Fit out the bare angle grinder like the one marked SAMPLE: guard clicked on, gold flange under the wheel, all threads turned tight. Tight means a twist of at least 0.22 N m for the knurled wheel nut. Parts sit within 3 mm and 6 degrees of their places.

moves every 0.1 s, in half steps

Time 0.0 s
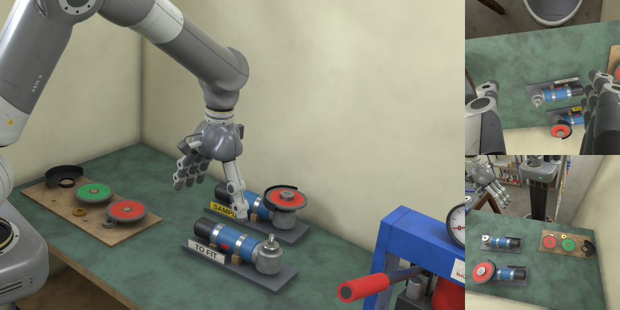C526 R504666542500600500436500577152t500408676i530590678m500590678r470590678e442547483

hold
Ri500503499r500503499
Ri500513494r500513494
Ri500520490r500520490
Ri500528482r500528482
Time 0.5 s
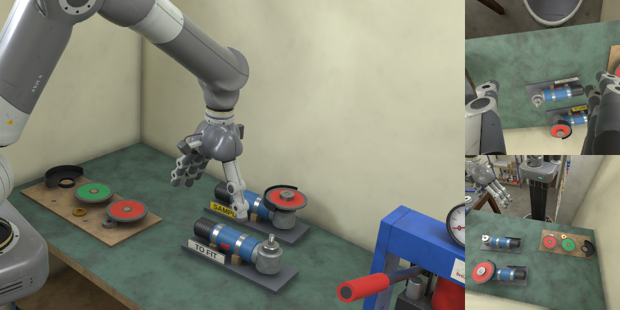C526 R504666542500600500436500577152t500408676i530605672m500590678r470605672e442547483

Ri500522485r500522485
Ri500515489r500515489
Ri500508494r500508494
hold
Rt500501500m500499500
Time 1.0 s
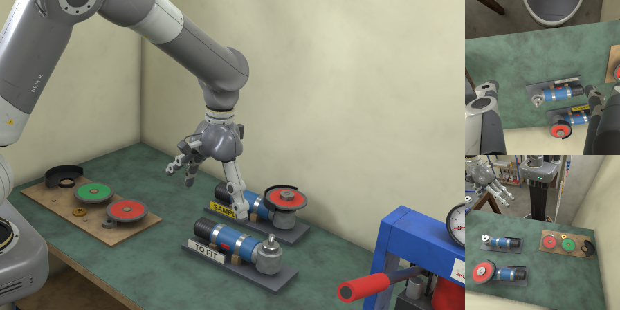C526 R504666542500600500436500577152t500407676i530624657m500590678r470624657e442547483

R492502508t500505500m500495500
R477504525
R458510546500496500500t500505500m500496500
R441514565500490500500t500504500m500496500
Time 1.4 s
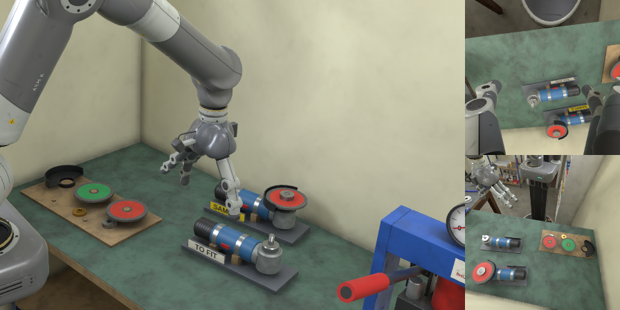C526 R499667548500600500435500576149t500412676i530623658m500585678r470623658e442547485

R428518581500480500500t500504500m500496500
R420518589500468500500t500501500m500499500
R417518592500460500500t500509502i500499500m500486503r500499500
R417520594500458500500t500501499i500501499m500500499r500501499
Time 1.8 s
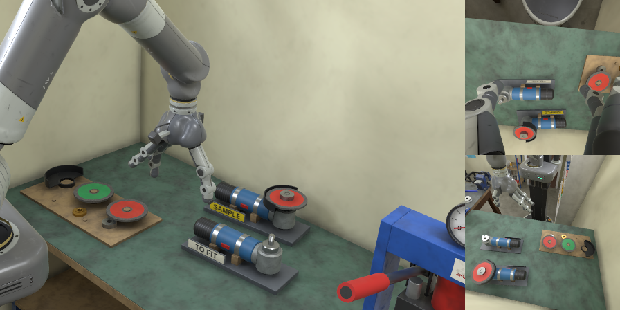C526 R482671567500600499420501560141t500416677i530623659m500580679r470623659e444548494

R417522594502456499500t500508502i500500499m500486502r500500499
R417524592502456501500t500497499i500504496m500505498r500504496
R418526590501458502500t500498499i500505496m500505499r500505496
R419530592502458499500i500503497r500503497
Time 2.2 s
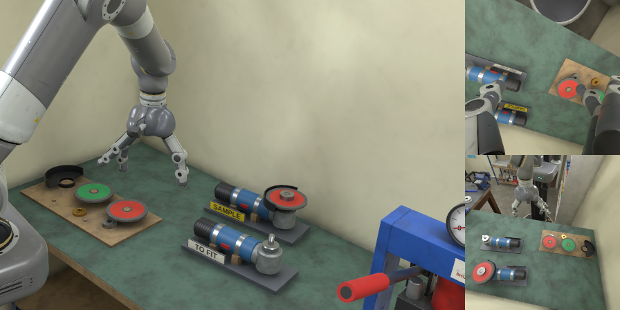C526 R463677588500600499405500530135t500418677i530620661m500577679r470620661e448554507

R419532592502456499500i500505496r500505496e520542569
R419530592502456499500
R419530592502456501500
R419532592502456501500t500499500
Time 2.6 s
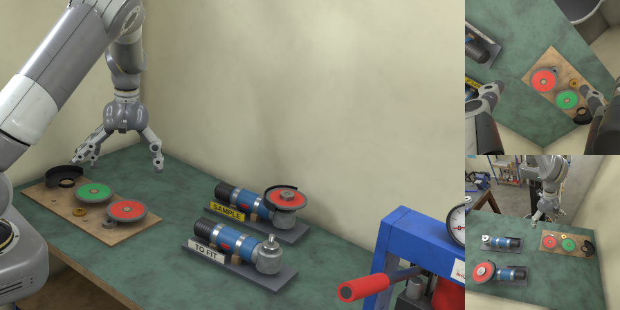C526 R445684608500600499400500496139t500418676i530625657m500580679r470625657e451564524

R418532590502458499500
R418530590502458499500
R419530592502458499500
R421534591502458499500
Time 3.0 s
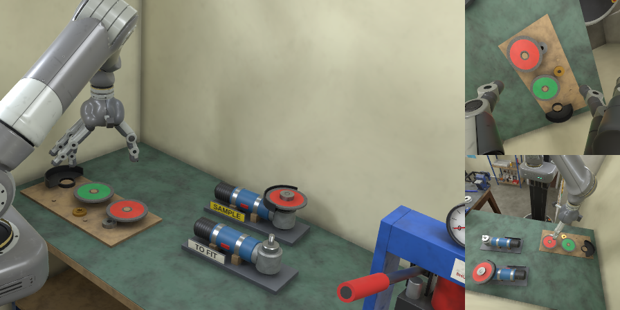C526 R426691629500600499407500463140t500417676i530625657m500580679r470625657e446577543

R420538589502458499500
R420540589502456499500
R420542589502458501500
R422544589502462501500
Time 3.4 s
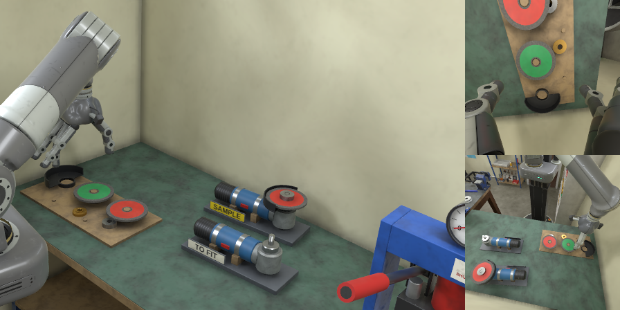C526 R408700649500600499424499434140t500417676i530625657m500580679r470625657e434595561

R429542583504470499500
R433536575504482499500
R449528559504492499500
R467520542
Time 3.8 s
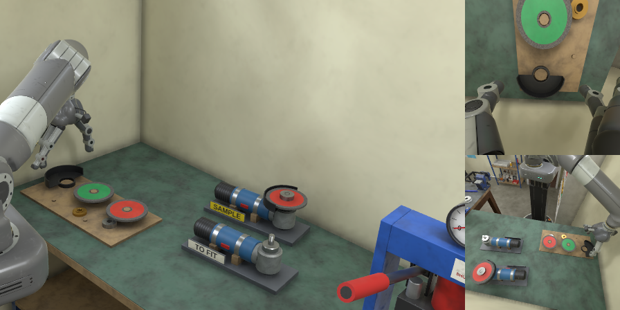C526 R393708665500600499436499423140t500417676i530625657m500580679r470625657e416613573

R483510523
hold
hold
hold
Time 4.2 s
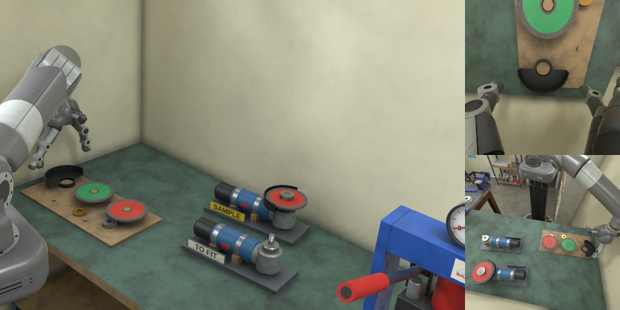C526 R391710668500600500436500423140t500417676i530625657m500580679r470625657e412617574

hold
R501498502
hold
R501498502
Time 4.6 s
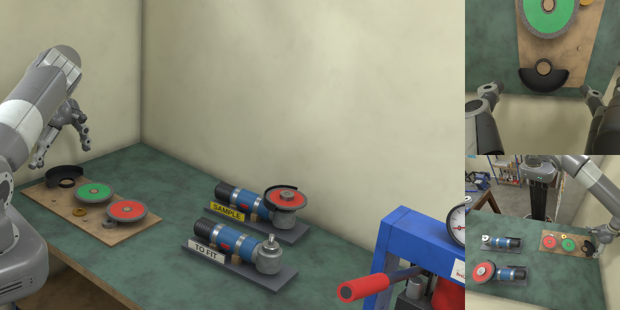C526 R391710668500600500436500423140t500417676i530625657m500580679r470625657e412617574

hold
hold
R501502498
R501516496
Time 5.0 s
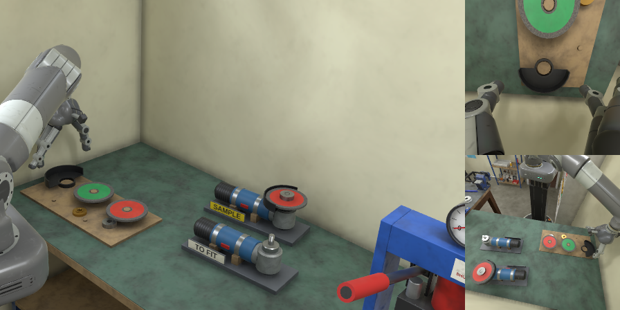C526 R391710668500600500436500423140t500417676i530625657m500580679r470625657e412617574

R499530496500498500500
R499546496
R499556496e505534505
R499548498
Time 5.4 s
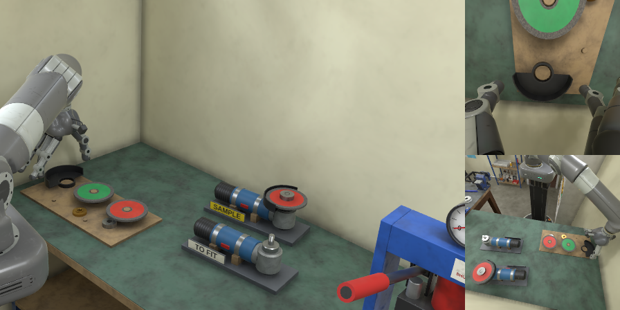C526 R391718668500600500437500423140t500417676i530625657m500580679r470625657e412623575

R502534499
R500524500
R500520500t500505500m500497500
R500510500t500513500m500489500
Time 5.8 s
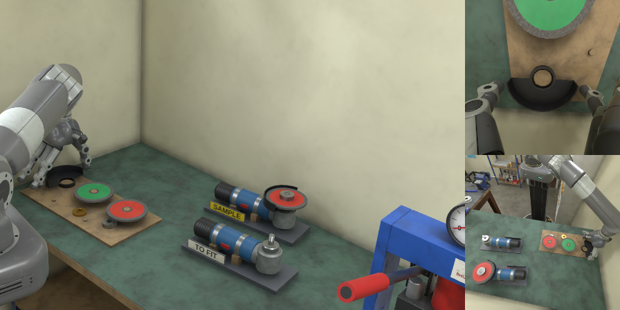C526 R391726668500600500437500423139t500417676i530625657m500580679r470625657e412627576

hold
Rt500509500m500490500
Rt500500501m500501500
Rt500504502i500497503m500484502r500497503
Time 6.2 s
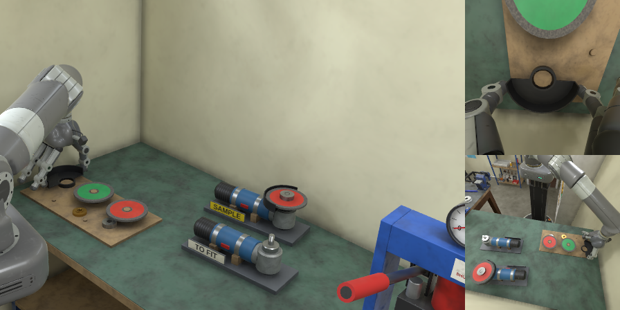C526 R391726668500600500437500423122t500426676i530625657m500572678r470625657e412627576

Rt500516503i500493506m500467501r500493506
Rt500527502i500493506m500453497r500493506
Ri500492506m500457497r500492506
Rt500531500i500492506m500454495r500492506
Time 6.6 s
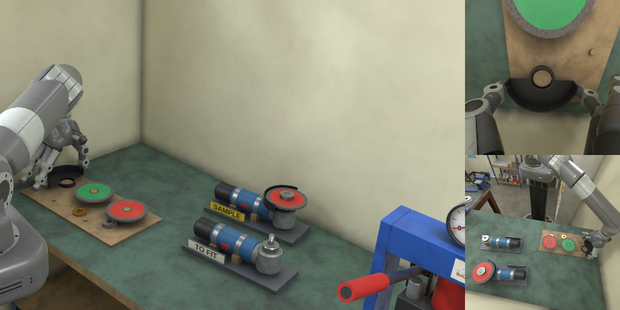C526 R391726667500600500437500423118t500426677i530619662m500568679r470619662e412627576

Ri500492506r500492506
Ri500492505r500492505
Ri500492505r500492505
Ri500492505r500492505
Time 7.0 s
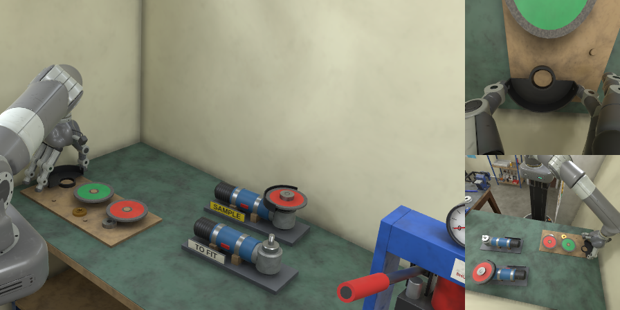C526 R391726668500600500437500423118t500427677i530608670m500568679r470608670e412627576

Ri500492505r500492505
hold
R501500498
hold
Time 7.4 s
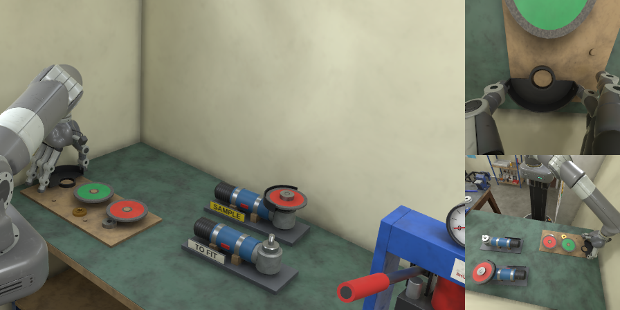C526 R391726668500600500437500423118t500427676i530600674m500568679r470600674e412627576

hold
hold
R500498500500498500500
R500488500
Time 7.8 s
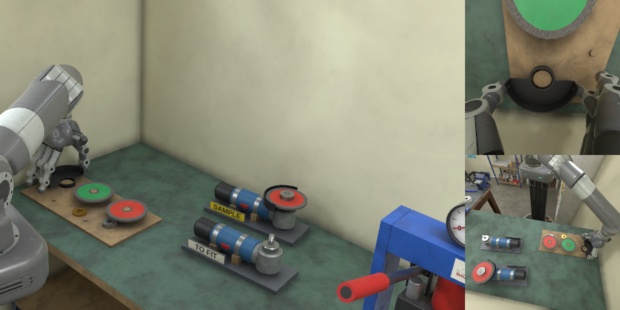C526 R391726667500600500437500422118t500427676i530600674m500568679r470600674e412627576

R502472499500500500500
R511458493500502500500
R525452483500504500500
R548458469500518500500
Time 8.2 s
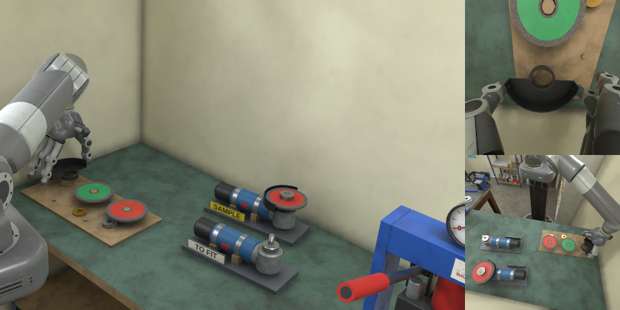C526 R395718665500600500434500425118t500427676i530600675m500568679r470600675e416619574

R570468453500540500500
R583476445501562502500e583436462
R579478446501580502500e573446462
R572480452498590501500
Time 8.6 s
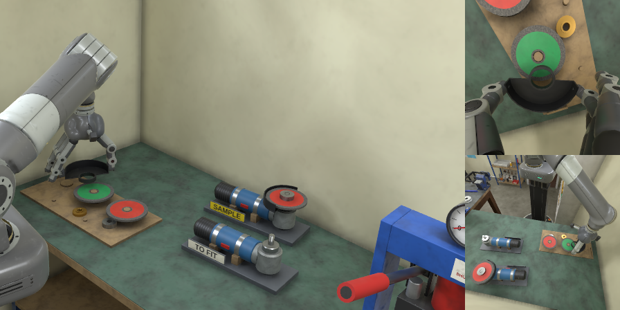C526 R412713653500600501405500468118t500427676i530600675m500568679r470600675e433605566

R567482456498592501500
R565482456498594501500
R566482454498594501500
R565482456501594502500
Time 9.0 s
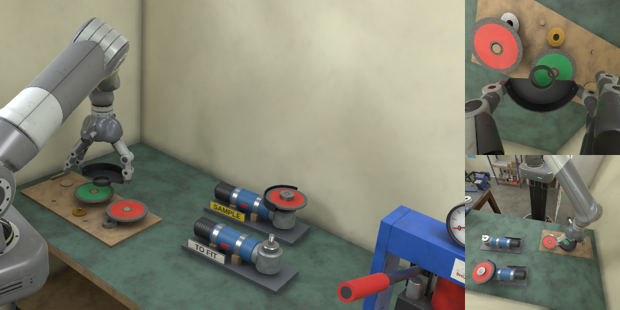C526 R427709644500600500408500539118t500427676i530600675m500568679r470600675e440595559

R565482456500594500500
R565482456498592501500
R565484456500592500500e522468467
R567486456500594500500e520468468
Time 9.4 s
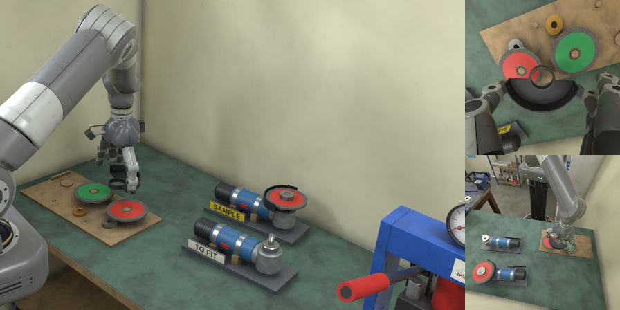C526 R442706634500600501458500591118t500427676i530600675m500568679r470600675e445586551

R567486456498592501500
R565486456498592501500
R563488457500592500500
R567486456499592498500
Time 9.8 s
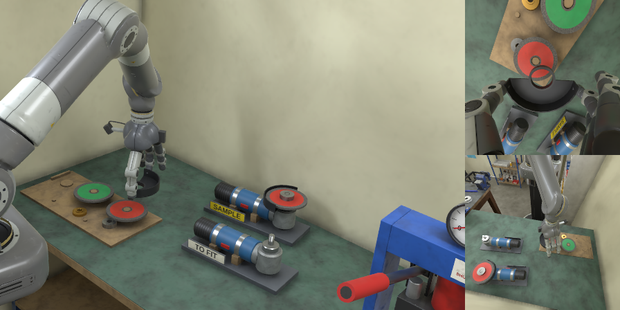C526 R454704626500600500520500598118t500427676i530600675m500568679r470600675e447579544

R567486456498592499500
R563486457500592500500
R565486458500592500500
R567486456500592500500
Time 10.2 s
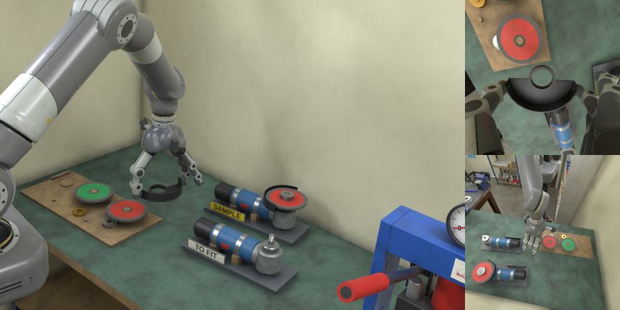C526 R471701615500600500586500552118t500427676i530600675m500568679r470600675e447574539

R565488456500592500500e505486480
R565488456499592498500e506488482
R567486456498594499500e501490487
R565486456500594500500e499492490
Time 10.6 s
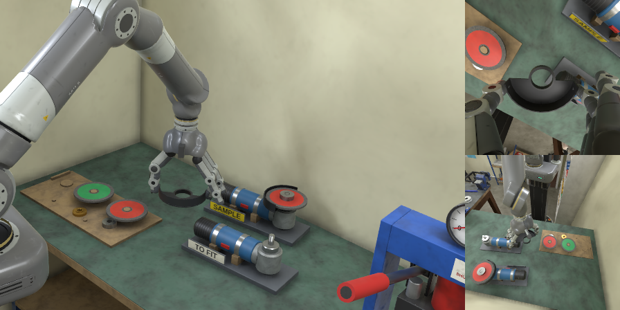C526 R486699605500600500598500481118t500427676i530600675m500568679r470600675e448571535

R565488456500592500500
R565486456500592500500
R565486456499592498500
R565490458499592498500
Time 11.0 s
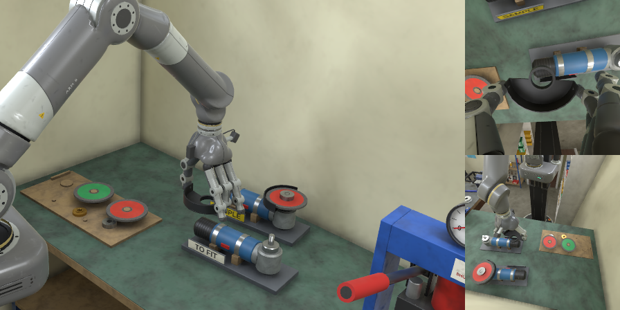C526 R501696595500600500560500420118t500427676i530600675m500568679r470600675e448570534

R565494458500592500500
R567496456498592501500
R566494454498592501500
R570494453499592498500
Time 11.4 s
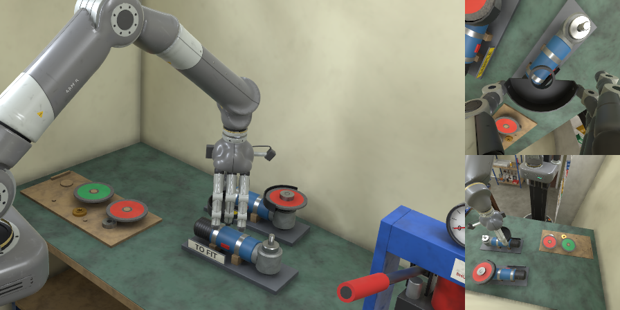C526 R516695585500600500491500400118t500427676i530600675m500568679r470600675e450572535

R578494449499590498500e524516498
R581496446500576500500
R582496443500552500500
R568496453499528498500
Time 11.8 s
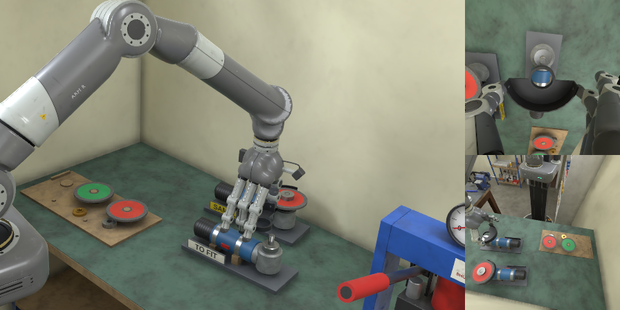C526 R534695573500600500444500417118t500427676i530600675m500568679r470600675e456576534

R548496469499510498500
R526498483
R511498493500500500500
R501498498
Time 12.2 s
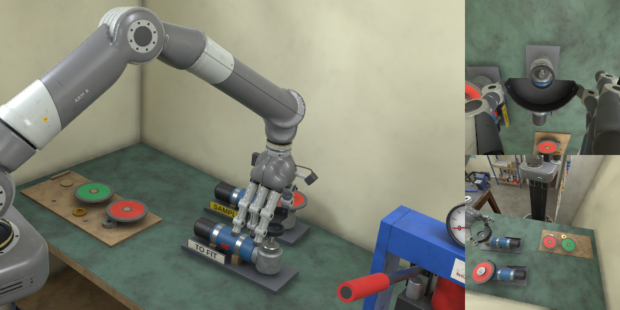C526 R539695570500600500441500419118t500427676i530600675m500568679r470600675e460579533

hold
R498498501502500499500
hold
hold
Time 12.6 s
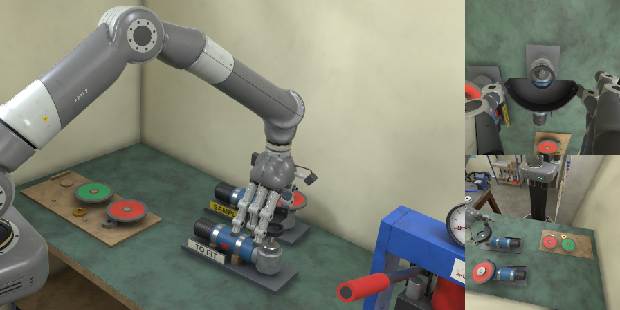C526 R539695570500600500441500419118t500427676i530600675m500568679r470600675e460579532

R498514501501500502500
R499530502501500504500
R501538502501500504500
R500534500503500503500
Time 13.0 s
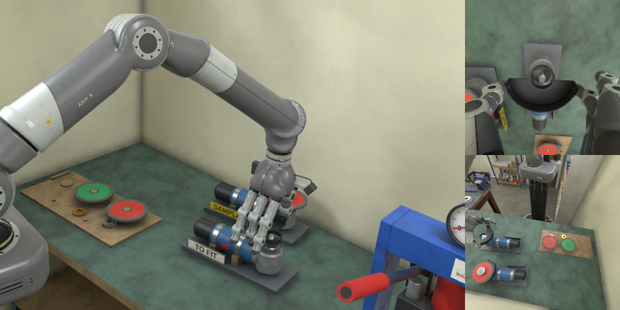C526 R539701570498600501441499419118t500427676i530600675m500568679r470600675e462582533

R500526500
R499518498
R498516501
R500514500
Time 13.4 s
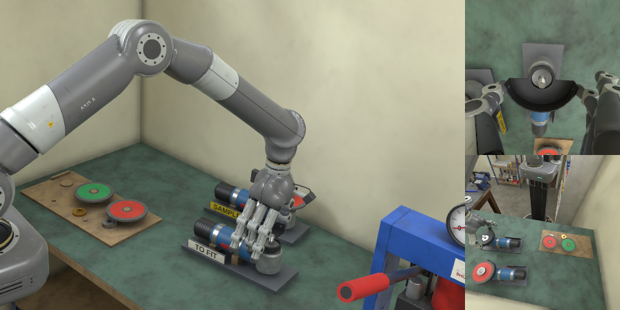C526 R538706570497600502441500419118t500427676i530600675m500568679r470600675e464585534

R500514500
R500516500
R500518500
R499522498
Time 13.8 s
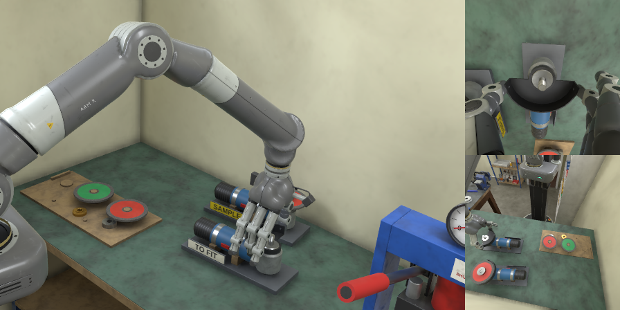C526 R538708570498600502441500419118t500427676i530600675m500568678r470600675e465586534

R499522498
hold
hold
R499510498
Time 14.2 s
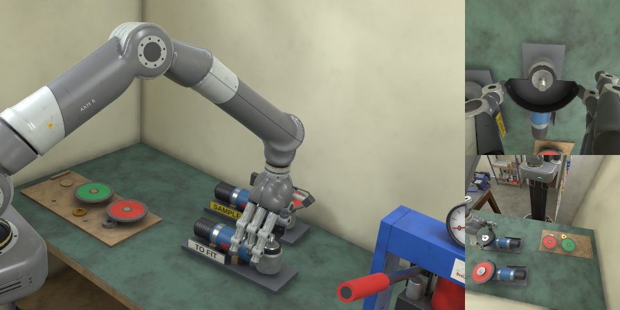C526 R538708570498600502441500419118t500427676i530600675m500569678r470600675e465587534

R499500498
R499496498
R499492498
hold
hold
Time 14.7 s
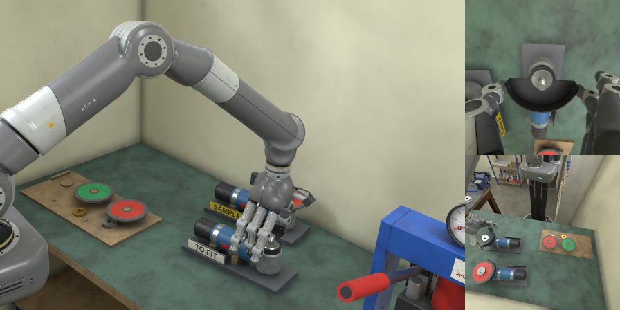C526 R538708570497600502441500419118t500427676i530600675m500568678r470600675e464586534

R500496500t500515502m500476501
R500498500t500501500m500500501
Rt500498500m500501500
Rt500497500m500502500
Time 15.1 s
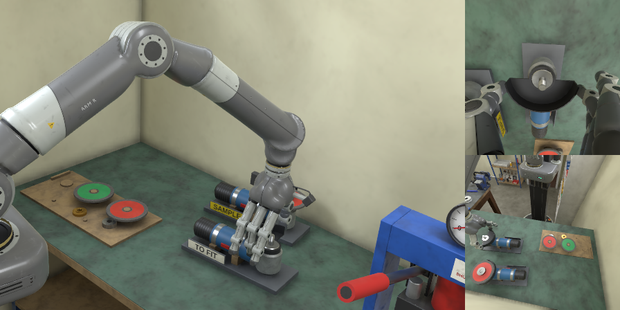C526 R539708570497600502441500419123t500425676i530600675m500571678r470600675e464586534

R499500498t500496501m500503500
Rt500492501i500507496m500510500r500507496
Rt500492500i500514491m500510500r500514491
Rt500496500i500519487r500519487
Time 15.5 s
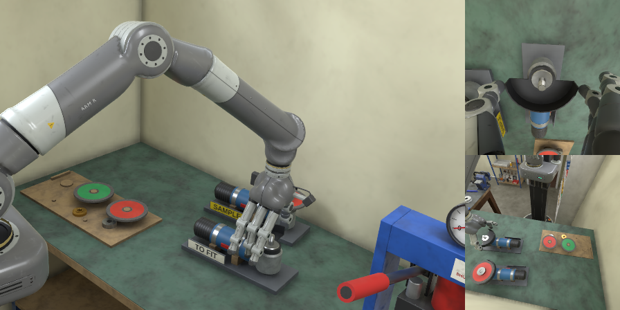C526 R539708570497600502441500419140t500417677i530608670m500580678r470608670e464586534

R498502501t500499499i500517488m500502500r500517488
Ri500512491r500512491
Ri500507494r500507494
hold
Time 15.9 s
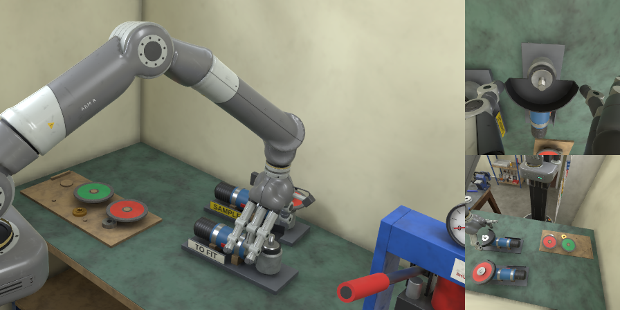C526 R538708570497600502441500419141t500417676i530623659m500581678r470623659e464586534

Ri500502498r500502498
Ri500503497r500503497
R500490500t500508500i500503497m500492500r500503497
R500472500t500512500m500488500
R494460502m500489500
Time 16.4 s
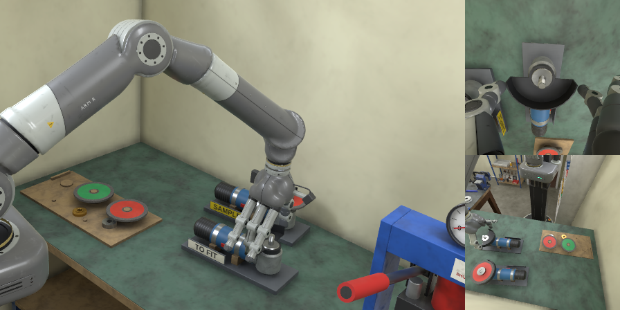C526 R538705570497600502441500419128t500423676i530621660m500575678r470621660e464585534

R485458506500498500500t500507500m500489500
R467470515500486500500t500505500m500489500
R443492525500470500500t500505500m500489500
R424506532500448500500t500506500m500489500e474470496
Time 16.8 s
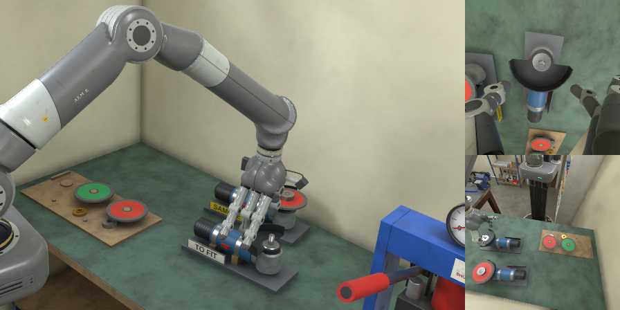C526 R531699574497600502451500413107t500431676i530621660m500561678r470621660e458578533

R418506536502424499500t500508500m500488500
R420500535502410499500t500509500m500488500
R422500533502406499500t500509500m500488495
R422502535502406499500t500509499m500488489
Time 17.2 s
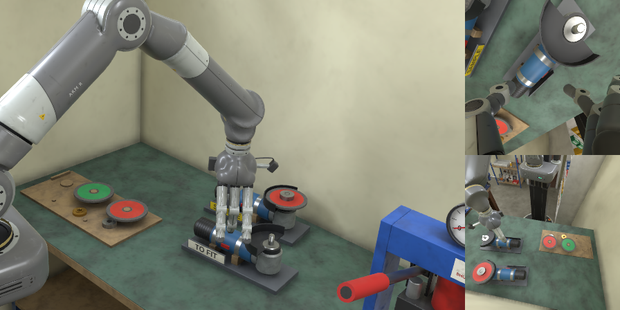C526 R513700581497600501515502401085t500439676i530621660m500547677r470621660e453571531

R426502532501406498500t500509500m500487483
R426504532502406499500t500509500m500495492
R424508532502408499500t500509497m500497492
R426510532502408499500t500512490m500498496e497494495
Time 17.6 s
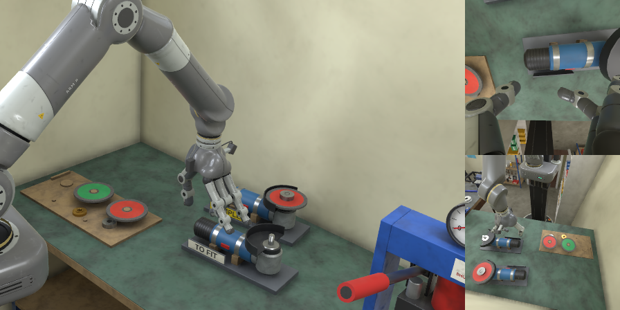C526 R496701589498600501578502437064t500449676i530621660m500536664r470621660e450568530

R426510532502406499500t500512486e501496496
R426510532502406499500t500511487m500499500e498500501
R426512532502408499500t500509497i500502498m500493498r500502498e497502505
R426512532500408500500t500498503i500503497m500501500r500503497e498504507
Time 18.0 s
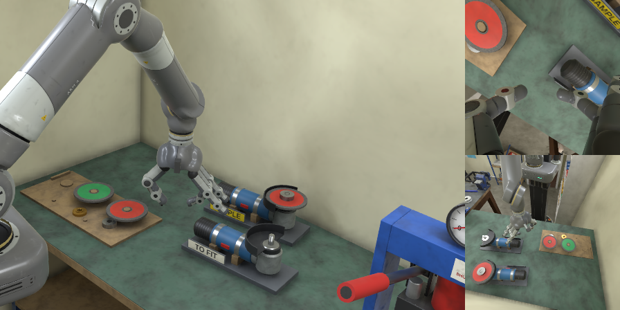C526 R479704596499600501600501506047t500463662i530621660m500533660r470621660e449567530

R426512532500406500500t500499499m500501500e499506511
R426512532502406499500t500501495m500501500e499508511
R426510532502406499500t500505498i500502498m500490497r500502498e499510513
R426510532500408500500t500498501i500504496m500501500r500504496e498512517
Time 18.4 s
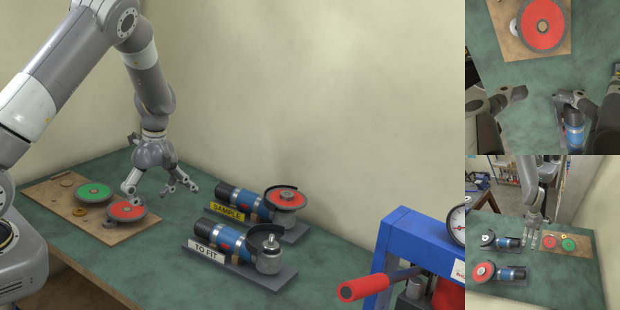C526 R463706603499600501570500572043t500464660i530620661m500531659r470620661e448569533

R426512532500408500500t500499499m500502501e499514519
R426512532502408499500t500499497m500506502e497518521
R426514532502406499500e498520523
R426516532499406498500t500500498e497524528
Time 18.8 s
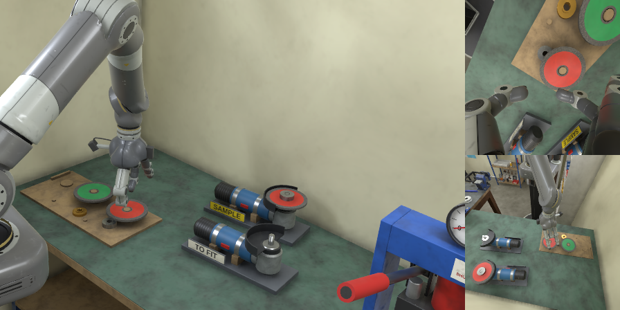C526 R446709611499600501503499600046t500464659i530619662m500533660r470619662e448573538

R426518532499406498500m500501500
R426522532500406500500
R424522532500408500500
R420524535502420499500
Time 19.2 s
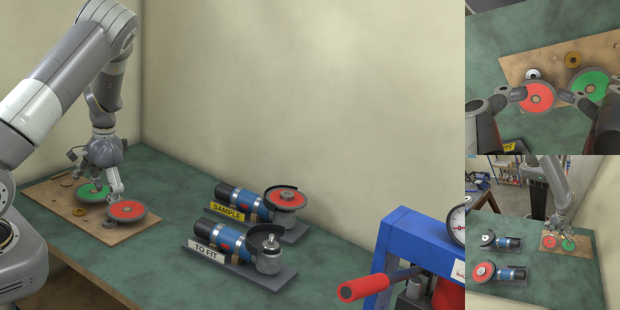C526 R429714618500600500436500576047t500464658i530619662m500534660r470619662e446580545

R416526536502438499500
R428522531500462500500
R448516522500484500500
R470508512502496499500
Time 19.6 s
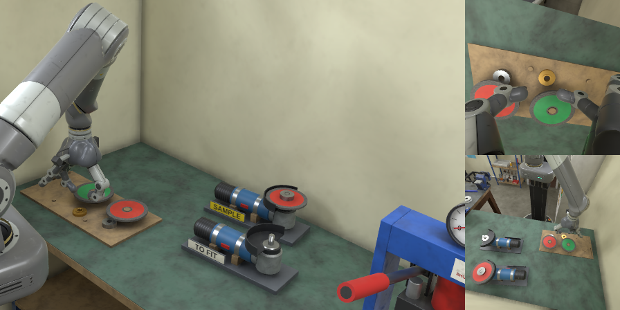C526 R414718624500600499414500552047t500464658i530619662m500534660r470619662e440586554

R489502505
hold
hold
hold
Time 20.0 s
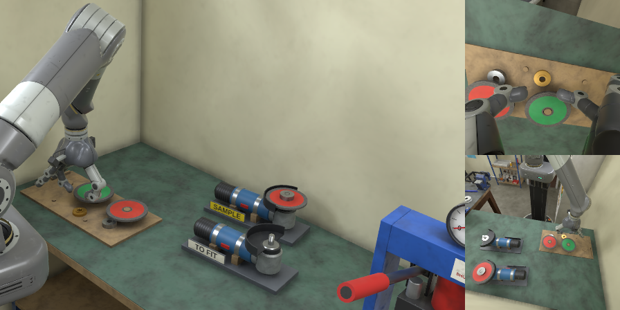C526 R412719625500600500414500551047t500464658i530619662m500534660r470619662e439587555

hold
R502498499
hold
hold
hold
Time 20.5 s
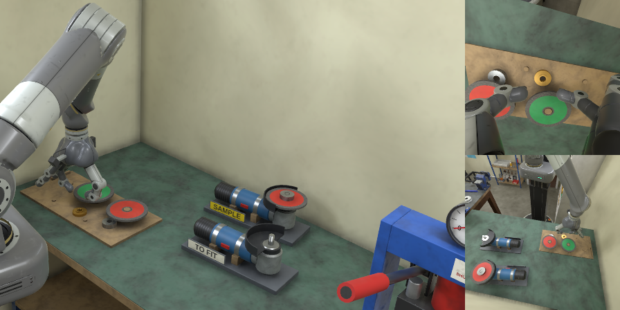C526 R412719625500600500414500551047t500464658i530619662m500534660r470619662e439586554

R499522498
R499544498
R500554500
R500550500
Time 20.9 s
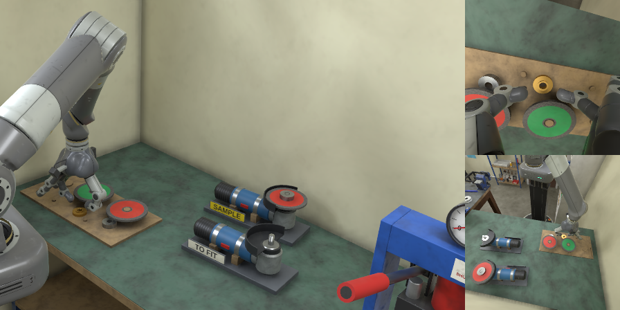C526 R412728625500600500414500552047t500464658i530619662m500534660r470619662e439591557

R499540498
R500526500
R500514500
Rt500503500m500496500
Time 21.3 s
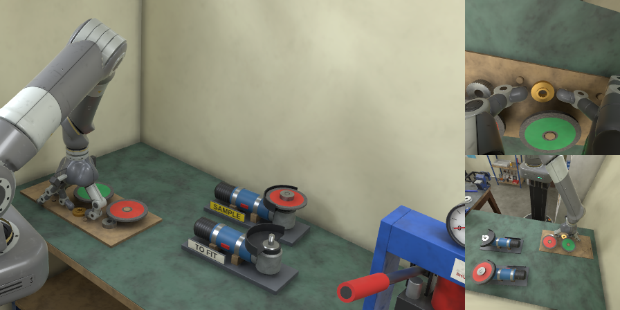C526 R412734625500600500414500552047t500464658i530619662m500534660r470619662e439595560

Rt500511500i500505495m500488500r500505495
Rm500488500
Rt500512500m500488500
Rt500500499m500499498
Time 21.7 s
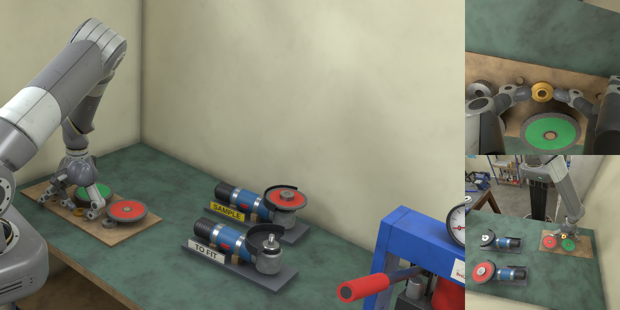C526 R412733625500600501414500552033t500471659i530619662m500527662r470619662e439595559

Rt500501498i500503498m500495497r500503498
Ri500501499m500495496r500501499
Rt500504498i500499501m500493497r500499501
Ri500497502m500494498r500497502
Ri500496503r500496503
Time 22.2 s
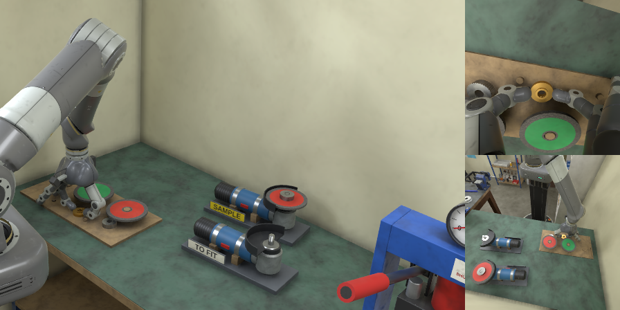C526 R412733625500600500414500551033t500470658i530618663m500526660r470618662e439595560

hold
Ri500495503r500495503
R502498499
R501492498i500495504m500496499r500495504e509500496
R500482492e508490492
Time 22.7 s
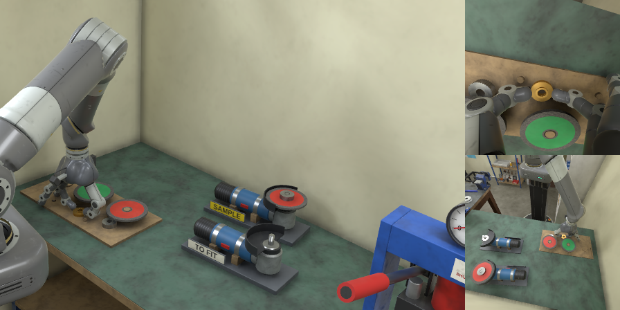C526 R412733625500600500414500551032t500470658i530613666m500526660r470614666e440595559

R499468488t500504498i500496503m500494498r500496503e503476487
R497448490e501462479
R500436492t500505498m500492497r500497502e502458475
R511440493i500496502r500495503e506462474
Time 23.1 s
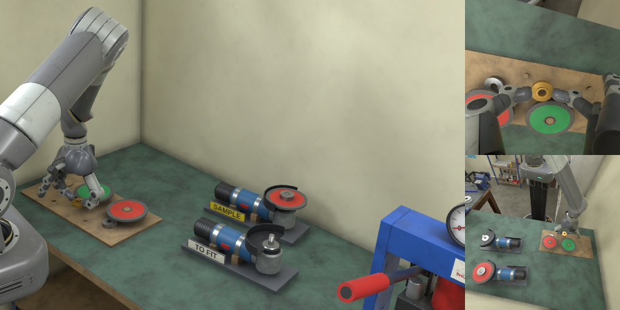C526 R412722623500600501414500552032t500471658i530609669m500526660r470610669e441587554

R522456490t500506498i500494503m500491497r500494503e510472475
R546470480t500507497i500493504m500490496r500494503e523476469
R572480469i500492504r500494503e535478462
R598480462498498501500i500492504m500489495r500492504
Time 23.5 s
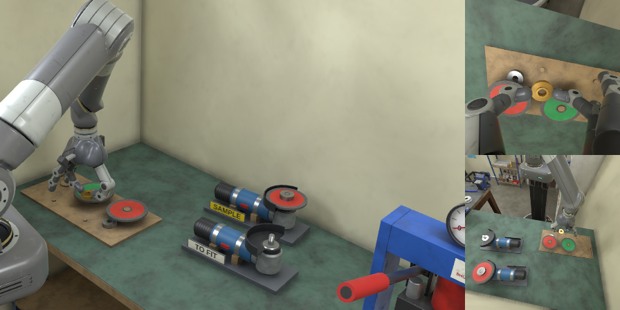C526 R419715619501600501414500551031t500471658i530603672m500526660r470603672e446581547

R610478455
R613476452i500495502r500494503
R613476452500498500500
R615478451
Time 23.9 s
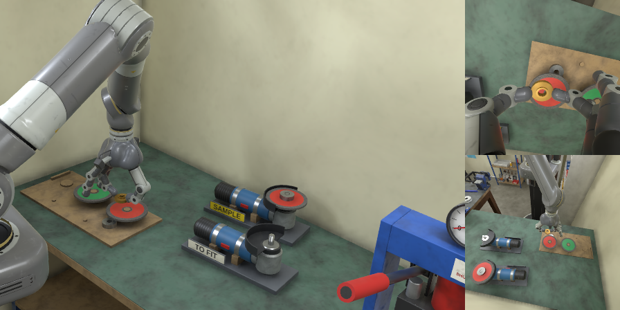C526 R447709608500600501413500550031t500471658i530595676m500526660r470596676e456576533

R615482451
R616484453498498501500
R616486453e541504444
R615486451e539506444
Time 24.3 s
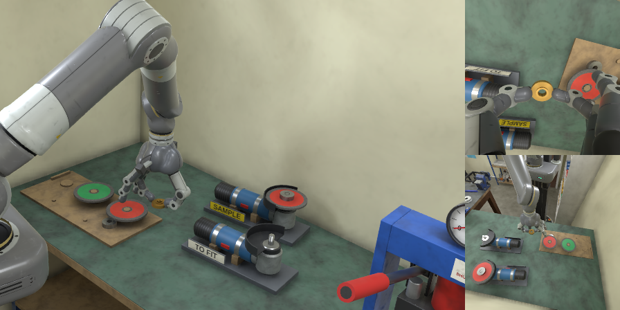C526 R470706599500600500413500549031t500471658i530595676m500526660r470595676e465575520

R617484451499500498500
R615484451499498498500
R616486453
R617488451500500500500
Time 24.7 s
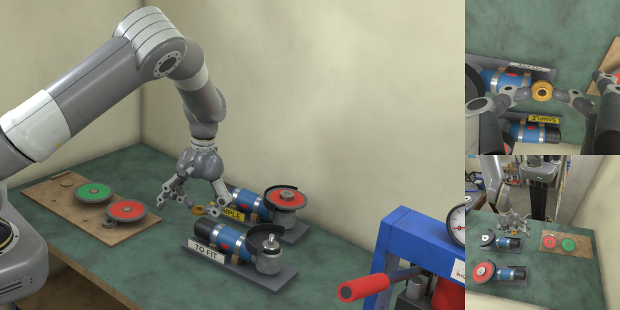C526 R499702586500600500412500548031t500471658i530595676m500526660r470595676e472577510

R615492451500498500500
R615496451
R616500453
R606502456
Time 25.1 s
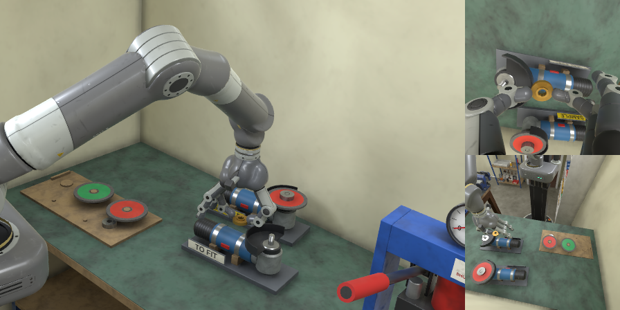C526 R525701575499600500412499547031t500471658i530595676m500526660r470595676e479583503

R591502462e526536483
R565502473
R541500483
R519498493
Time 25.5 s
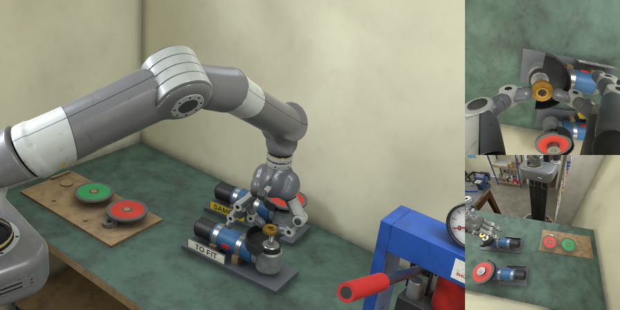C526 R540702569499600500412499547031t500471658i530595676m500526660r470595676e484590500

R506498498
R500500500
hold
hold
hold
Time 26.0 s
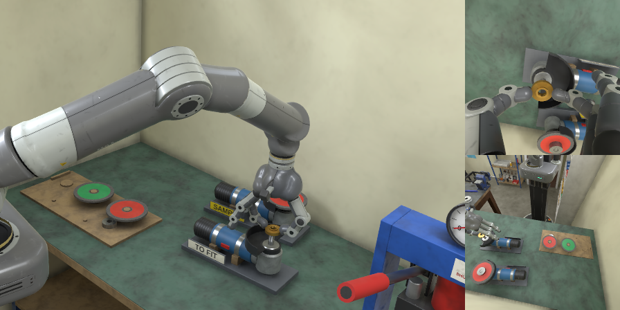C526 R541702569500600500412500547031t500471658i530595676m500526660r470595676e484590500

R500500500
R498504501
R498506501
R498508501
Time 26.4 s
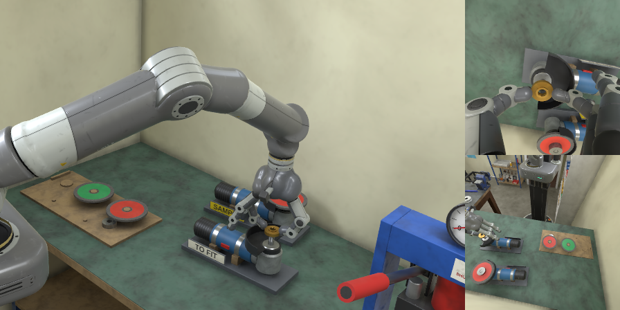C526 R541703569500600500412500547031t500471658i530595676m500526660r470595676e484590501

R498508501
R500508500
R500510500
R500510500
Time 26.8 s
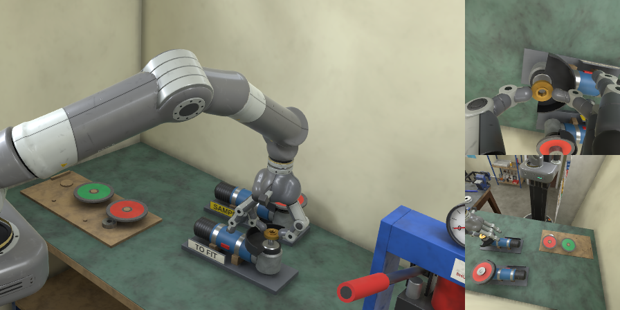C526 R541705569500600500412500547031t500471658i530595676m500526660r470595676e484591501

R500510500500498500500
R500510500
R500510500
R500510500
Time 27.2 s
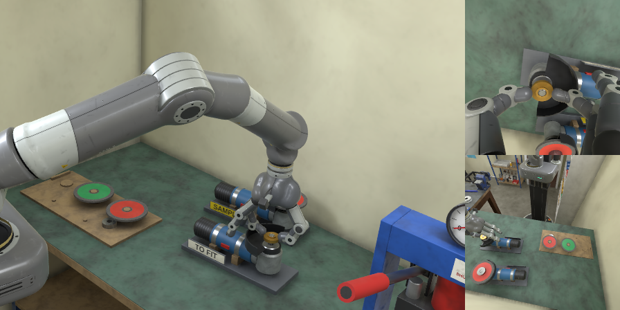C526 R541708569500600500411500546031t500471658i530595676m500526660r470595676e485592501

R500510500
R500510500
R500510500
R500510500
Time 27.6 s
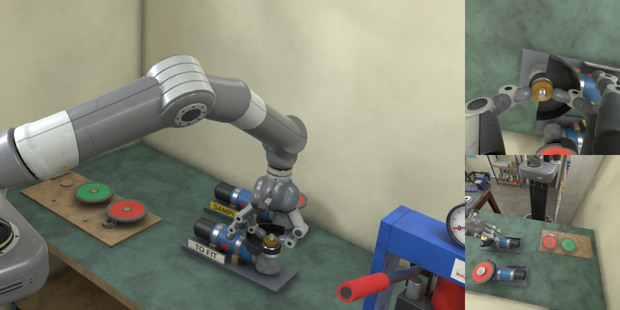C526 R541710569500600500411500546031t500471658i530595676m500526660r470595676e485594502

R500510500
R500510500
R500498500
hold
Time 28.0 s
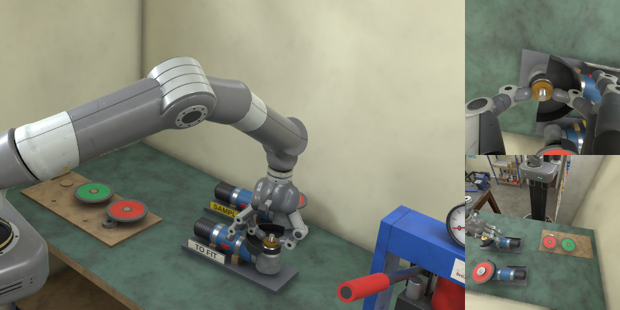C526 R541711569499600500411499546031t500471658i530595676m500526660r470595676e486594502

hold
hold
hold
hold
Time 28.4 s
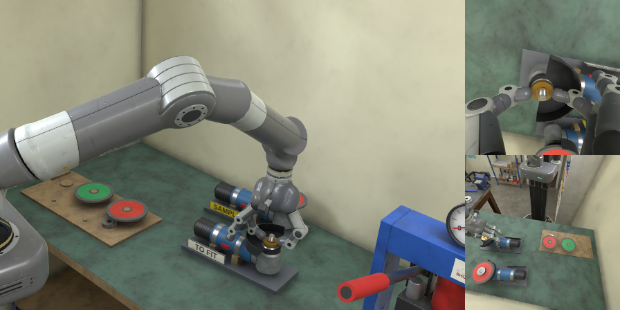C526 R541710569500600500411500546031t500471658i530595676m500526660r470595676e486594502

Rt500504498m500493497
R502498499t500501500m500499500
Rt500499500m500501500
Rt500497500m500503500
hold
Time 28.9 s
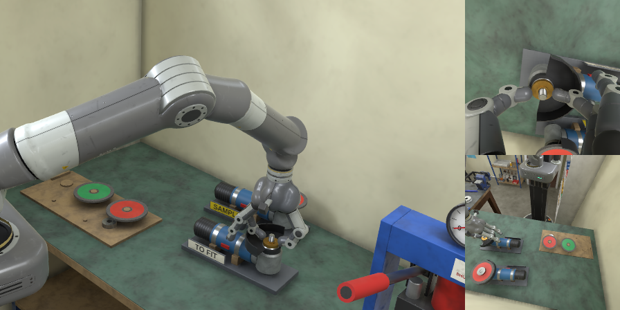C526 R541710569500600500411500546033t500471658i530595676m500527661r470595676e486594502

Ri500504498m500503500r500504498
R500496500t500497500i500513493m500503500r500513493
R500480500t500492504i500517491m500513508r500517491
R498462501t500488513i500521487m500519518r500516490
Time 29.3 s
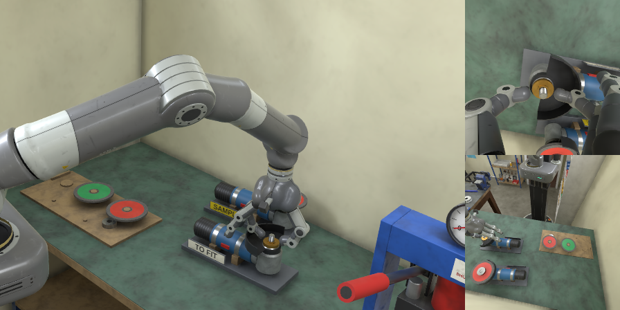C526 R541708569500600500411500546042t500467658i530605671m500532662r470606671e485593501

R492450502500502500500t500475517i500516489m500519514r500516489
R486446508500508500500t500471514i500511492m500523509r500513490
R464462522500520500500t500469507i500508494m500526503r500510492
R439484535500534500500t500476502m500523501
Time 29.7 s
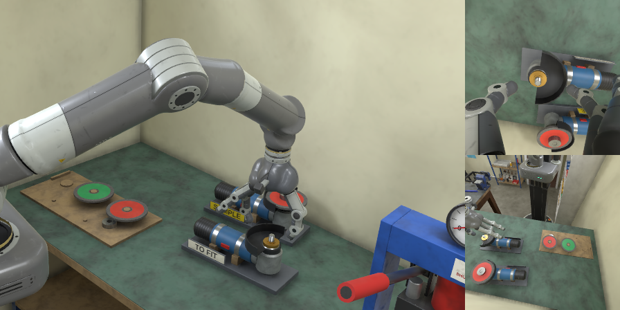C526 R537698571500600501415500553099t500437676i530622659m500560678r470622659e481585502

R418496548498556501500e457458549
R403500556499576502500t500494499e433446577
R400500559500580500500e426450579
R405500556500578500500m500501500
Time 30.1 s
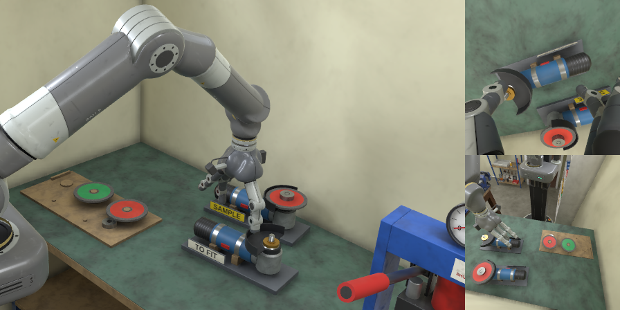C526 R517698583500600500453500588126t500424676i530625657m500574678r470624657e468575515

R408504551500578500500
R410508552500576500500
R405510556501576502500
R403510556501578502500
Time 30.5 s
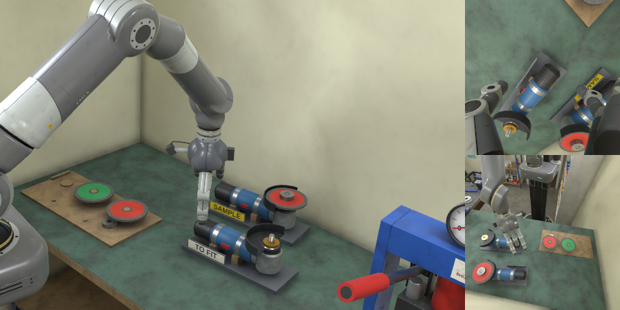C526 R496700595500600500512500599127t500424676i530625657m500574678r470624657e457571527

R405510554500580500500
R405510556500580500500
R403510556500580500500
R403514556500580500500
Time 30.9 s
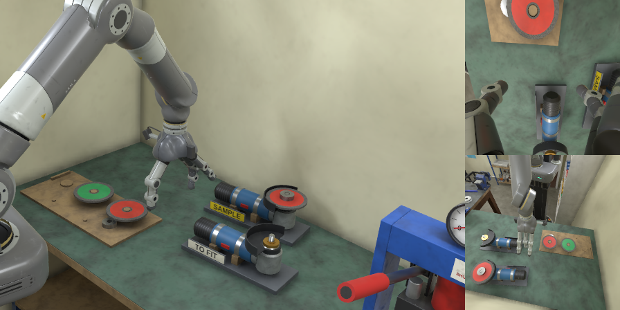C526 R475702608500600500568500573127t500424676i530625657m500574678r470624657e443570538

R403522556500580500500
R403526556500574500500
R408528553502558499500
R423524545502538499500
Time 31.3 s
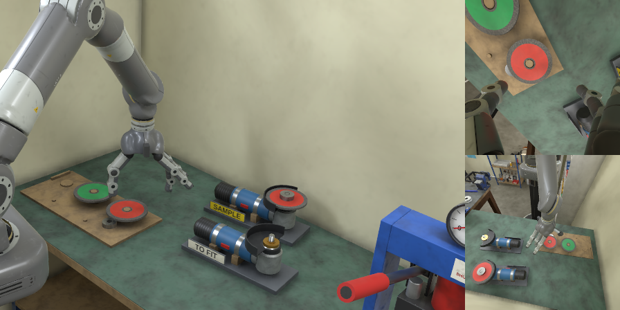C526 R453708620500600500597500526127t500424676i530625657m500574678r470624657e429574550

R445516533502518499500
R468510519
R487504507
hold
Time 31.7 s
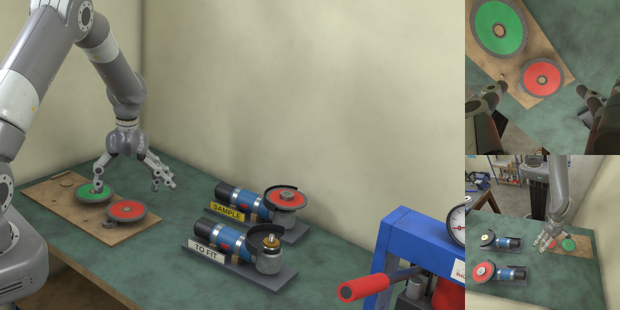C526 R445710625500600500598500518127t500424676i530625657m500574678r470624657e424576553

hold
Rt500499500i500499500m500501500
Rt500496501i500493506m500504501
Rt500490501i500482513m500509501
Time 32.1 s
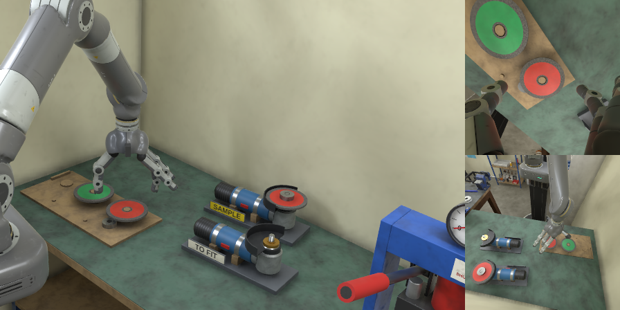C526 R445710625500600500598500518130t500423676i530622659m500576678r470624657e424576553

Rt500488501i500472518m500511501
Rt500488500i500472516m500512500
Rt500492499i500482509
hold
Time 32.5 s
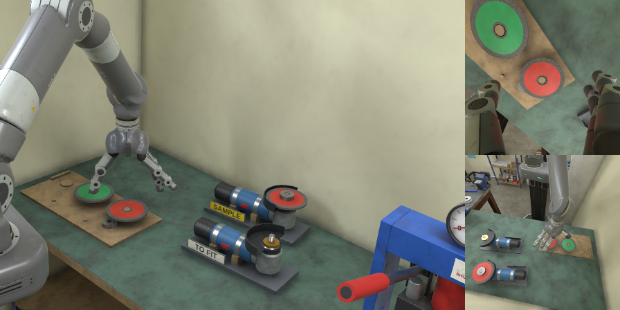C526 R445710625500600500598500518152t500409676i530593677m500590678r470624657e424576553

hold
hold
R500522500t500507500i500493500m500493500
R500546500t500512500i500487500m500487499
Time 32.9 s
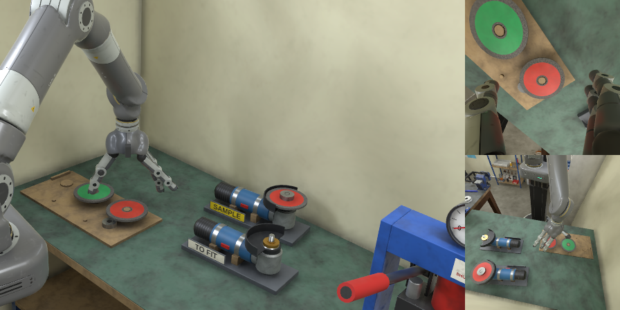C526 R445712625500600500598500518152t500408676i530590678m500589679r470624657e424577554

R500558500t500512500i500488500m500489499
R500554500t500510499i500490499m500491499
R500542500t500501500i500499500m500500501
R499528498i500498500m500497500
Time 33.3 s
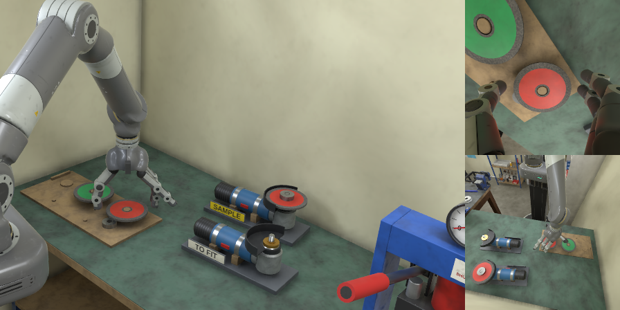C526 R445723625500600500598500518132t500421676i530576678m500577678r470624657e426584558

R500514500t500505500i500491500m500490500
Rt500510500i500488500
Rt500511500i500488500m500489500
Rt500509500i500488500m500489500
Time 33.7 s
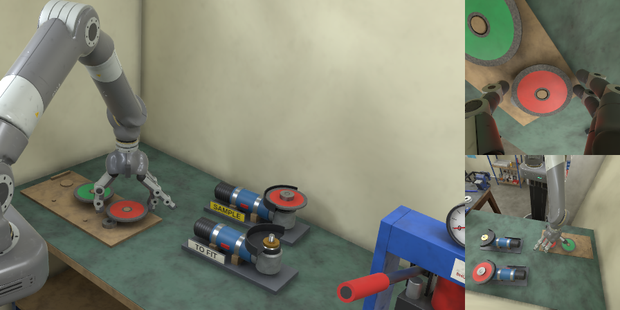C526 R445725625500600500598500518119t500426676i530567678m500568678r470624657e426585559

Rt500506500i500488500m500488500
Rt500506500i500488500m500502500
Rt500495499i500488500
Ri500488500
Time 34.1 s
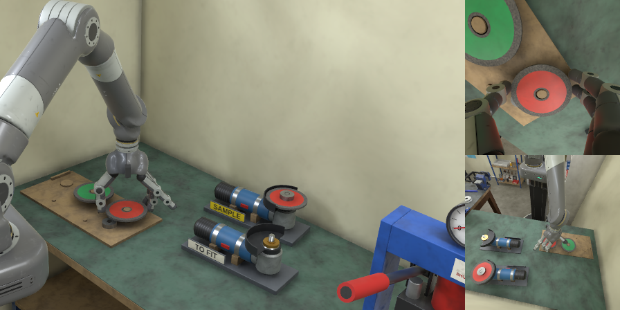C526 R445725625500600500598500518110t500431676i530554678m500565678r470624657e426585559

Ri500488500
Rt500508500i500498500m500496500r500499501
Rt500515501i500496499m500492500r500494505
Rt500518501i500494499m500489500r500493506
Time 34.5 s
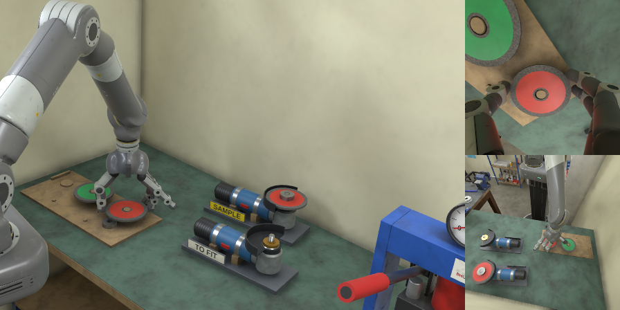C526 R445725625500600500598500518109t500431676i530549678m500564678r470623658e426585559

Ri500492499r500492506
Rt500515500i500487499m500488500r500492506
Rr500492506
Rr500492505
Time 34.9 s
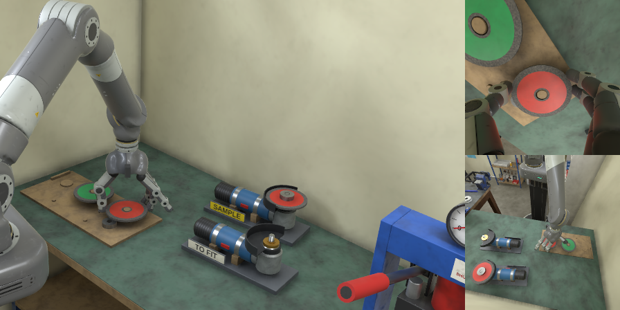C526 R445725625500600500598500518107t500434676i530549678m500563678r470613666e426585559

Ri500488499r500492505
Rr500492505
R501496498r500492505
R501480498r500492505
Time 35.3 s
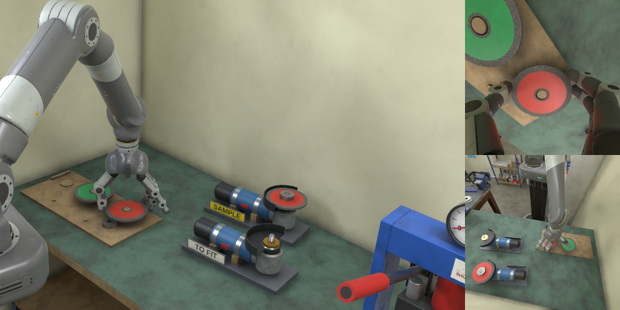C526 R445725625500600500598500518107t500433676i530549678m500563678r470605671e426585559

R503462495500502500500
R517450487500504500500
R536448480498508501500
R563452465498528501500
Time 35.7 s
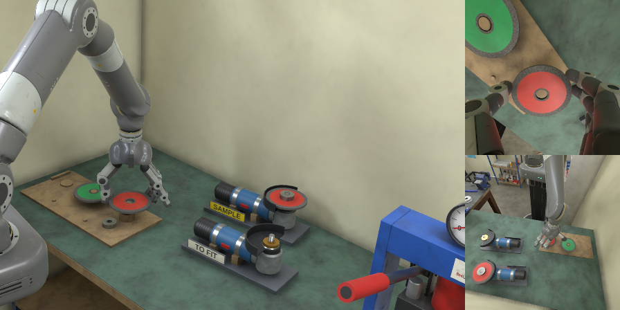C526 R449716623500600500599500515107t500433676i530549678m500563678r470598675e426578554

R584456451500550500500
R596460442501568502500
R604466438501580502500
R607474437498584501500
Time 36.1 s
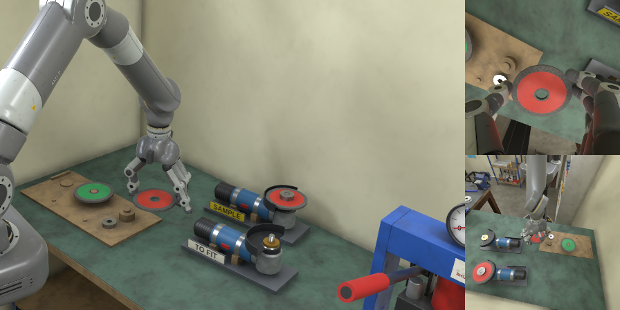C526 R470707610500600501594501465107t500433676i530549678m500563678r470598675e431572547

R609478436498584499500
R607482437500584500500
R607482437500584500500e533504485
R609482436498584499500e534508489
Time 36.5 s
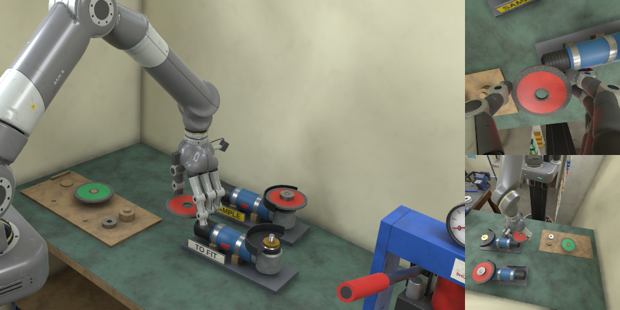C526 R494703596500600501552501415107t500433676i530549678m500563678r470598675e437572544

R609482436498582499500e533514493
R607482437500582500500e534518495
R609484434499584498500
R609488436499582498500
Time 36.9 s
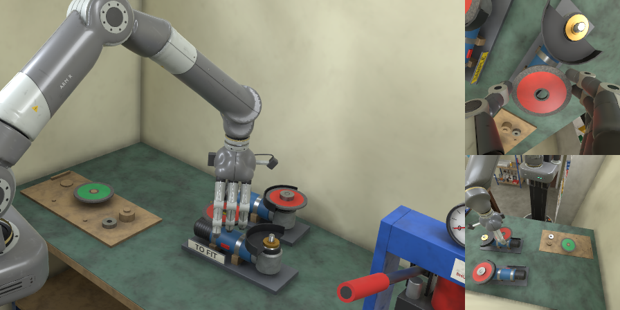C526 R518699582500600500489500401107t500433676i530549678m500563678r470598675e445576543

R606492437500578500500
R598498441500562500500
R586506449499540498500
R561512463499520498500
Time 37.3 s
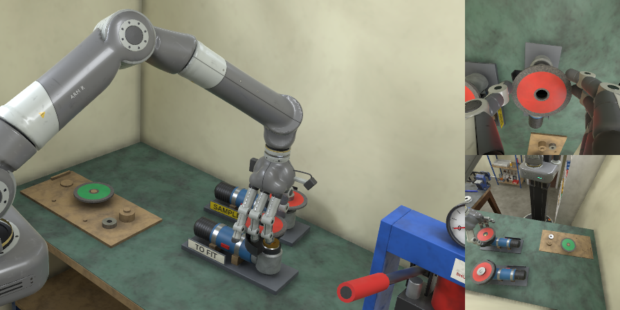C526 R540699569499600500444499417107t500433676i530549678m500563678r470598675e457585542

R536514480501506498500
R514508492
hold
hold
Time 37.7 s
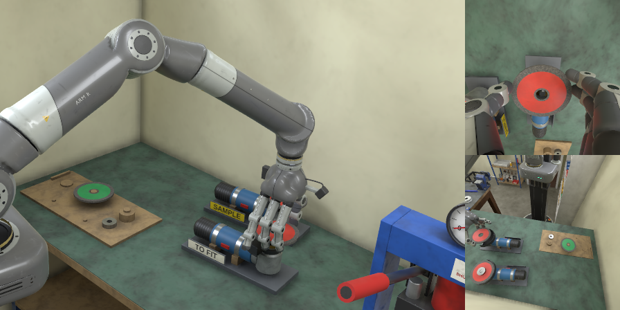C526 R545701566500600500442500419107t500433676i530549678m500563678r470598675e460588540

R500498500
R500500500500500500500
R498500501
R496502501501500502500
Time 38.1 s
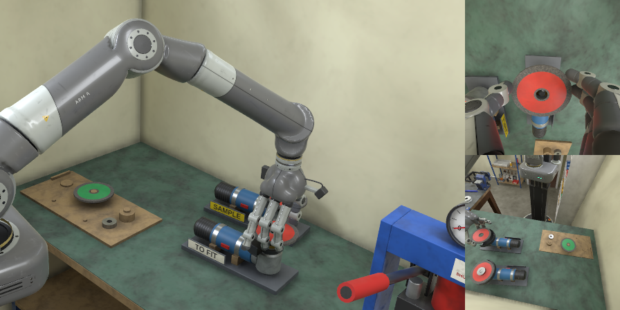C526 R545701566500600500442500419107t500433676i530549678m500563678r470598675e460588541

R495504503
R495504503
R493504504
R494502502
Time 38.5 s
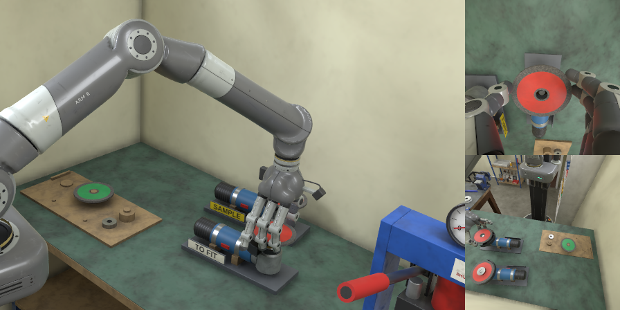C526 R544702567499600500442500419107t500433676i530549678m500563678r470598675e460588541

R498504501
R500508500
R500510500
R500508500
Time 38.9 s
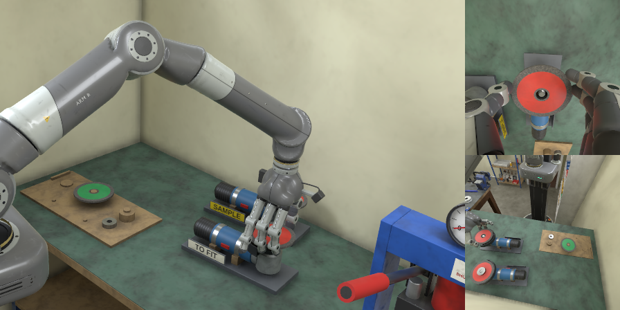C526 R543704567499600500442500419107t500433676i530549678m500563678r470598675e460589541

R500506500
R500508500
R500508500
R500508500
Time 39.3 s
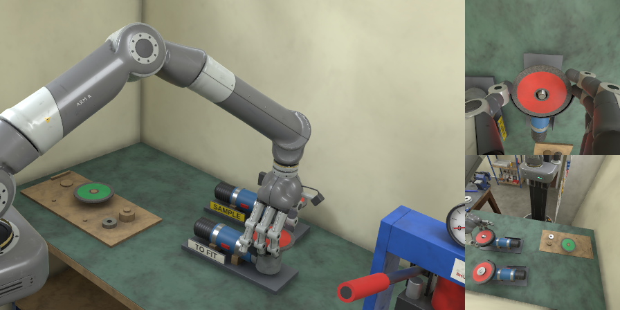C526 R543706567499600500442500419107t500433676i530549678m500563678r470598675e460590542

R499508498
R499508498
R500510500
R500508500
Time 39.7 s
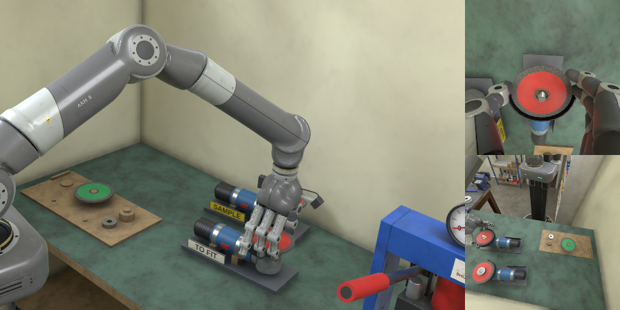C526 R544708567500600500442500419107t500434676i530549678m500564678r470598675e461591542

R500498500
hold
hold
hold
hold
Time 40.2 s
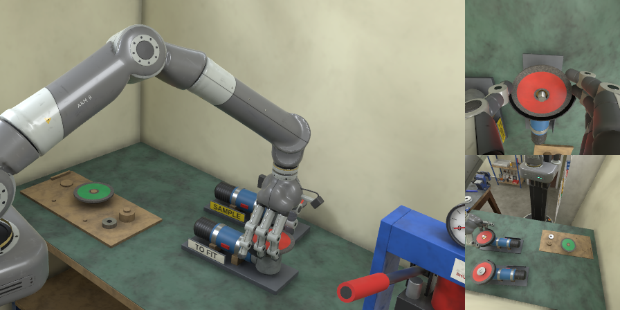C526 R544708567499600500442500419107t500434676i530549678m500563678r470598675e461591542

hold
R500500500t500514501i500490500r500501499
Rt500509502i500499501m500493502r500504497
Rt500496504i500528502m500505503r500512492
Rt500483503i500552494m500513503r500516490
Rt500475499i500570478m500524499r500516490
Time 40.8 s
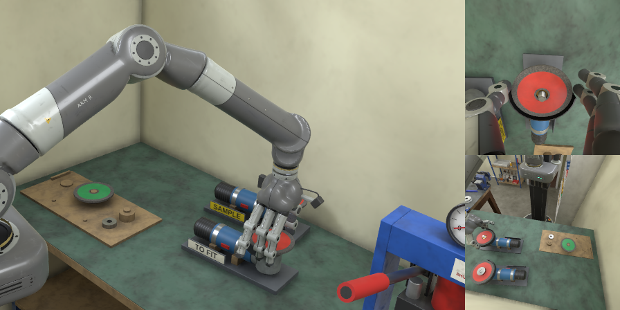C526 R544708567499600500442500419124t500425679i530584679m500573681r470611668e461591542

Rt500481499i500550478m500521498r500514490
Rt500487497i500523486r500512491
Ri500510492m500505499
Rt500496498
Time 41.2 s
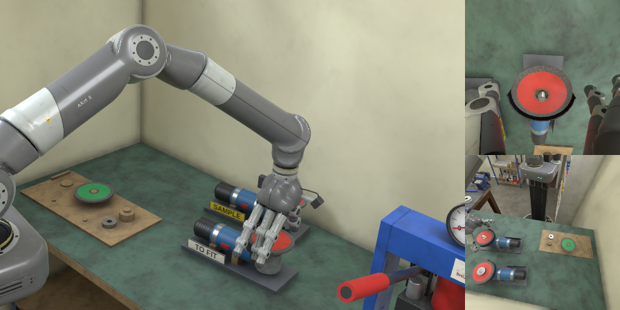C526 R544708567499600500442500419152t500409677i530622659m500590678r470624658e461591542

R500498500t500501499m500497500
R498482501t500510500m500489500
R498464501t500512500m500489500
R488458503t500511499m500490499
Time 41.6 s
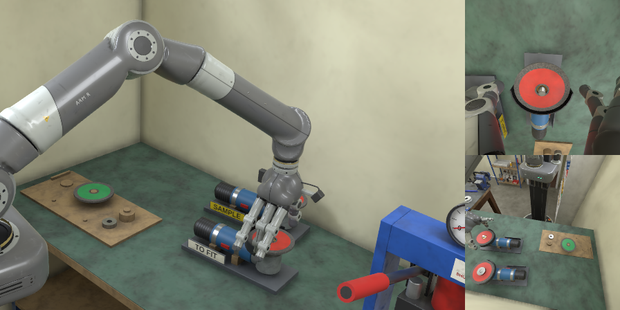C526 R543702567500600500442500419138t500418677i530624657m500579679r470625657e460589541

R473464509501498502500t500508499m500490499
R446482522499486502500t500507499m500489499
R420500535500474500500t500506500m500488500
R398508543500458500500t500506500m500488500
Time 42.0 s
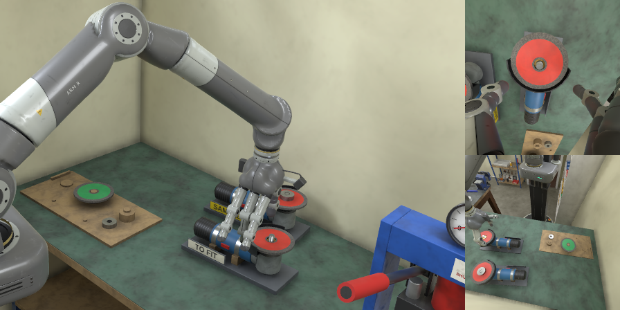C526 R529700573499600501454500411117t500426676i530624657m500566678r470625657e452581542

R385506549500446500500t500507500m500487500
R379508550500440500500t500508500m500488500
R379512550498438501500t500508500m500488500
R379516550498438501500t500509500m500488497
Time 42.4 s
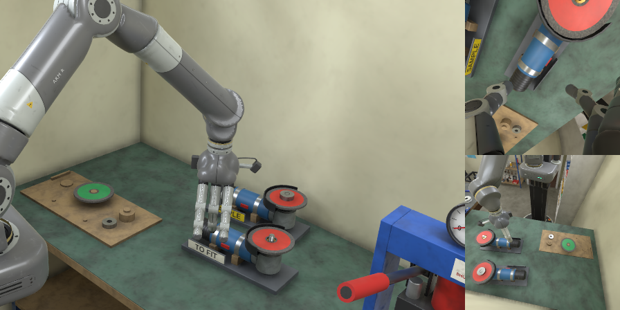C526 R506702583500600500494500400097t500433676i530624657m500554678r470625657e438572543

R381520550500438500500t500509500m500488493
R381522550500438500500t500510500m500488488
R381520550500440500500t500510500m500489485
R379522550500440500500t500510500m500496493
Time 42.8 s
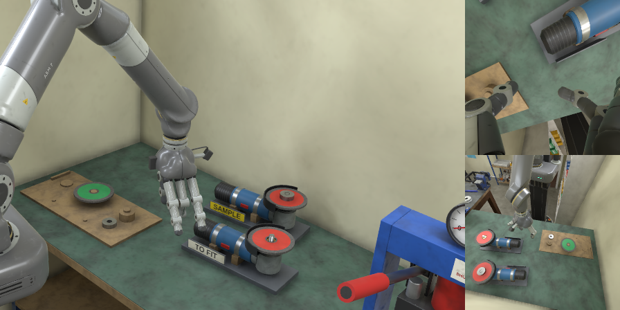C526 R479706594500600500541500409071t500443676i530624657m500537666r470625657e428568545

R381524550500438500500t500509498m500497494
R383530549501438502500t500511491
R384536547501442502500t500512487e475514521
R394536544500454500500t500512484e471518524
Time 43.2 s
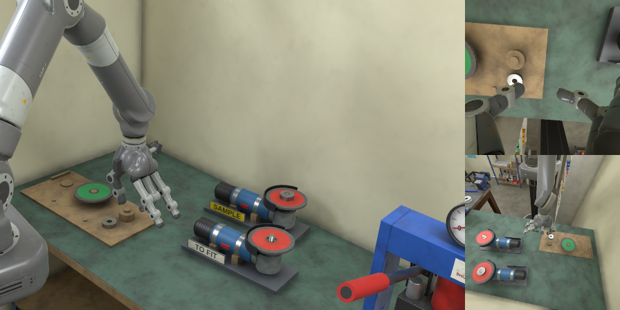C526 R449714606500600500581500442053t500458667i530624657m500534660r470625657e420569549

R405534539500468500500t500508495i500499501m500497499r500499501
R429526529500482500500t500498501i500501500m500500499r500500499
R455516518t500499499
R480506509502500501500t500501496m500501500r500501499
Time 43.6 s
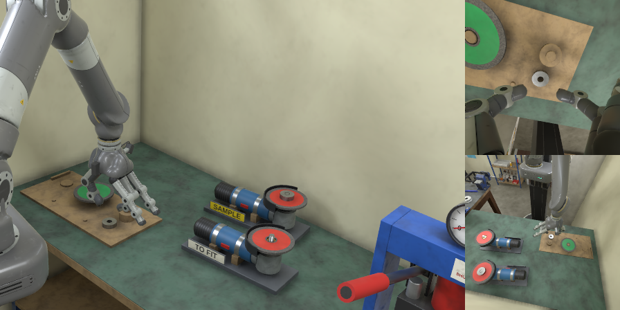C526 R435719612501600500588499452049t500462662i530625657m500534660r470624657e413573554

Rt500502500i500498502m500495499r500499502
Rt500498502i500500499m500500501r500501500
R500500500t500500499
Rt500501496m500503501
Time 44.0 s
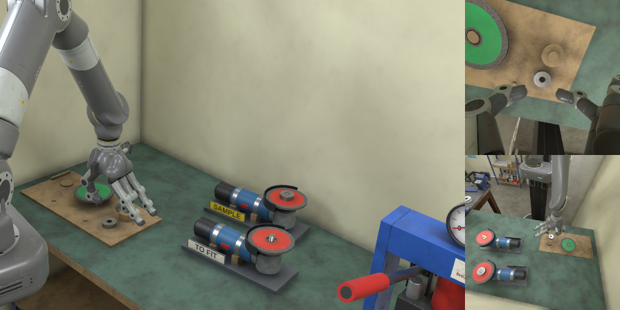C526 R435719612500600500588500452047t500462661i530621660m500533660r470624657e413573554

Ri500505496
R500508500i500505496
R500530500
R500548500
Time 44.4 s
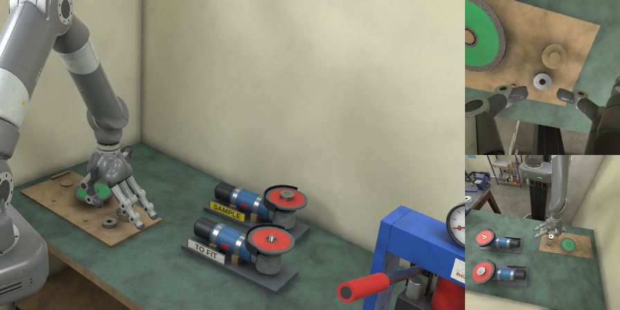C526 R435724612500600500588500452047t500464658i530624657m500534660r470625657e413575555

R500552500
R500546500
R499534498
R500522500
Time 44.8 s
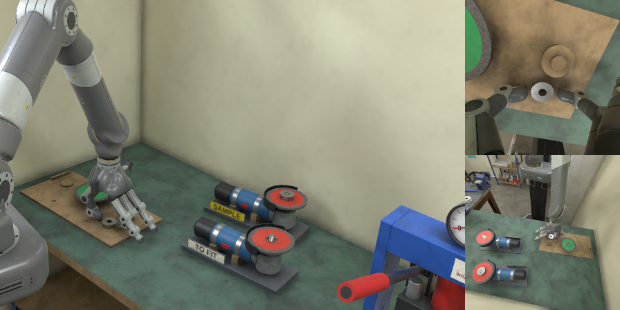C526 R435732612500600500588500452047t500464658i530625657m500534660r470625657e415582560

hold
Rt500506500m500492500
Rt500511500m500488500
Rm500488500
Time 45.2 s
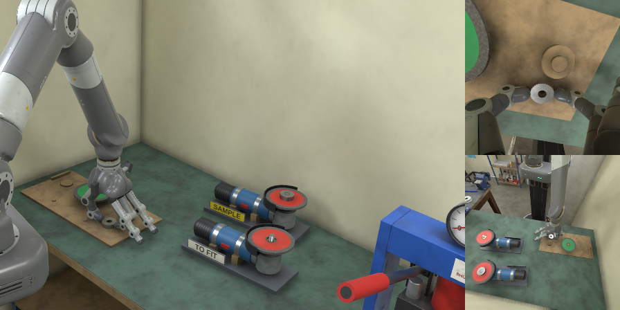C526 R435734612500600500588500452035t500469658i530625657m500528661r470625657e415583560

Rt500509500m500500499
Rt500501498i500499501m500496497r500499501
Rt500503497i500495504m500490495r500496504
Rt500504496i500493506m500485493r500492507
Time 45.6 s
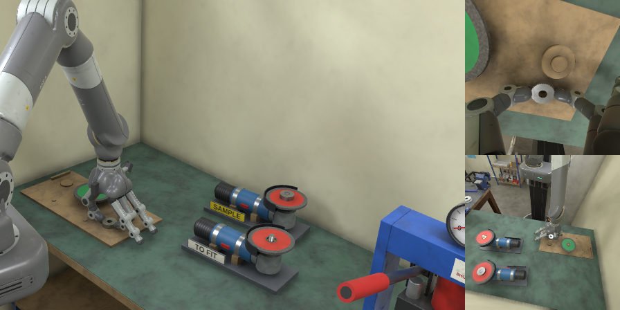C526 R435734612500600500588500452035t500470658i530622659m500528660r470622659e415583560

Ri500493506m500486494r500491508
Rt500507497i500492506m500488495r500492506
Ri500492506r500492506
Ri500492506m500489496r500492505
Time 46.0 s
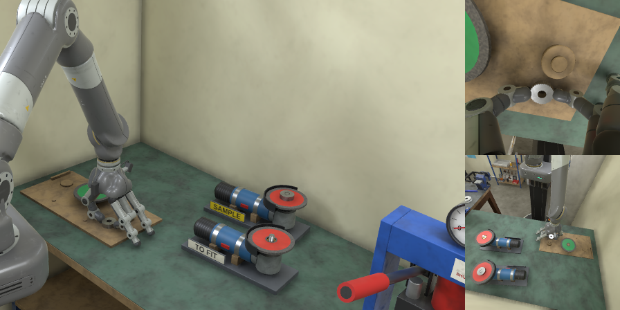C526 R435734613500600500588500452034t500469657i530614666m500527659r470613666e415583560

Ri500492505r500492505
Ri500492505r500494504
R500498500r500493504
R500494500i500493504
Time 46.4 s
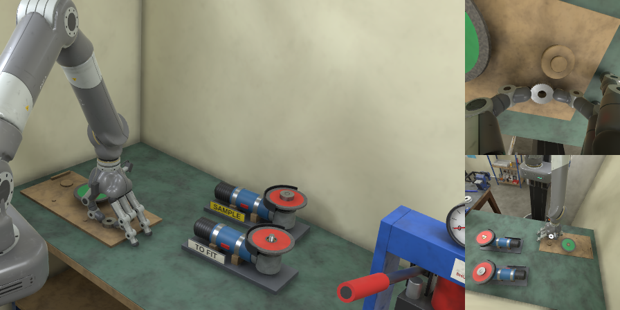C526 R435733613500600500588500452034t500470657i530606671m500527659r470605672e415583560

R500484500r500496502
R499468498i500495503r500496502
R505454497500498500500
R518444491500496500500i500497501r500496502
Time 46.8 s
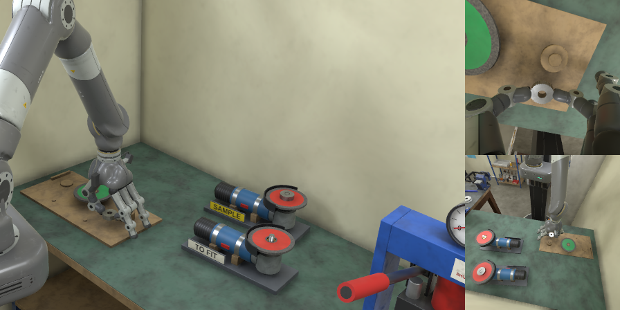C526 R436725612500600501588500453034t500470657i530600675m500527659r470600674e414578557

R539444484498480501500i500499500
R565448473498452501500
R579454469500428500500i500498501r500498501
R579458469500414500500
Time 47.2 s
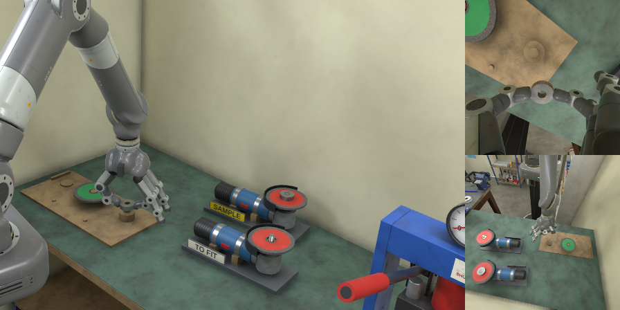C526 R450714606501600501600499493034t500470657i530598675m500527659r470598675e423570549

R572462469498408501500
R570466469498408501500
R571472471500408500500
R573482471498410501500
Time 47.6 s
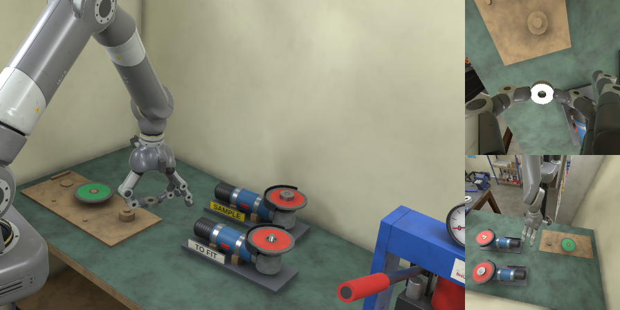C526 R464708600501600501584499554034t500470657i530596676m500527659r470597676e437566538

R575488470498412501500
R575492470500412500500
R573492471500414500500
R573494471500416500500
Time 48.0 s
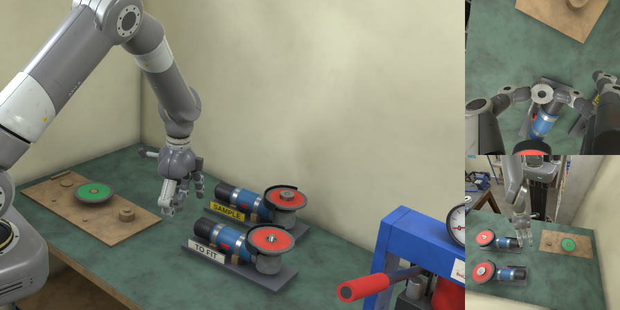C526 R483705593500600500523499597034t500470657i530596676m500527659r470597676e450568529

R573494471498416501500
R573492471500414500500
R570494469500414500500
R572494469500414500500e552522455
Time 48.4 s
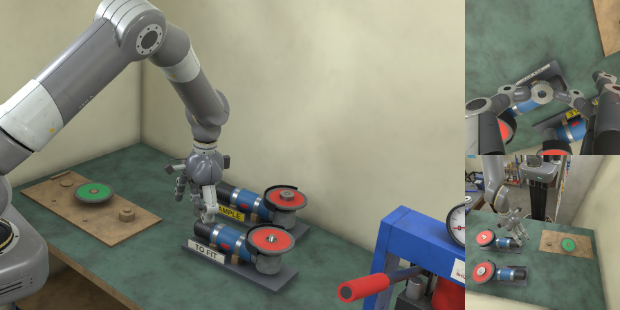C526 R499704586500600500457500590034t500470657i530596676m500527659r470597676e462571520

R571494471500416500500e548524456
R571494471500418500500e554532447
R571494471500414500500e570548428
R575494470500412500500e574562419
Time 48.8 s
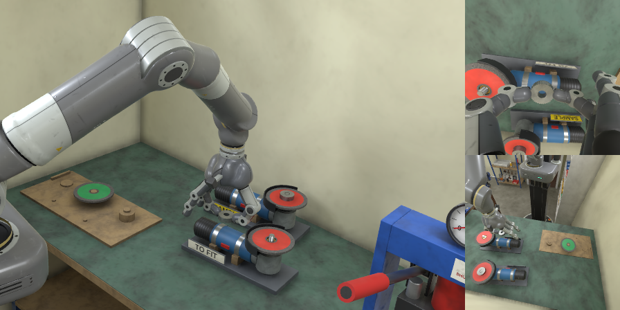C526 R515703579499600500410500544034t500470657i530596676m500527659r470597676e475579507

R577494470500414500500e567570423
R575496470501418498500e556572431
R579498469501430498500e538556455
R580498467500446500500e524546475
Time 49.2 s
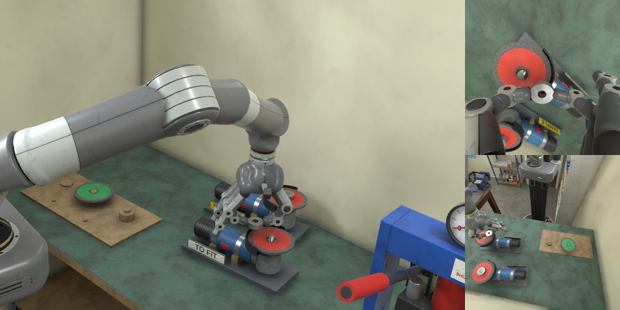C526 R533702572500600500401500487034t500470657i530596676m500527659r470597676e488594493

R566500475500468500500e515534488
R545502482499486498500e509520496
R522498490e504506499
Re500498500
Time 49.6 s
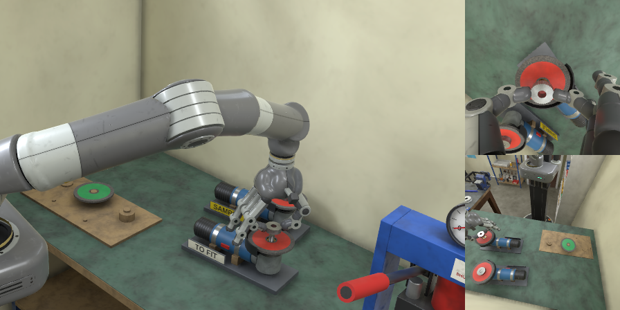C526 R541702569500600500403500477034t500470657i530596676m500527659r470597676e490599491

hold
hold
hold
hold
R500502500
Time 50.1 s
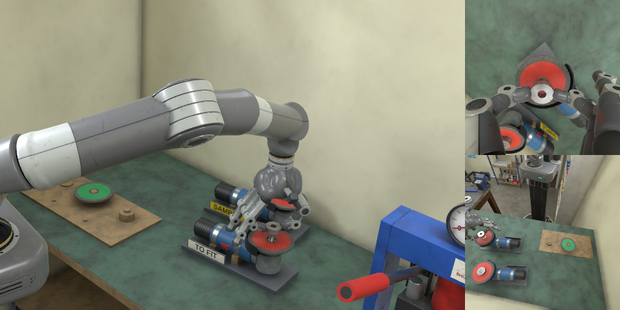C526 R541702569500600500403500477034t500470657i530596676m500527659r470597676e490599491

R500506500
R498508501
R498510501
R498510501
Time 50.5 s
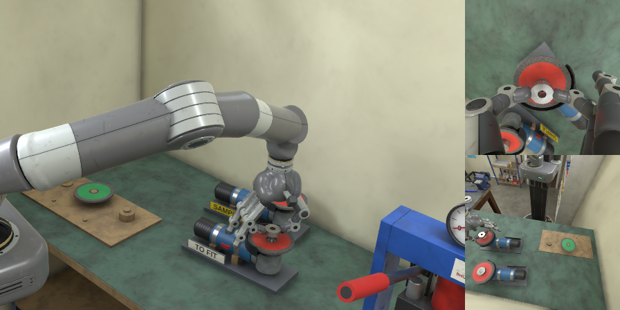C526 R541704569500600500403500477034t500470657i530596676m500527659r470597676e490600491

R500510500
R500508500
R500508500
R500510500
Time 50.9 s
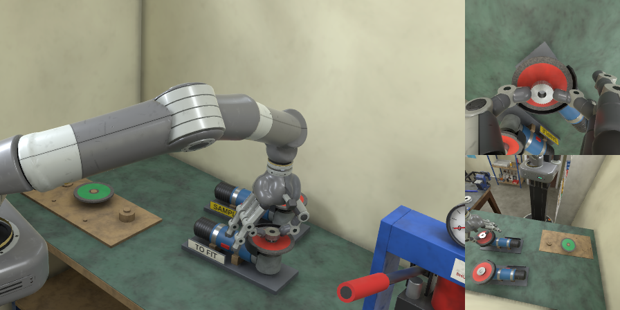C526 R541707569500600500403500477034t500470657i530596676m500527659r470597676e491601492

R500510500
R500506500
hold
hold
R500500500
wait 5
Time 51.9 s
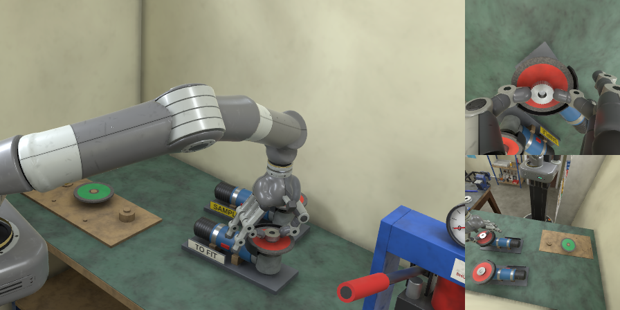C526 R541707569500600500403500477034t500470657i530596676m500527659r470597676e491601492

R498502501500544500500t500508497i500499500m500488496r500499500e484470527
R498502501501590502500m500487496e467444556
R498502501500604500500i500499500r500499500e461444566
R500500500500604500500i500499500r500499500
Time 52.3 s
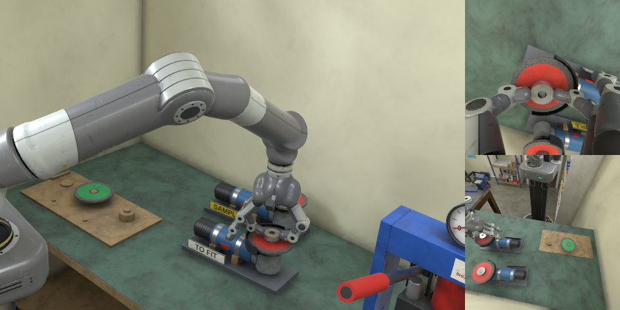C526 R541707569500600500408500540034t500470657i530595676m500527660r470596676e485592501

R500500500500602500500
R500500500500602500500
R500502500500600500500
R500502500500600500500
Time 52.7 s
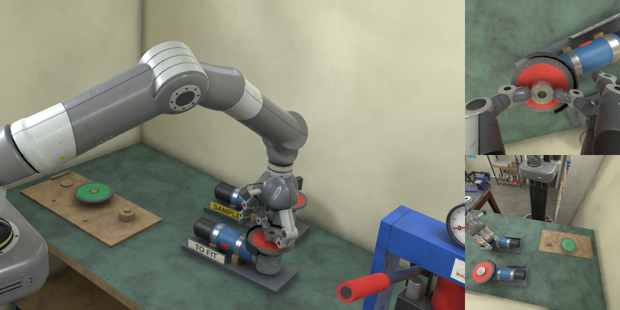C526 R541707569500600500464500593034t500470657i530594676m500527660r470595676e482589506

R500500500500600500500
R500502500500602500500
R500502500500600500500
R500500500500602500500
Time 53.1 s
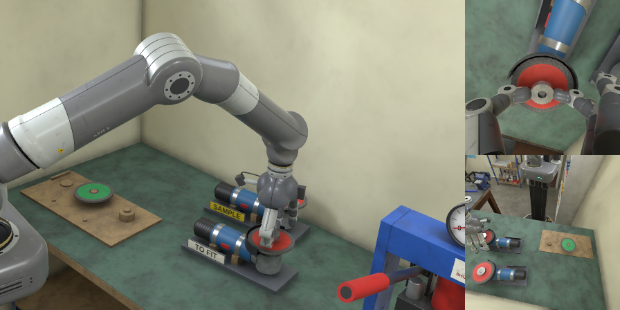C526 R541707569500600500541500591034t500470657i530594676m500527660r470595676e479587511

R500502500500606500500
R500502500500604500500
R500502500500604500500
R500502500500606500500
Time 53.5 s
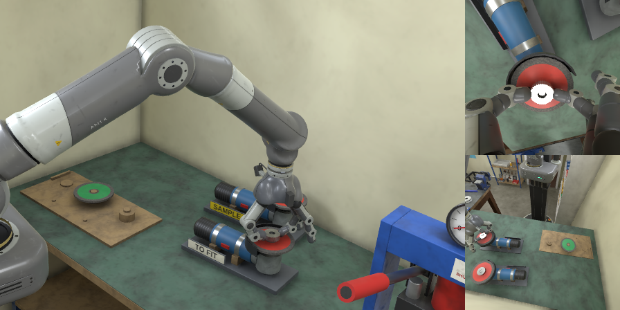C526 R541707569500600500595499532034t500470657i530594676m500527660r470595676e475585517

R500502500501606502500
R500502500501604502500
R500502500500604500500
R500502500498606501500
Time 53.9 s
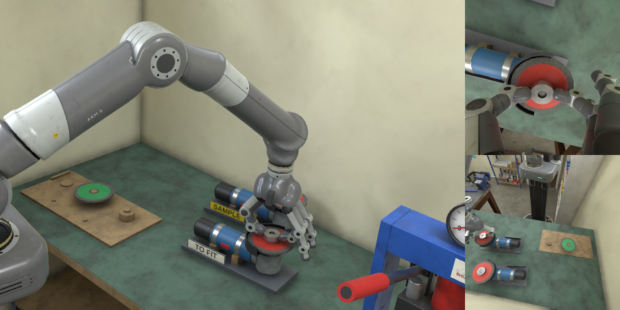C526 R541707569500600500588500452034t500470657i530594676m500527660r470595676e471585523

R500502500498610501500
R500502500500610500500
R500502500500610500500e484502525
R500502500500610500500
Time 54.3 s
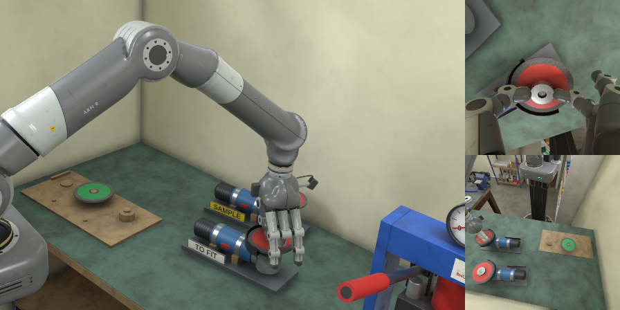C526 R541707569500600500520500402034t500470657i530594676m500527660r470595676e467585530

R500502500500610500500
R498502501500610500500
R500502500500610500500
R500502500498610501500
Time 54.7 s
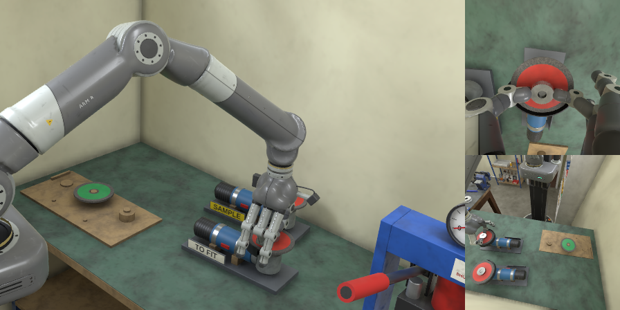C526 R541707569500600501439500421034t500470657i530594676m500527660r470595676e463587537

R500502500498610501500
R500502500500610500500e480514528
R500502500500610500500m500488495
R500502500500576500500t500503499m500494498
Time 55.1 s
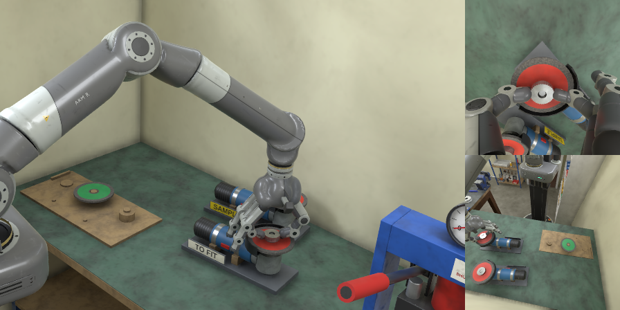C526 R541708569500600500400500492034t500470657i530594676m500527660r470595676e458591544

R500502500499530498500t500499500m500500501
Rt500498500m500501500
R500502500t500497500m500503500
Rt500496500m500504499
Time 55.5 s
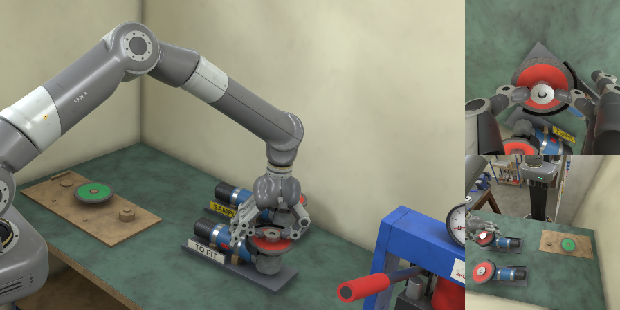C526 R541708569500600500400501498039t500467657i530594676m500529660r470595676e457591546

Rm500503500
Rt500498500i500506497m500503500r500505497
Ri500518491r500516491
Rt500500501i500520489m500501500r500517491
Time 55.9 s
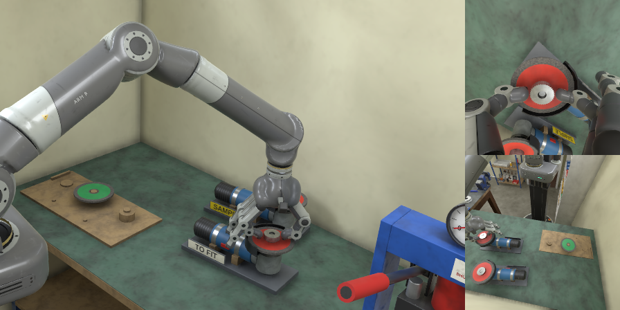C526 R541708569501600500400501498044t500465657i530605671m500532660r470604671e457591546

R500500500500498500500i500519488r500521487
R500500500500466500500i500513490r500516489
R500500500500420500500i500510492r500511491
R499498498500394500500i500507494r500506495
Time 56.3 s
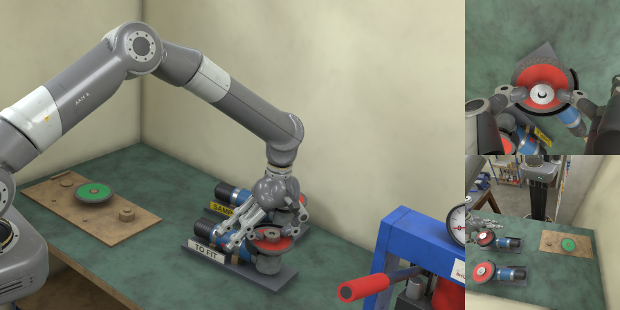C526 R541708569500600500409500458044t500465658i530622660m500533660r470622659e459590543

R500498500500388500500r500502498
R501498502500390500500r500505496e526486464
R500500500500390500500r500503497
R501500498500390500500
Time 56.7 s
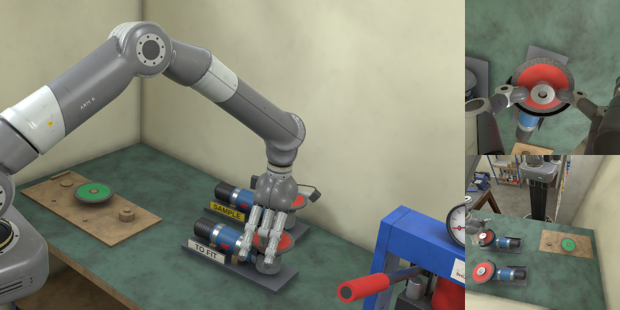C526 R541708569500600500474500403044t500465658i530624657m500533660r470624657e464587536

R500498500500390500500
R498498501501390502500
R500500500501390502500
R500500500500390500500
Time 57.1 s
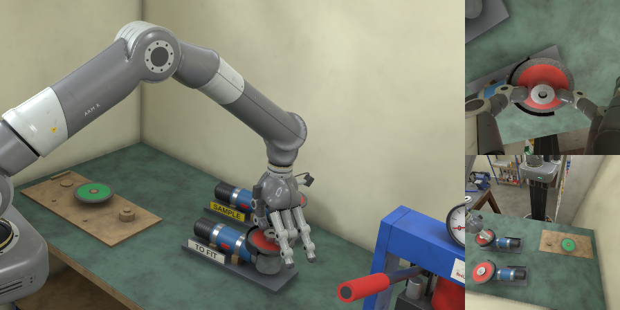C526 R541708569500600500557500418044t500465658i530624657m500533660r470625657e468585529

R500498500500390500500
R500498500500392500500
R502500499500394500500e523500463
R499500498501396502500
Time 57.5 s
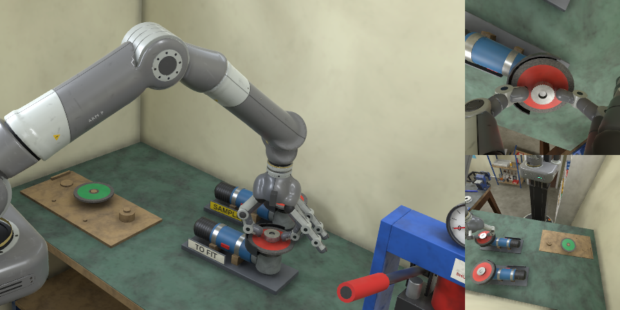C526 R541708569500600500599500488044t500465658i530624657m500533660r470625657e472585522

R499500498501396502500
R498500501500396500500
R500500500500396500500
R502500499500396500500
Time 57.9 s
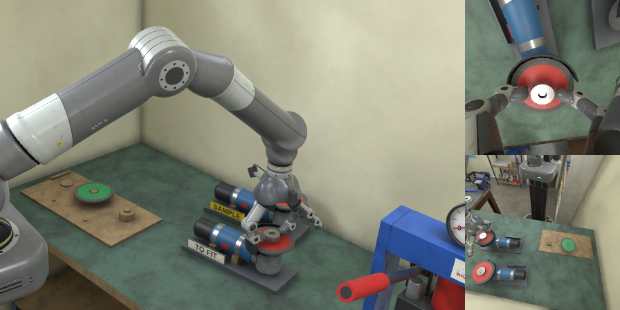C526 R541707569500600500576500564044t500465658i530624657m500533660r470625657e476586516

R500500500501396502500
R498500501501396502500
R500500500500398500500
R499498498500400500500
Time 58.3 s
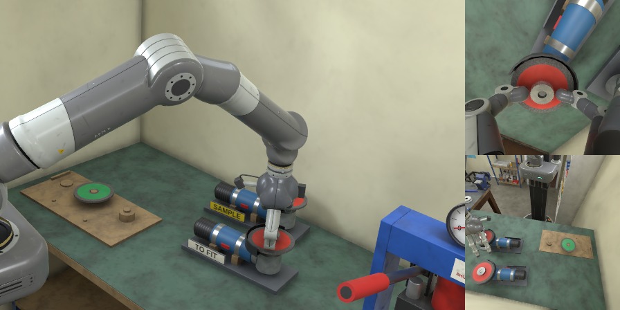C526 R541707569500600500516500599044t500465658i530624657m500533660r470625657e479587511

R500498500500400500500
R502500499500400500500
R500500500500400500500
R500500500500400500500
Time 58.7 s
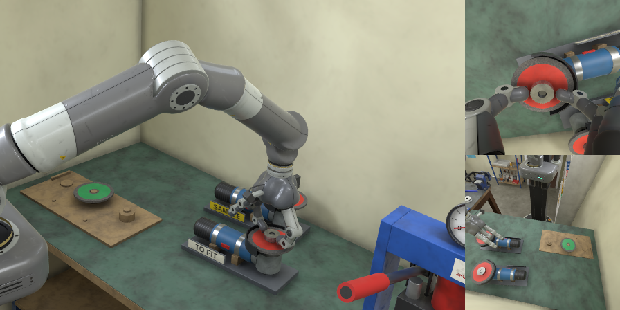C526 R541707569500600500433500575044t500465658i530624657m500533660r470625657e482589506

R500500500500400500500e517518471
R500500500500400500500e526530458
R499502498500402500500e533542446
R500500500500400500500e536556441
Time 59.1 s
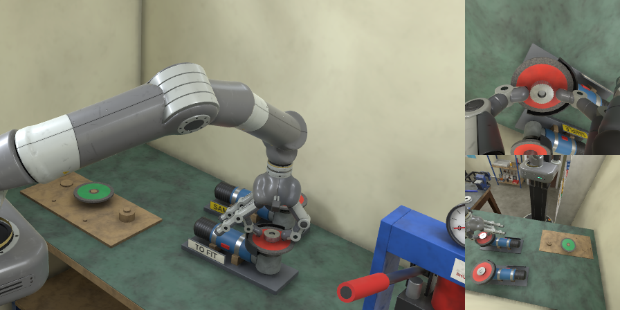C526 R541707569500600500401500515044t500465658i530624657m500533660r470625657e487595497

R502498499500416500500e529552451
R502500499500458500500
R501500502
R499500502500500500500
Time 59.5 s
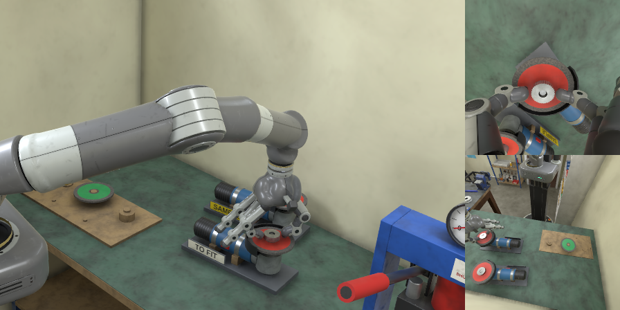C526 R541707569500600500403500476044t500465658i530624657m500533660r470625657e491602491

hold
hold
Rt500508500m500493500
Rt500513500m500488500
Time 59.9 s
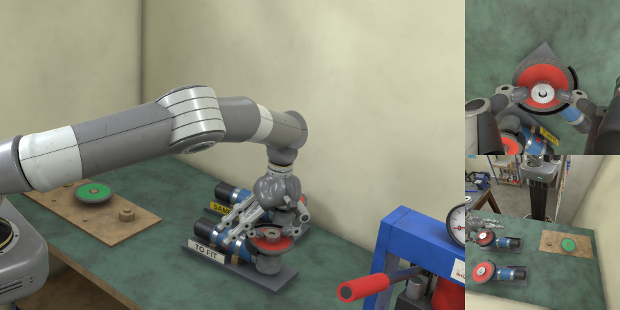C526 R541707569500600500403500477039t500468658i530624657m500530660r470625657e491602492

Rt500513500m500488500
Rt500499500m500498499
Rt500501497i500496503m500493495r500496504
Rt500504496i500493506m500487493r500493506
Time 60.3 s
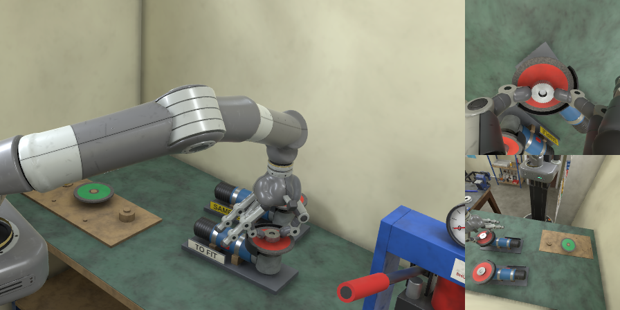C526 R541707569500600500403500477035t500470658i530622659m500528660r470624658e491602492

R500502500500516500500t500507496i500493506m500486493r500493506
R500500500500556500500t500508496i500492506m500486494r500492506e483468529
R498500501500590500500t500508497i500492506r500492506e467442556
R498500501500600500500i500492506r500492506e460440568
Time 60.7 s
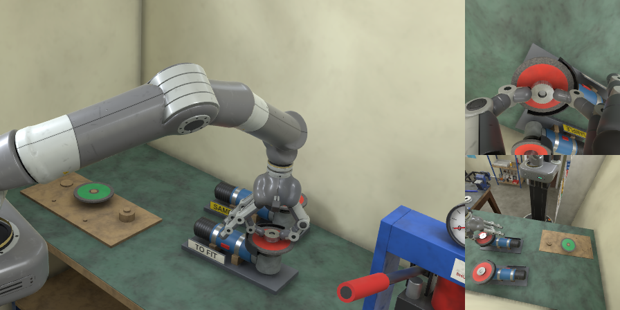C526 R541707569500600500403500525034t500470657i530613666m500527659r470614666e487595498

R500498500500602500500i500492505r500492505e464456559
R500498500500602500500i500492505r500492505
R500500500500600500500i500492505r500492505
R500500500500600500500i500492505r500492505
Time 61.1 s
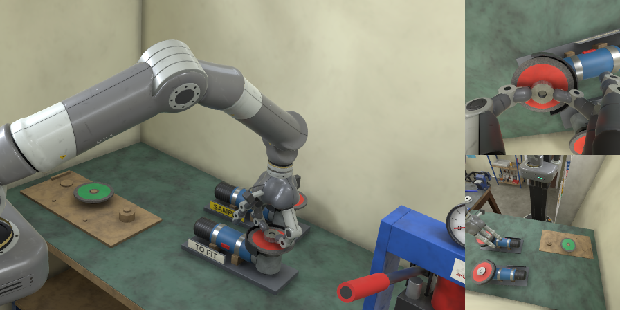C526 R541707569500600500450500587034t500470657i530604672m500527659r470605672e482589507

R500500500500600500500i500493504r500492504
R500500500500600500500
R500500500500604500500
R500500500500606500500r500496501
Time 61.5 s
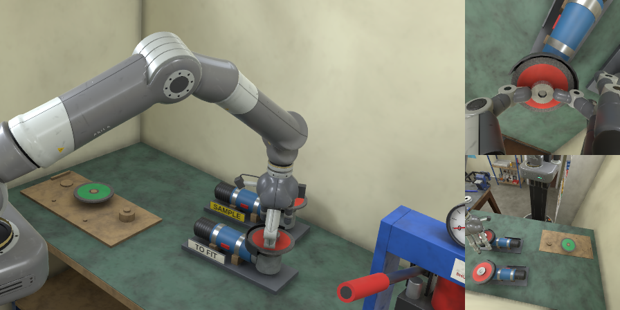C526 R541707569500600500528500596034t500470657i530599675m500527659r470598675e479587512

R500500500500604500500
R500500500500604500500
R500500500502604499500
R500500500502606499500
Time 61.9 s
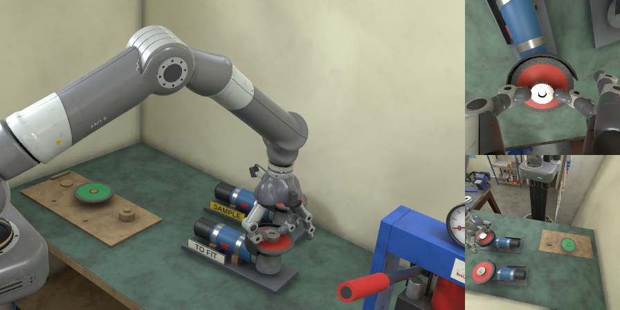C526 R541707569500600500589500545034t500470657i530599675m500527660r470594676e475585518

R500500500500606500500
R500500500500606500500
R500500500500606500500
R500500500500610500500
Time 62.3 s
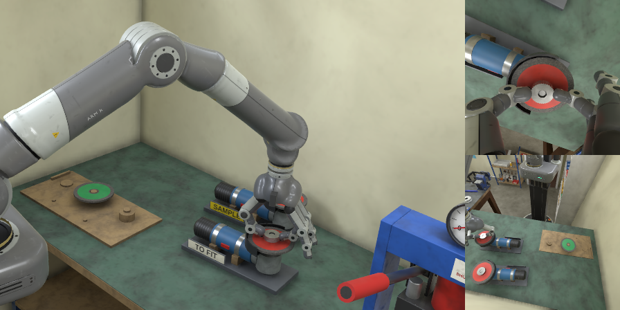C526 R541707569500600501593501464034t500470657i530599675m500527659r470594676e471585524

R500500500500610500500
R500500500498610501500e482504527
R500500500498610501500
R500500500499610498500
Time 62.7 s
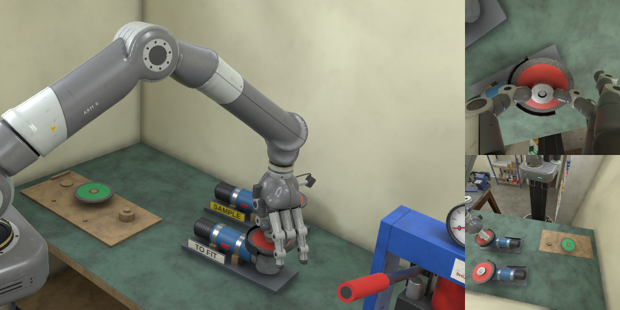C526 R541707569499600500533501406034t500470657i530598675m500527660r470594676e467586530

R500500500499610498500
R500500500498610501500
R500500500498612501500
R500500500500610500500
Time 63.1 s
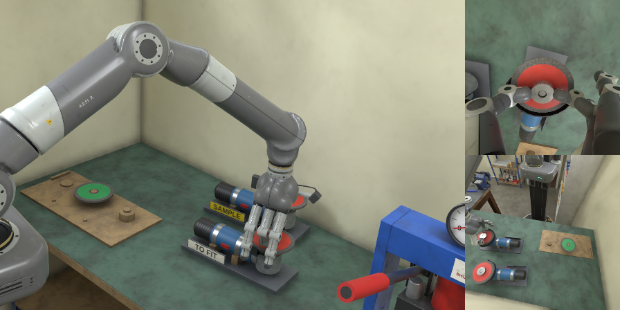C526 R541708569500600500449500414034t500470657i530598675m500527660r470594676e462588538

R500500500500610500500e482512527
R500500500498610501500
R500500500498610501500
R500500500498600501500t500506498i500499500m500490497
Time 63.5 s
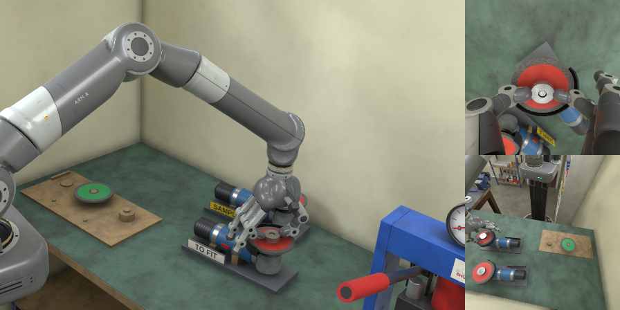C526 R541708569500600500402500482034t500470657i530598675m500527660r470594676e458591545

R500500500500558500500t500502499m500497499
Rt500499500i500501500m500501500
Rt500497500i500501500m500502500
R500502500498500501500t500496500m500503500
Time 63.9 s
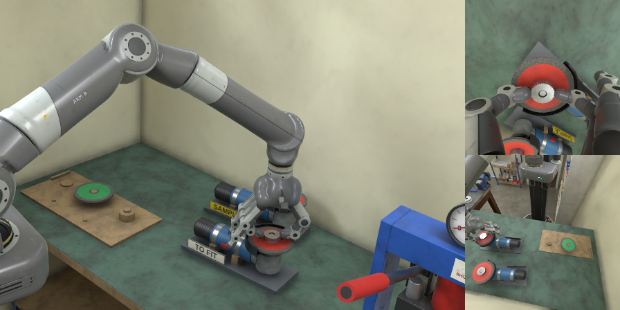C526 R541707569500600501400500498037t500469658i530599675m500530660r470594676e456593547

hold
Rt500497500i500501499m500502499r500502499
Ri500512493r500513494
Ri500515491m500501500r500517491
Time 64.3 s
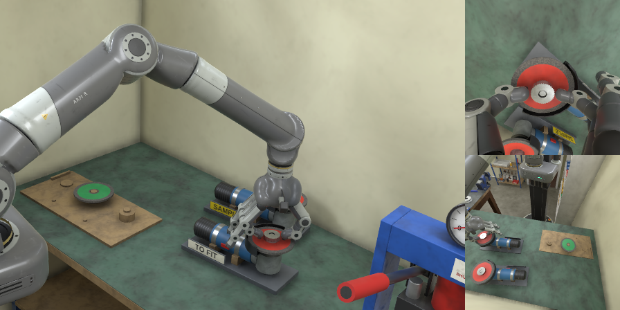C526 R541708569500600500400500498043t500466657i530604672m500532660r470601673e456593547

Ri500516490r500520488
R500500500500488500500i500513491r500518488
R499500498500448500500i500510492
R499498498500410500500r500508493
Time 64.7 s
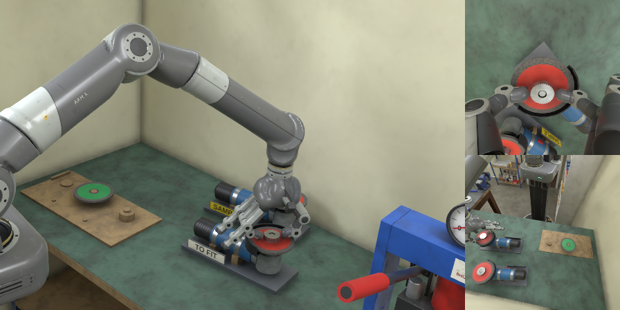C526 R541708569500600500404500471044t500465657i530619662m500532660r470622659e457592546

R500498500502394499500i500505496r500503497
R501498502502390499500i500505496r500503497e523478463
R500500500500390500500i500505496r500503497
R500498500500392500500
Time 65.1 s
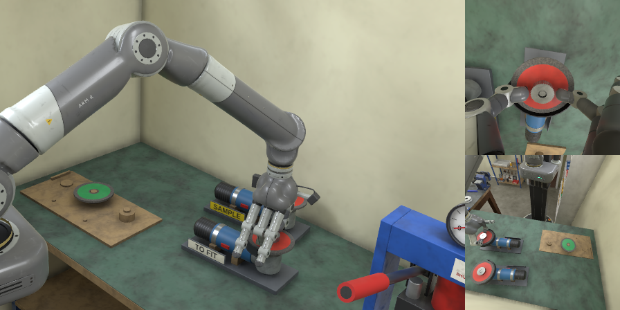C526 R541708569500600500450500413044t500465657i530623659m500532660r470621661e462588539

R500500500500394500500
R500500500500394500500r500503497
R500498500500392500500r500503497
R499500498501392502500
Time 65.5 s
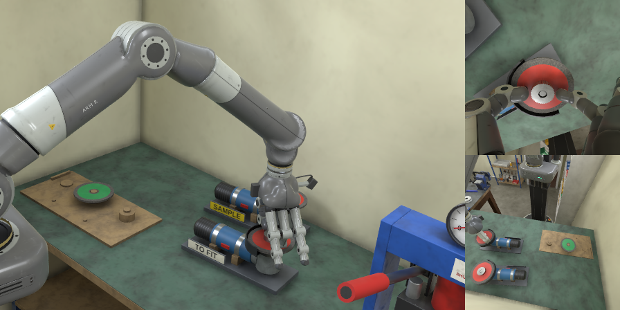C526 R541708569500600500542500409044t500465657i530625657m500532660r470618663e466586532

R499500498501392502500r500503497
R500500500500394500500r500503497
R500498500500394500500r500503497
R500498500501392502500r500504496e523500463
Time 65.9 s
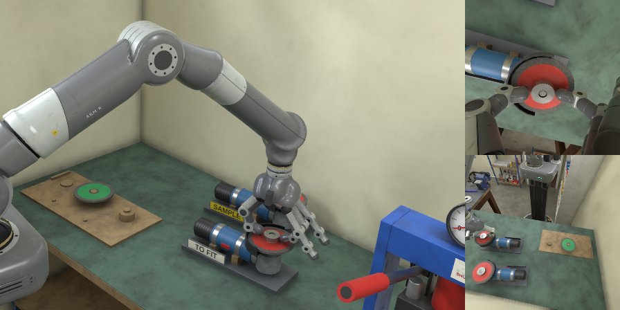C526 R541708569500600500596500471044t500465657i530625657m500532660r470616665e470585526

R502500499501392502500
R502500499502392499500r500506495
R498500501502392499500
R498500501500394500500
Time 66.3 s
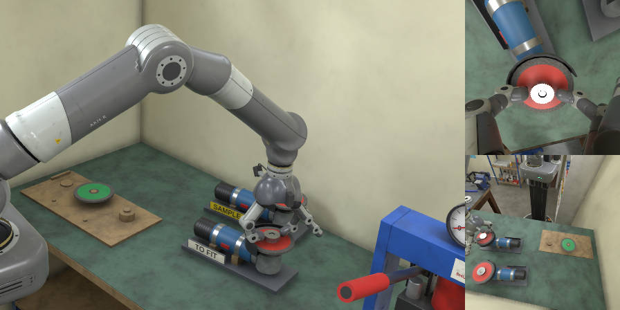C526 R541708569500600500590499543044t500465657i530625657m500532660r470617664e474585518

R500500500500396500500r500505496
R502500499500396500500r500505496
R499500498498398501500r500505496
R498500499500398500500r500505496
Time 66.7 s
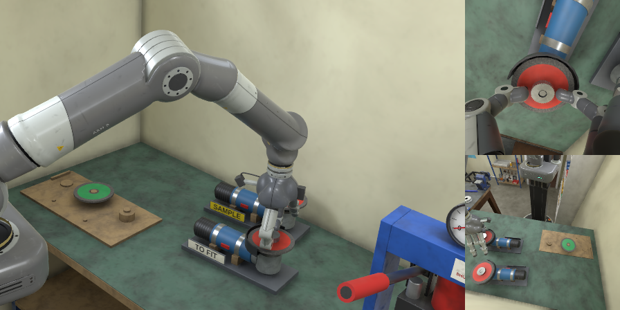C526 R541708569500600500521500598044t500465657i530625657m500532660r470622659e478586513

R500500500500398500500
R502500499500398500500
R500500500500398500500
R500500500500398500500r500502498
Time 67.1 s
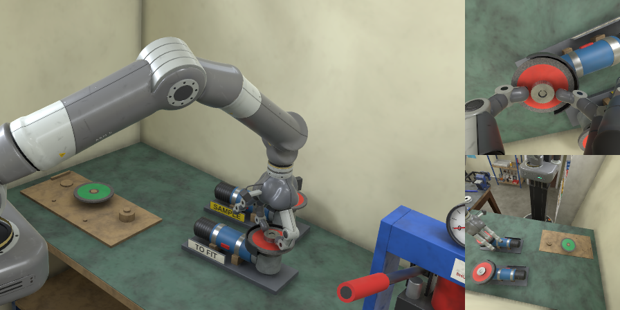C526 R541708569500600500444500583044t500465657i530625657m500532660r470623659e481588508

R500500500500398500500e515514478
R500500500500402500500
R500500500500402500500
R498502501500402500500r500503497e525528462
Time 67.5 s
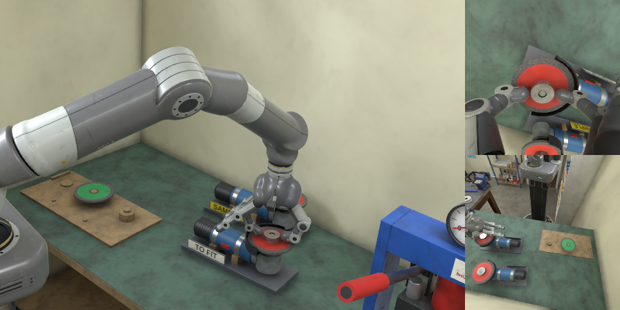C526 R541708569500600500402500519044t500465657i530625657m500532660r470623659e484591504

R500502500500418500500e530538451
R503500497500458500500
R500498500
hold
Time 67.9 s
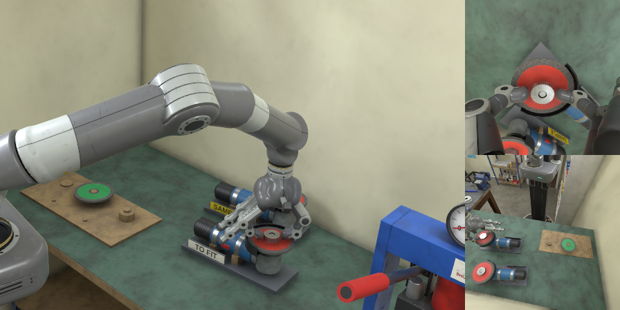C526 R541708569500600500400500490044t500465657i530625657m500532660r470622659e487596497

hold
Rt500508501m500493500r500502498
Rt500513501m500488500
Rt500513500m500488500
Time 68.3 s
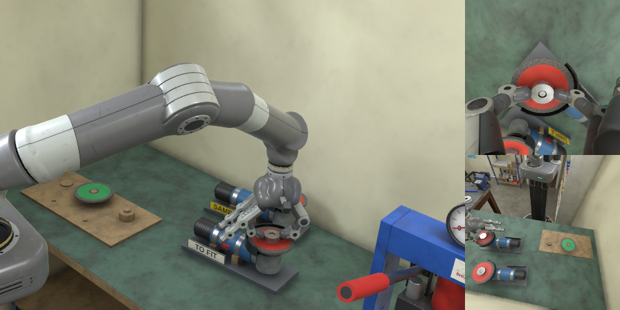C526 R541708569500600500400500491035t500470658i530625657m500528661r470622660e487595498

Rt500500499m500497499
Rt500506495i500496504m500485492r500500499
Rt500513491i500493506m500474484r500497503
R500502500500516500500t500518490i500493506m500471482r500494505
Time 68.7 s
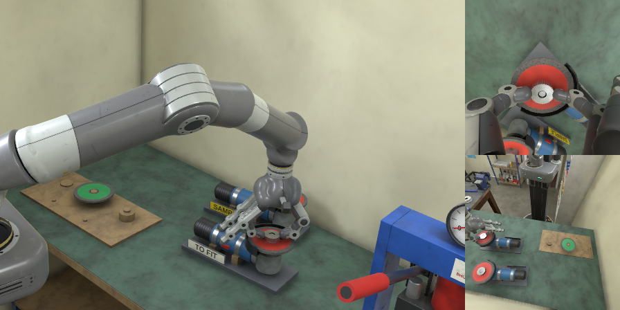C526 R541708569500600500400500493033t500471657i530620661m500527659r470618663e487596498

R500500500500554500500i500492506m500472484r500493505e480474532
R500498500500586500500t500518491i500492506m500471484r500493505e466460552
R500498500500598500500t500518492i500492506r500494504
R500498500500600500500i500492505r500493505
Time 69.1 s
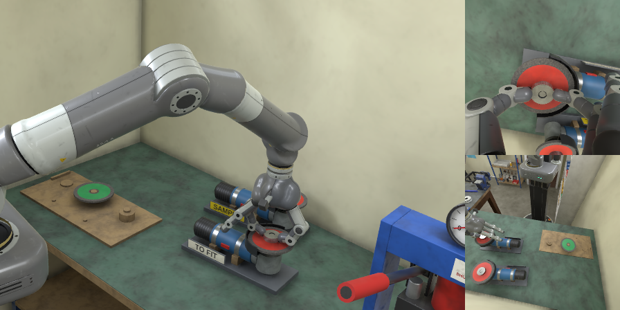C526 R541708569500600500416500555032t500471657i530612668m500527659r470611668e483590505

R500498500500600500500i500492505r500493505
R500498500500602500500i500493505
R500498500500602500500i500492504r500500499
R500498500500602500500i500495503
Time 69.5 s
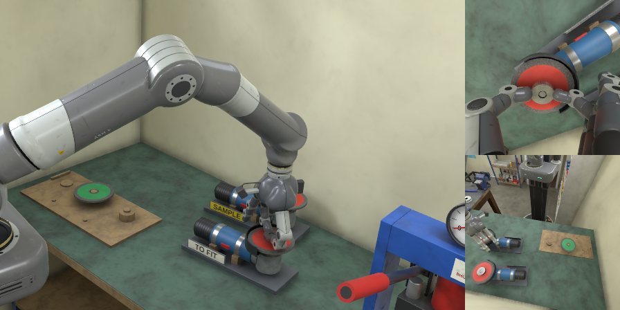C526 R541708569500600500480500598032t500471657i530602674m500527659r470605673e480588510

R500498500500602500500i500500499r500503498
R500498500500602500500i500498501
R502498499500604500500
R502498499500606500500i500495502
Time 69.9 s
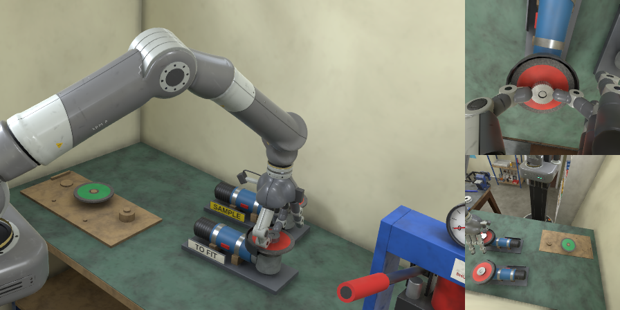C526 R541708569500600500558500582032t500471657i530600674m500527659r470605672e476586516

R500498500500606500500
R499500498502606499500
R499500498502608499500i500497501
R499498498500608500500
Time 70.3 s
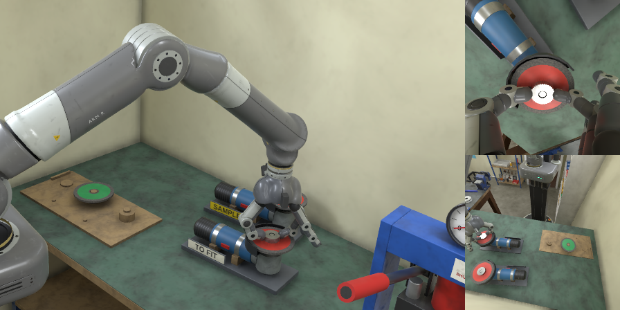C526 R541708569500600500599500512032t500471657i530596676m500527659r470606672e472585522

R499498498500606500500
R499500498500606500500e485498522
R499500498500608500500
R499500498500608500500
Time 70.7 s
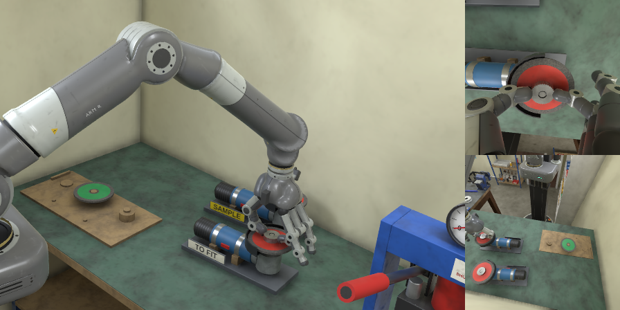C526 R541708569500600501575501434032t500471657i530595676m500527659r470606672e469585528

R499500498498608499500
R499500498498608501500
R499500498500610500500
R498500499499612498500
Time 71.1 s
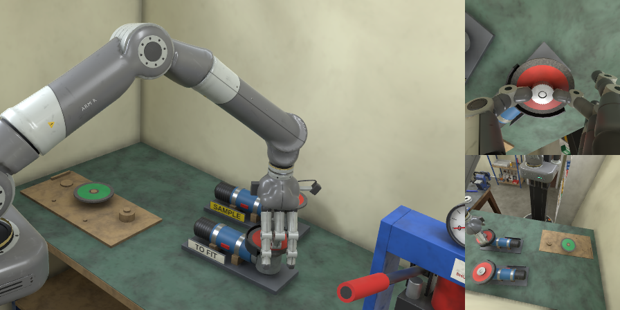C526 R541708569500600501499501400032t500471657i530595676m500527659r470606672e464587535

R498500499498612499500
R498500499498598501500
R498500499500574500500
R498498501500560500500
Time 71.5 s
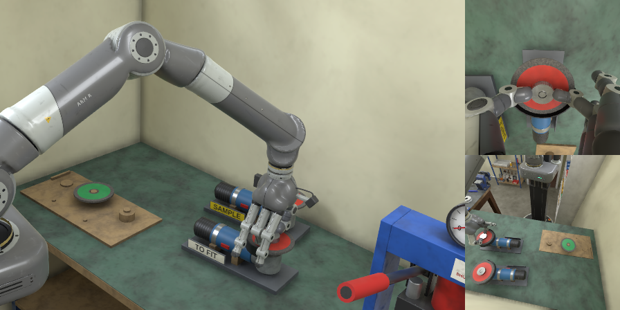C526 R541708569500600501436500423032t500471657i530595676m500527659r470606672e460589542

R498498501500558500500e493508512
R498500501498558501500
R498500501498558501500
R498500501500558500500
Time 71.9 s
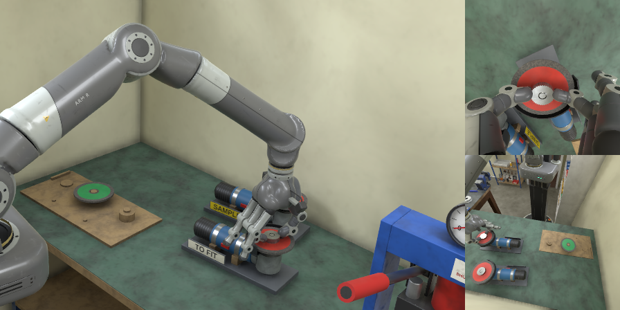C526 R541708568500600500409500459032t500471657i530595676m500527659r470606672e458591545

R497500503500558500500
R497500503500554500500
R499500502498546501500e487518522
R500502500499530502500e489522521
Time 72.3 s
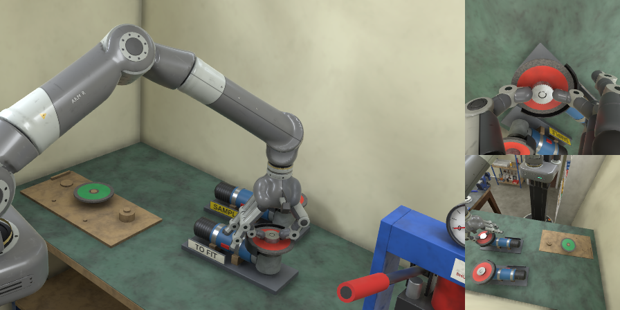C526 R541708568500600500400500495032t500471657i530595676m500526659r470606672e455594549

R499504504501512502500
hold
R501504502
hold
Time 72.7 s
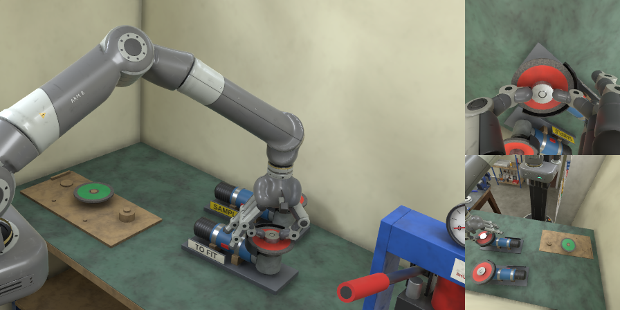C526 R541708568500600500400500497032t500472657i530595676m500526659r470606672e454595550

R501504502500512500500e493514512
R501504502500530500500e484526525
R500506500498540501500e477544537
R501508502499540502500e470572549
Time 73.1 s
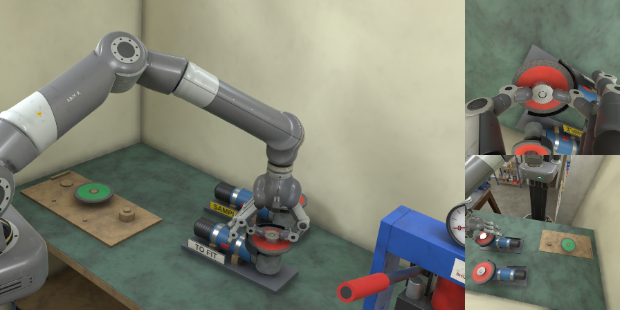C526 R541707568500600500401500516032t500472657i530595676m500527659r470606672e451600555

R501508502501538502500e467594554
R501510502500536500500e468608550
R502510501500534500500e473618538
R502510501500534500500e480626526
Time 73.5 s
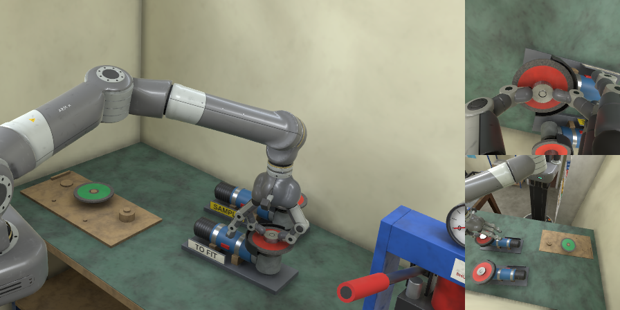C526 R541707568500600500410500544032t500472657i530595676m500527659r470606672e444621565

R502512501498530501500
R503512503498520501500
Re501550498
hold
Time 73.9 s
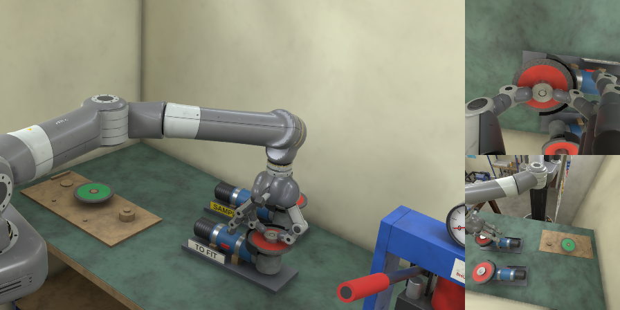C526 R541706568501600500415501553031t500472657i530595676m500527659r470606672e442638567

R502514501501502502500
hold
R502502501500500500500
hold
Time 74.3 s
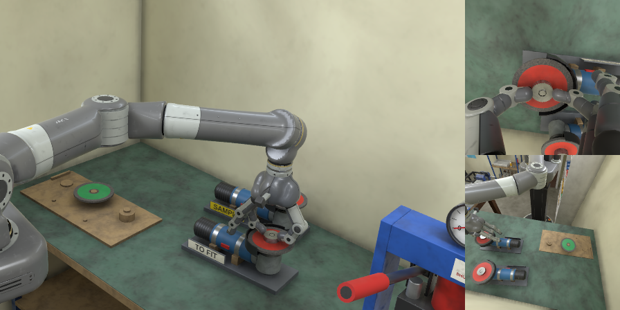C526 R541706568501600500415500553031t500472658i530595676m500526659r470606672e442638567

hold
hold
R500500500500500500500
hold
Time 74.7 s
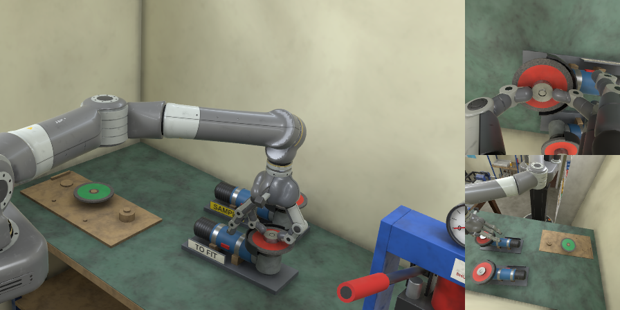C526 R541706568501600500415501553031t500472658i530595676m500526659r470606672e441638567

hold
R502502499
hold
R500500500
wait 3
Rt500511495m500482492r500501499
Rt500502499m500496499r500501500
Rt500499500m500501500
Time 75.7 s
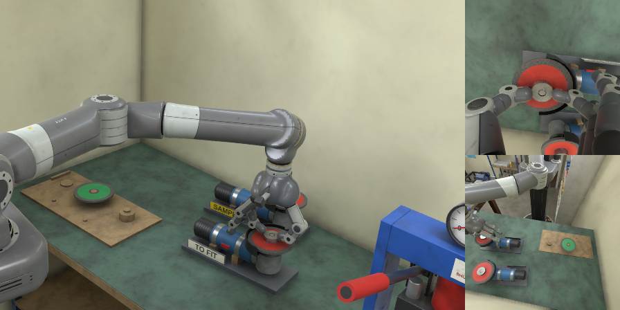C526 R541706569501600500415501553031t500471658i530595676m500526660r470604673e441638567

Rt500497500m500503500r500502499
Rt500496500m500504500
Rt500493500i500506497m500507500r500504498
Ri500517491r500510493
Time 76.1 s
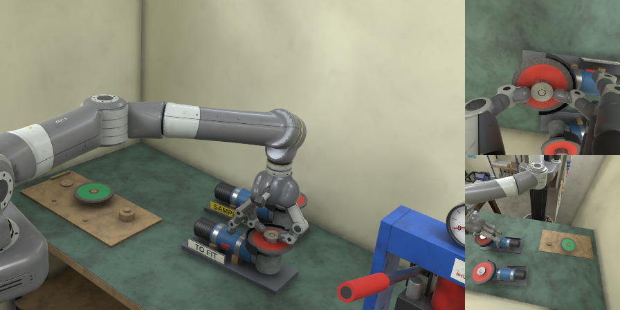C526 R541706569501600500415501553038t500468658i530595676m500530660r470607671e441638567

Rt500496500i500520489m500504500r500508494
Ri500519488r500513489
Ri500515489r500510492
Ri500510492r500509492
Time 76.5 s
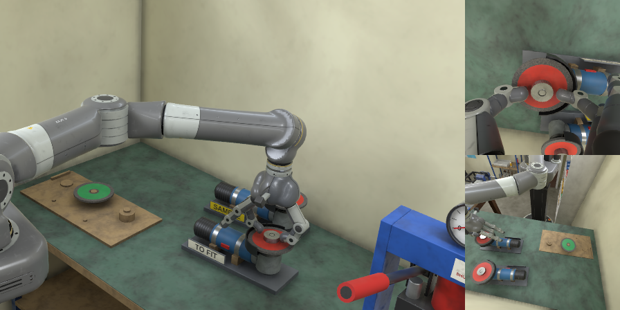C526 R541706569501600500415501553046t500464658i530618663m500533660r470619662e441638567

Ri500507495
Rr500502498
Rr500503497
Rr500503497
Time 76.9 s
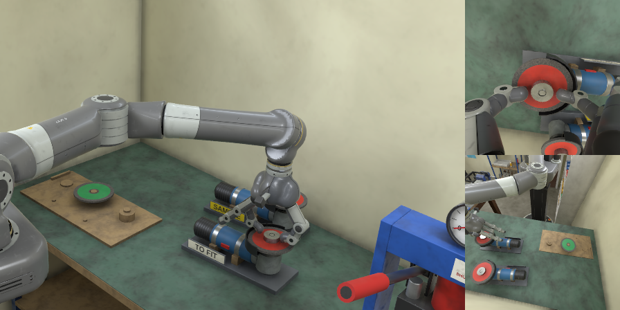C526 R541706569501600500415501553046t500464658i530624658m500533660r470621661e441638567

R500496500t500497505i500501499m500508510r500505496
R502484501501502502500t500490515m500514518
R502464499501498502500t500484517m500512515r500505496
R497438497500482500500m500510509r500504496
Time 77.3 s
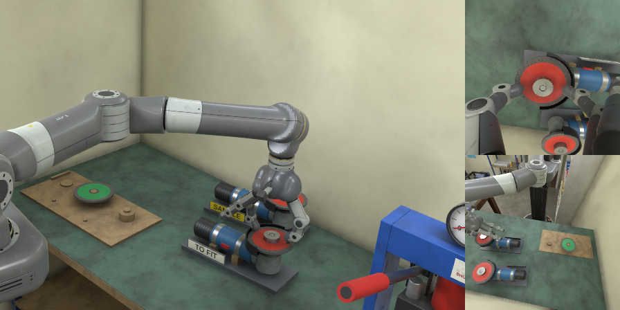C526 R541701568500600500414500551071t500453672i530623658m500547676r470623658e442635567

R485424491500468500500i500502498m500504503r500502498
R463432479500460500500
R453448471500462500500
R458462474498476501500
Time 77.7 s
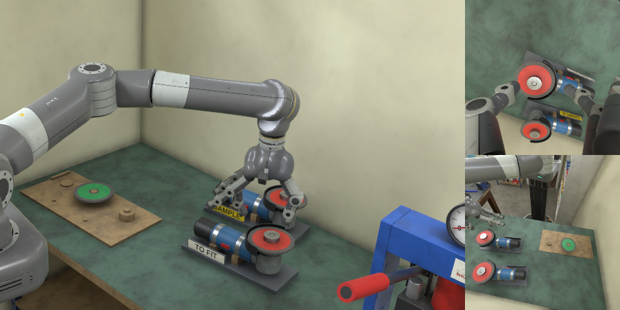C526 R533687564501600501403501525080t500447676i530623659m500550678r470625657e435621569

R473478482499488502500
R487492491e492496502
hold
hold
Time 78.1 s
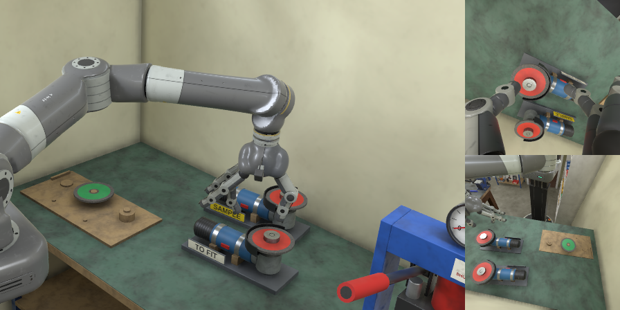C526 R530685562500600501402500522080t500448676i530623659m500550678r470625657e432618570

hold
hold
hold
hold
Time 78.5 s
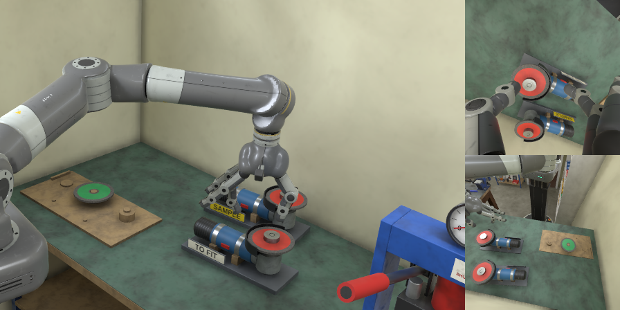C526 R530685562500600500402500522080t500448676i530623659m500550678r470625657e432618570

hold
hold
hold
hold
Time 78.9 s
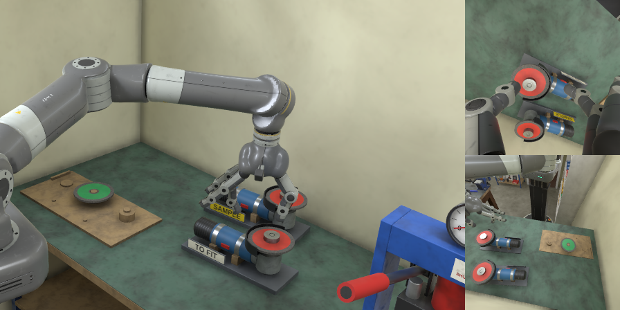C526 R530685562500600500402500522080t500448676i530623659m500550678r470625657e432618570

done
